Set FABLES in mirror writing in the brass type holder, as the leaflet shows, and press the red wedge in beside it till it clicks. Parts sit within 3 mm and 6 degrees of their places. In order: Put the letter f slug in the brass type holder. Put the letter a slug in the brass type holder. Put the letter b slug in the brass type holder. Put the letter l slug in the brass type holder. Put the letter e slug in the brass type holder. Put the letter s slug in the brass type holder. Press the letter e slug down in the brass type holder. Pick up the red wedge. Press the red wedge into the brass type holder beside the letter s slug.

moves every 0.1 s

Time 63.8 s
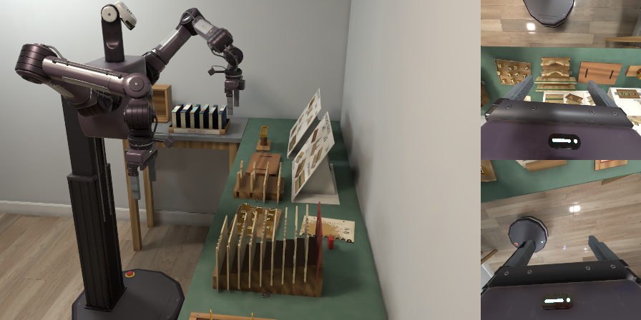C522 R430645548500600500480500402110e359558566 L491631701500600500520500598110e447551762

R499499501 L499500501
R499496501 L499497501
R499490502e502491499 L499490501e501491498
R499481502e502482499 L499482502e501482499
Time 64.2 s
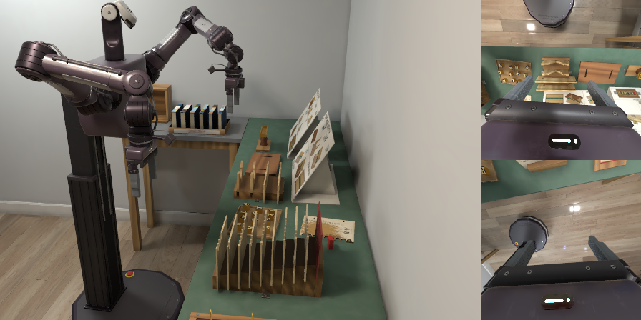C522 R430642548500600500480500402110e359557566 L491628701500600500520500598110e447549761

R498475501e502477500 L498476502e501478499
R498473501e502477501 L498473502e500478498
R499476501e503479500 L499476501e501479497
R499480501e503480499 L500480501e502480497
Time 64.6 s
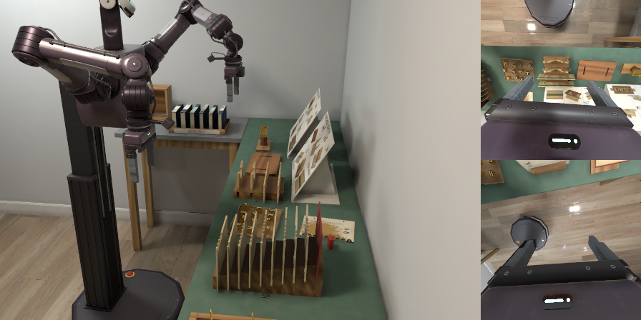C522 R430631547500600500480500402110e359547566 L491617701500600500520500598110e447539761

R499483501e503481498 L500484501e502481498
R499488502e503485497 L499489502e503485499
hold
hold
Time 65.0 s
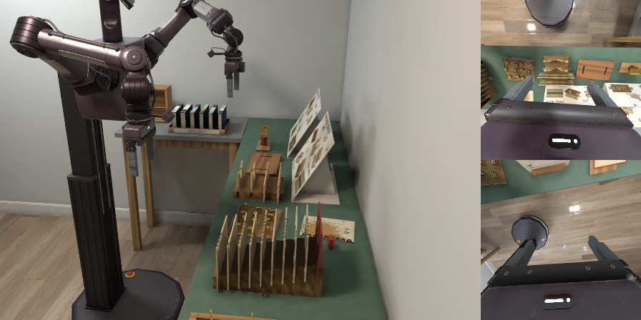C522 R430628548500600500480500402110e359541566 L491614701500600501520499598110e447533762

hold
R499498501
hold
B501500497
B505502488
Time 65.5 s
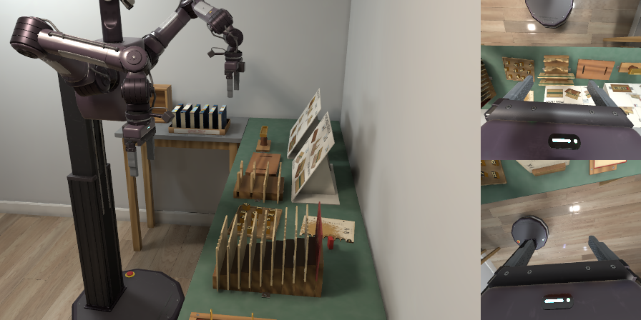C522 R430627547500600500480500402110e359541566 L491614700500600500520500598110e447533761

B511504474
B516506459
B521507447
B525508438
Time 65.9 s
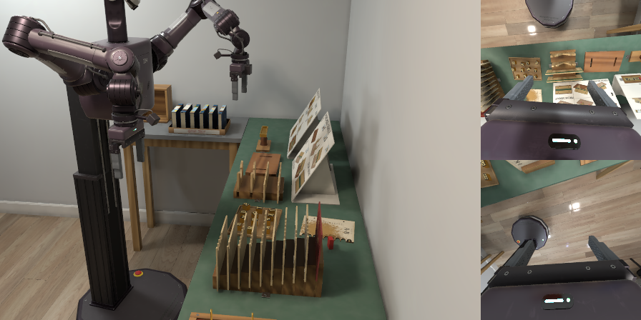C522 R420627542500600500469500405110e352541568 L499614687500600500531500595110e463533752

B528509432
B529509429
B529509429
B528509432
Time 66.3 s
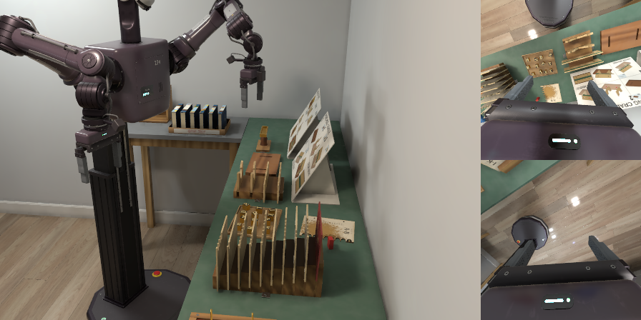C522 R402627535500600500449500414110e341541576 L510614660500600500551500586110e488533732

B525508438
B521507448
B516505459
B510504473
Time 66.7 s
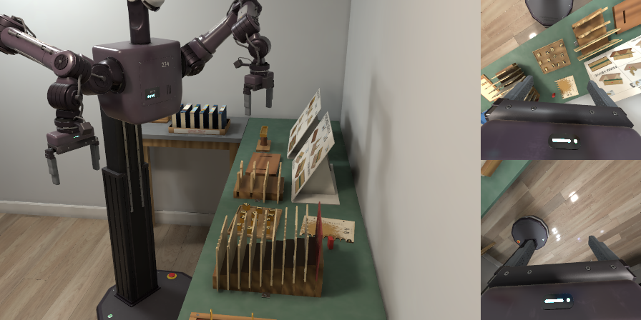C522 R387628532500600500436500423110e333541583 L514614638500600501564500577110e504533713

B504502488
hold
hold
hold
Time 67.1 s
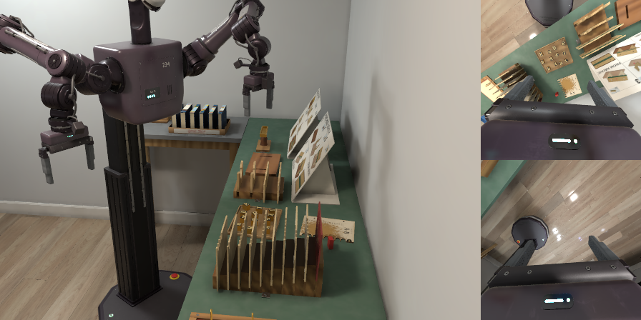C522 R385627533500600500434500425110e332541584 L514613636500600500566500575110e506533710

hold
hold
hold
hold
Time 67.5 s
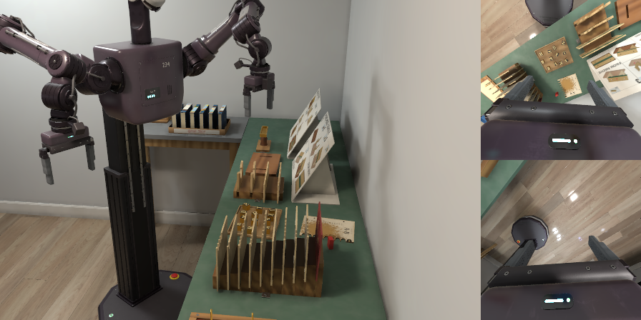C522 R385628532500600500434500425110e332541584 L514614635500600501566500575110e506533710

hold
hold
L500502501500501500460
L501507500500502500460
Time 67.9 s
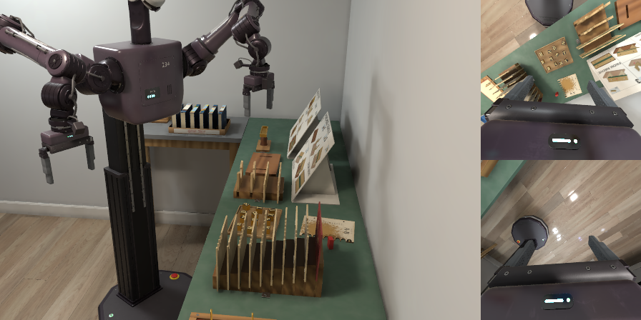C522 R385627533500600500434500425110e332541584 L514614635500600500566500575110e506533710

L502517498500505500460
L503527497500508500500
L504536496500510500460
L504540494499512500460e509514485
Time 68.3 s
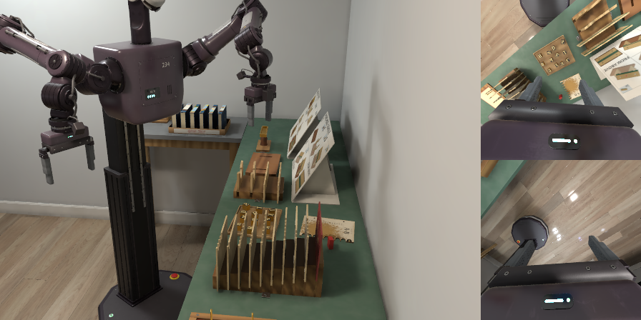C522 R385627532500600500434500425110e332541584 L515625633500600501574499567067e509538706

L504542494499512500468e511519485
L504542494499512500500e514525484
L504542494500512500500e514529483
L504542494500513499500e513530485
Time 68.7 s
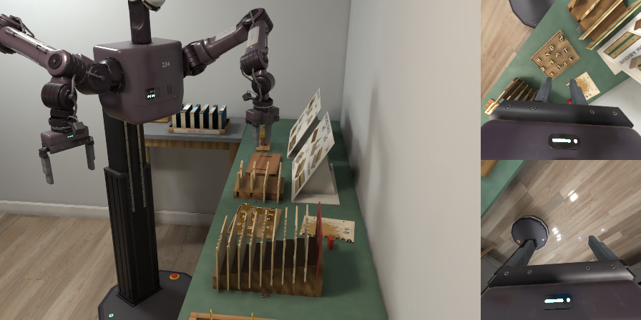C522 R385627533500600500434500425110e332541584 L517644630500600501585500552035e515548700

L504542494499513499500e508526482
L505542494499512500500e507526484
L504542494499512500500e507530484
L504542494499512500500e505530483
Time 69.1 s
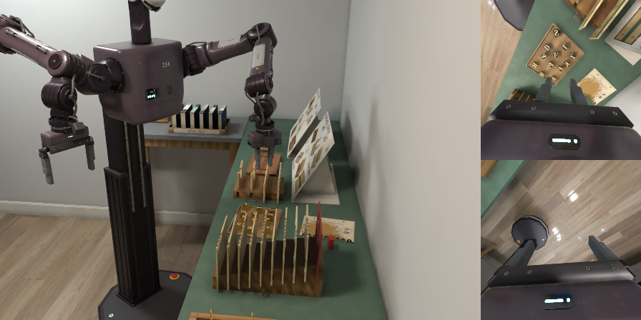C522 R385627533500600500434500425110e332541584 L519664626500600501594500535035e518560693

L504542493500513500500e504532484
L504542494500513500500
L504542494499512500500e500531485
L505540494499512499500e498532485
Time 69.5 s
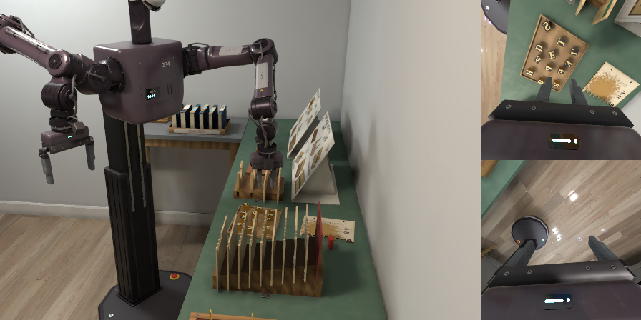C522 R385627532500600500434500425110e332541584 L521683623500600501599500516035e519573686

L504537495499511499500
L503531496499509500500
L502520498500506500500
L501509499
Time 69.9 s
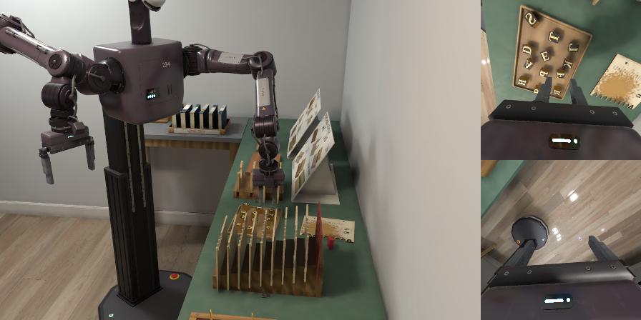C522 R385627533500600500434500425110e332541584 L522696620500600501600500502035e518583681

L500502500
L499500502
hold
hold
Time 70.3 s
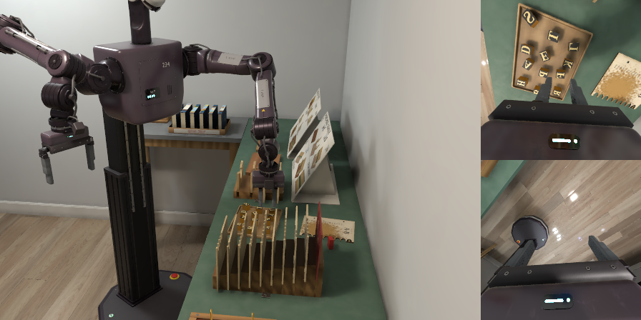C522 R385627533500600500434500425110e332541584 L522697620500600501600500502035e518583681

hold
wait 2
L499499503
hold
L500499502
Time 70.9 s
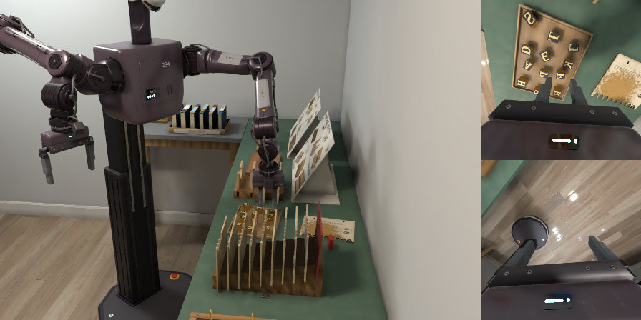C522 R385627533500600500434500425110e332541584 L522697621500600501600500502035e518583681

hold
hold
L500502500500501500500
L499506498500502500500
L499515497
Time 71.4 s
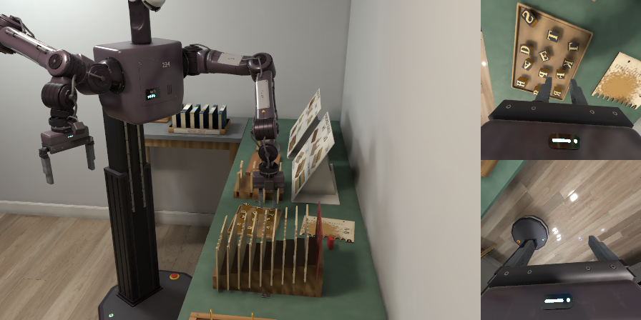C522 R385627533500600500434500425110e332541584 L522698620500600501600500500035e517584680

L499522497499501500500
L499526499e495525494
L500524501
L500517502
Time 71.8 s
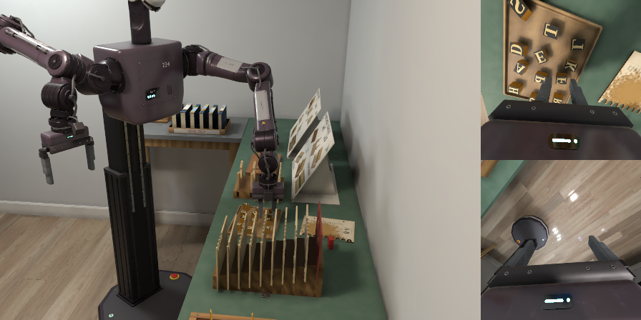C522 R385627532500600500434500425110e332541584 L522709619500600500600500500035e515593678

L500509501
L500503501
hold
hold
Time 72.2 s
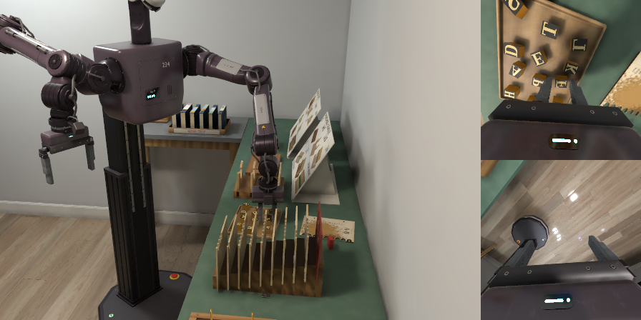C522 R385627533500600500434500425110e332541584 L522712619500600500600500499035e515595677

L500499501500500500479
hold
hold
hold
hold
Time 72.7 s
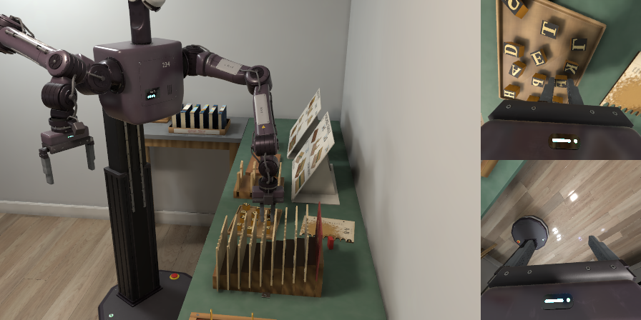C522 R385627533500600500434500425110e332541584 L522712618500600500600500499024e514595677

hold
hold
hold
L499494502
L499487502
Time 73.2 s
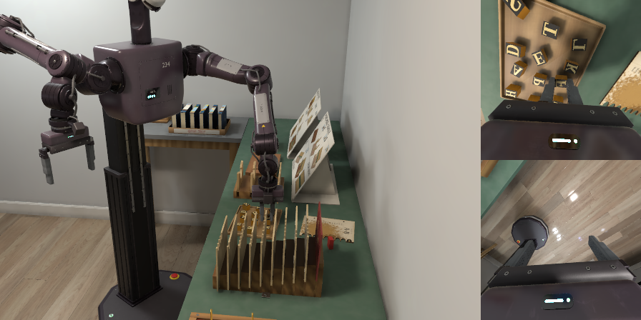C522 R385627532500600500434500425110e332541584 L522710618500600500600500499023e515594677

L501477504500499500500
L501470509500497500500
L500471522500491500500
L500475537500484500500
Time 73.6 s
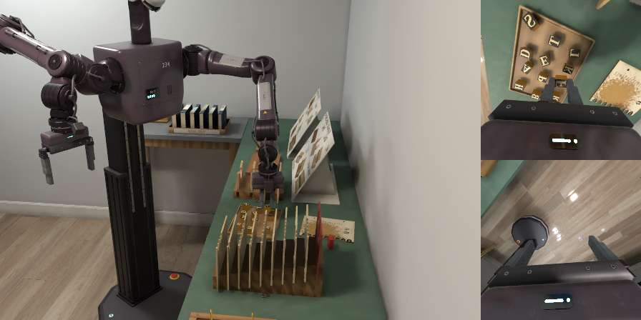C522 R385628532500600500434500425110e332541584 L522699625501600500600499510023e519587685

L501474549500478500500e516482547
L501472557500475500500
L500474560500474501500
L500478560500473501500
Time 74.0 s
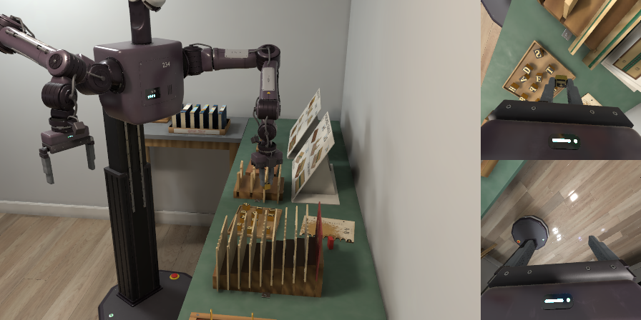C522 R385627533500600500434500425110e332541584 L523687649500600500589500546023e525580710

L500485559501473500500
L500493560501473500500e491500557
L501497560500473501500e485501558
L501499559500474501500e480504558
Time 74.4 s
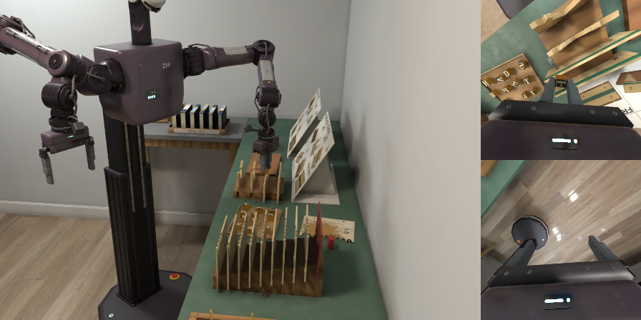C522 R385628533500600500434500425110e332541584 L523684675500600500563500578023e521580738

L500500559500474500500e475510557
L500500560501473500500e468511555
L500500560501473500500e462510551
L500500559500473500500
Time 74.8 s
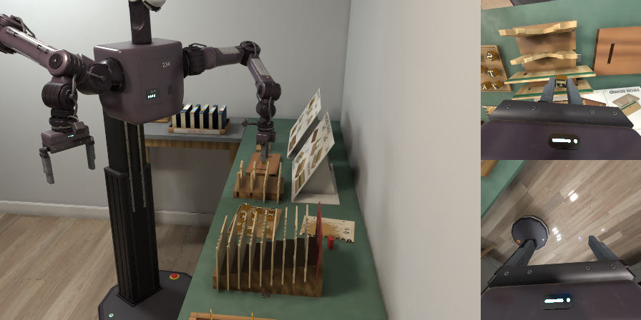C522 R385627533500600500434500425110e332541584 L524684701500600500526500597023e506584763

L500500559500474500500
L501500560501474500500
L501499559501473500500
L499500559500473500500
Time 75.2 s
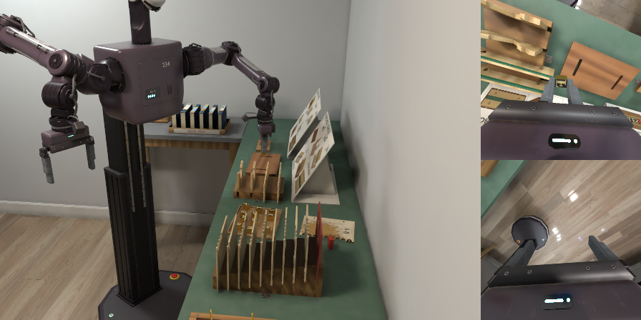C522 R385627533500600500434500425110e332541584 L524684727500600500485500599023e485587779

L500500559500473500500
L500499559500473500500
L500499558500474500500
L501499558501474500500
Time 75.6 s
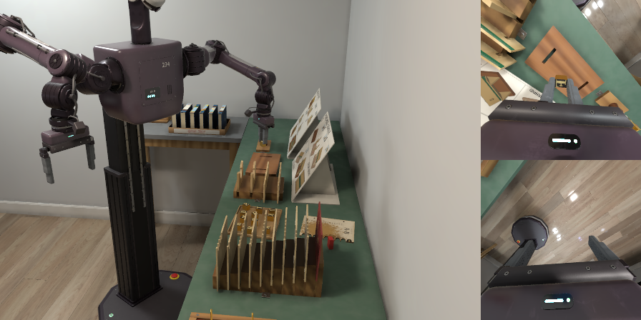C522 R385627533500600500434500425110e332541583 L524684753499600500447500585023e467587786

L500500559501473500500
L500500559500473500500
L500499559500474500500e483503502
L500499559501474499500
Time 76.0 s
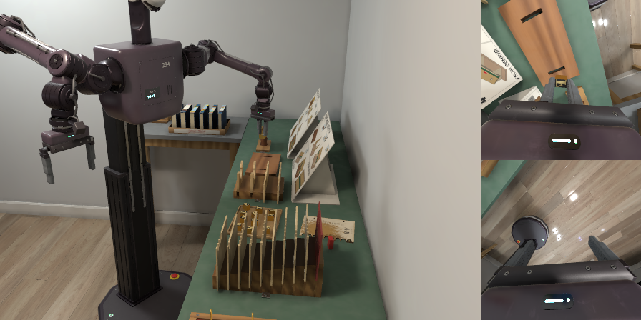C522 R385627533500600500434500425110e333541583 L525684779499600499417500556023e459586788

L500499558501473500500
L500499557500474500500
L500499552500476500500
L499499543501480500500
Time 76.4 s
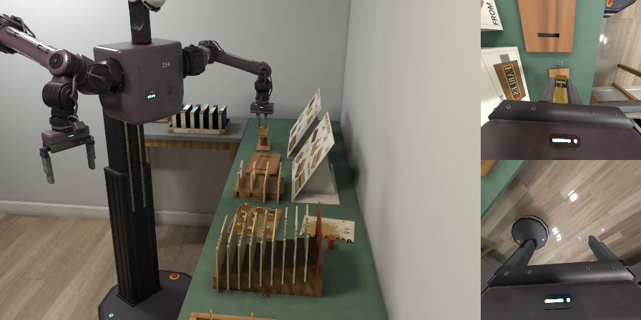C522 R385627533500600500434500425110e333541583 L525684803499600499402499521023e459587788

L499499528501488500500
L499499514501494499500
L499499505
L499499501500499500500
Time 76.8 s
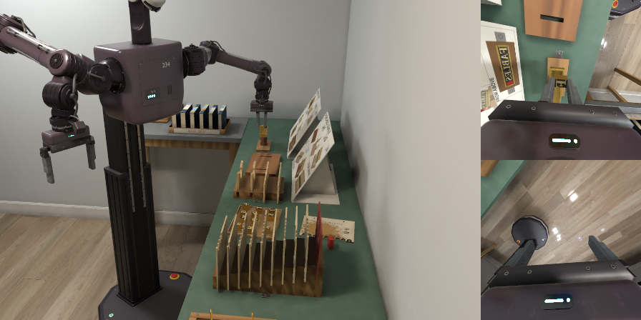C522 R385627533500600500434500425110e333541583 L525684809500600500401500512023e460587787

hold
hold
hold
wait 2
L498499499
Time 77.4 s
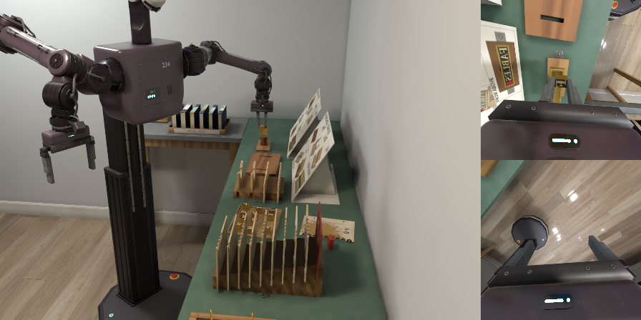C522 R385627533500600500434500425110e333541583 L525684809499600500401499512023e461587787

L497499498
L498499499
hold
hold
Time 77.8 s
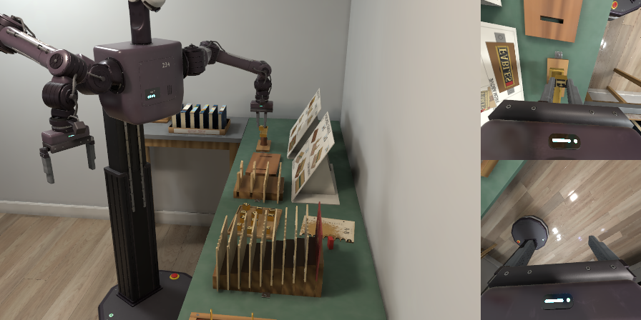C522 R385627533500600500434500425110e333541583 L525684808499600500401499512023e461587787

L503499501
L507500502
L506504502
L502507501
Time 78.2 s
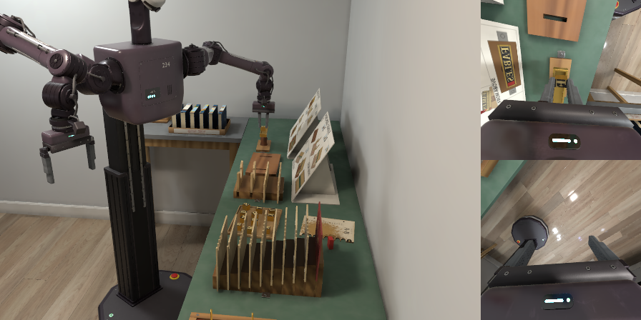C522 R385627533500600500434500425110e333541583 L527686809499600500401499512023e464588787

L500506500
L499504500
hold
hold
hold
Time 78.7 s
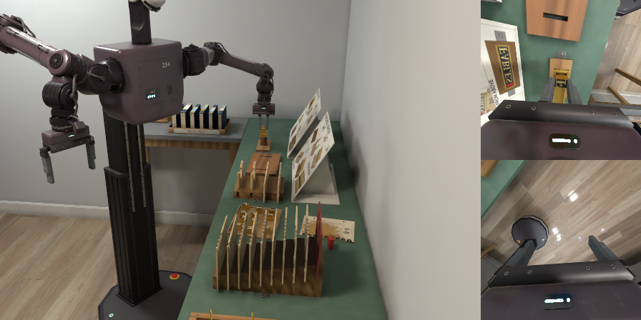C522 R385627533500600500434500425110e333541583 L528688809499600500401499512023e464589787

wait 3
L498500501
L498503501
L499506500
L500507499
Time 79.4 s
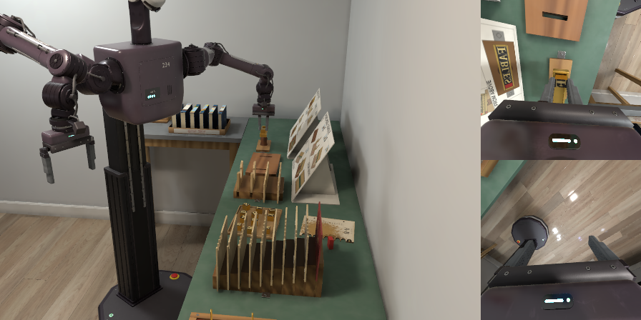C522 R385627533500600500434500425110e333541583 L528689809500600500401500512023e465589786

L498506498
L498503498
L498501499
hold
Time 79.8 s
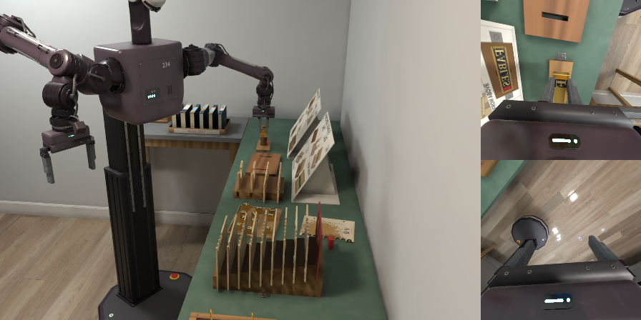C522 R385627533500600500434500425110e333541583 L528691808500600500401500512023e465590786

hold
L499500500500500500513
hold
hold
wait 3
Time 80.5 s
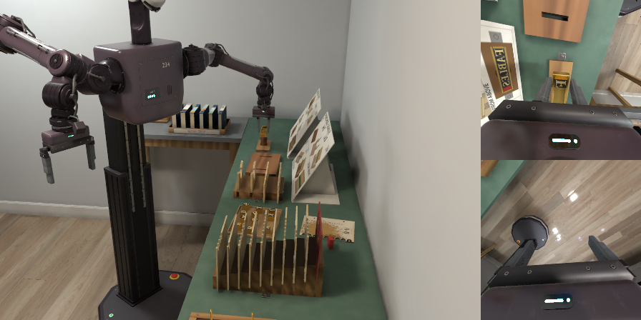C522 R385627533500600500434500425110e333541583 L528692808499600500401499512036e465590786

hold
hold
L498494500
L498488500
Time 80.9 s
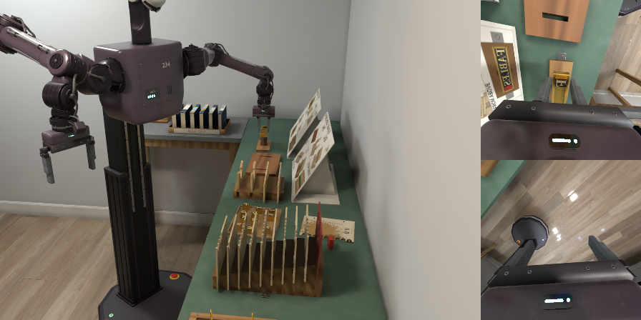C522 R385627533500600500434500425110e333541583 L528690808500600500401500512036e465590786

L498480499500501500500e492495501
L498476496500504500493e492495502
L497483486500512500500
L495492474500521500500
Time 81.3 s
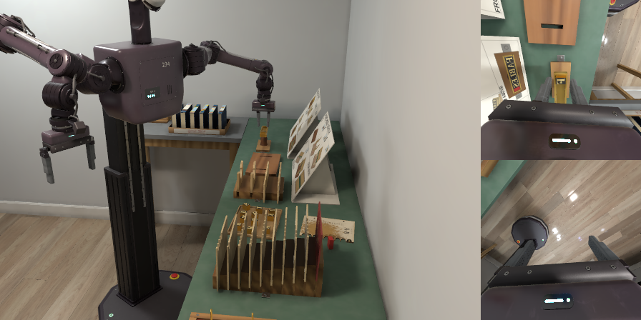C522 R385627533500600500434500425110e333541583 L527683804500600500403500525034e461587787

L493497460500532500500
L492499448500540500500
L491499443500544500500
L491499442499546500500e499493500
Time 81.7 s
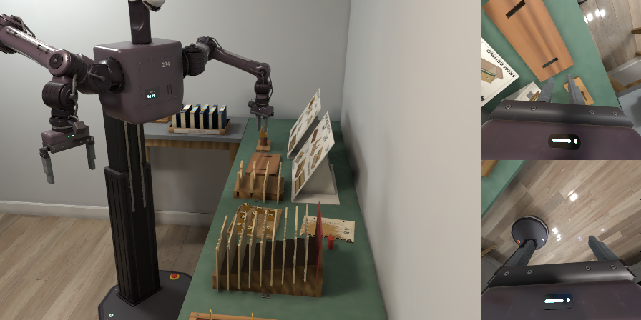C522 R385627533500600500434500425110e333541583 L524682781500600501436499577029e457583788

L491500443499546500500e503495500
L491500443500546500500e509496499
L491500442500546500500e515496498
L491499442499545500500e522498496
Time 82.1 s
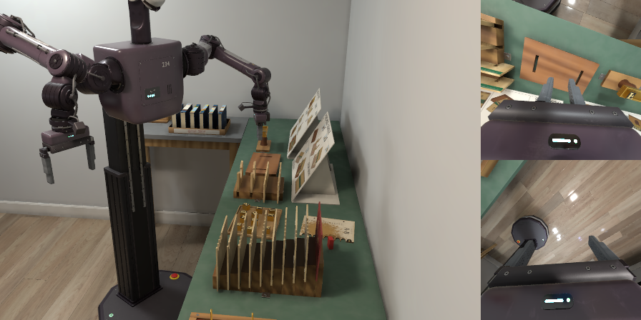C522 R385627533500600500434500425110e333541583 L520682755500600501501499600029e461581787

L491499443499545500500e525499495
L491500443500546500500e533501492
L491500443500546500500e539504489
L491499442500546500500
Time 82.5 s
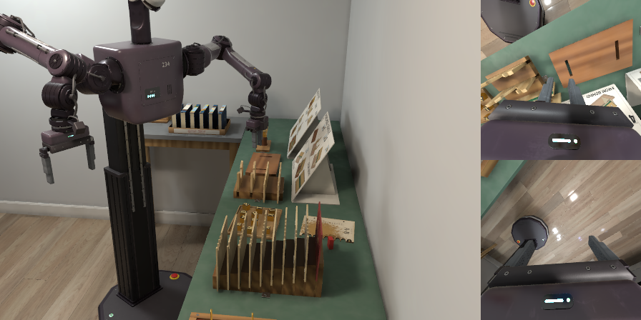C522 R385627533500600500434500425110e333541583 L516682730500600501566499575029e475581784

L491499442500545500500
L491500443500545501500
L492500443499546500500
L491499442499546500500
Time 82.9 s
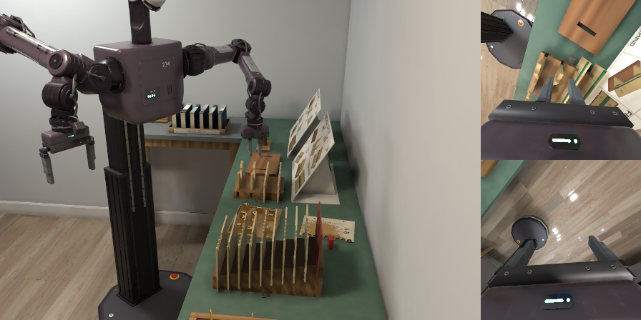C522 R385627533500600500434500425110e332541583 L513682704500600500599500514029e496584772

L490499443500545500500
L492500443500545500500
L492503442500546500500e540507442
L491506443500546500500e534504437
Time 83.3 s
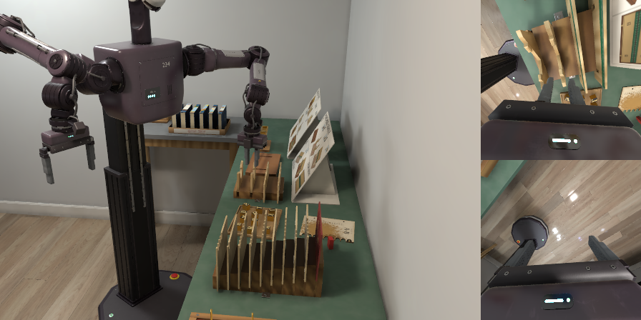C522 R385627533500600500434500425110e332541584 L509683678500600501584500446029e515588749

L491512443499546500500e526505436
L491518443499546500500
L491521443499545500500
L491522443500545500500
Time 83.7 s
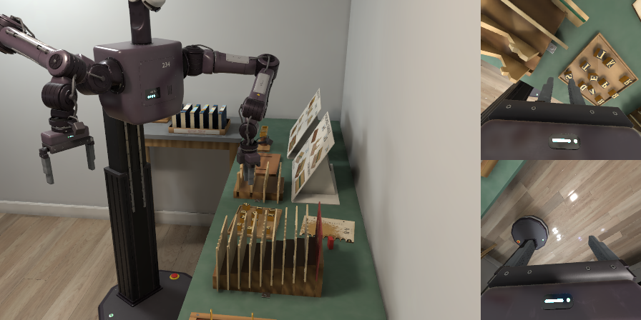C522 R385627533500600500434500425110e332541584 L506692652500600500530500405029e524591721

L491522443499546500500
L491522444499546500500e492507436
L492519450499541499500e488504442
L494515458499534499500e486504453
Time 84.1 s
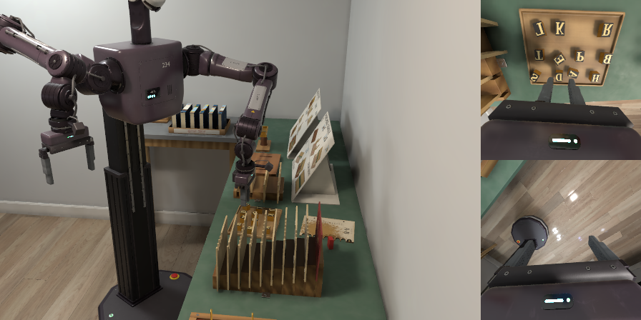C522 R385628532500600500434500425110e332541584 L502701628500600500466500406029e521595693

L496510474499522500500e489505470
L498505488499511500500e494502485
L500501497499504500500
hold
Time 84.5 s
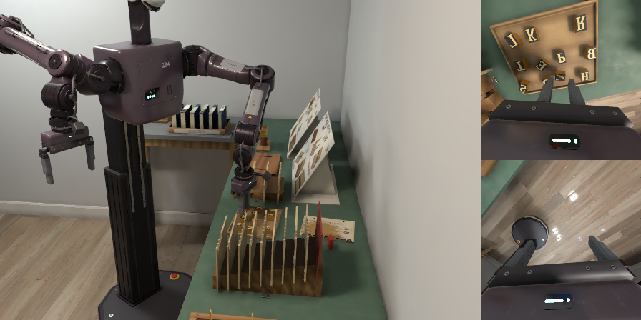C522 R385627533500600500434500425110e332541584 L501703623500600500451500413029e518596685

hold
hold
hold
hold
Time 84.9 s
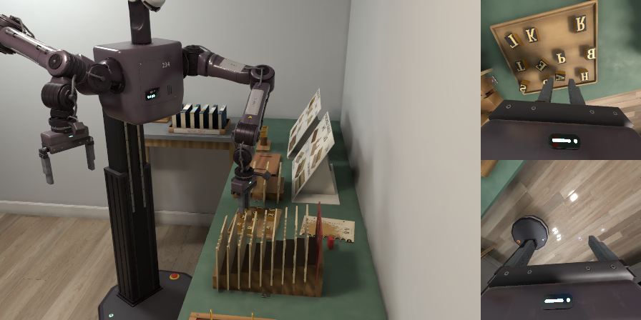C522 R385627532500600500434500425110e332541584 L501703623500600500451500413029e518596685

L500500502
L501500504
hold
hold
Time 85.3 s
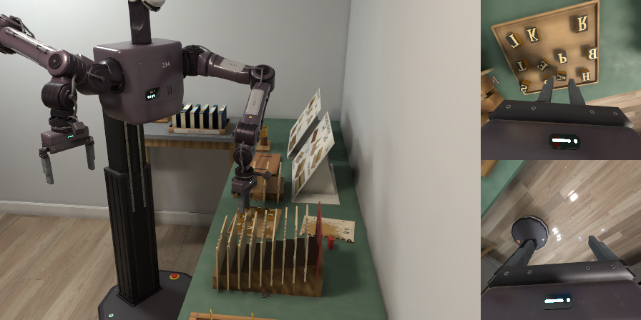C522 R385627533500600500434500425110e332541584 L502703623500600500452500413029e518596685

hold
L502501500
L504504500
L505508500
L504512499
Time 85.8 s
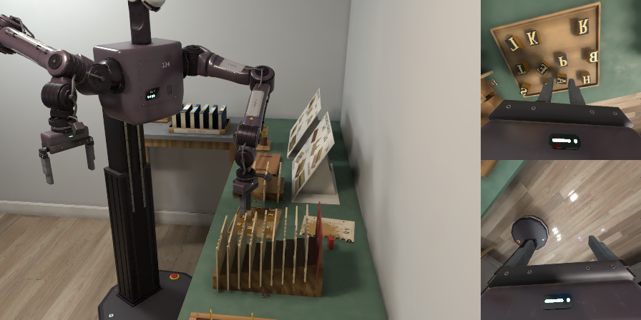C522 R385627533500600500434500425110e332541584 L503705623500600500451500413029e518597685

L503514499
L501513501
L499509502
L499505502
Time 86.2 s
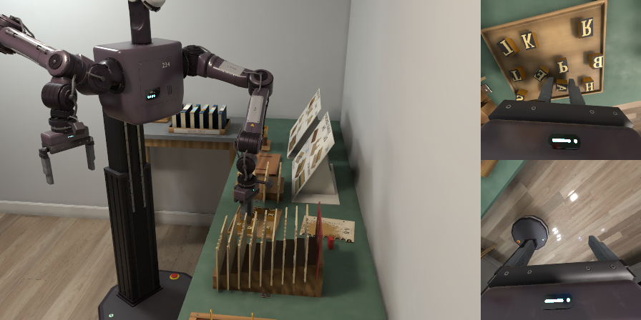C522 R385627532500600500434500425110e332541584 L504711622500600500452500413029e517600683

L498502503
L496500503
L495499504
L496499504
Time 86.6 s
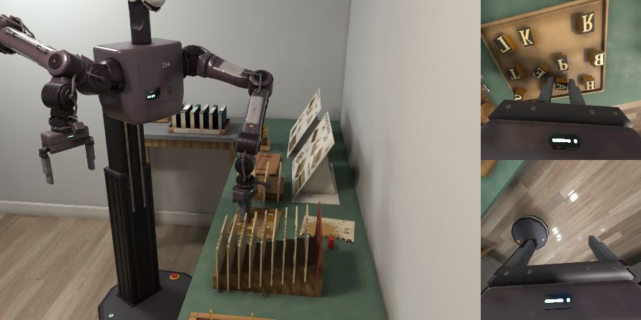C522 R385627533500600500434500425110e332541584 L502712623500600500451500413029e517600684

hold
hold
L499500502500501500485
hold
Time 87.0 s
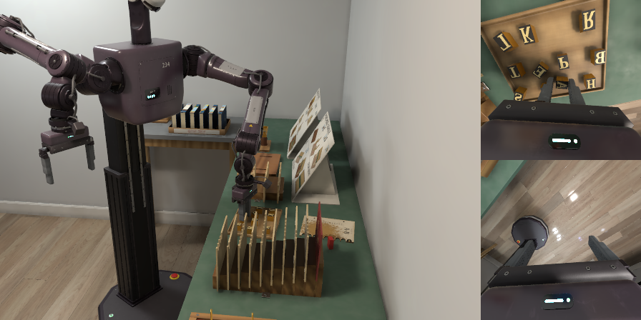C522 R385627533500600500434500425110e332541584 L502712624500600500451500413029e517600684

hold
L500499501
hold
hold
L500494501
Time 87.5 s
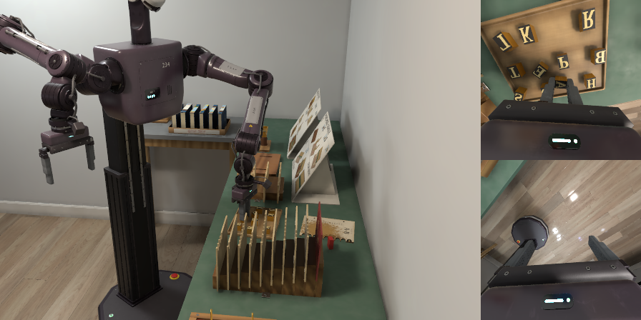C522 R385627533500600500434500425110e332541584 L502712624500600500451500413023e517600684

L500486501
L500468501
L500451502
L499441502
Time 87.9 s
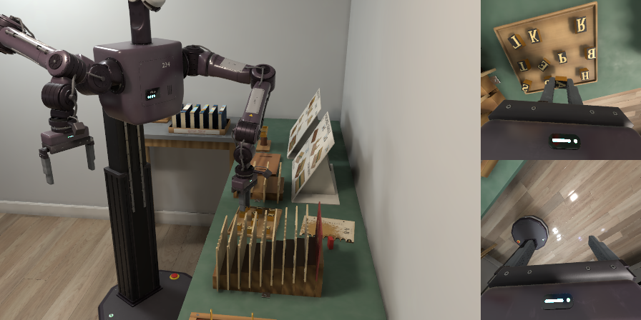C522 R385627532500600500434500425110e332541584 L502699623500600499451500413023e519594687

L500440504500499500500e506469508
L501454511500497501500e506474513
L503473521501494501500
L505488537501489500500
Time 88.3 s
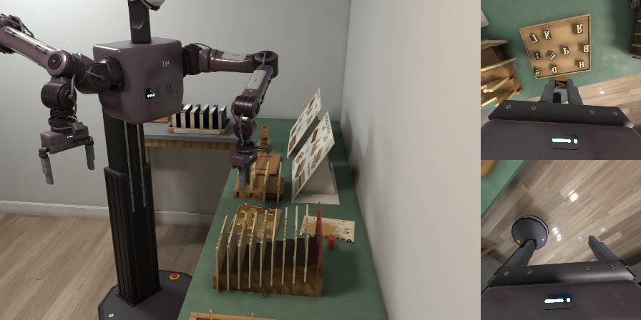C522 R385628532500600500434500425110e332541584 L502679628500600500455500411023e522583694

L507496551500485500500
L508500559500483500500
L508501562500483500500
L508501563500483500500
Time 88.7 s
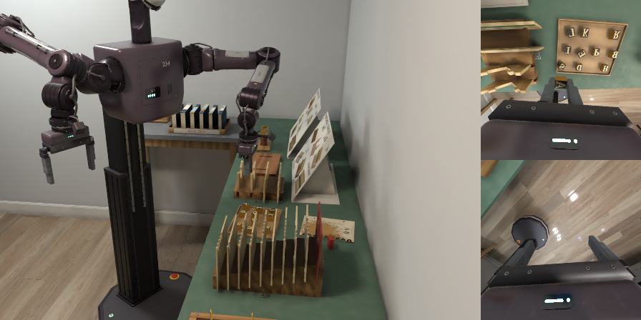C522 R385627533500600500434500425110e332541584 L506679652500600499478499402023e525583719

L508501562500482500500
L508502561501482500500
L508502562501482500500
L508502562500482500500
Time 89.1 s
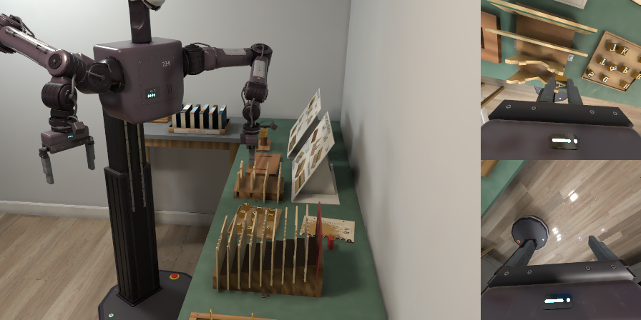C522 R385627533500600500434500425110e332541584 L510679679501600500506500400023e516584748

L508502562500482500500
L508502562500482500500
L507502561500482500500e447503548
L508502561500483500500e445505541
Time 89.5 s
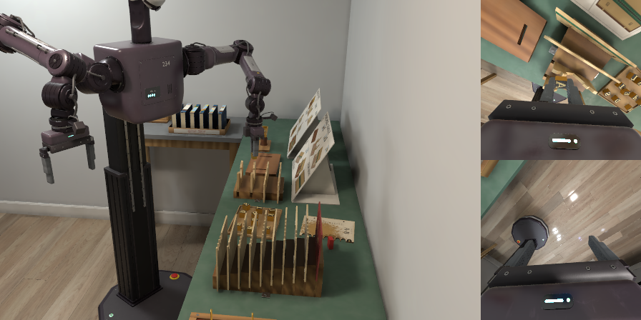C522 R385627533500600500434500425110e332541583 L513680706500600499533499406023e495585773

L508501560500483500500e446504532
L507502561501482500500e451497525
L507502562501482500500e458490517
L508501562500482500500
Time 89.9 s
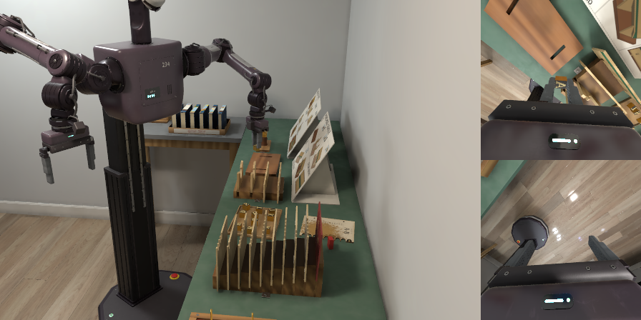C522 R385627533500600500434500425110e332541583 L517681733500600500557500418023e473584785

L508501561500482500500
L508502561500482500500e472498506
L508502561501482500500
L507501561501482500500
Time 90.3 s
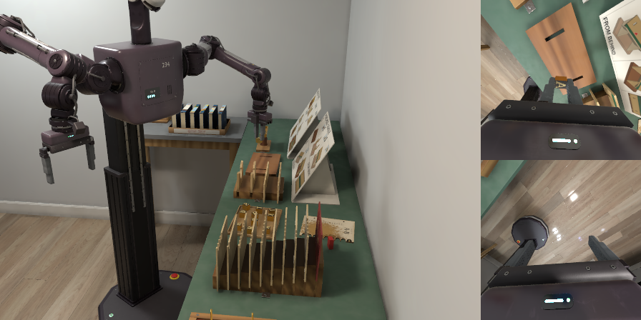C522 R385627533500600500434500425110e333541583 L521682760500600500578500437023e460582787

L508501561500482499500e490499501
L507502561500482499500e495503500
L507502561500483500500e502503500
L508501561501483500500e508502500
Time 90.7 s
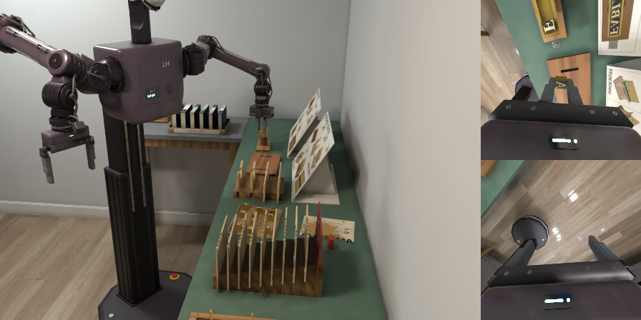C522 R385627533500600500434500425110e333541583 L524683787500600499592500460023e458582788

L508501559501482500500e514503499
L506501553501484500500e516504498
L505501545501487499500
L503501530501491499500
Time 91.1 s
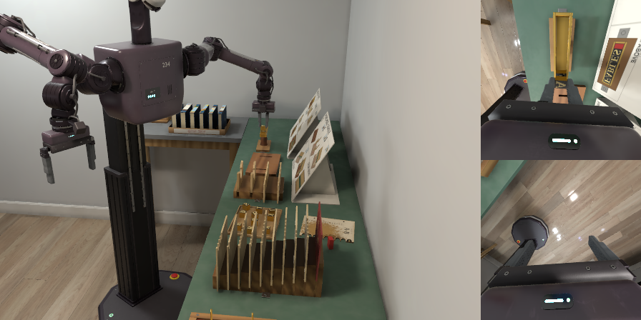C522 R385627533500600500434500425110e333541583 L528684810500600500599500483023e465583787

L501501515500496500500
L499504505500499500500
L499506501
L499506499
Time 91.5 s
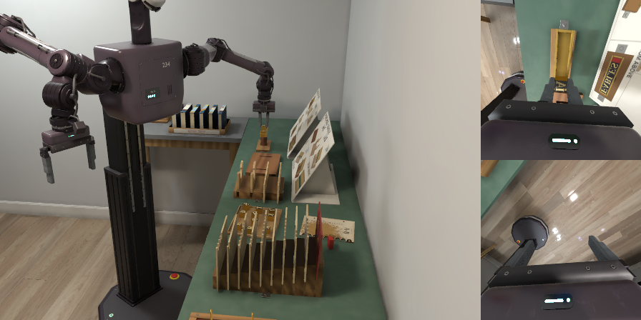C522 R385627533500600500434500425110e333541583 L528687814500600500599500487023e468584786

L499504499
L498501500
hold
hold
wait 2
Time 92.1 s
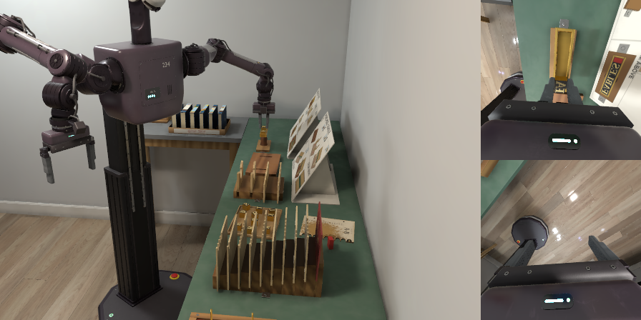C522 R385627533500600500434500425110e333541583 L528688814500600500599500487023e468585786

hold
hold
L498499499
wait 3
L498499499
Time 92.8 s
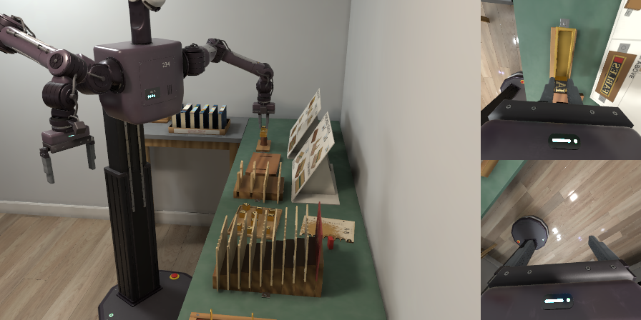C522 R385627533500600500434500425110e333541583 L528688814500600500599500487023e468585786

L499500499
L499503500
L499505500
L499506498
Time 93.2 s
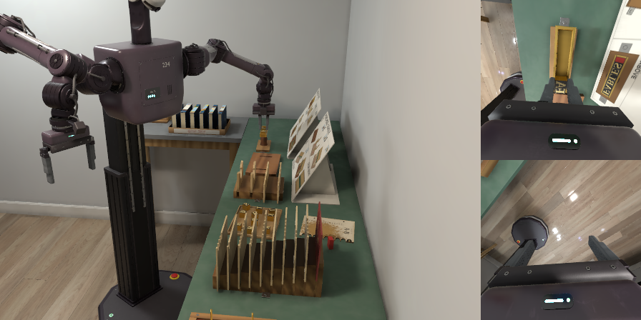C522 R385627533500600500434500425110e333541583 L528690814500600500599500487023e468585786

L498507498
L498504498
L498501498
hold
hold
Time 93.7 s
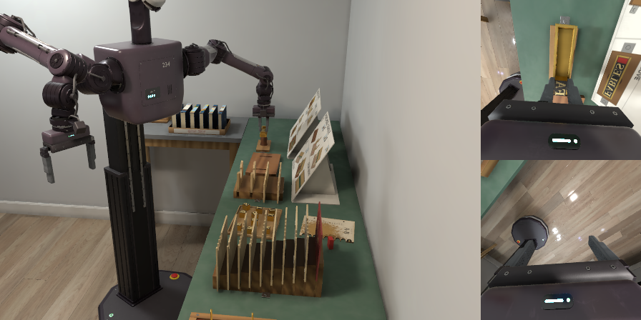C522 R385627533500600500434500425110e333541583 L528692813501600501599499487023e468586786

L499498499500500500500
hold
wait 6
L499499500500500500513
hold
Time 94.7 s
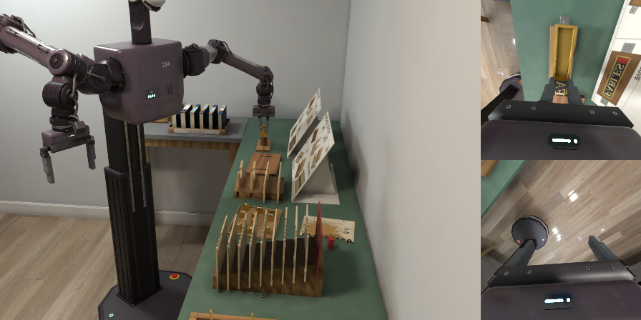C522 R385627533500600500434500425110e333541583 L528692813500600501599500487023e469586786

hold
hold
L498499500
L498499500
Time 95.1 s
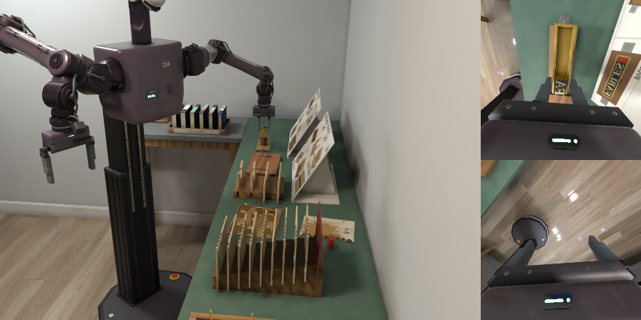C522 R385627533500600500434500425110e333541583 L528691813500600501599500487036e469586786

hold
hold
L498495499
L498489499499500500500
L498481498
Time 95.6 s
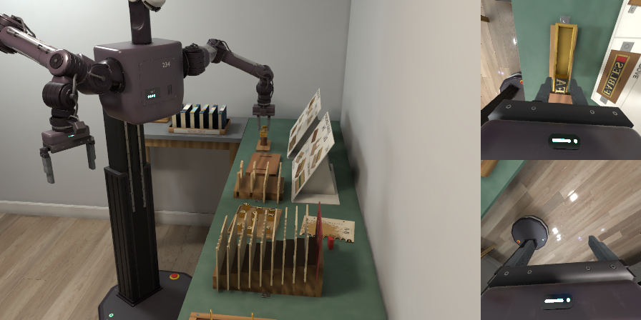C522 R385627533500600500434500425110e333541583 L528689813500600500599500487036e468585786

L498476495
L497482485
L495492472
L494498457
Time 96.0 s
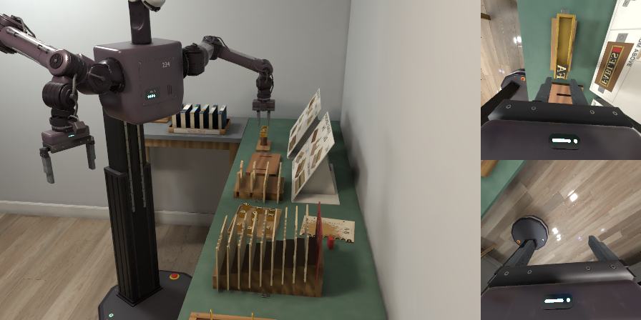C522 R385627533500600500434500425110e333541583 L527682806500600500599500487036e463582787

L494499445500501500500e484506501
L493499440
L493499439
L493500439
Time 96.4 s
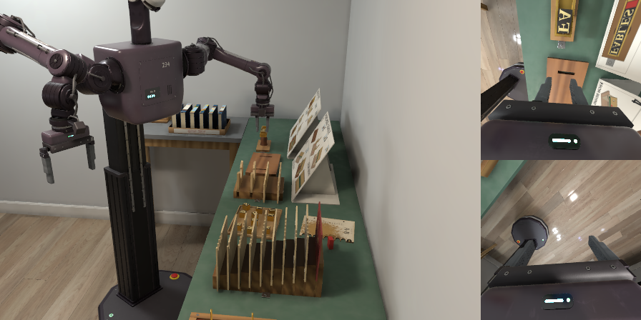C522 R385627533500600500434500425110e333541583 L525682781501600501599500486036e457584788

L493500439e507507499
L493499439499501500500e514499499
L493499439e523494497
L492500439e528499494
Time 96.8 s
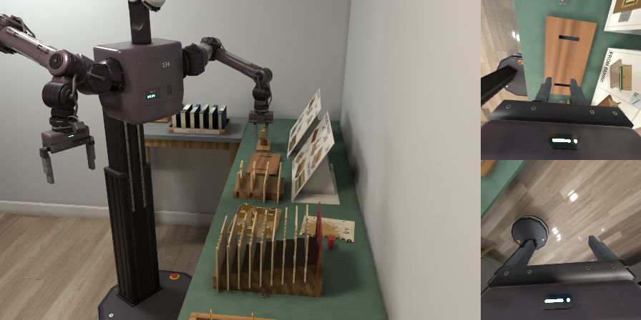C522 R385627533500600500434500425110e333541583 L522682753501600501599499485036e463583787

L493500439e533503492
L493500439500501500500e540505487
L493500439e546505482
L494499439e549504478
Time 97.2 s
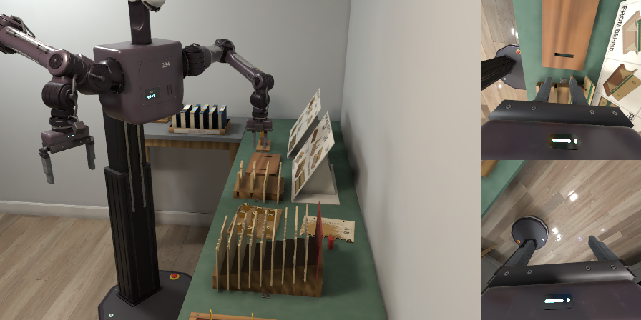C522 R385627533500600500434500425110e333541583 L519682726501600501599499485036e481585782

L493499440
L493499439499501500500
L493500439
L493500439
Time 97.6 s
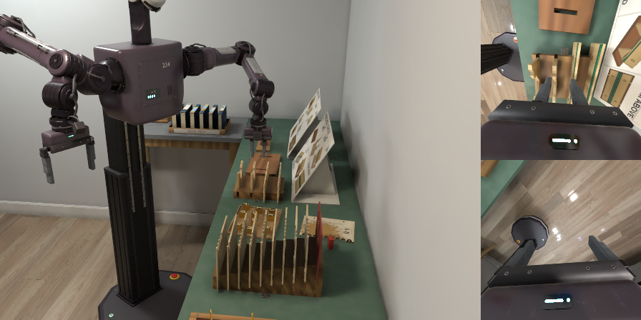C522 R385627533500600500434500425110e332541584 L516682699501600500599499484036e504585766

L493501440
L493505439e539499438
L493509440500501501500
L493512439
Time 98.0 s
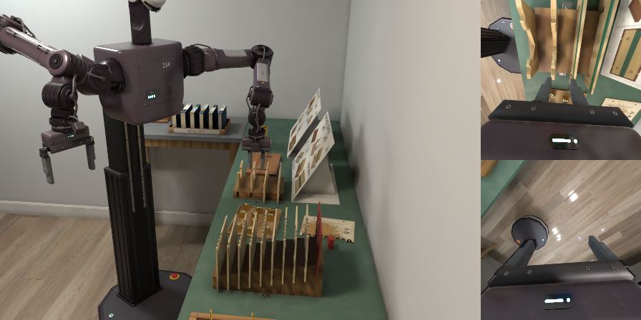C522 R385627533500600500434500425110e332541584 L514685672500600501599500483036e521586738

L492515439499501500500
L493516440
L493516440e501511434
L493516440
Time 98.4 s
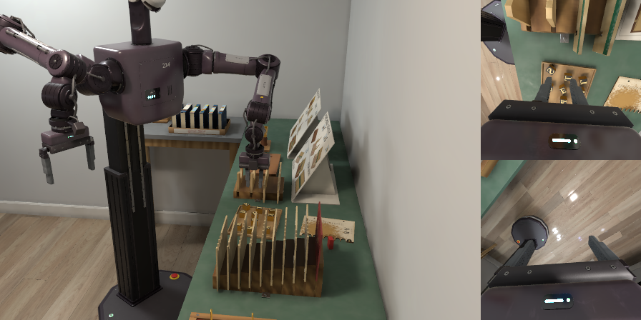C522 R385627533500600500434500425110e332541584 L511692644500600501598500483036e524591709

L493516440500501500500
L494516440
L494515441
L494513448499501499500
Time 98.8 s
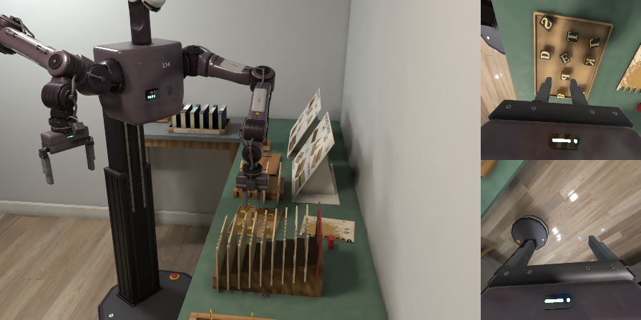C522 R385628532500600500434500425110e332541584 L508700617500600501598501482036e517597682

L495511457e473505456
L497507473e479501469
L500502486e487501483
L501501497499500500500
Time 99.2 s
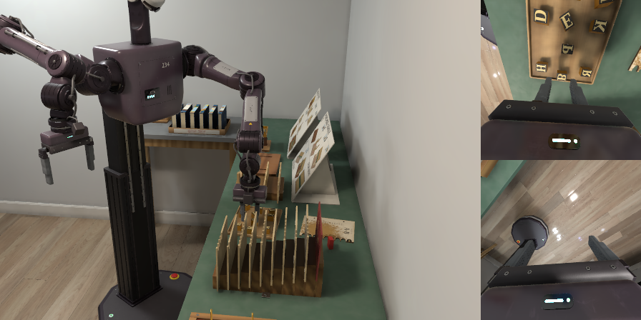C522 R385627532500600500434500425110e332541584 L506703603500600501598500481036e508599669

hold
hold
hold
L499499501
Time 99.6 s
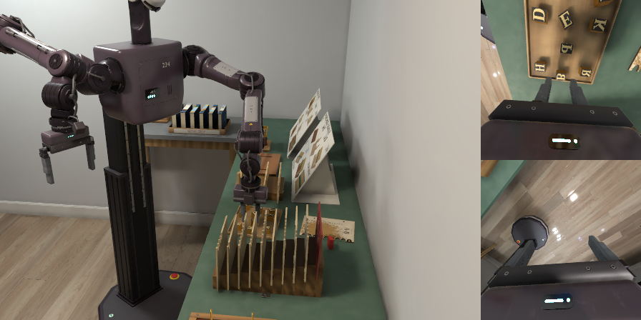C522 R385627533500600500434500425110e332541584 L507703603500600500598500481036e508599669

hold
hold
hold
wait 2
L501499502
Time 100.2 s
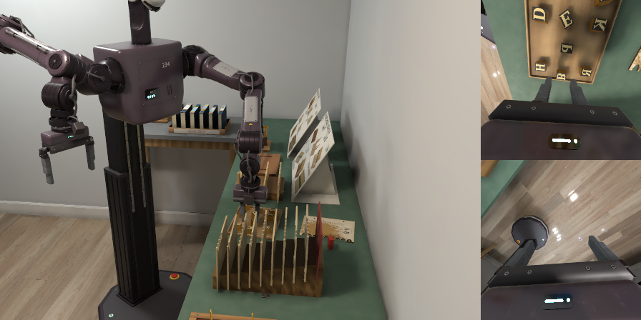C522 R385627533500600500434500425110e332541584 L506703603500600500598500481036e508599669

L501499503
L501500503
hold
hold
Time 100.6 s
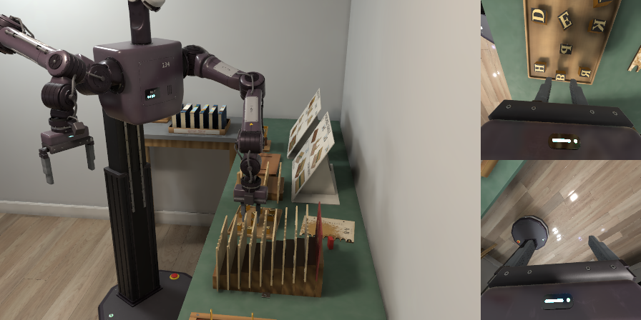C522 R385627533500600500434500425110e332541584 L507704603500600500598500481036e509599669

hold
L499502503500501500500
L499506504500503500500
L500513503
L500518502
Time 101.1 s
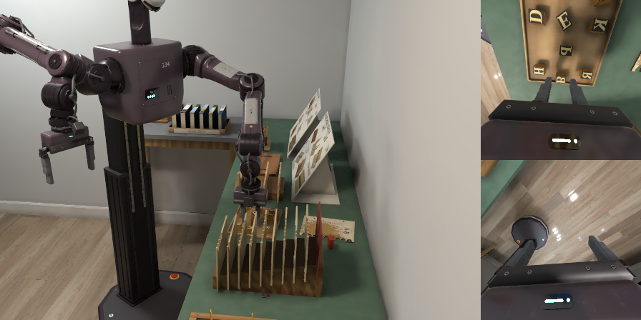C522 R385627533500600500434500425110e332541584 L507707604500600500598500479036e508601669

L500515501
L500508501
L500503502
hold
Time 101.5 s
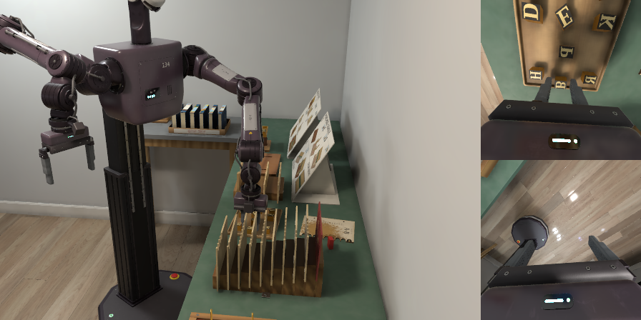C522 R385627532500600500434500425110e332541584 L507712604500600500598500479036e506604668

hold
L499499502500500500478
hold
hold
hold
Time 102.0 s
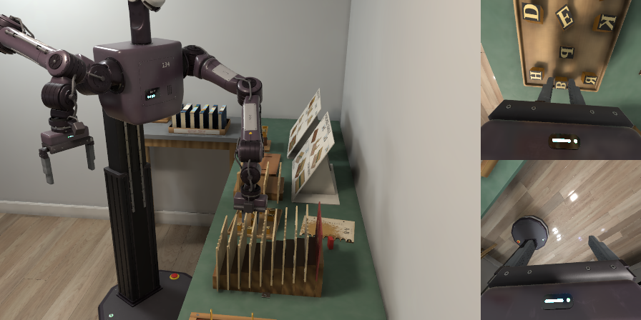C522 R385627533500600500434500425110e332541584 L507712604500600500598500479024e506604668

hold
hold
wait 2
L500494501
L500486501
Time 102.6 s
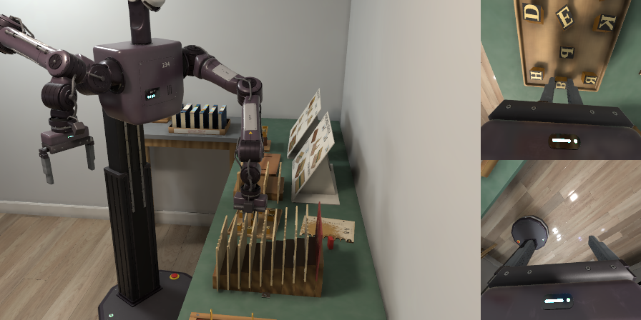C522 R385627533500600500434500425110e332541584 L507711604500600500598500478023e506603668

L500468502
L500451502
L500440502e512466508
L500440504e509460507
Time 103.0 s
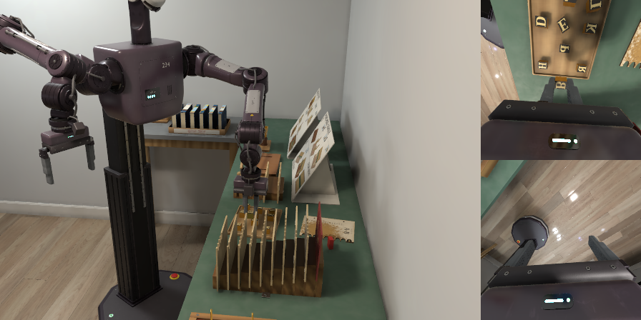C522 R385627533500600500434500425110e332541584 L507692604501600500598499478023e512593672

L501454511e508465509
L501472521
L503488537
L506496551500499500500
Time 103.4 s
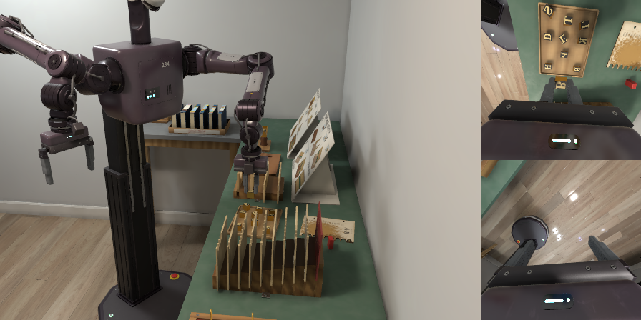C522 R385628532500600500434500425110e332541584 L508678613501600500598499478023e518582681

L507500559
L506500561e514496552
L505501561500499501500e509495552
L505501561
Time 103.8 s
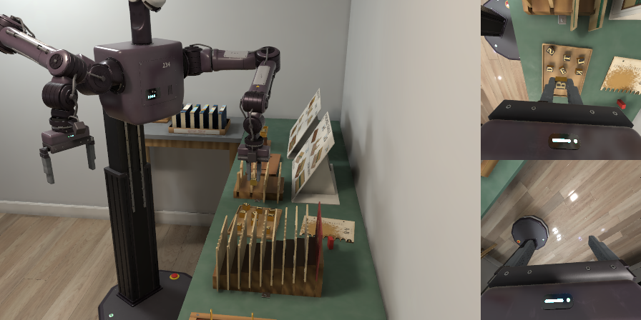C522 R385627533500600500434500425110e332541584 L511679639501600500598499480023e525581706

L505502561
L505502561
R500499502 L506501561500499500500
L506501562
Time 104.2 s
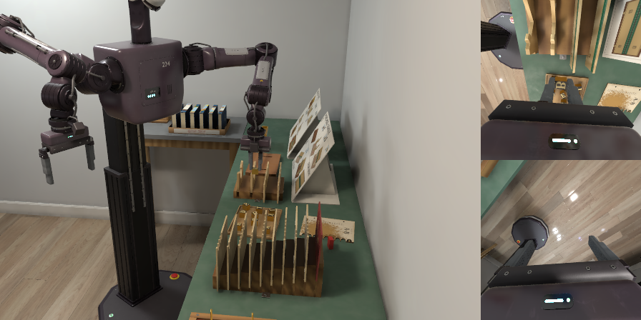C522 R385627533500600500434500425110e332541584 L513680665500600500598500481023e522581733

L506502561
L506502561501499500500
L506501561
L505501561
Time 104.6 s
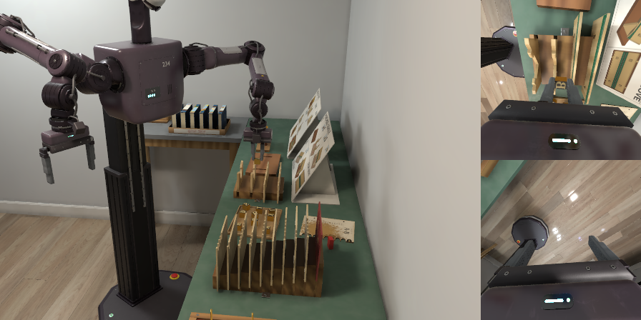C522 R385627533500600500434500425110e332541584 L516680692500600500598500482023e508584760

L505502561500499500500e450510549
L506502561
L505501561
L505501561e454494525
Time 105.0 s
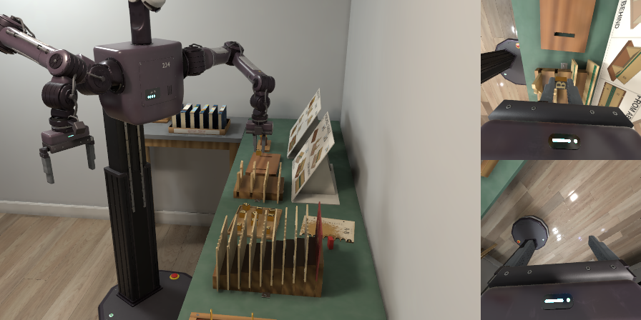C522 R385627533500600500434500425110e332541584 L519681719500600500598500483023e485587779

L506502560501499499500e460489518
L506501561e461492514
L506501561500499500500e465496511
L505501560e472496507
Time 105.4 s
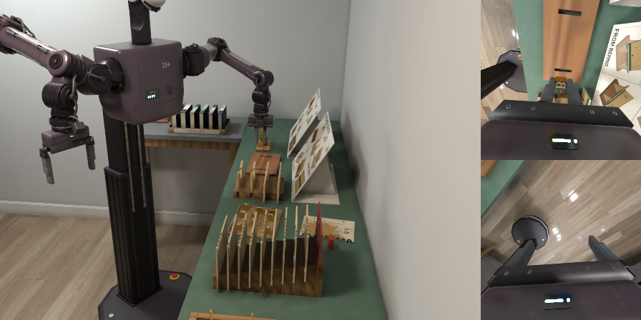C522 R385627533500600500434500425110e333541583 L521682746500600500599500484023e467583786

L505501560e479495504
L505501560e483496503
L506501560500499499500
L506501560
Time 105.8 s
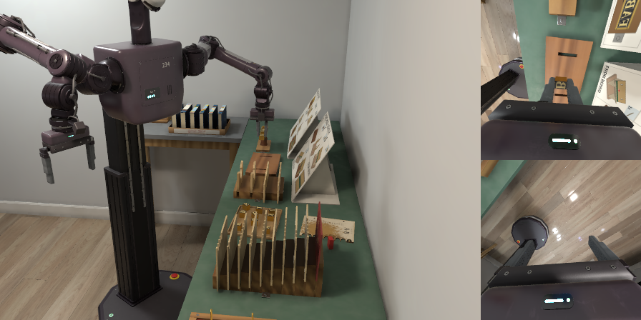C522 R385627533500600500434500425110e333541583 L524683772500600499599500485023e460581788

L505501560501499500500
L505502560e507498499
L505501560e512500498
L505501559e515501498
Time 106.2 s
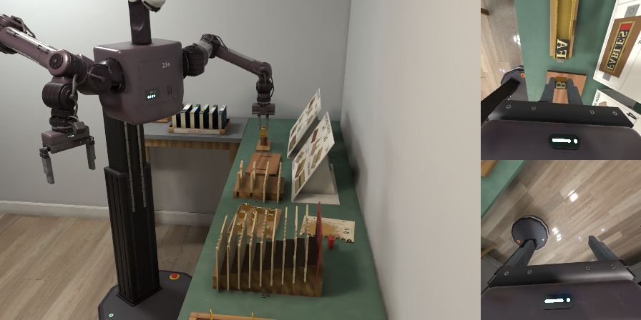C522 R385627533500600500434500425110e333541583 L527684799500600500599500486023e462580787

L504501553500499499500
L503501545
L502500529501499500500
L500501514
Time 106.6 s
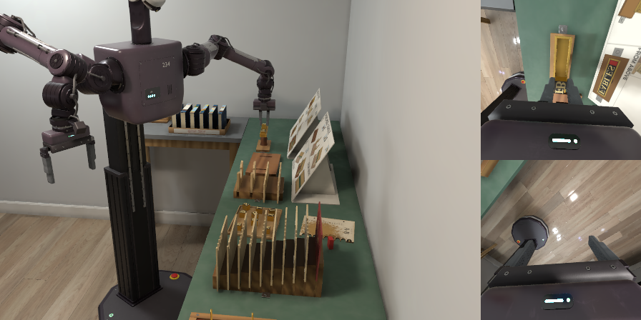C522 R385627533500600500434500425110e333541583 L529685818500600499599500487023e471581785

L499504505
L499506501
L499505500
L498503500
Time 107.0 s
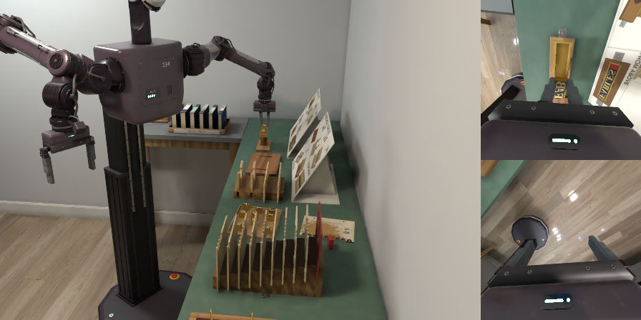C522 R385627533500600500434500425110e333541583 L529687819500600500599500487023e473582785

L498501500
hold
hold
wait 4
L497499498
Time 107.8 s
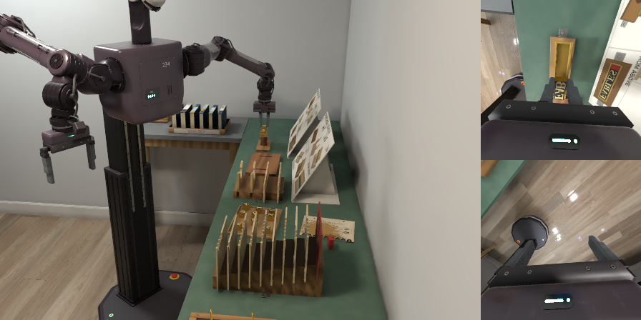C522 R385627533500600500434500425110e333541583 L529688819500600500599500487023e473582785

hold
hold
hold
hold
L498500499
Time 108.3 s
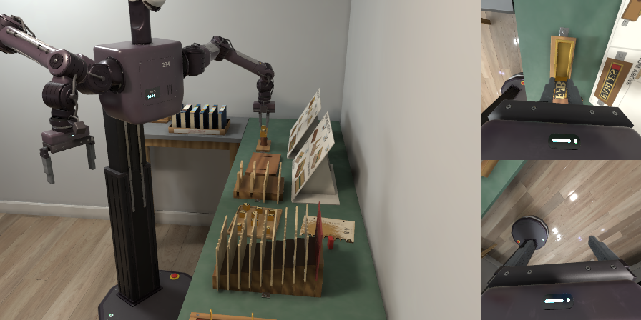C522 R385627533500600500434500425110e333541583 L529688819500600500599500487023e472582785

L498503499
L498505499
L499506499
L498507498
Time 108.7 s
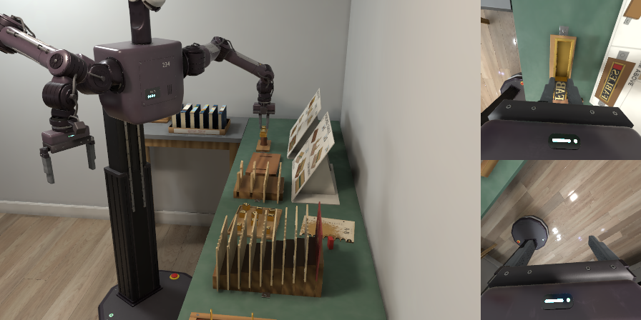C522 R385627533500600500434500425110e333541583 L529690818500600500599500487023e472583785

L497504498
L497501498
hold
hold
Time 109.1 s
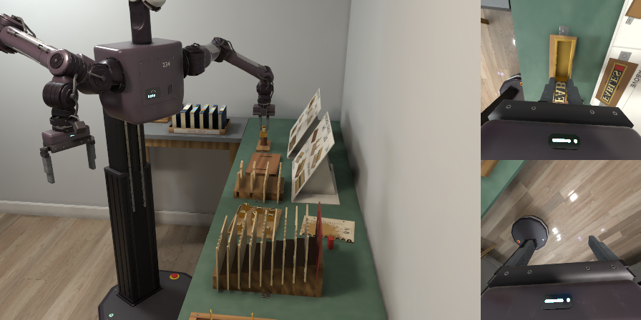C522 R385627533500600500434500425110e333541583 L529692818501600501599499487023e472584785

L498498499500500500500
hold
hold
hold
L499499500500500500500
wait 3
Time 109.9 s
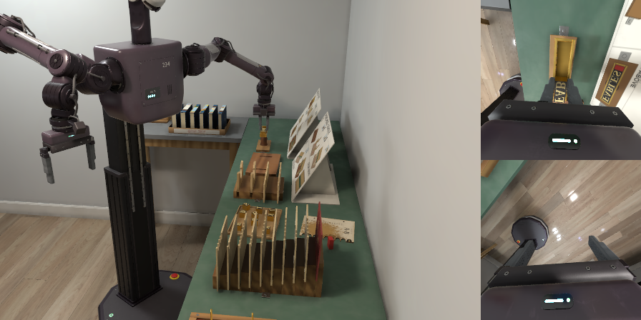C522 R385627533500600500434500425110e333541583 L529692818500600501599500487023e473584785

L498499500500500500513
hold
hold
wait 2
L499499500
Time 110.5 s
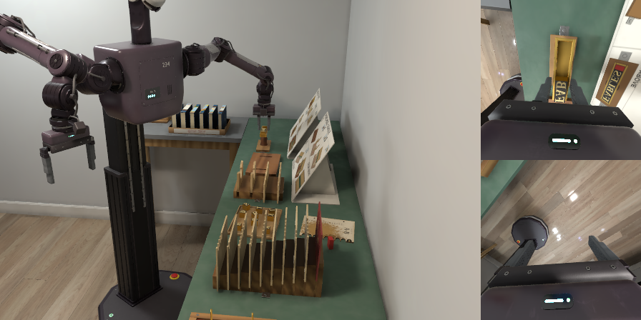C522 R385627533500600500434500425110e333541583 L529691818500600501599500487036e473584785

hold
hold
L498494499
L498488498499501500500
L497481498
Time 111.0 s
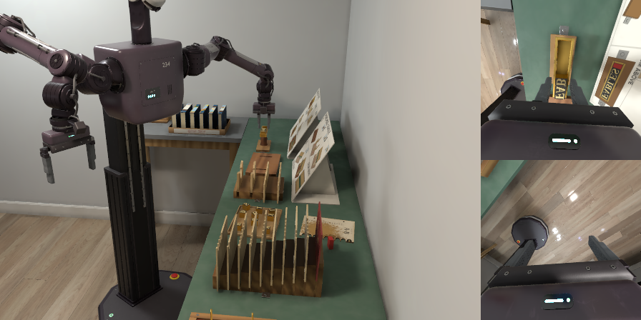C522 R385627533500600500434500425110e333541583 L528688818500600500599500486036e472582785

L498477495
L498483486500499500500
L499492472
L499497457500498500500
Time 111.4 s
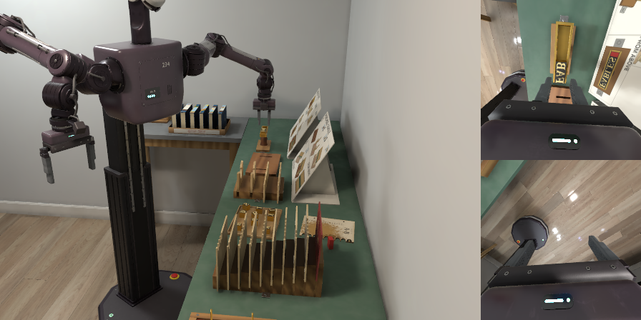C522 R385627533500600500434500425110e333541583 L528682809500600500599500487036e467579786

L499499446e485504503
L499499441500498500500
L499499439499498500500
L498500439499498500500
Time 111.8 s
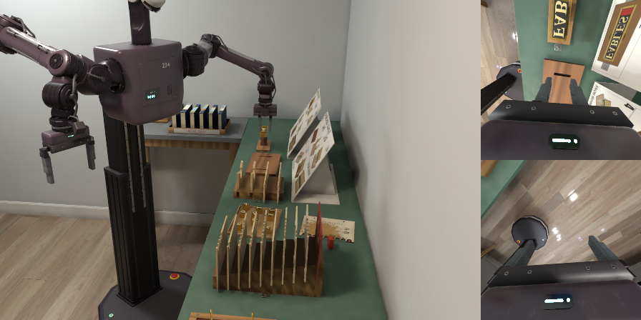C522 R385627533500600500434500425110e333541583 L528682782500600500600500491036e462580787

L499500439500498500500
L499499440500498500500e512508498
L499499440499498500500e516510497
L499500440499498500500
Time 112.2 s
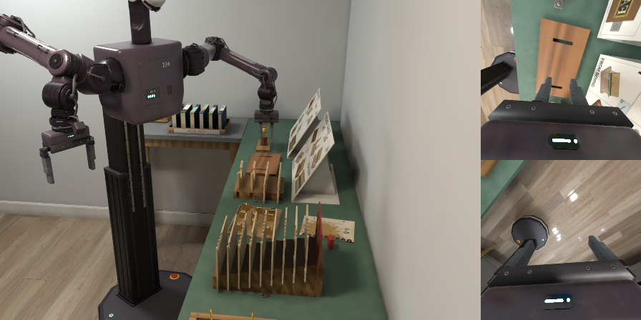C522 R385627533500600500434500425110e333541583 L528682755501600501600499494036e467583786

L499500440
L499499440500498500500
L499499439
L499500439499498500500
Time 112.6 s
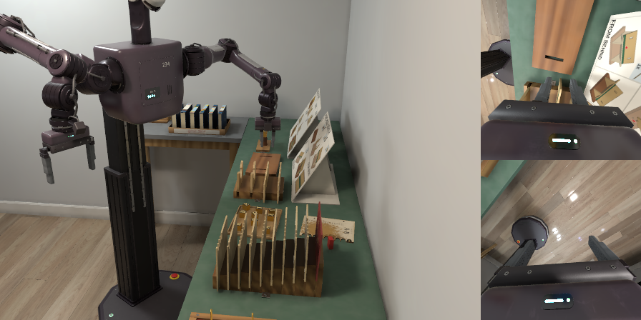C522 R385627533500600500434500425110e333541583 L528682728501600501600499496036e482584781

L499500440499498501500
L499499440500498500500
L499499440500498500500
L499499440499498500500
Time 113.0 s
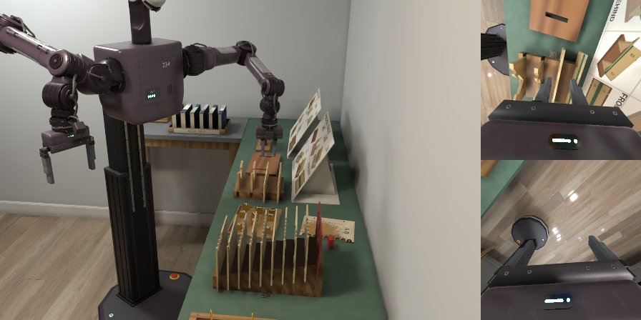C522 R385627533500600500434500425110e332541583 L528682702500600501600500499036e502585767

L499499440499498500500
Re502500499 L499499440500498500500e537498447
L499499440500498500500
L500500440
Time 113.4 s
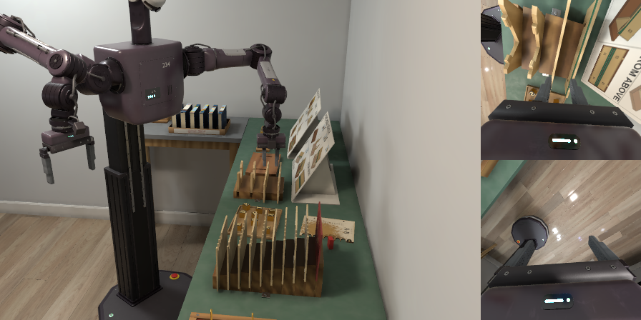C522 R385627533500600500434500425110e332541584 L528682675500600501600500502036e518585745

L498505440499498500500
L499516441499498500500
L499528442499498500500
L499539448e502520438
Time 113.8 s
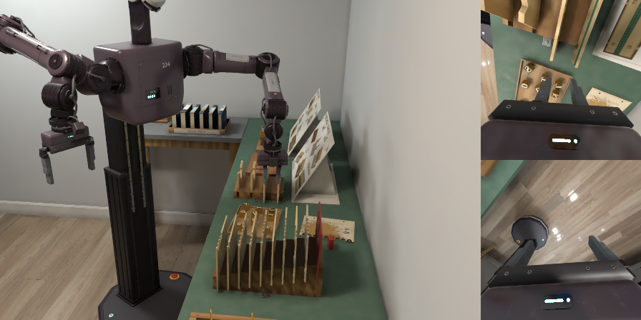C522 R385627533500600500434500425110e332541584 L528692648500600500600500505036e525589718

L500542456500499500500e496520443
L500531472500499499500
L500516488
L501506499
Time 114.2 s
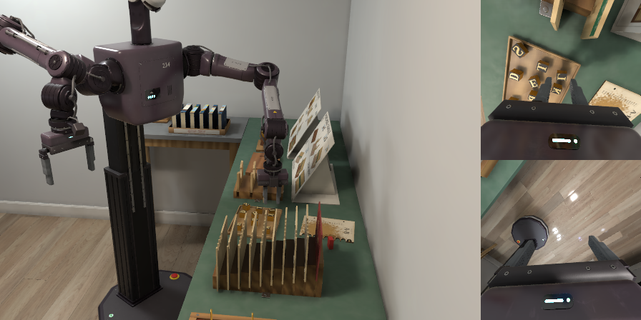C522 R385628532500600500434500425110e332541584 L527703637500600501600500507036e523596701

L501501502
L500500502499500500500
hold
hold
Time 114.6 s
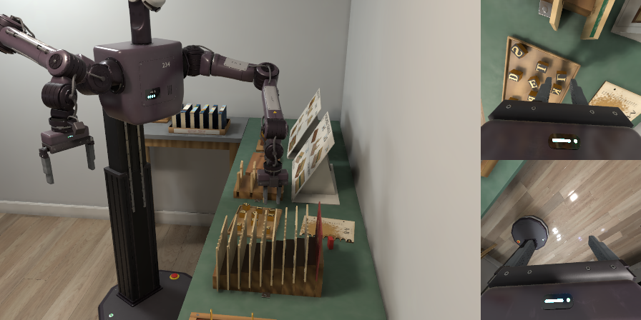C522 R385627533500600500434500425110e332541584 L528703637500600500600500507036e523596701

hold
hold
L500499502
hold
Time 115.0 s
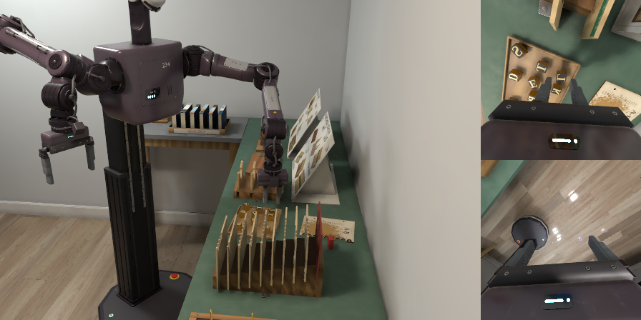C522 R385627533500600500434500425110e332541584 L528703637500600500600500506036e523596701

hold
L501500502
L502500502
hold
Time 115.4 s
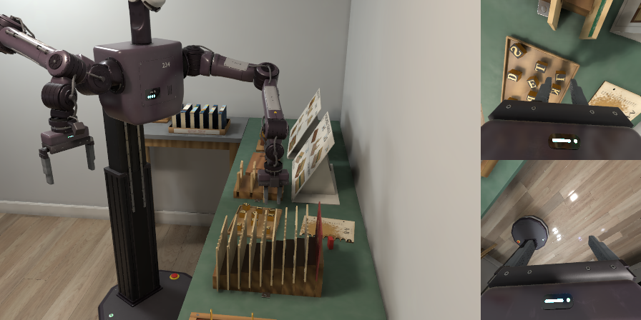C522 R385627533500600500434500425110e332541584 L528704637500600500600500507036e523596701

hold
L499499502
hold
L500501502
L500504501
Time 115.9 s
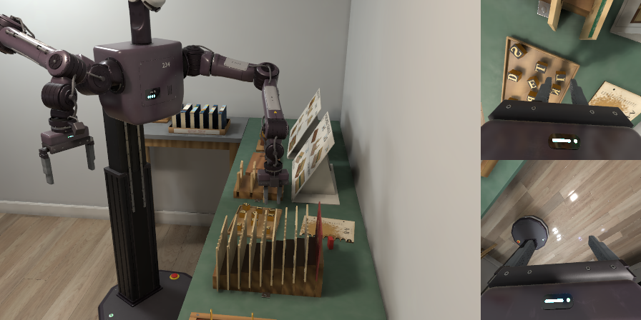C522 R385627533500600500434500425110e332541584 L528704637500600500600500507036e523596701

L499509501
L499516502
L499518502
L499513501
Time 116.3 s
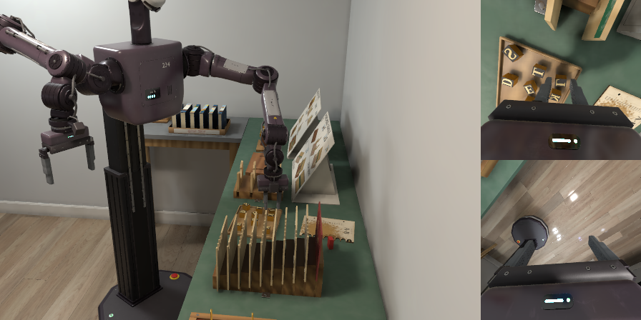C522 R385627533500600500434500425110e332541584 L528710637500600500600500506036e522600700

L500506501
hold
hold
L500500501500500500478
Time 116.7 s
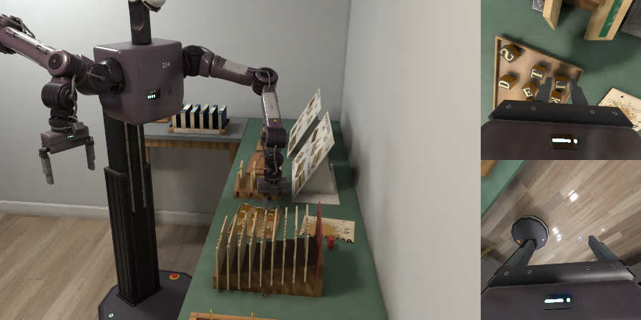C522 R385627533500600500434500425110e332541584 L528712637500600500600500507036e521601699

hold
hold
hold
hold
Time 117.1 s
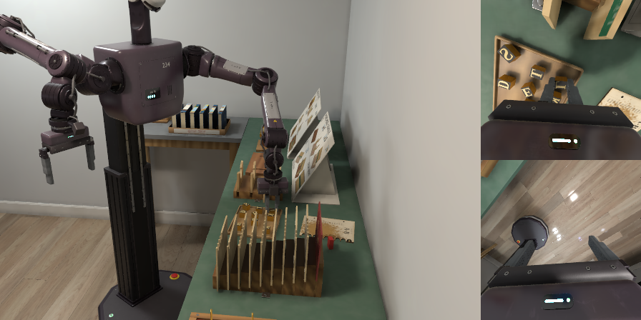C522 R385627533500600500434500425110e332541584 L528712637500600500600500507024e521601699

hold
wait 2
L500493502
L500485502
L499472502
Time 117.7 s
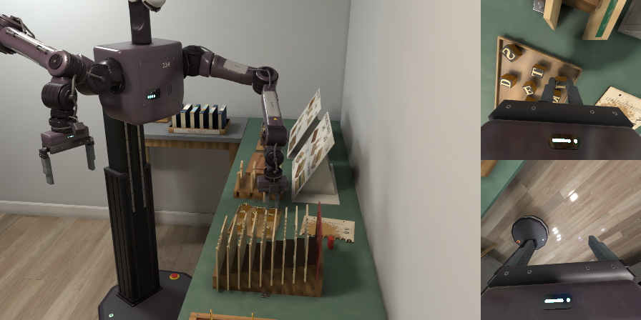C522 R385628533500600500434500425110e332541584 L528709637500600500600500506023e522600700

L500460505
L500456516e506477522
L500459529e505477532
L500467543500501500500e503479542
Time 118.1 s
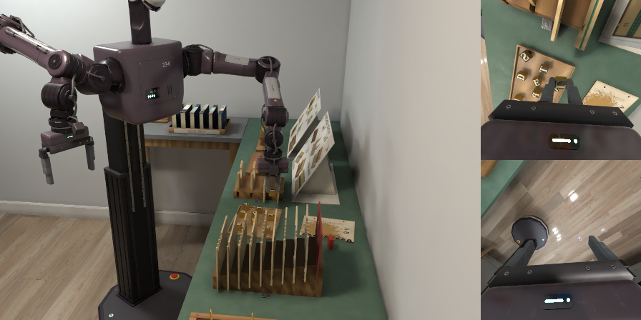C522 R385627532500600500434500425110e332541584 L528691644501600500600499507023e524590711

L500475554500502500500
L500486559500502501500
L500494560500502501500
L500499559501502500500
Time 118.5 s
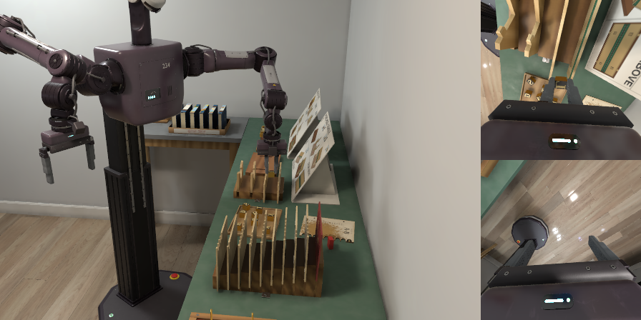C522 R385627533500600500434500425110e332541584 L528684668500600500600500504023e521586736

L500499558501502500500
L500500558500502500500
L500500559500502500500
L499500560
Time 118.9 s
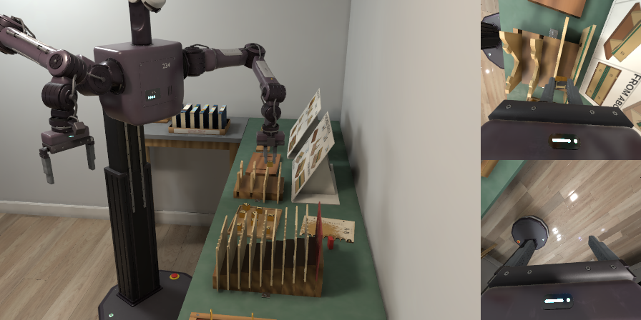C522 R385627533500600500434500425110e332542584 L529684694500600500600500500023e509586759

L500500560500501500500
L500499559500502500500
L500499558500502500500
L500500558501502500500
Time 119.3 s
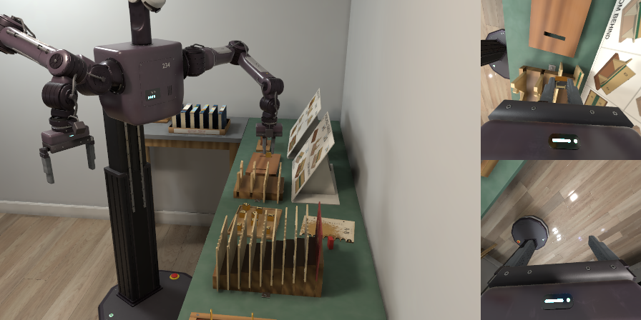C522 R385627533500600500434500425110e332541584 L529684720500600499600500498023e491585776

L500500558501502500500
Re501500498 L499499558500502500500e463498518
L500499559e465499513
L499499559500502500500e470497510
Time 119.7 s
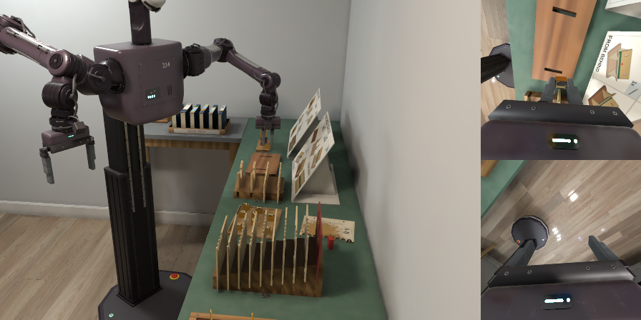C522 R385627533500600500434500425110e332541583 L529684745500600500600500495023e474584784

L499500559e475495508
L500500558500502499500e480495505
L500499558e485494503
L500499558501502500500e491495502
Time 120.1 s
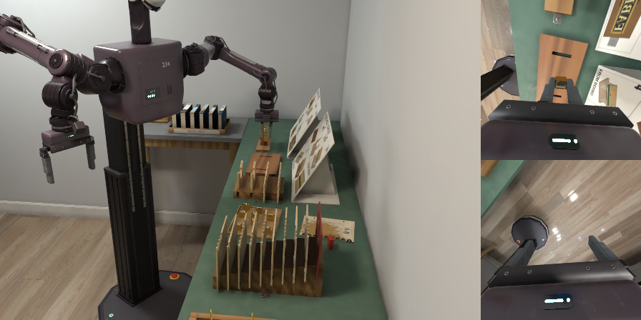C522 R385627533500600500434500425110e333541583 L529684771500600499600500493023e465582787

L500499558501502500500
L499499558
L499499559500502499500
L499499558
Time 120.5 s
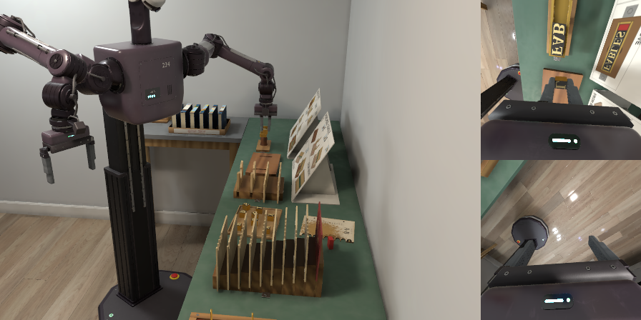C522 R385627533500600500434500425110e333541583 L529684797500600499599500489023e465579787

L499499557501502500500
L500499551e519503496
L500499543501501500500e519506495
L499500528e514504496
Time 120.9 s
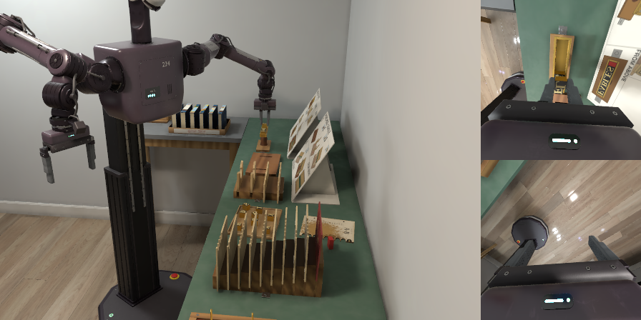C522 R385627533500600500434500425110e333541583 L530684820500600500599500487023e473580785

L499501514e508505498
L499504505e505504499
L498507501
L498506500
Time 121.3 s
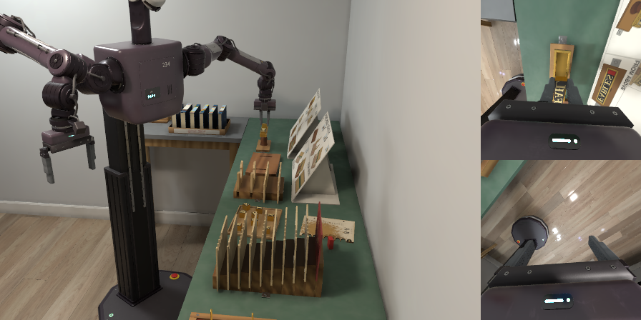C522 R385627533500600500434500425110e333541583 L530687824500600500599500487023e476582784

L499503499
L499501499
hold
hold
hold
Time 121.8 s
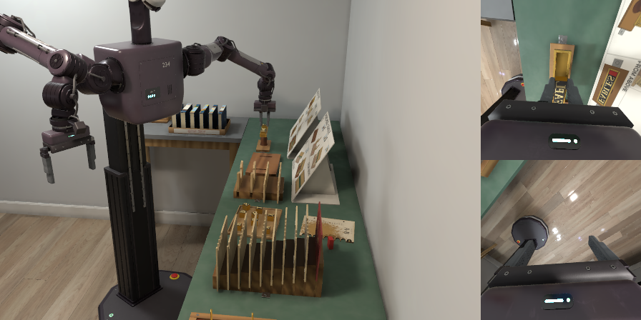C522 R385627533500600500434500425110e333541583 L530688823500600500599500487023e476583783

hold
hold
hold
L497499499
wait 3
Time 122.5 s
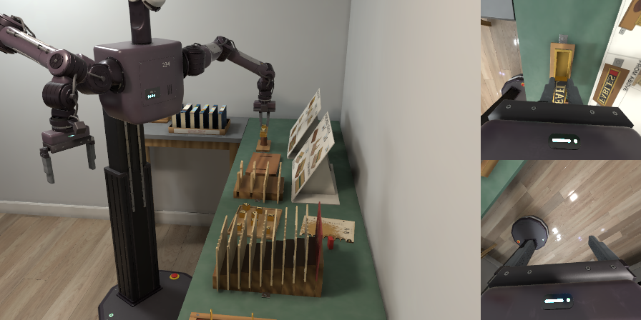C522 R385627533500600500434500425110e333541583 L529688823500600500599500487023e476582784

L498499500500501499500
L497500500
L497503500
L498505499
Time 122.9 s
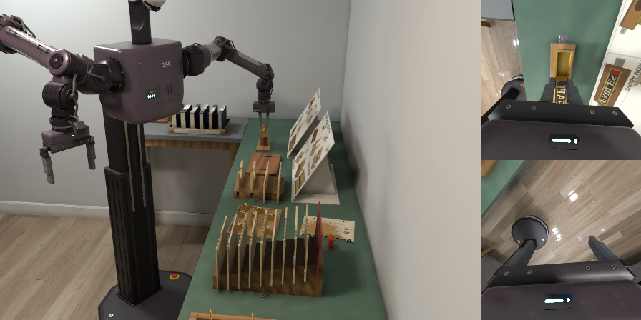C522 R385627533500600500434500425110e333541583 L529689823501600500599499486023e475583784

L499506498
L499508497
L499509497
L499509497
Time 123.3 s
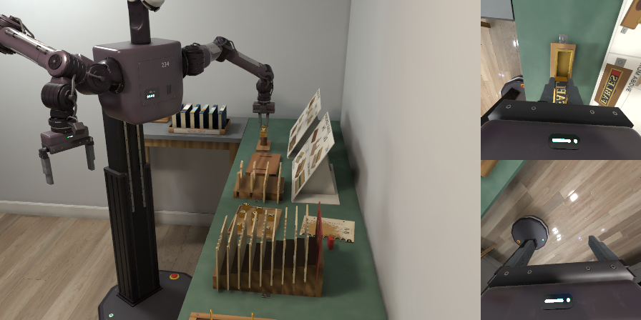C522 R385628533500600500434500425110e333541583 L529690823501600501599500486024e475583784

hold
hold
L499506498
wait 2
L499503499
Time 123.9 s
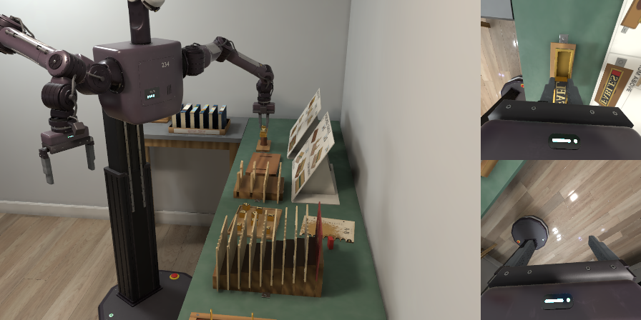C522 R385628533500600500434500425110e333541583 L529690822501600501599500486024e475583784

L499500500
L500497501499500500500
L500495501
L498495501
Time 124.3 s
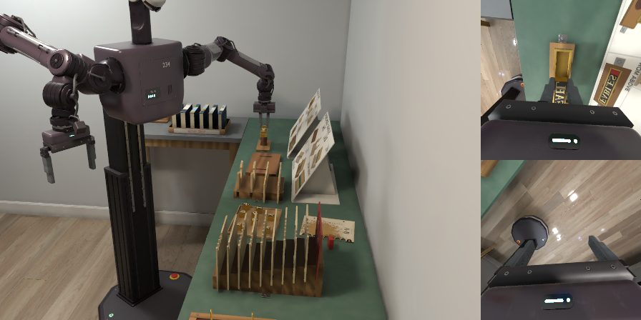C522 R385627533500600500434500425110e333541583 L529689823500600500599500486024e475583784

hold
L498498500
hold
hold
L499500500
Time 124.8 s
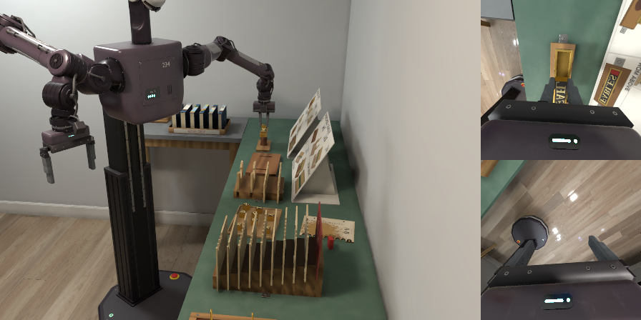C522 R385627533500600500434500425110e333541583 L529689823500600500599500486024e475583784

L499501499
L499502499
L498504499
L498506499
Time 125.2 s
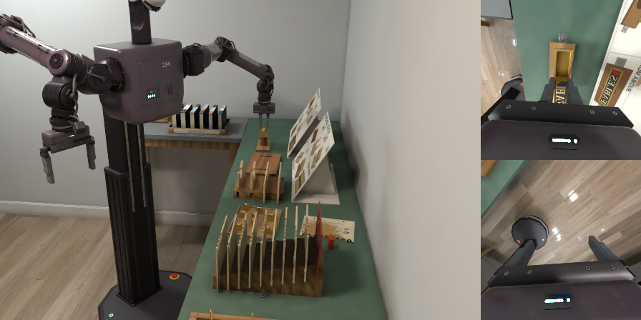C522 R385627533500600500434500425110e333541583 L529691822501600500599499486024e475583784

L498506498
L497504499
L497501499
L497500499
hold
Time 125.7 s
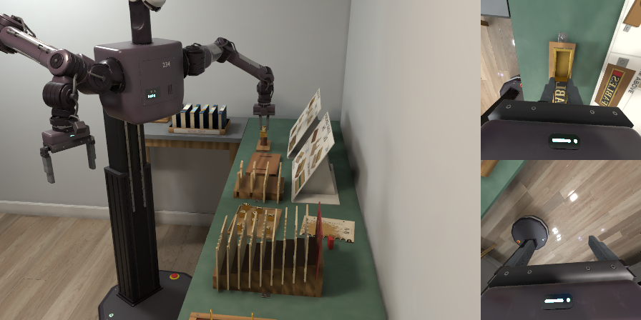C522 R385627533500600500434500425110e333541583 L529692822501600500599499486023e476584784

hold
hold
L497499499500500501513
hold
hold
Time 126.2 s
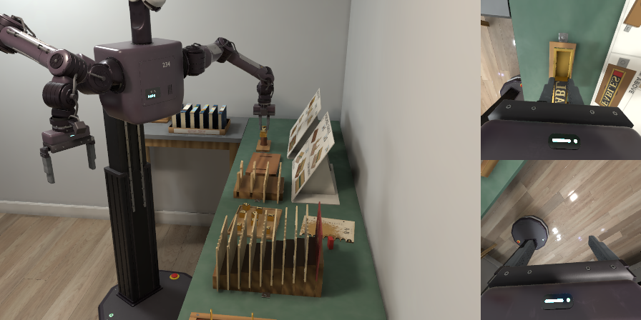C522 R385627533500600500434500425110e333541583 L529692822500600501599500487033e476584784

hold
hold
hold
hold
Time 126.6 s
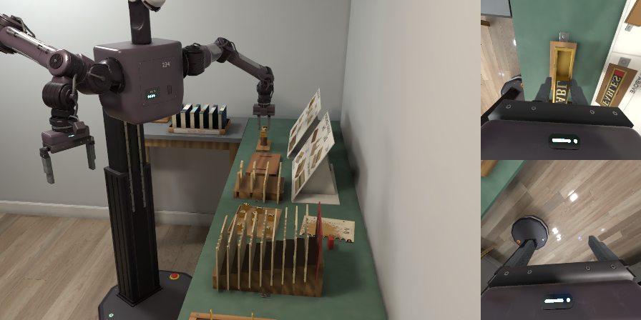C522 R385627533500600500434500425110e333541583 L529692822500600500599500486036e476584784

hold
hold
L499494500
L499488500
L498481499
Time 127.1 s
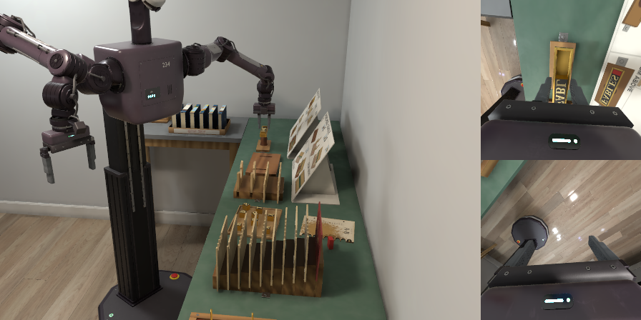C522 R385627533500600500434500425110e333541583 L529690822500600501599500486036e475583784

L498477496
L496482485500502500500
L496491472500504500500e480495506
L496497458499507500500
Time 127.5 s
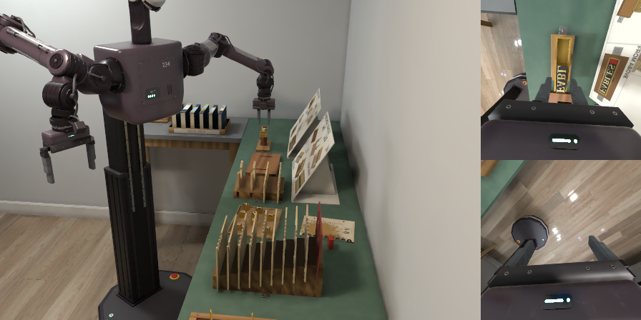C522 R385627533500600500434500425110e333541583 L528683815500600501599500483036e469579786

L495499447499508500500
L493499441500509500500
L493499440500509500500
L493500440499509500500e493502501
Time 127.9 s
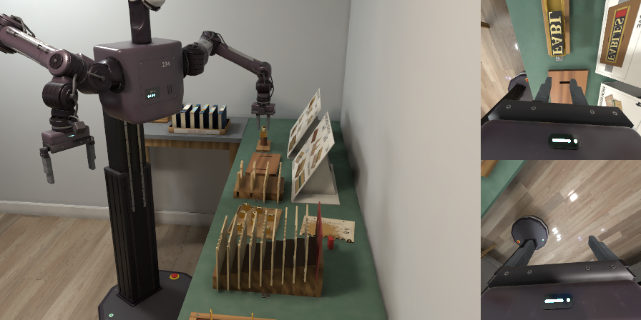C522 R385627533500600500434500425110e333541583 L526683790500600501596500470036e462577787

L494500440499509500500e497504501
L494500440500509500500e504503500
L494500440500510500500e512503498
L494500440499510500500e516505497
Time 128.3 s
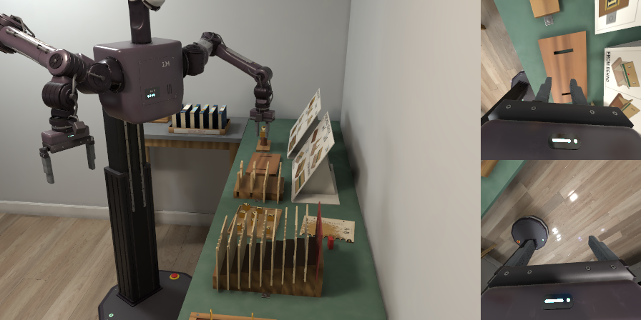C522 R385627533500600500434500425110e333541583 L524683764501600501590500457036e463578787

L494499441499509500500e520506496
L494499440499509500500e528506493
L494500440500509500500e534508490
L494500441500509500500
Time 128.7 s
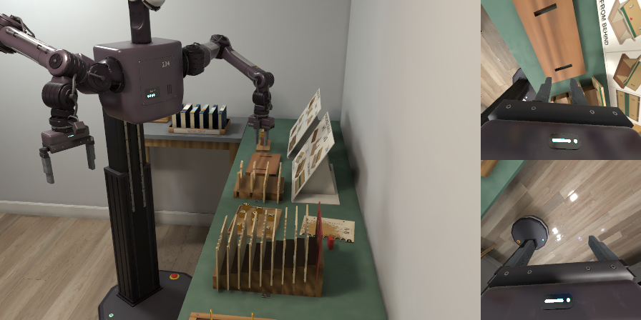C522 R385627533500600500434500425110e332541583 L521683737501600500583500445036e475581784

L494499441500509500500
L494499441500509501500
L494500440499509501500
L494500440499509500500
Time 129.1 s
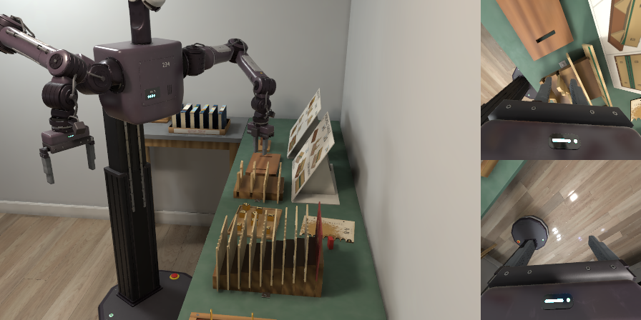C522 R385627533500600500434500425110e332541583 L519683710500600500575500434036e495584773

L493499441500509500500
L494499441500510500500
L494499441499510500500
L494501441499509500500e533505443
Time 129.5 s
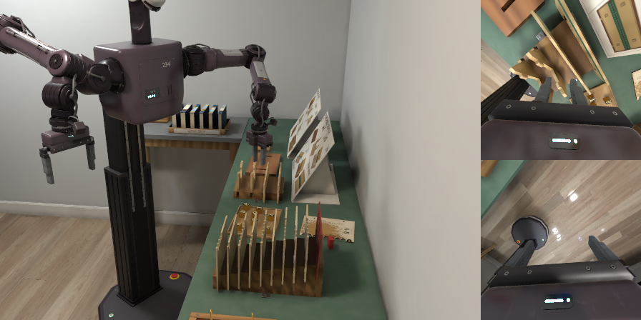C522 R385627533500600500434500425110e332541584 L517683684500600500564500423036e514587752

L494504441500509500500e529504438
L494511441500509500500e522508434
L494519441499509500500e514513435
L494527441499509500500e508514435
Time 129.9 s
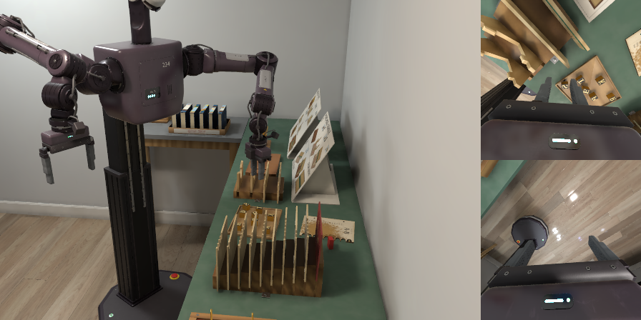C522 R385627533500600500434500425110e332541584 L514688657500600500553500415036e524591724

L494531442499509499500e501517436
L495529448499508499500
L496525457499507500500
L497517474500505500500
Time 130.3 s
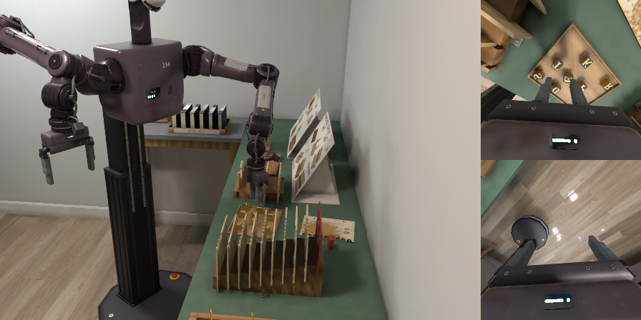C522 R385628532500600500434500425110e332541584 L512701634500600500542500409036e522598699

L499508488
L500502497499501499500
hold
hold
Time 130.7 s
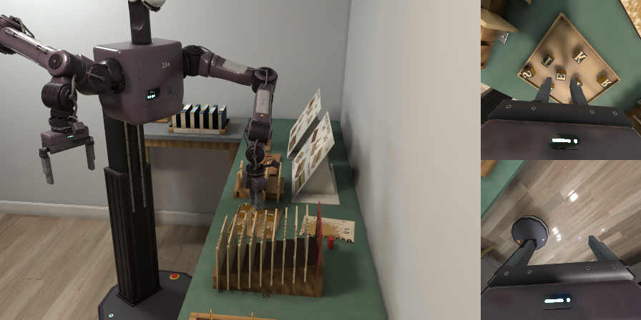C522 R385627533500600500434500425110e332541584 L512703630501600500540500408036e521600695

hold
hold
hold
hold
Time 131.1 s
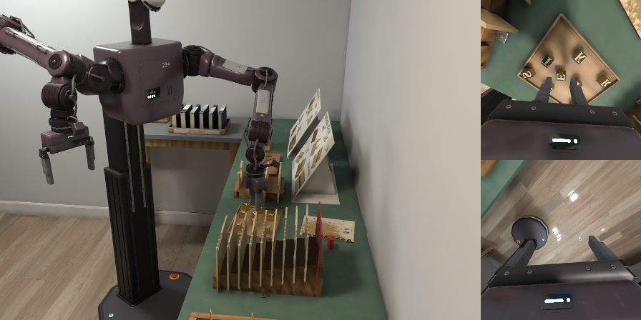C522 R385628532500600500434500425110e332541584 L512703630501600500540500408036e521600695

L502500503
hold
hold
hold
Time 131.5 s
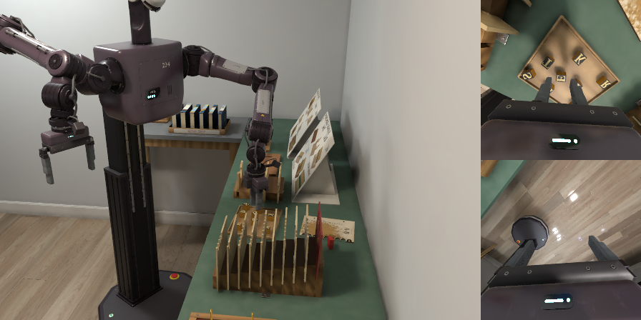C522 R385627533500600500434500425110e332541584 L512704630501600500540500408036e521600696

L501502502
L501507502500499500500
L501514502
L501518501
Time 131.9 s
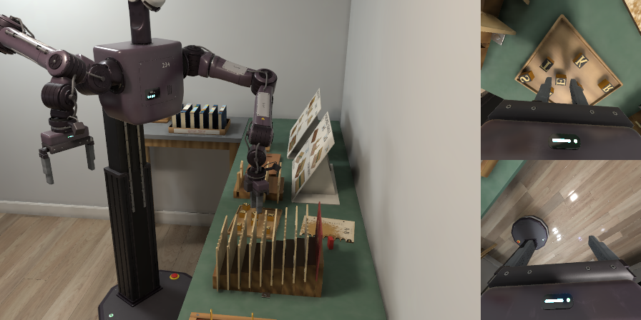C522 R385627533500600500434500425110e332541584 L513708631501600500541500409036e520601695

L500515502
L500509501
hold
hold
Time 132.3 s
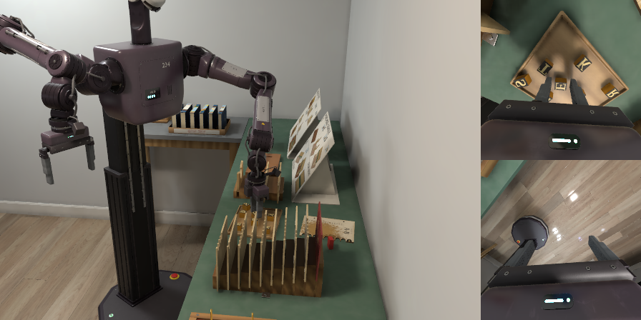C522 R385627533500600500434500425110e332541584 L513712630501600500541500409036e519604694

L499499502500500500478
hold
hold
hold
hold
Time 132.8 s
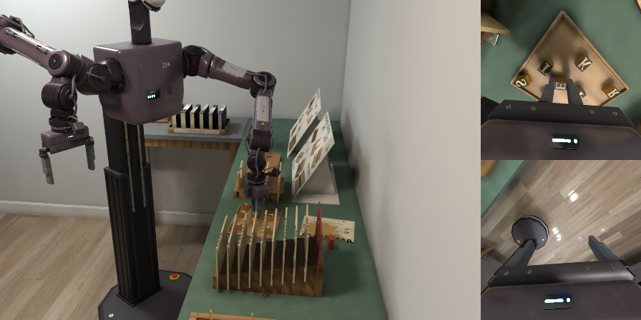C522 R385627533500600500434500425110e332541584 L513712631501600500541500409023e519604694

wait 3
L500495501
L500487501
L500468501
L500451501
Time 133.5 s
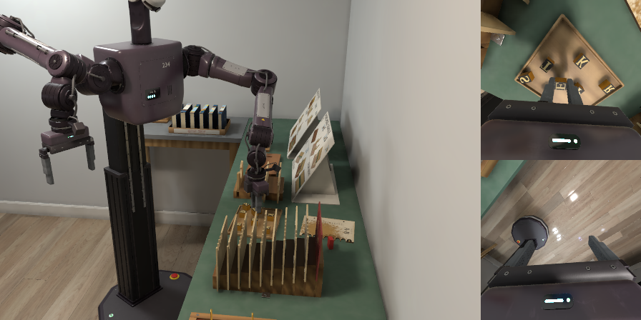C522 R385628532500600500434500425110e332541584 L513705631501600500541500409023e521601696

L500440502e508469510
L499440504e507463509
L500454511500499501500e505469509
Re503498497 L502472521500497501500e504475517
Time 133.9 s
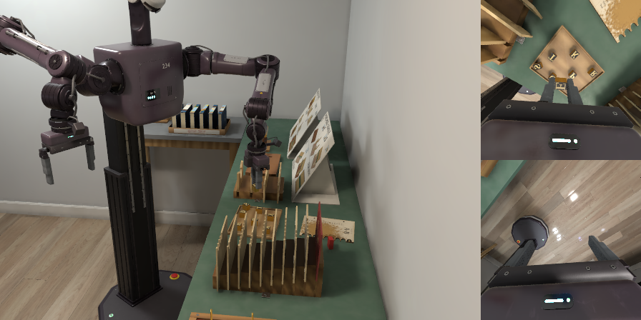C522 R385627533500600500434500425110e332541584 L513682632501600500542500409023e524587701

L504487536500495500500e504480530
Re502499498 L504497550500493500500e502491543
L505500557500492500500
L505501560500491501500
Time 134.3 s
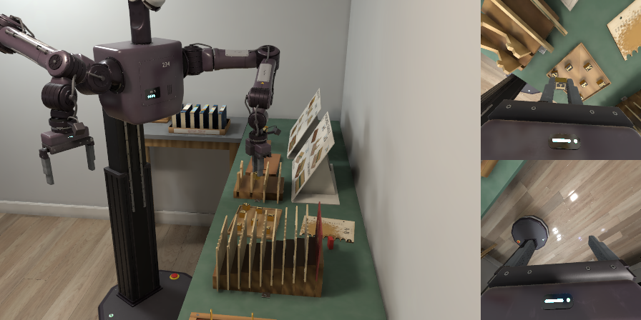C522 R385628533500600500434500425110e332541584 L515679652501600500550499414023e525582720

L505501560500491500500
L504502560500492500500
L504502559501492500500
L504501559501491500500
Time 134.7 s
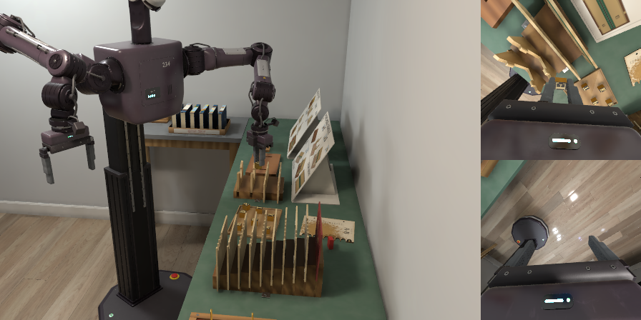C522 R385627533500600500434500425110e332541584 L517679678501600500561499421023e517583747

L505501559500491500500
L505502560500491500500
L505502561500491500500
L505502560500492500500
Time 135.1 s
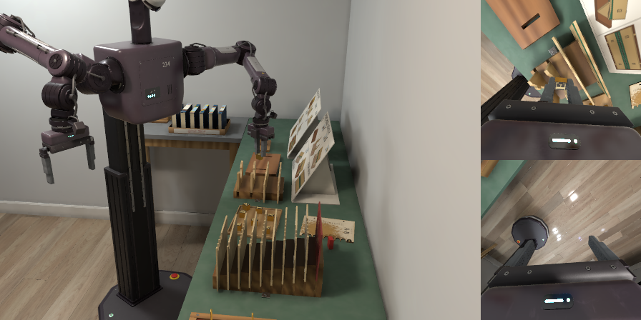C522 R385627533500600500434500425110e332541584 L519680704500600499572499430023e499585770

L504501559500492500500e452505532
L504501559501491500500e454505526
L505501559501491500500
L504502560500491500500e463490515
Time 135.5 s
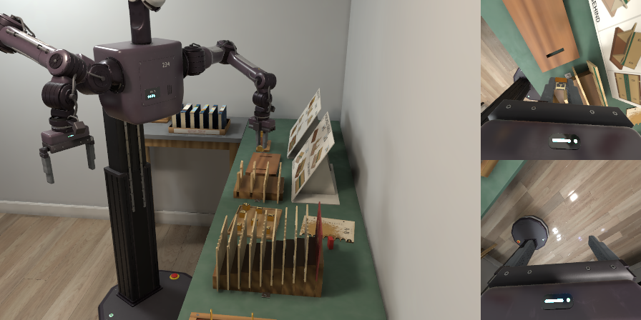C522 R385627533500600500434500425110e333541584 L522681730500600500580500440023e478586783

L504502560500491500500
L505501560500492499500
L505501559500492499500
L504501559501491500500e481499504
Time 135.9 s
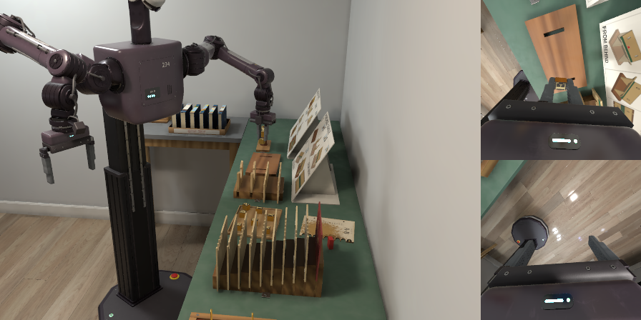C522 R385627533500600500434500425110e333541583 L524682757500600499587499451023e464581787

L504501559501491500500
L504502559500491500500
L505502559500491500500
L505501559500491500500e501500501
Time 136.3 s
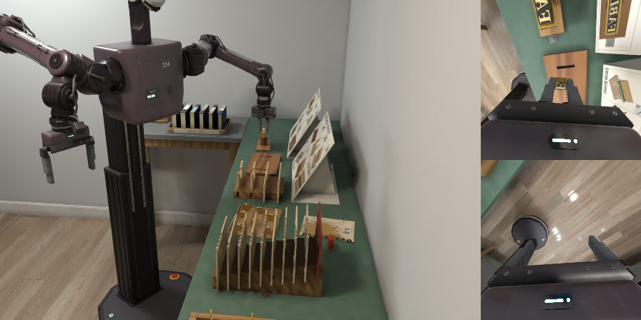C522 R385627533500600500434500425110e333541583 L526683783500600500593500464023e461580787

L505501558501492499500e506502499
L504501558501492500500e512502499
L503501559500491500500
L504501557500491499500
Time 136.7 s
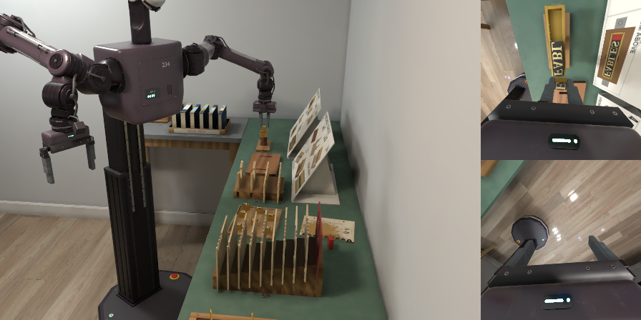C522 R385627533500600500434500425110e333541583 L529684808500600499597500476023e466582786

L503501552501492500500
L503501544501494500500
L502501529501496500500
L500501515
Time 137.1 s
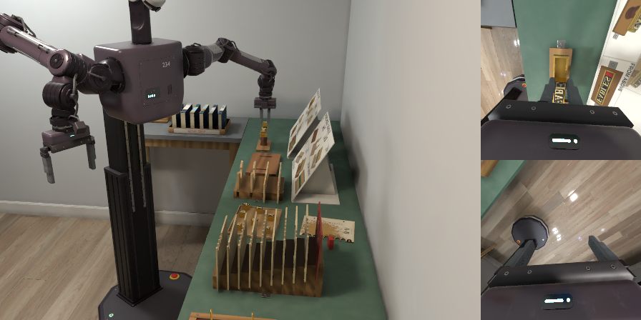C522 R385627533500600500434500425110e333541583 L531685827500600499599500485023e478584783

L499503505
L498505501
L498505500
L499504500
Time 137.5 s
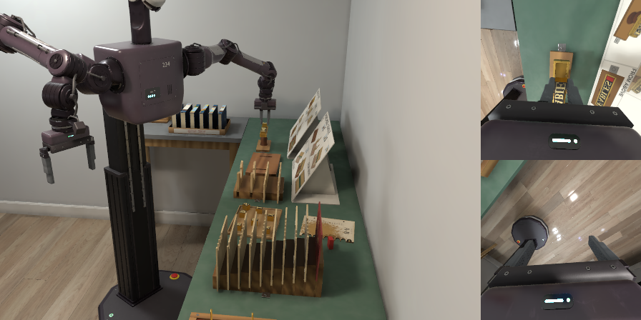C522 R385627533500600500434500425110e333541583 L530687829500600500599500486023e480586782

hold
hold
hold
hold
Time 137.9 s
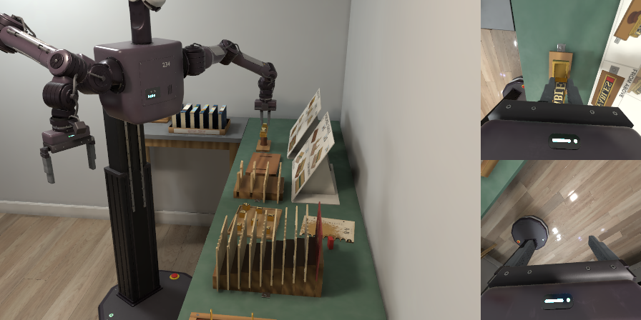C522 R385627533500600500434500425110e333541583 L531688829500600500599500486023e481586782

hold
hold
hold
L498499499
L497499498
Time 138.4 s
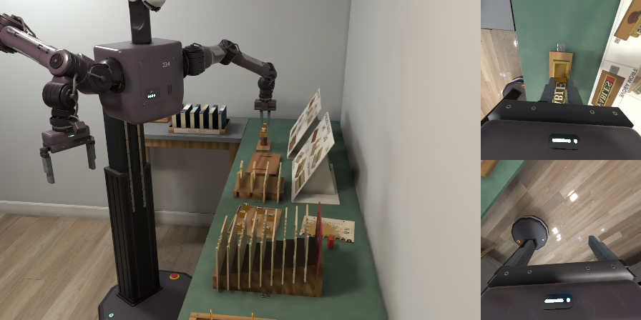C522 R385627533500600500434500425110e333541583 L531688828500600500599500486023e480586782

L497498499
hold
hold
L498500500500499499500
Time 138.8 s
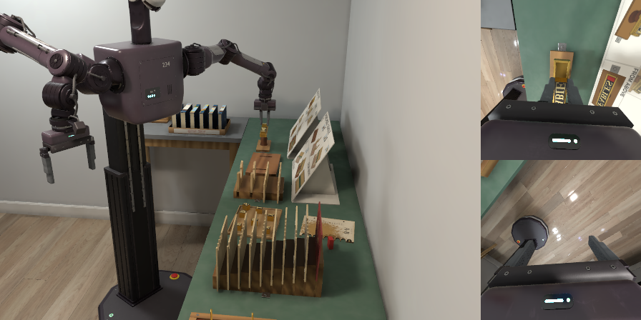C522 R385627533500600500434500425110e333541583 L530688828500600500599500486023e480586782

L498501500
L498503500
L498505499
L498506498
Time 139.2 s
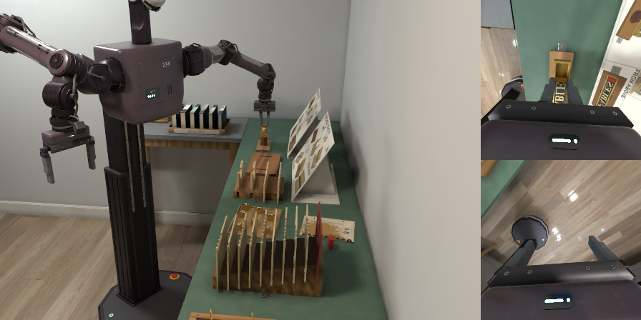C522 R385627533500600500434500425110e333541583 L530690828501600500599499487023e479586782

L498506498
L498503498
L498501499
L498500499
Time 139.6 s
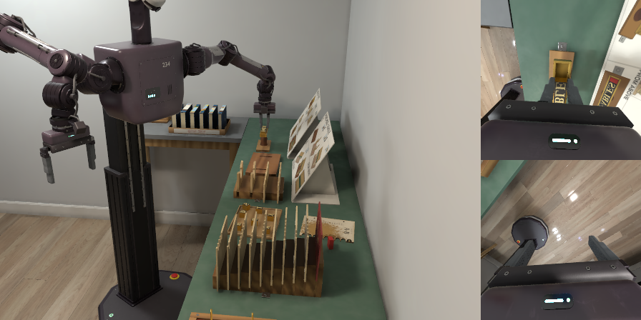C522 R385627533500600500434500425110e333541583 L530692828501600500599499487023e479587782

hold
hold
L499499500500500500500
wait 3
L498499500500500500513
hold
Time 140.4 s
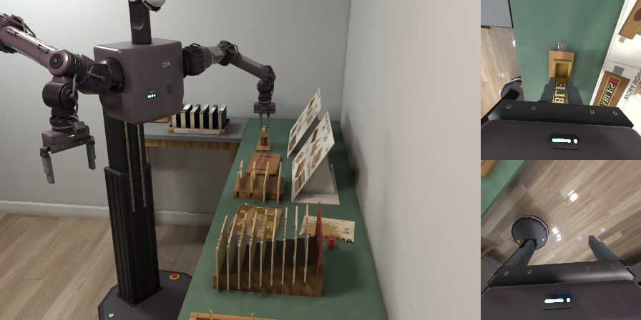C522 R385627533500600500434500425110e333541583 L530692828501600501599500487023e479587782

hold
hold
L499499500
hold
hold
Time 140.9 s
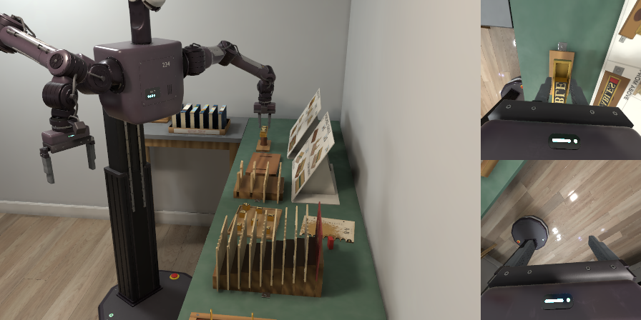C522 R385627533500600500434500425110e333541583 L530692828500600501599500487036e480587782

hold
L498495499
L498489499
L497481499
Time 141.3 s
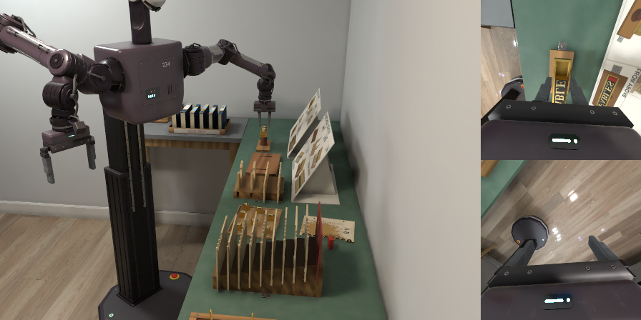C522 R385627533500600500434500425110e333541583 L530688827501600501599500487036e478586783

L498477495
L497482485499501500500
L495492472499503500500
L493497457500505500500
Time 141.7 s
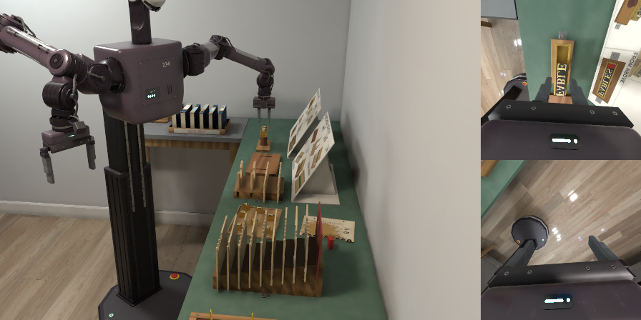C522 R385627533500600500434500425110e333541583 L529683818500600500599500484036e471581785

L491498446500506500500
L490498441500506500500e473500505
L490499439500506500500
L491500439499507500500
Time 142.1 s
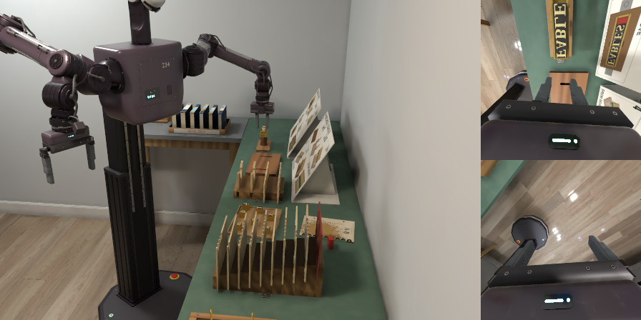C522 R385627533500600500434500425110e333541583 L525682792501600501597500474036e459580788

L490500439499507500500
L490500439499506500500e498504500
L490500440499506501500e503506500
L490500440499506500500e511505498
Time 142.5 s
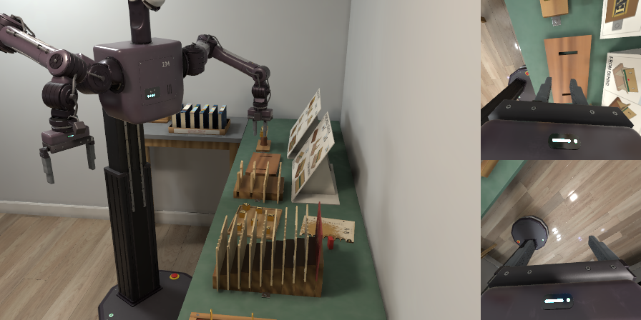C522 R385627533500600500434500425110e333541583 L521682765500600500594500465036e458581788

L490500440500507500500e516506498
L491499439500507500500e523507497
L491499439499506500500
L490500440499506501500
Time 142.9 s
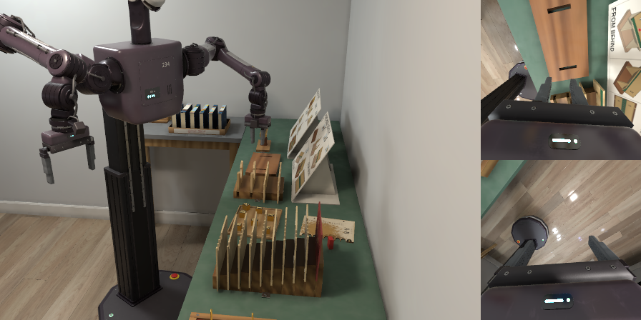C522 R385627533500600500434500425110e333541583 L517682738501600500590500456036e467583786

L490500441499506501500
L491500440500507500500
L491499440500507500500
L490499440499506500500
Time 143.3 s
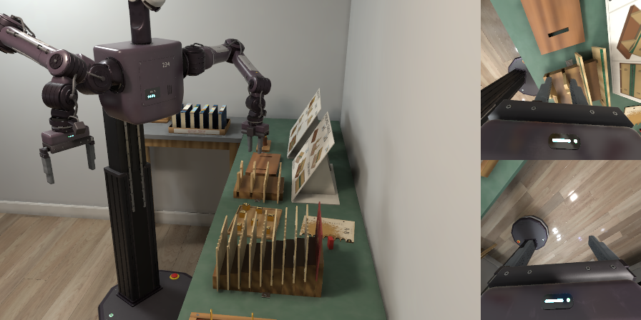C522 R385627533500600500434500425110e333541584 L513682712500600501585500447036e489584777

L490499440499506500500
L491500440500506500500
L491500440500506500500e550502442
L490502440499507500500e542499437
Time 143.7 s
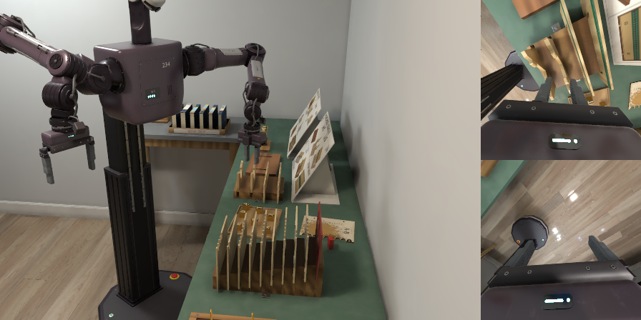C522 R385627533500600500434500425110e332541584 L509683685500600500580500440036e512586756

L491506440499507500500
L490519440500506500500
L490532442500506500500
L492539447499506500500
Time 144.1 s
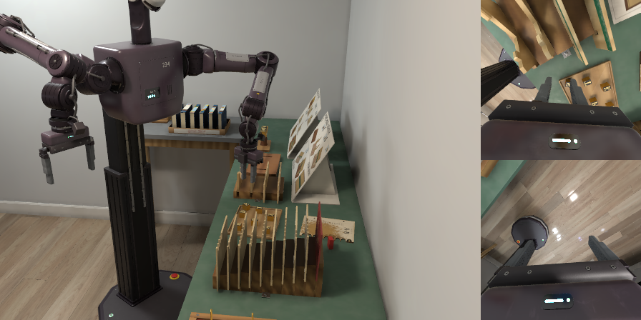C522 R385628533500600500434500425110e332541584 L505693658500600501574501432036e524589725

L493538456499505500500
L495527472499504500500
L498514487
L500505498
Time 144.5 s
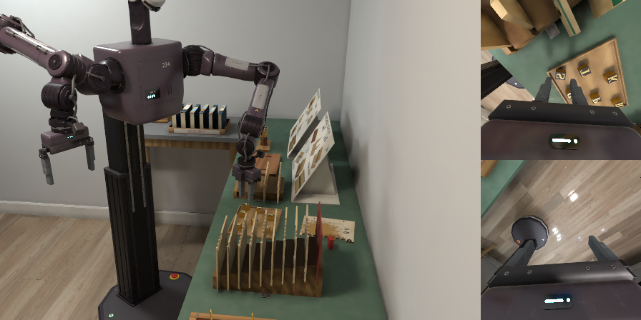C522 R385628532500600500434500425110e332541584 L504703647500600500570500429036e523597709

hold
hold
L500500501
hold
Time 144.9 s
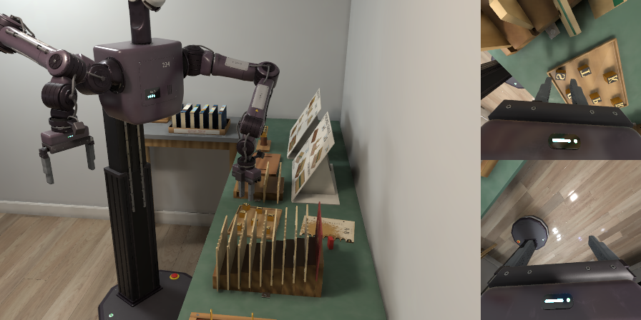C522 R385627533500600500434500425110e332541584 L504704647500600500570500429036e523597709

hold
hold
hold
hold
hold
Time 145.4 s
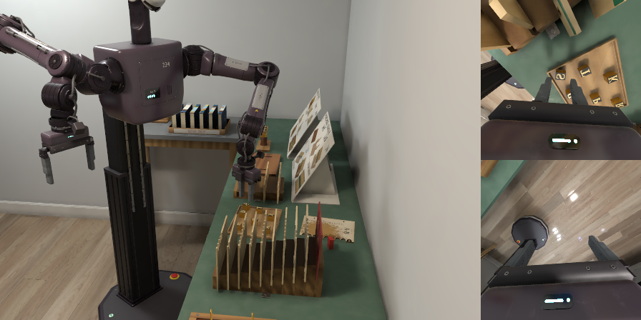C522 R385627533500600500434500425110e332541584 L504704647500600500570500429036e523597709

L502500503
hold
hold
hold
L499503502
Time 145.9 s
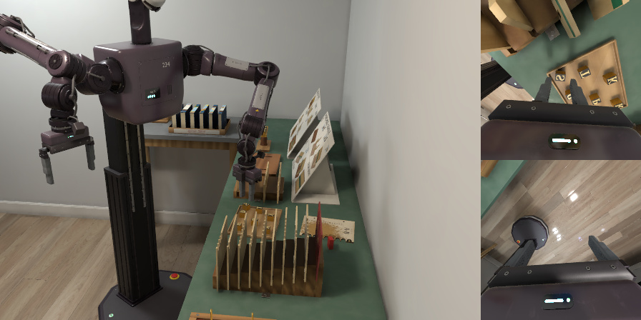C522 R385627533500600500434500425110e332541584 L504704648500600500570500429036e523597709

L499507502e500500496
L499513502
L500517500
L500516501
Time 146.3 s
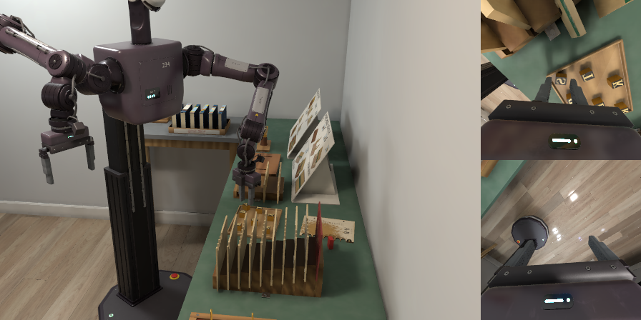C522 R385627533500600500434500425110e332541584 L504709648500600500571500429036e523599707

L500509501
L500504502
hold
hold
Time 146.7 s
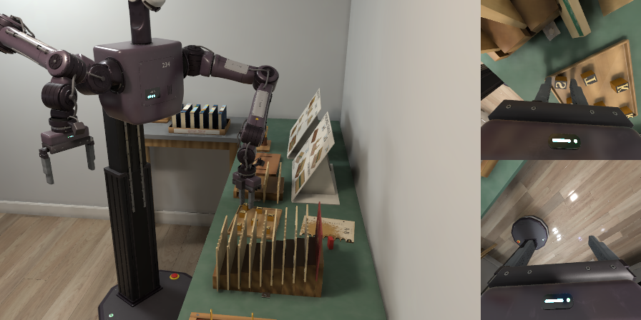C522 R385627533500600500434500425110e332541584 L504712648500600500571500429036e523601707

L500499501500500500478
hold
hold
hold
hold
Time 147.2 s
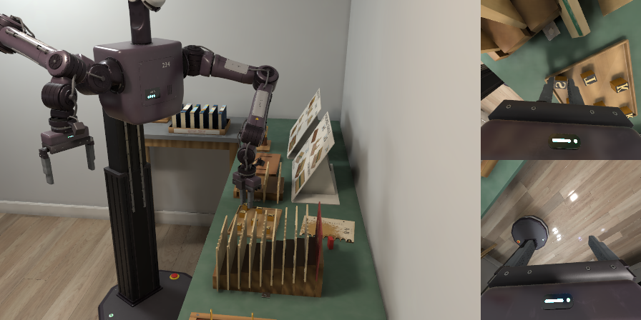C522 R385627533500600500434500425110e332541584 L504712648500600500571500429024e523601707

hold
hold
hold
L499494501
L499486501
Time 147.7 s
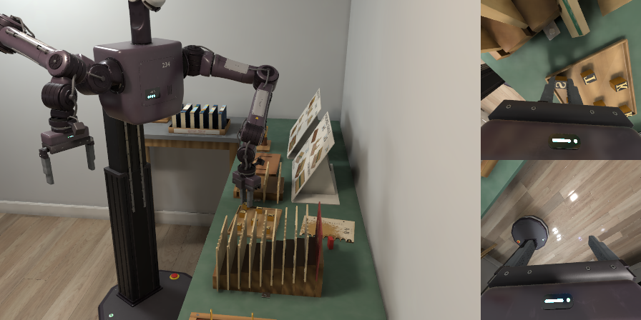C522 R385627533500600500434500425110e332541584 L504710648500600500570500429023e523600707

L500469501
L500452502
L500441502e505471512
L500440503500499500500e503470509
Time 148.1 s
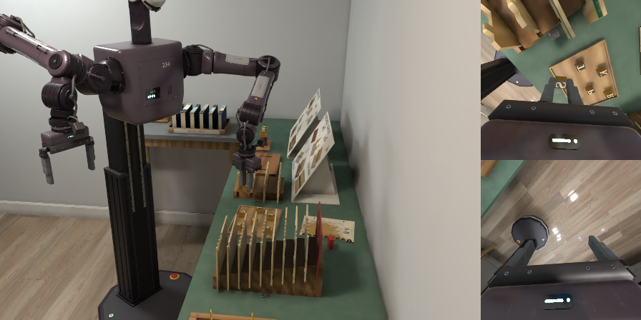C522 R385627533500600500434500425110e332541584 L504689648500600499571499429023e524591712

L501454510500494500500
L502473521500488500500
L505488537501480500500
L507496549500472501500
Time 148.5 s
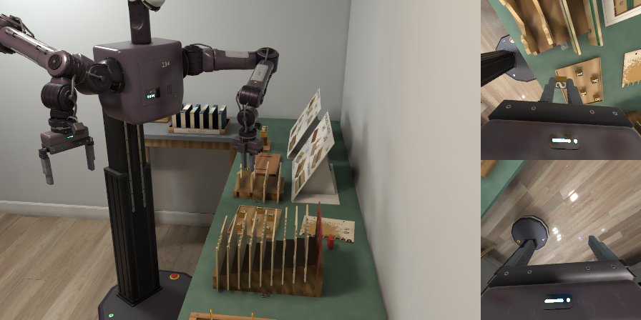C522 R385628532500600500434500425110e332541584 L506678659501600500585499448023e524585723

L508501557500467501500
L508502560500466500500
L507501560500466500500
L507501560500465500500
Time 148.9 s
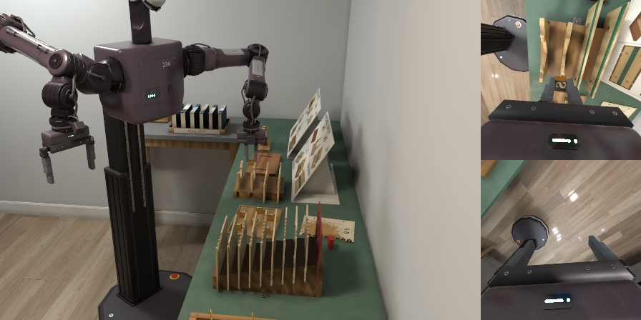C522 R385627533500600500434500425110e332541584 L509679685500600499600500498023e514586751

L508502559501465500500
L508502559501466500500
L508502559500466500500e450497544
L508501559500465500500e447499538
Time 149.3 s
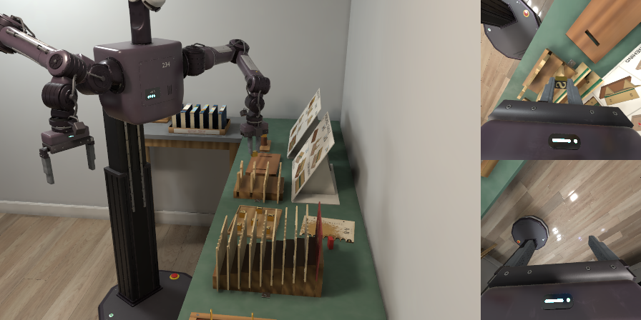C522 R385627533500600500434500425110e332541584 L513680711500600500587500549023e494584774

L508501559500465500500e448500530
L507502558500466500500e452498523
L507502558500466500500e457496517
L508502559501465500500e463497512
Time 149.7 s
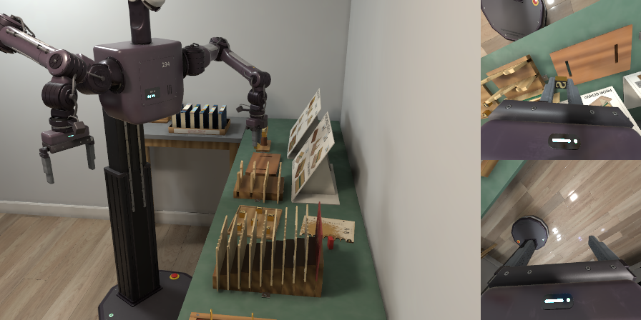C522 R385627533500600500434500425110e333541584 L517681737500600500550500587023e472583785

L508501559501465500500e467500508
L508501559500465500500e472501506
L507502559500466500500e478501504
L507502559500466500500e484502502
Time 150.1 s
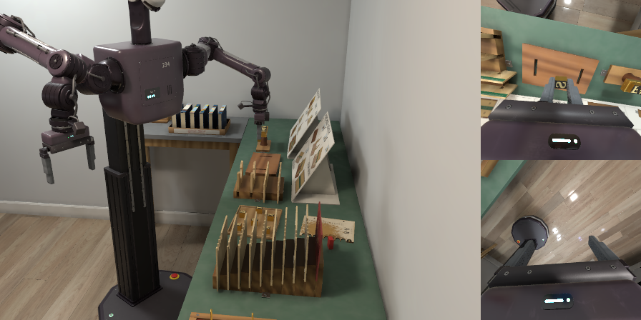C522 R385627533500600500434500425110e333541583 L520682763499600500498500600023e459583788

L508501559501465500500e490504501
L508501559501465500500
L508501558500466500500
L508501558500466499500e507495499
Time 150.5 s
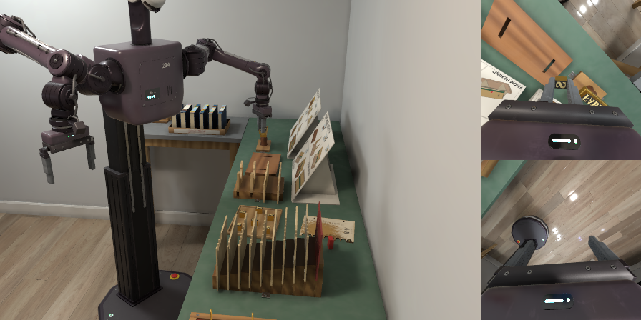C522 R385627533500600500434500425110e333541584 L524683789499600499448500585023e457585788

L507502559501466499500
L507501560501465500500
L507501558500465500500
L507502557501466500500
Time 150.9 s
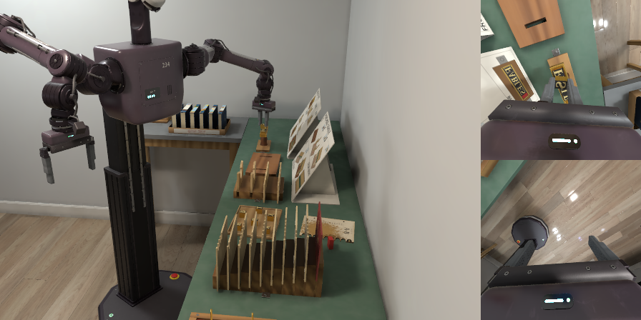C522 R385627533500600500434500425110e333541583 L528684815499600499411500546023e465585787

L506502552501470500500
L505501543501475500500
L503501529501483500500
L502501515501491500500e521502490
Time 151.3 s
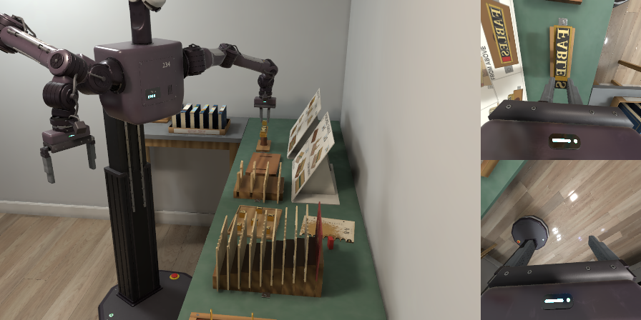C522 R385627533500600500434500425110e333541583 L530685831499600499401499515023e481590781

L500504506
L498506502
L498506500
L498504500
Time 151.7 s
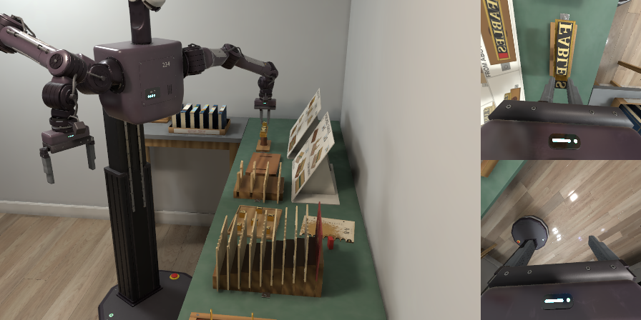C522 R385627533500600500434500425110e333541583 L530688832499600500401499514023e484590780

hold
hold
hold
hold
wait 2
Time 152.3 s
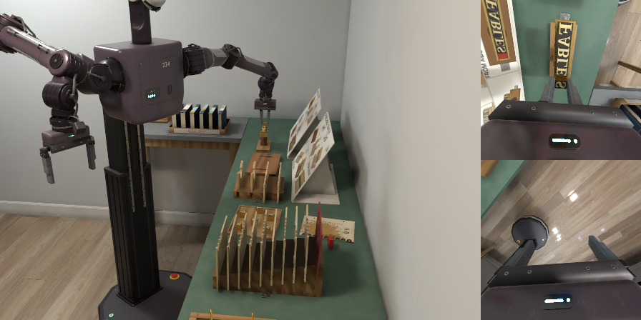C522 R385627533500600500434500425110e333541583 L530688832499600500401499514023e484591780

hold
L498498499
L497498498
hold
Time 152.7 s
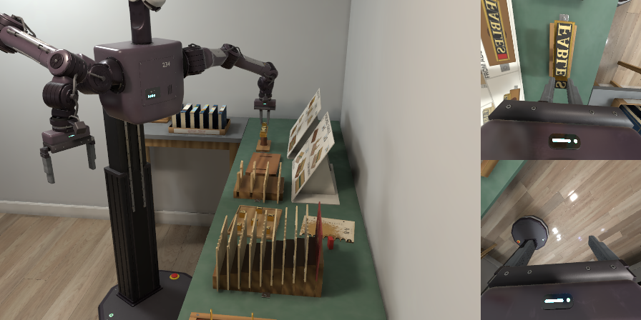C522 R385627533500600500434500425110e333541583 L530688831499600500401499514023e483590780

hold
hold
L500500500
L500501500
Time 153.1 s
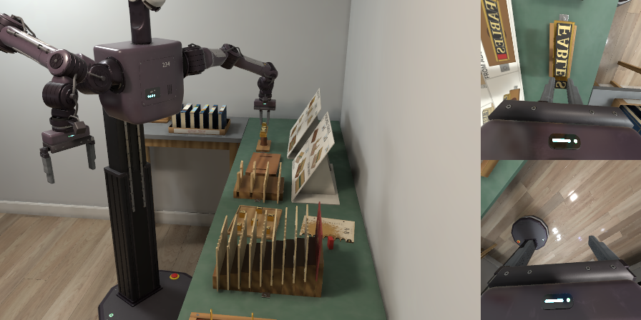C522 R385627533500600500434500425110e333541583 L530688831499600500401499514023e483590780

L499503499
L498505499
L498506499
L497507498
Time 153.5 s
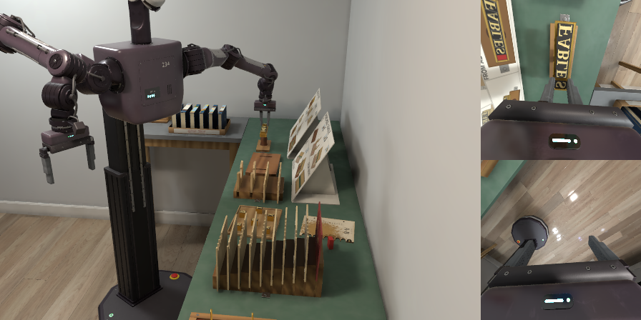C522 R385627533500600500434500425110e333541583 L530690831500600500401500514023e484591780

L497508498500499500500
hold
L497509498
hold
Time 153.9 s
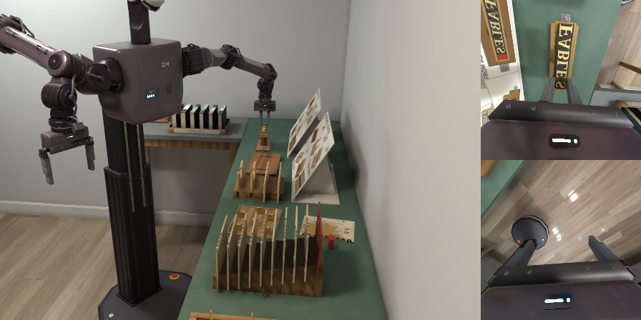C522 R385628533500600500434500425110e333541583 L530690831500600501401500513023e483591780

hold
L497507499
L497505500
L498501500
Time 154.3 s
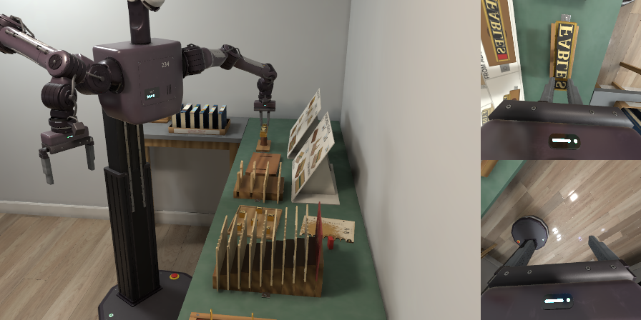C522 R385628533500600500434500425110e333541583 L530690831501600500401501513024e483591780

L498498501
L498496501
L498495500
hold
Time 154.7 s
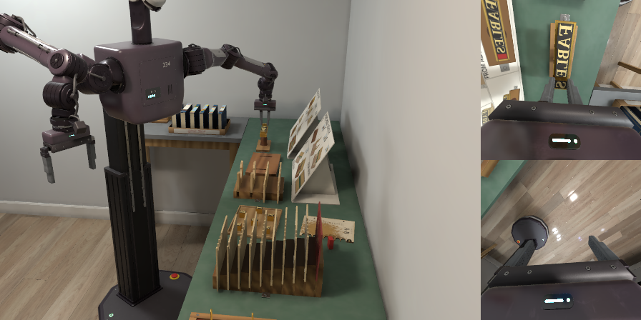C522 R385627533500600500434500425110e333541583 L530689831499600500401499513023e483591780

hold
hold
hold
hold
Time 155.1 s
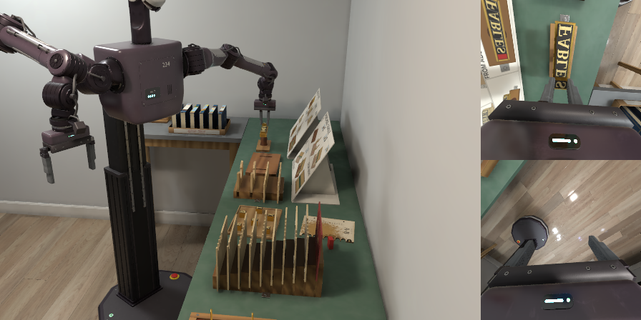C522 R385627533500600500434500425110e333541583 L530689831499600500401499513023e483591780

hold
hold
L498499501
L499500502
L500502501
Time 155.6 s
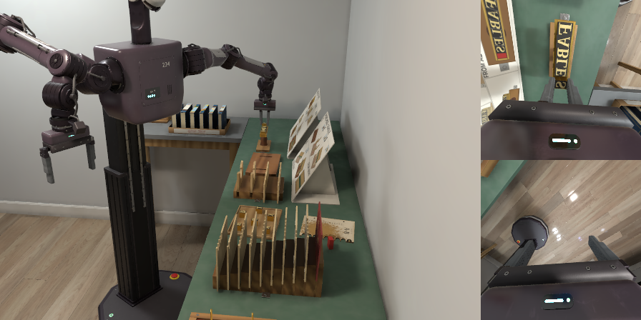C522 R385627533500600500434500425110e333541583 L530689831499600500401499513023e483591780

L499505500
L498507499
L498506498
L498504498
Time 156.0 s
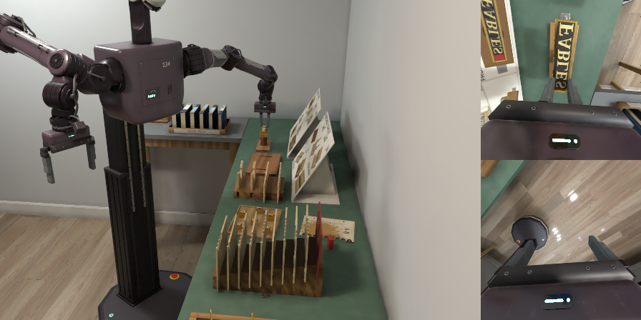C522 R385627533500600500434500425110e333541583 L530692831500600500401500513023e484592780

hold
hold
hold
L499499500500500500500
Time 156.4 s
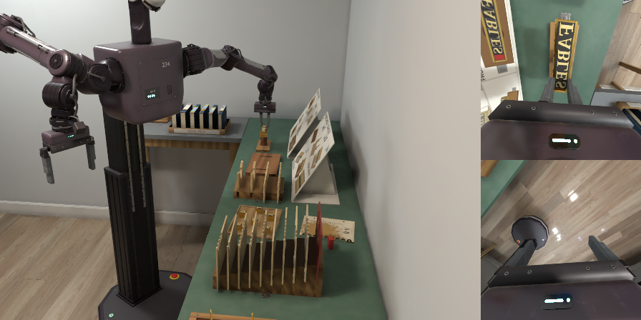C522 R385627533500600500434500425110e333541583 L530692831500600500401500513023e484592780

hold
hold
hold
L499500500500500500513
hold
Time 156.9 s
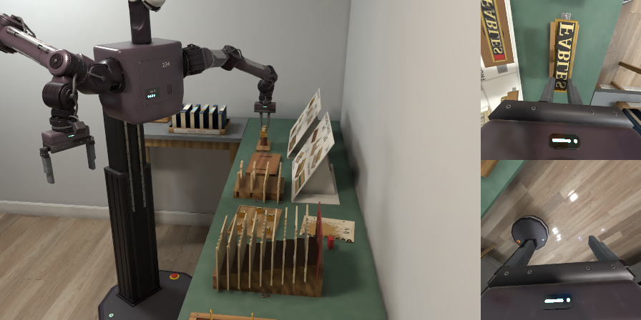C522 R385627533500600500434500425110e333541583 L530692831500600500401499513023e484592779

hold
hold
hold
hold
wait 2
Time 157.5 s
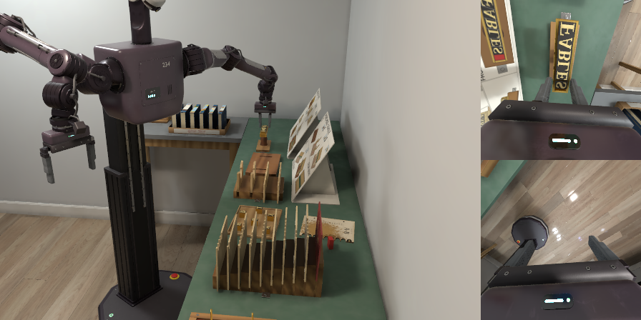C522 R385627533500600500434500425110e333541583 L531692831500600500401499513036e484592779

L498496499
L497492498499501500500
L497488496499502500500
L497486491500504500508
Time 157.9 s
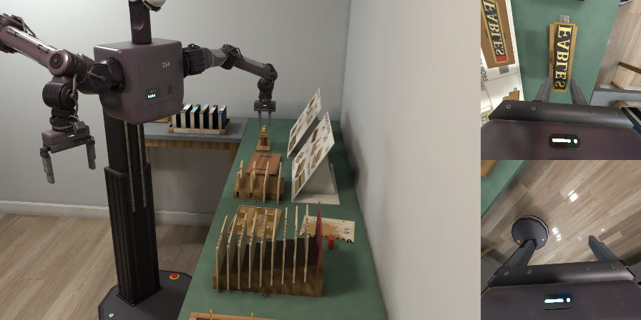C522 R385627533500600500434500425110e333541583 L530689830499600500401499514036e482591780

L496488478500511500500
L495490464500519500500
L495490451500527499500
L495489441500532499500
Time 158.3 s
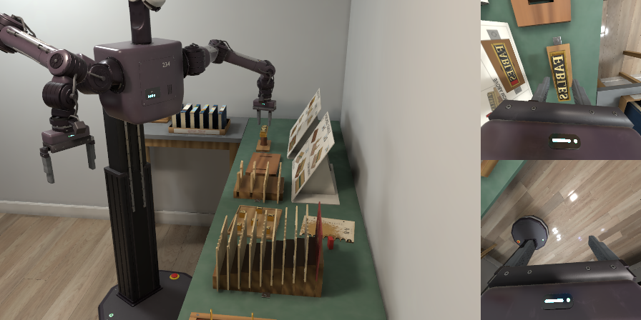C522 R385627533500600500434500425110e333541583 L529685816500600500409500541044e468585786

L494489437500533500500
L494489436499533501500
L494490437499533501500
L494491437499533500500e493496501
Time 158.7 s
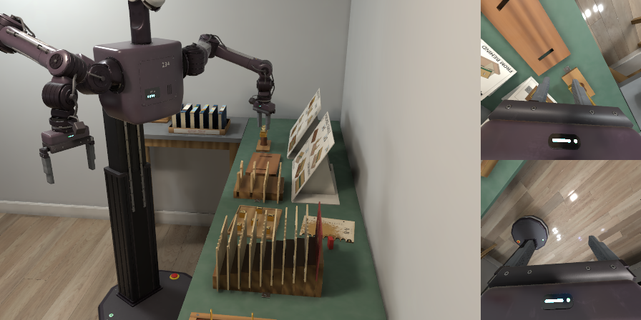C522 R385627533500600500434500425110e333541583 L527680788500600501440499580044e460580787

L493491437499534500500
L493490438499534500500
L493489439499533501500
L494489438500533500500e522490495
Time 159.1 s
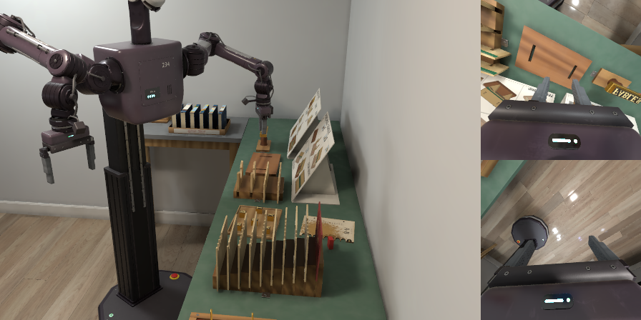C522 R385627533500600500434500425110e333541583 L524675761500600501487499599044e462578787

L494490438500533500500
L494491440499532501500e532496491
L494491446499529501500e532497490
L494493455500524500500
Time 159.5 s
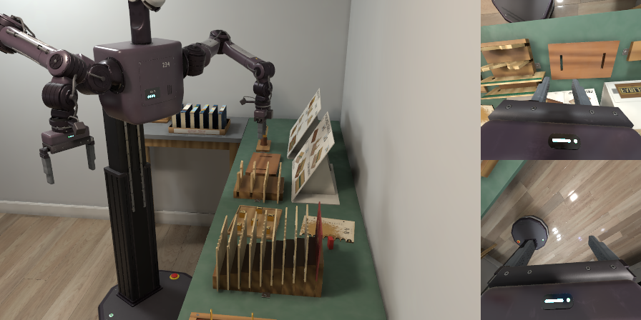C522 R385627533500600500434500425110e333541583 L522671734500600501535499594044e475575783

L497495470500516500500
L498497486499508500500
L499498496499503500500
L499499500
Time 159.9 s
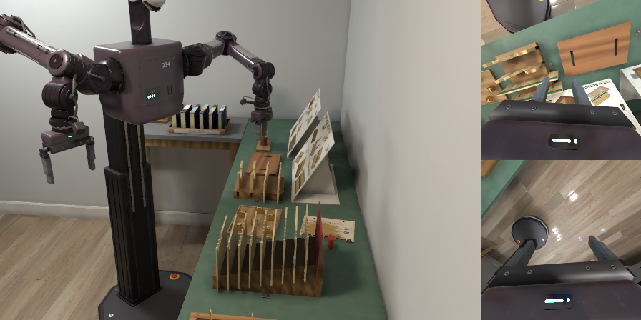C522 R385627533500600500434500425110e333541584 L521670726500600501550499587044e480576781

hold
hold
hold
hold
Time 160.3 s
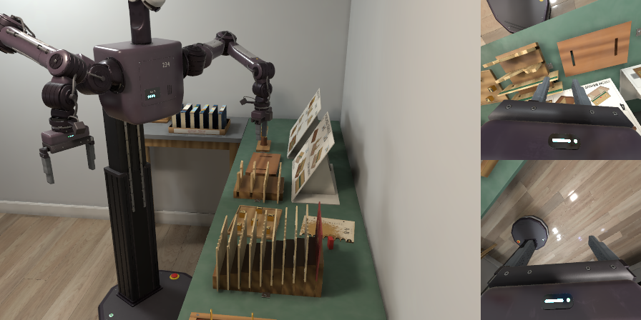C522 R385627533500600500434500425110e333541584 L521670726500600500550500587044e481576781

hold
L500500501
hold
hold
hold
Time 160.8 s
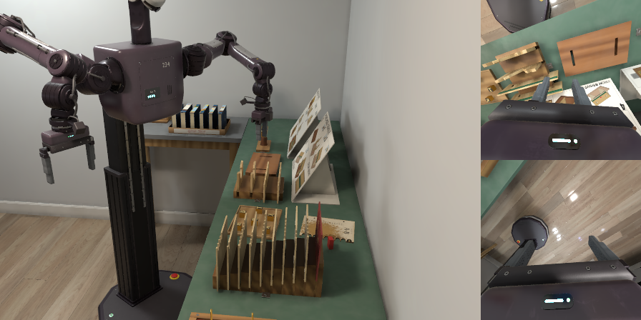C522 R385627533500600500434500425110e333541584 L521670726500600500550500587044e481576781

B503500496
B511499483
B522497466
B532495451
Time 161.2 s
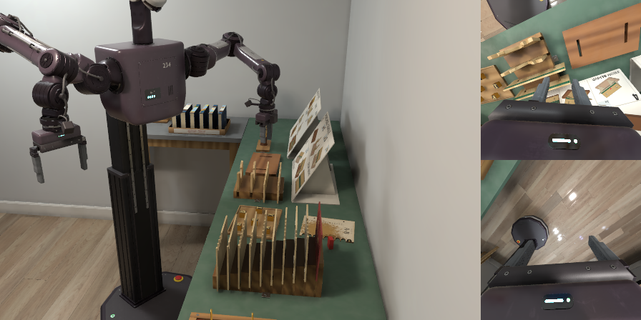C522 R378627531500600500429500430110e331541583 L528670713500600500556500583044e489576773

B538494442
L501500496 B541494437
B541494437
B537495443
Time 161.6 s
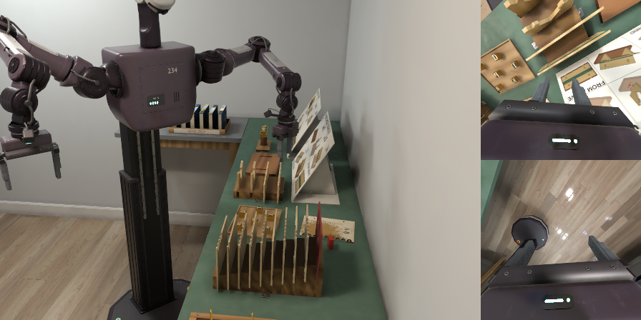C522 R362628521500600501417500444110e325541584 L543670672500600501570500571044e515576741

B528496455
B518497471
B507499488
hold
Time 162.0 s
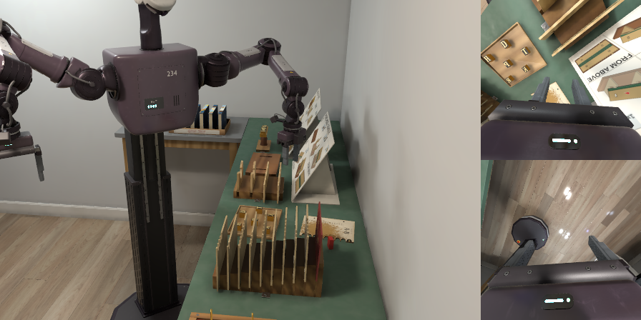C522 R354628520500600500413500450110e321541586 L546670657500600501575499566044e526576724

hold
hold
hold
hold
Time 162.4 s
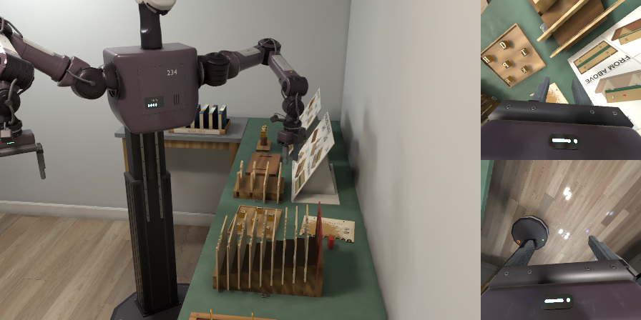C522 R354627520500600500413500450110e321541585 L546670658500600500575500566044e526576724

hold
hold
hold
hold
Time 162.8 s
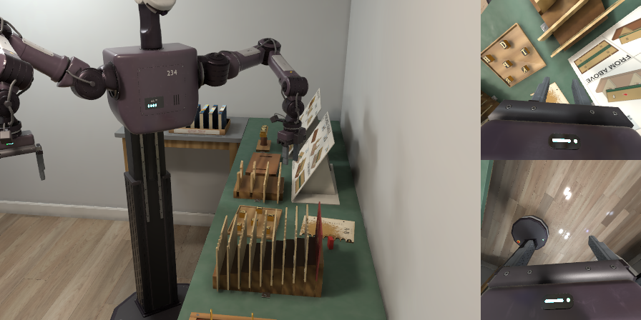C522 R354627520500600500413500450110e321541585 L546670658500600500575500566044e526576724

L501501497500503500500
L504504490500507500500
L509509476500517500500
L514514463500528500500
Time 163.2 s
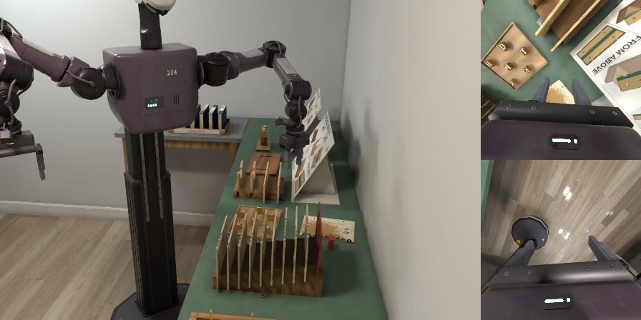C522 R354627520500600500413500450110e321541585 L549673650500600500587500550044e531578719

L517519452500537500500
L520522445500542500500
L521522442499543499500
L520522443499544499500
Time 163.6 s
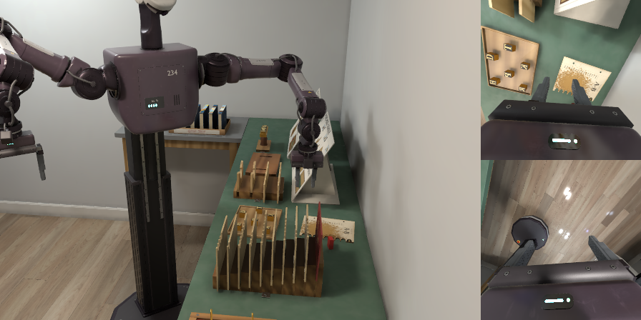C522 R355627520500600500413500450110e321541585 L558683626500600500599500489044e544587697

L520521443500544499500e515519440
L521521442500544499500e510516434
L522521441499544499500
L521522443499543499500
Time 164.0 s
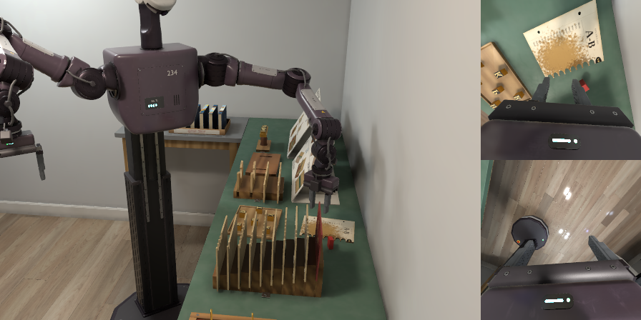C522 R354627520500600500413500450110e321541586 L567693600500600500571501429044e549595669

L519519450499539499500
L516515459499533499500
L511509473499521499500
L506503487500511499500
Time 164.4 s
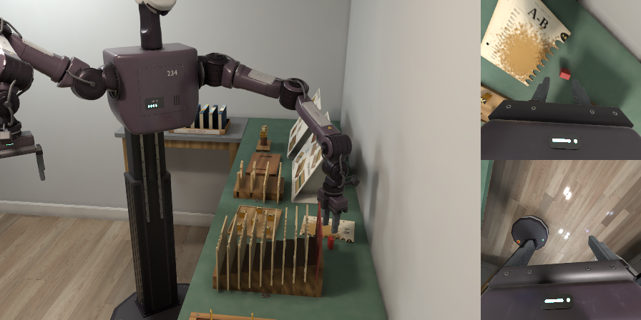C522 R354628520500600500413500450110e321541586 L573700584500600500536500407044e544599646

L503500497
hold
L500500502499500500500
hold
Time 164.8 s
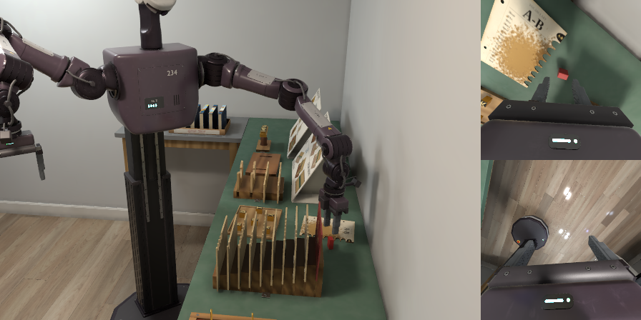C522 R354627520500600500413500450110e321541586 L573700583500600500534500406044e543600644

hold
hold
hold
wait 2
L500501501500503500500
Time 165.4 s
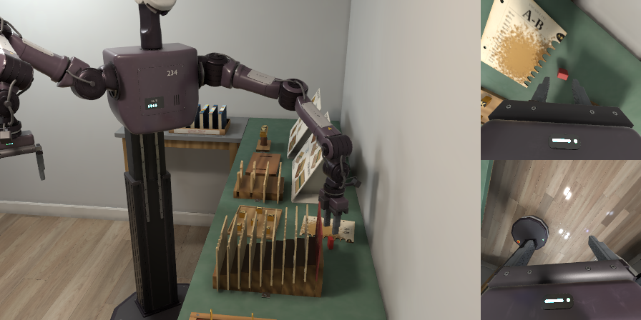C522 R354627520500600500413500450110e321541586 L573700583500600500533500406044e543600644

L500503500500507500500
L500507499500514500500
L501510499500518500500
L500512500500514500500
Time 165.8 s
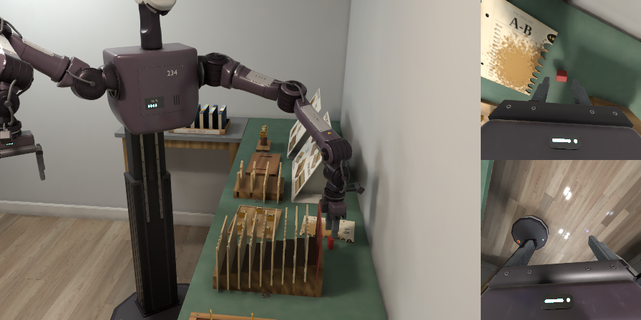C522 R354627520500600500413500450110e321541586 L574704582500600500513500401044e542601641

L500513500500507499500
L500513501500503500500
L500511501
L499507502
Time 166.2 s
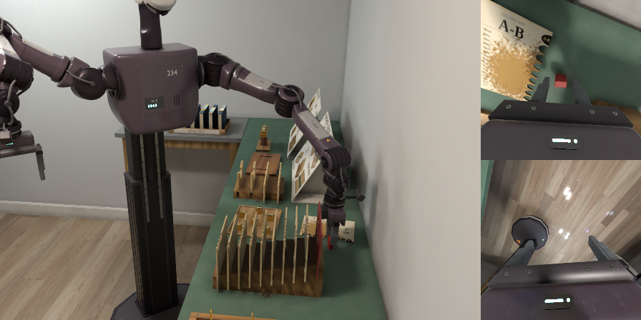C522 R354627520500600500413500450110e321541586 L574709582500600500508500400044e540604638

L499504502500500499470
hold
L499499501499500500500
hold
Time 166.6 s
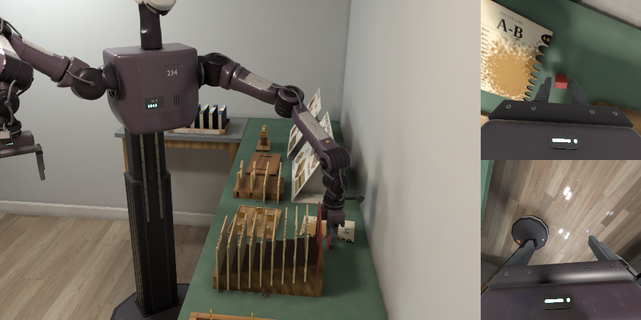C522 R354627520500600500413500450110e321541586 L574710582500600500508500400030e540604638

hold
hold
hold
hold
L500494501
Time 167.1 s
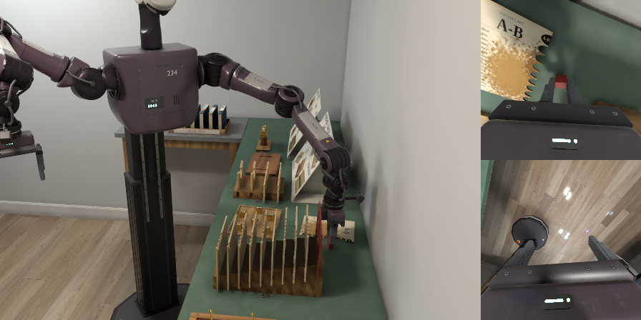C522 R354627520500600500413500450110e321541586 L574710582500600500508500400023e540604638

L500488502
L499478502500497500500
L498470503500494500500
L495468506500485500500
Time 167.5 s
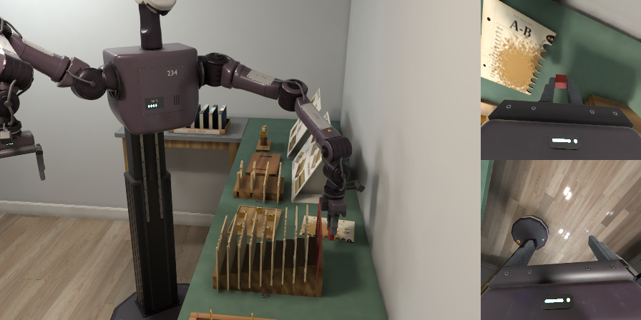C522 R354627520500600500413500450110e321541586 L574699582501600499516499401023e543600643

L490469511500475501500e510486518
L482464518500471501500
L475457526501473501500
L472452530501482500500e509478538
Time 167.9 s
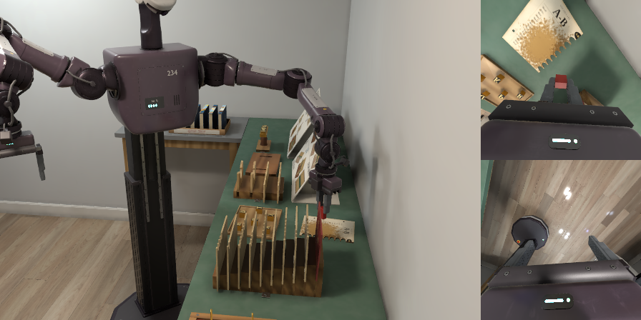C522 R354627520500600500413500450110e321541586 L565682591501600500553499415023e548593658

L470451531500492500500e507470535
Re501500497 L468453531e502468533
Re501500496 L468457531e499471530
L472466528501500501500e497477524
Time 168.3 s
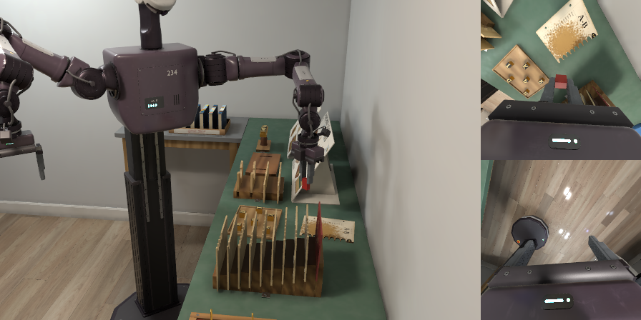C522 R354627520500600500413500450110e321541586 L552663604502600499556498418023e549580675

L477477524e497486519
L485488516e498493511
L492496509e499496504
Le500499500
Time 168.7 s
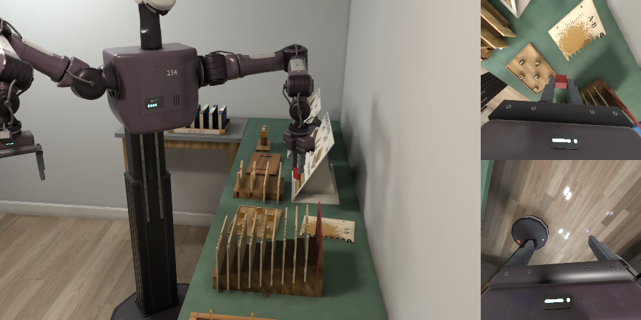C522 R354627520500600500413500450110e321541585 L546658609501600500557499418023e548576681

hold
hold
L499499501
hold
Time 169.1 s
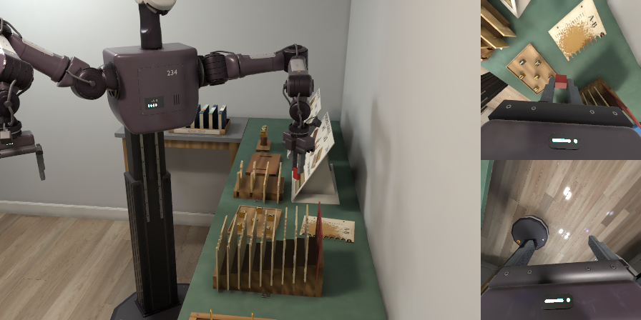C522 R354627520500600500413500450110e321541586 L546658609501600500557500417023e548576681

hold
B499501502
B494506509
B487512519
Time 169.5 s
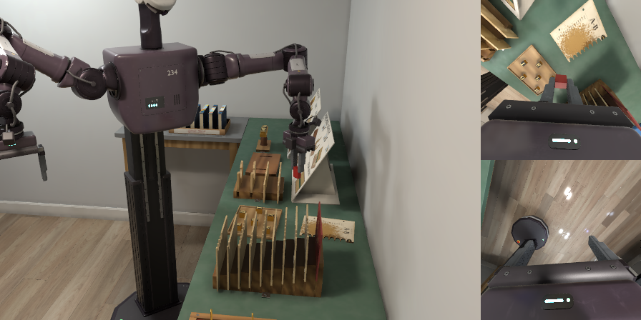C522 R357628520500600501414501449110e322541586 L547658613501600500558500419023e548576684

B480519530
B474525539
B468530547
B463534555
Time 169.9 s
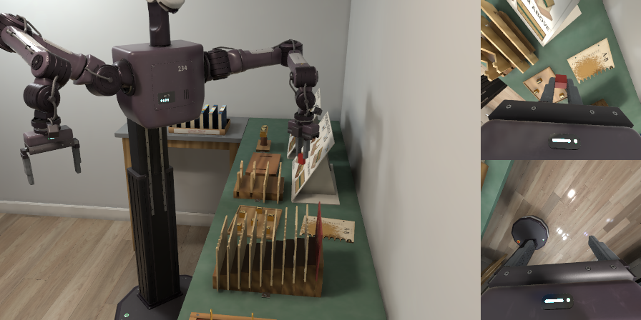C522 R379627531500600500421500438110e334541591 L556658648501600500568500427023e547576714

B459537562
B455540566
B452542570
B449544574
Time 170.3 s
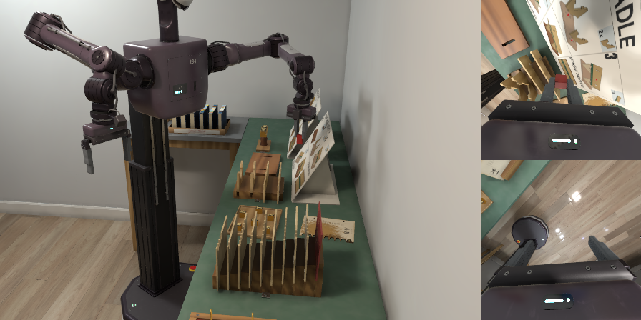C522 R410628552500600500436500423110e353541601 L559658703501600500582500442023e538576765

B448544575
B449545575
B450544574
B452542571
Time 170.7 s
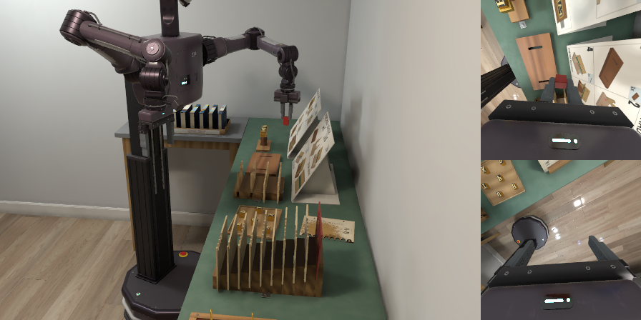C522 R439627584500600500455500411110e372541617 L549658765501600500593499463023e514576819

B455540566
B458537561
B463533555
B469529547
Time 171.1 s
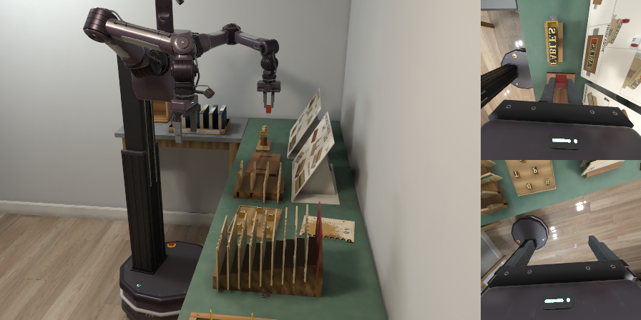C522 R455627613500600500472500404110e385541634 L531658810501600500598499480023e486576859

B475524538
B481518529
B487512519
B494506509
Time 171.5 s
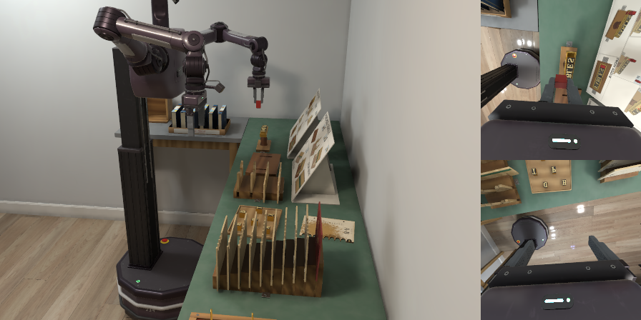C522 R461627626500600500480500402110e390541643 L521658828501600500599499488023e470576876

hold
hold
hold
hold
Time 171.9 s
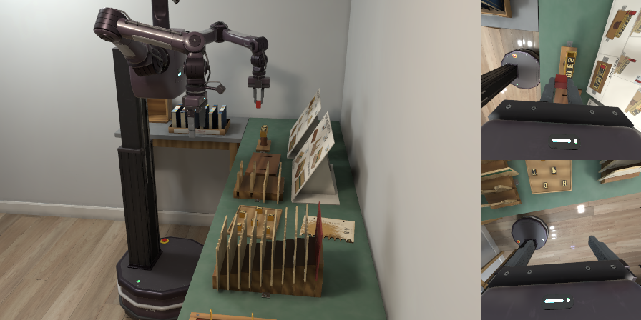C522 R461628624500600500480500402110e390541643 L522658827500600501599500488023e469576877

hold
hold
hold
hold
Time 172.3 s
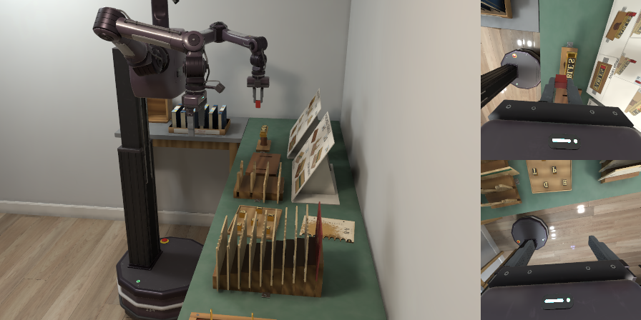C522 R461627625500600500480500402110e390541644 L521658828501600500599499488023e469576877

hold
L500502501
L501506503
L505515506e505496496
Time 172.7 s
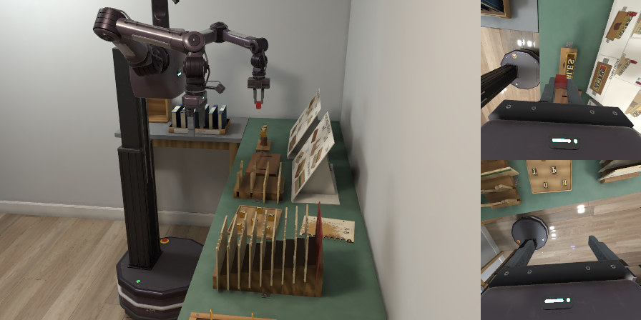C522 R461627625500600500480500402110e390541644 L522660829500600500599500488023e469576877

L509524508500499500500
L513530510
L514535512500499499500
L513534512500499499500
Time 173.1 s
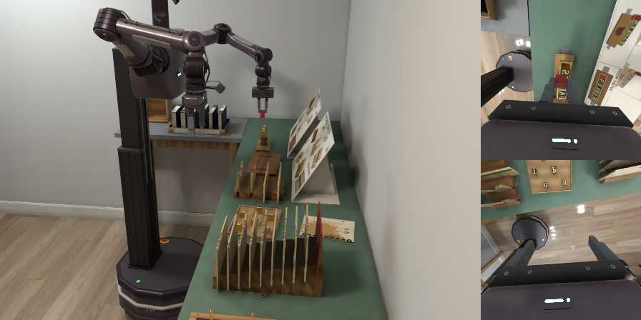C522 R461627625500600500480500402110e390541644 L528675833500600501599500489023e473577875

L510528510
L506517506
L502508503
hold
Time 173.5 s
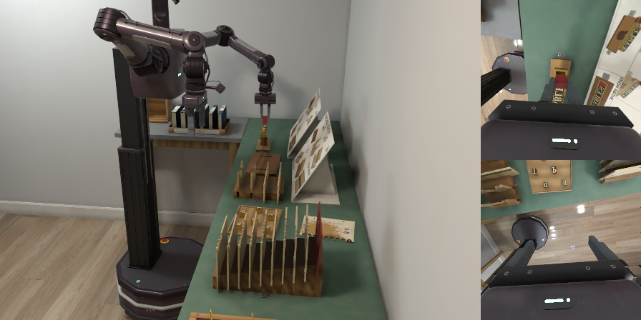C522 R461627625500600500480500402110e390541644 L531681835501600501599500489023e475580873

hold
hold
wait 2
L499501501500501500500
L499503502500502500500
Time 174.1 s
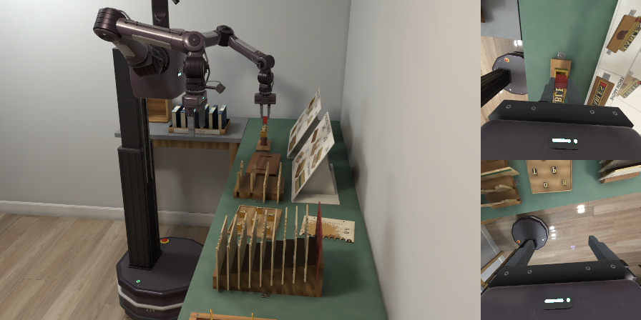C522 R461627625500600500480500402110e390541644 L531682836501600501599500488023e475580873

L499505502
L499506501
L499505501
L499503501
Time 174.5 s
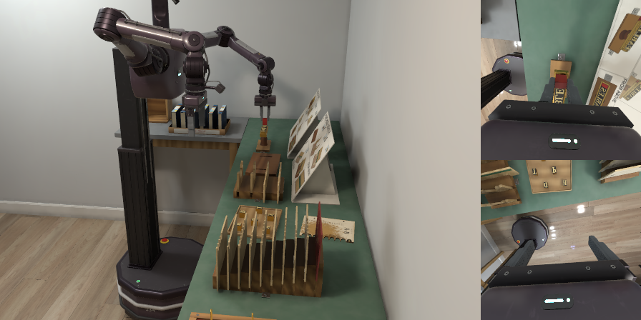C522 R461627625500600500480500402110e390541644 L531684836500600501599500488023e476580873

hold
L499500500
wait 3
L499500498500501500500
L498500495
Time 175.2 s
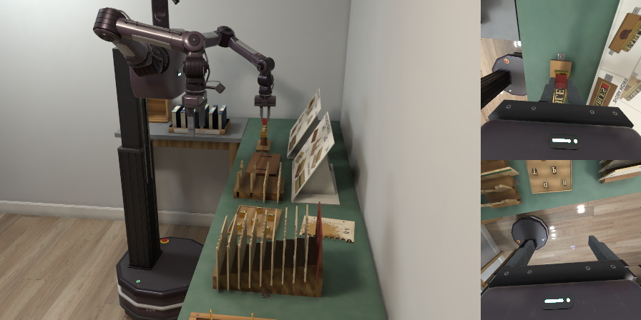C522 R461627625500600500480500402110e390541644 L531685835500600501599500487023e476581872

L498502496
L499504499
L499506499
L499506499
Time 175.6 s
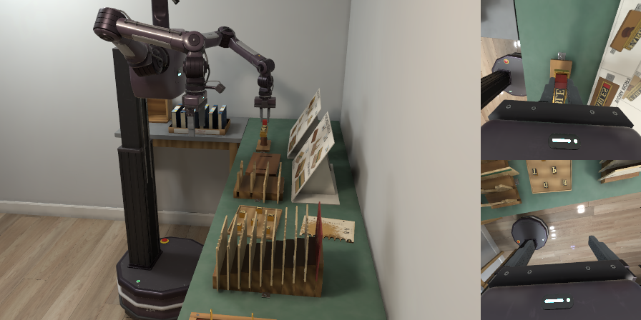C522 R461627625500600500480500402110e390541644 L531687835501600501599500487023e477581872

L499506500
L499505501
L498502500
hold
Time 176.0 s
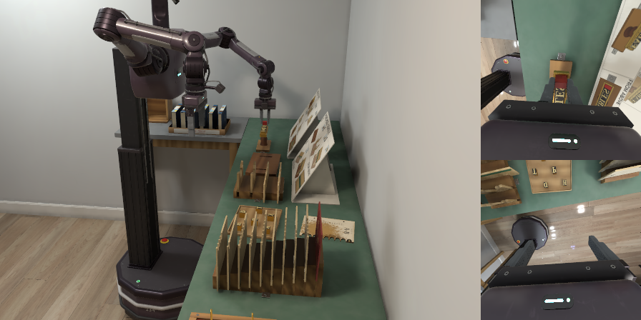C522 R461627625500600500480500402110e390541644 L531688835501600501599500487023e477582871

hold
L499503500
hold
L498505500
L498506500
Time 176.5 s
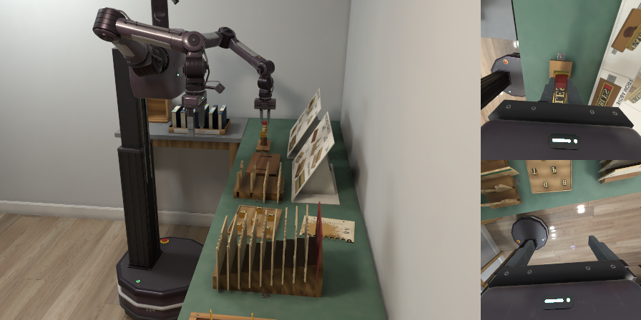C522 R461627625500600500480500402110e390541644 L531688835501600501599499487023e478582871

L498506500
hold
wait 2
L499503500
L500501500
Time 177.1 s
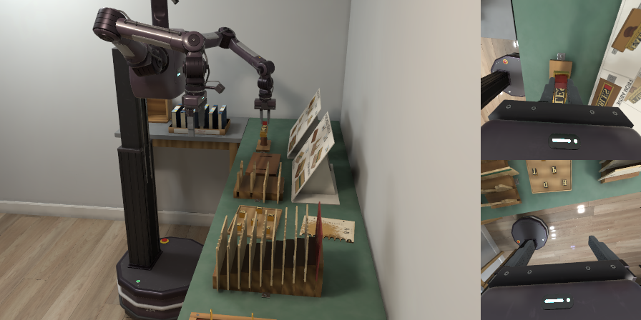C522 R461627625500600500480500402110e390541644 L531689835501600501599499487023e478582871

L500499500
L500498500
hold
hold
hold
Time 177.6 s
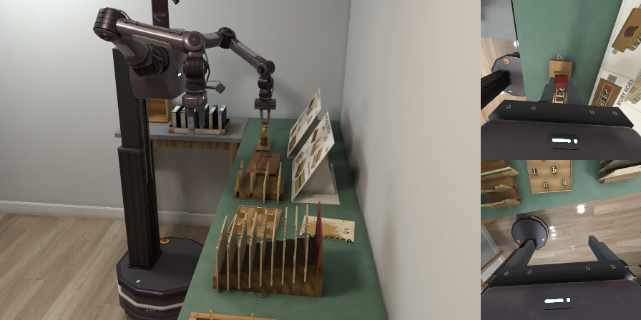C522 R461627625500600500480500402110e390541644 L531689835500600501599500487023e478582871

L500497500
hold
hold
hold
hold
L499499500500500500500
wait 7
L499499500500500500513
hold
hold
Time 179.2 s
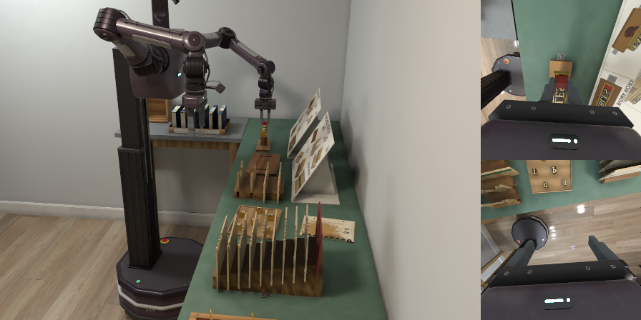C522 R461627625500600500480500402110e390541644 L531689835500600500599500487023e478582871

hold
hold
hold
hold
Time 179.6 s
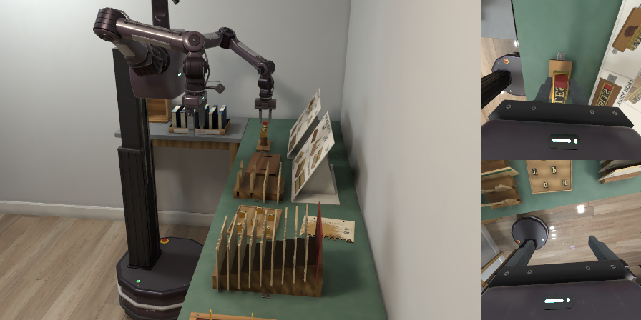C522 R461627625500600500480500402110e390541644 L531688835500600500599500487036e478582871

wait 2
L499499501
L499494500
L499488499500500499500
L497481498
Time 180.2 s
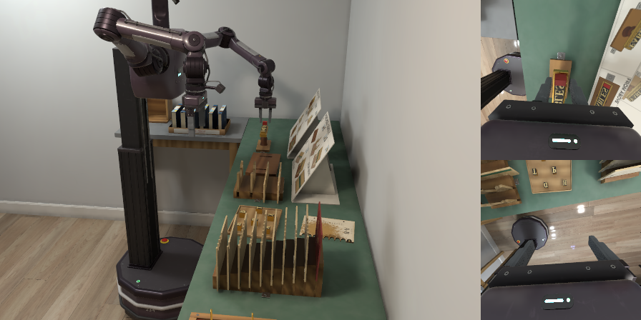C522 R461627625500600500480500402110e390541644 L531686835500600500599500487036e477581872

L494477495
L489475488
L484476483
L486482485
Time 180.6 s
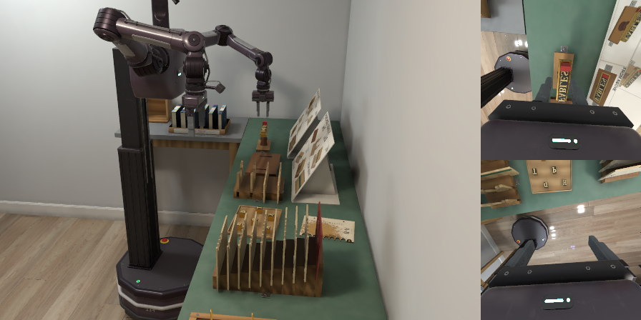C522 R461627625500600500480500402110e390541644 L527676830501600500599499487036e474579874

L491489491
L495495496
hold
hold
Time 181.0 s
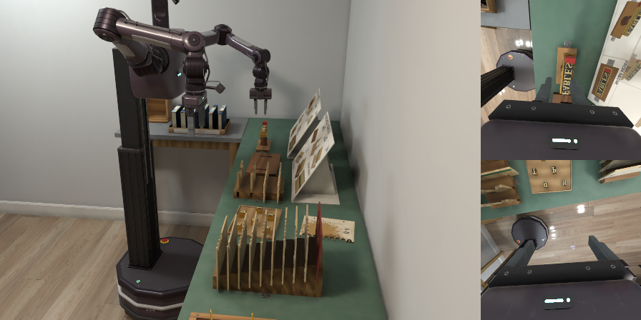C522 R461627625500600500480500402110e390541644 L525673827501600500599499487036e473578874

hold
hold
hold
hold
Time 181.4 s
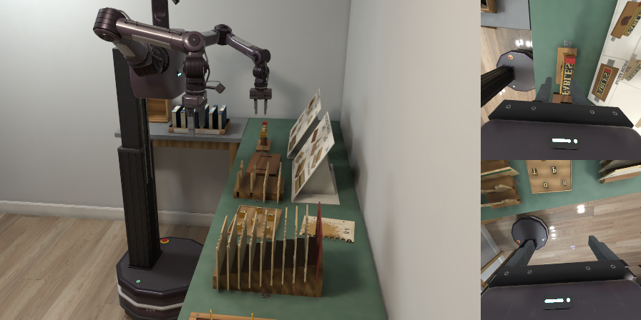C522 R461627625500600500480500402110e390541644 L524673827501600500599499487036e473579874

hold
hold
hold
hold
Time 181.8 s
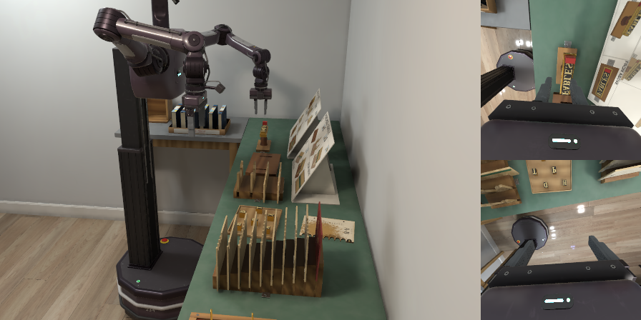C522 R461627625500600500480500402110e390541644 L525673827501600500599499487036e473579874

done
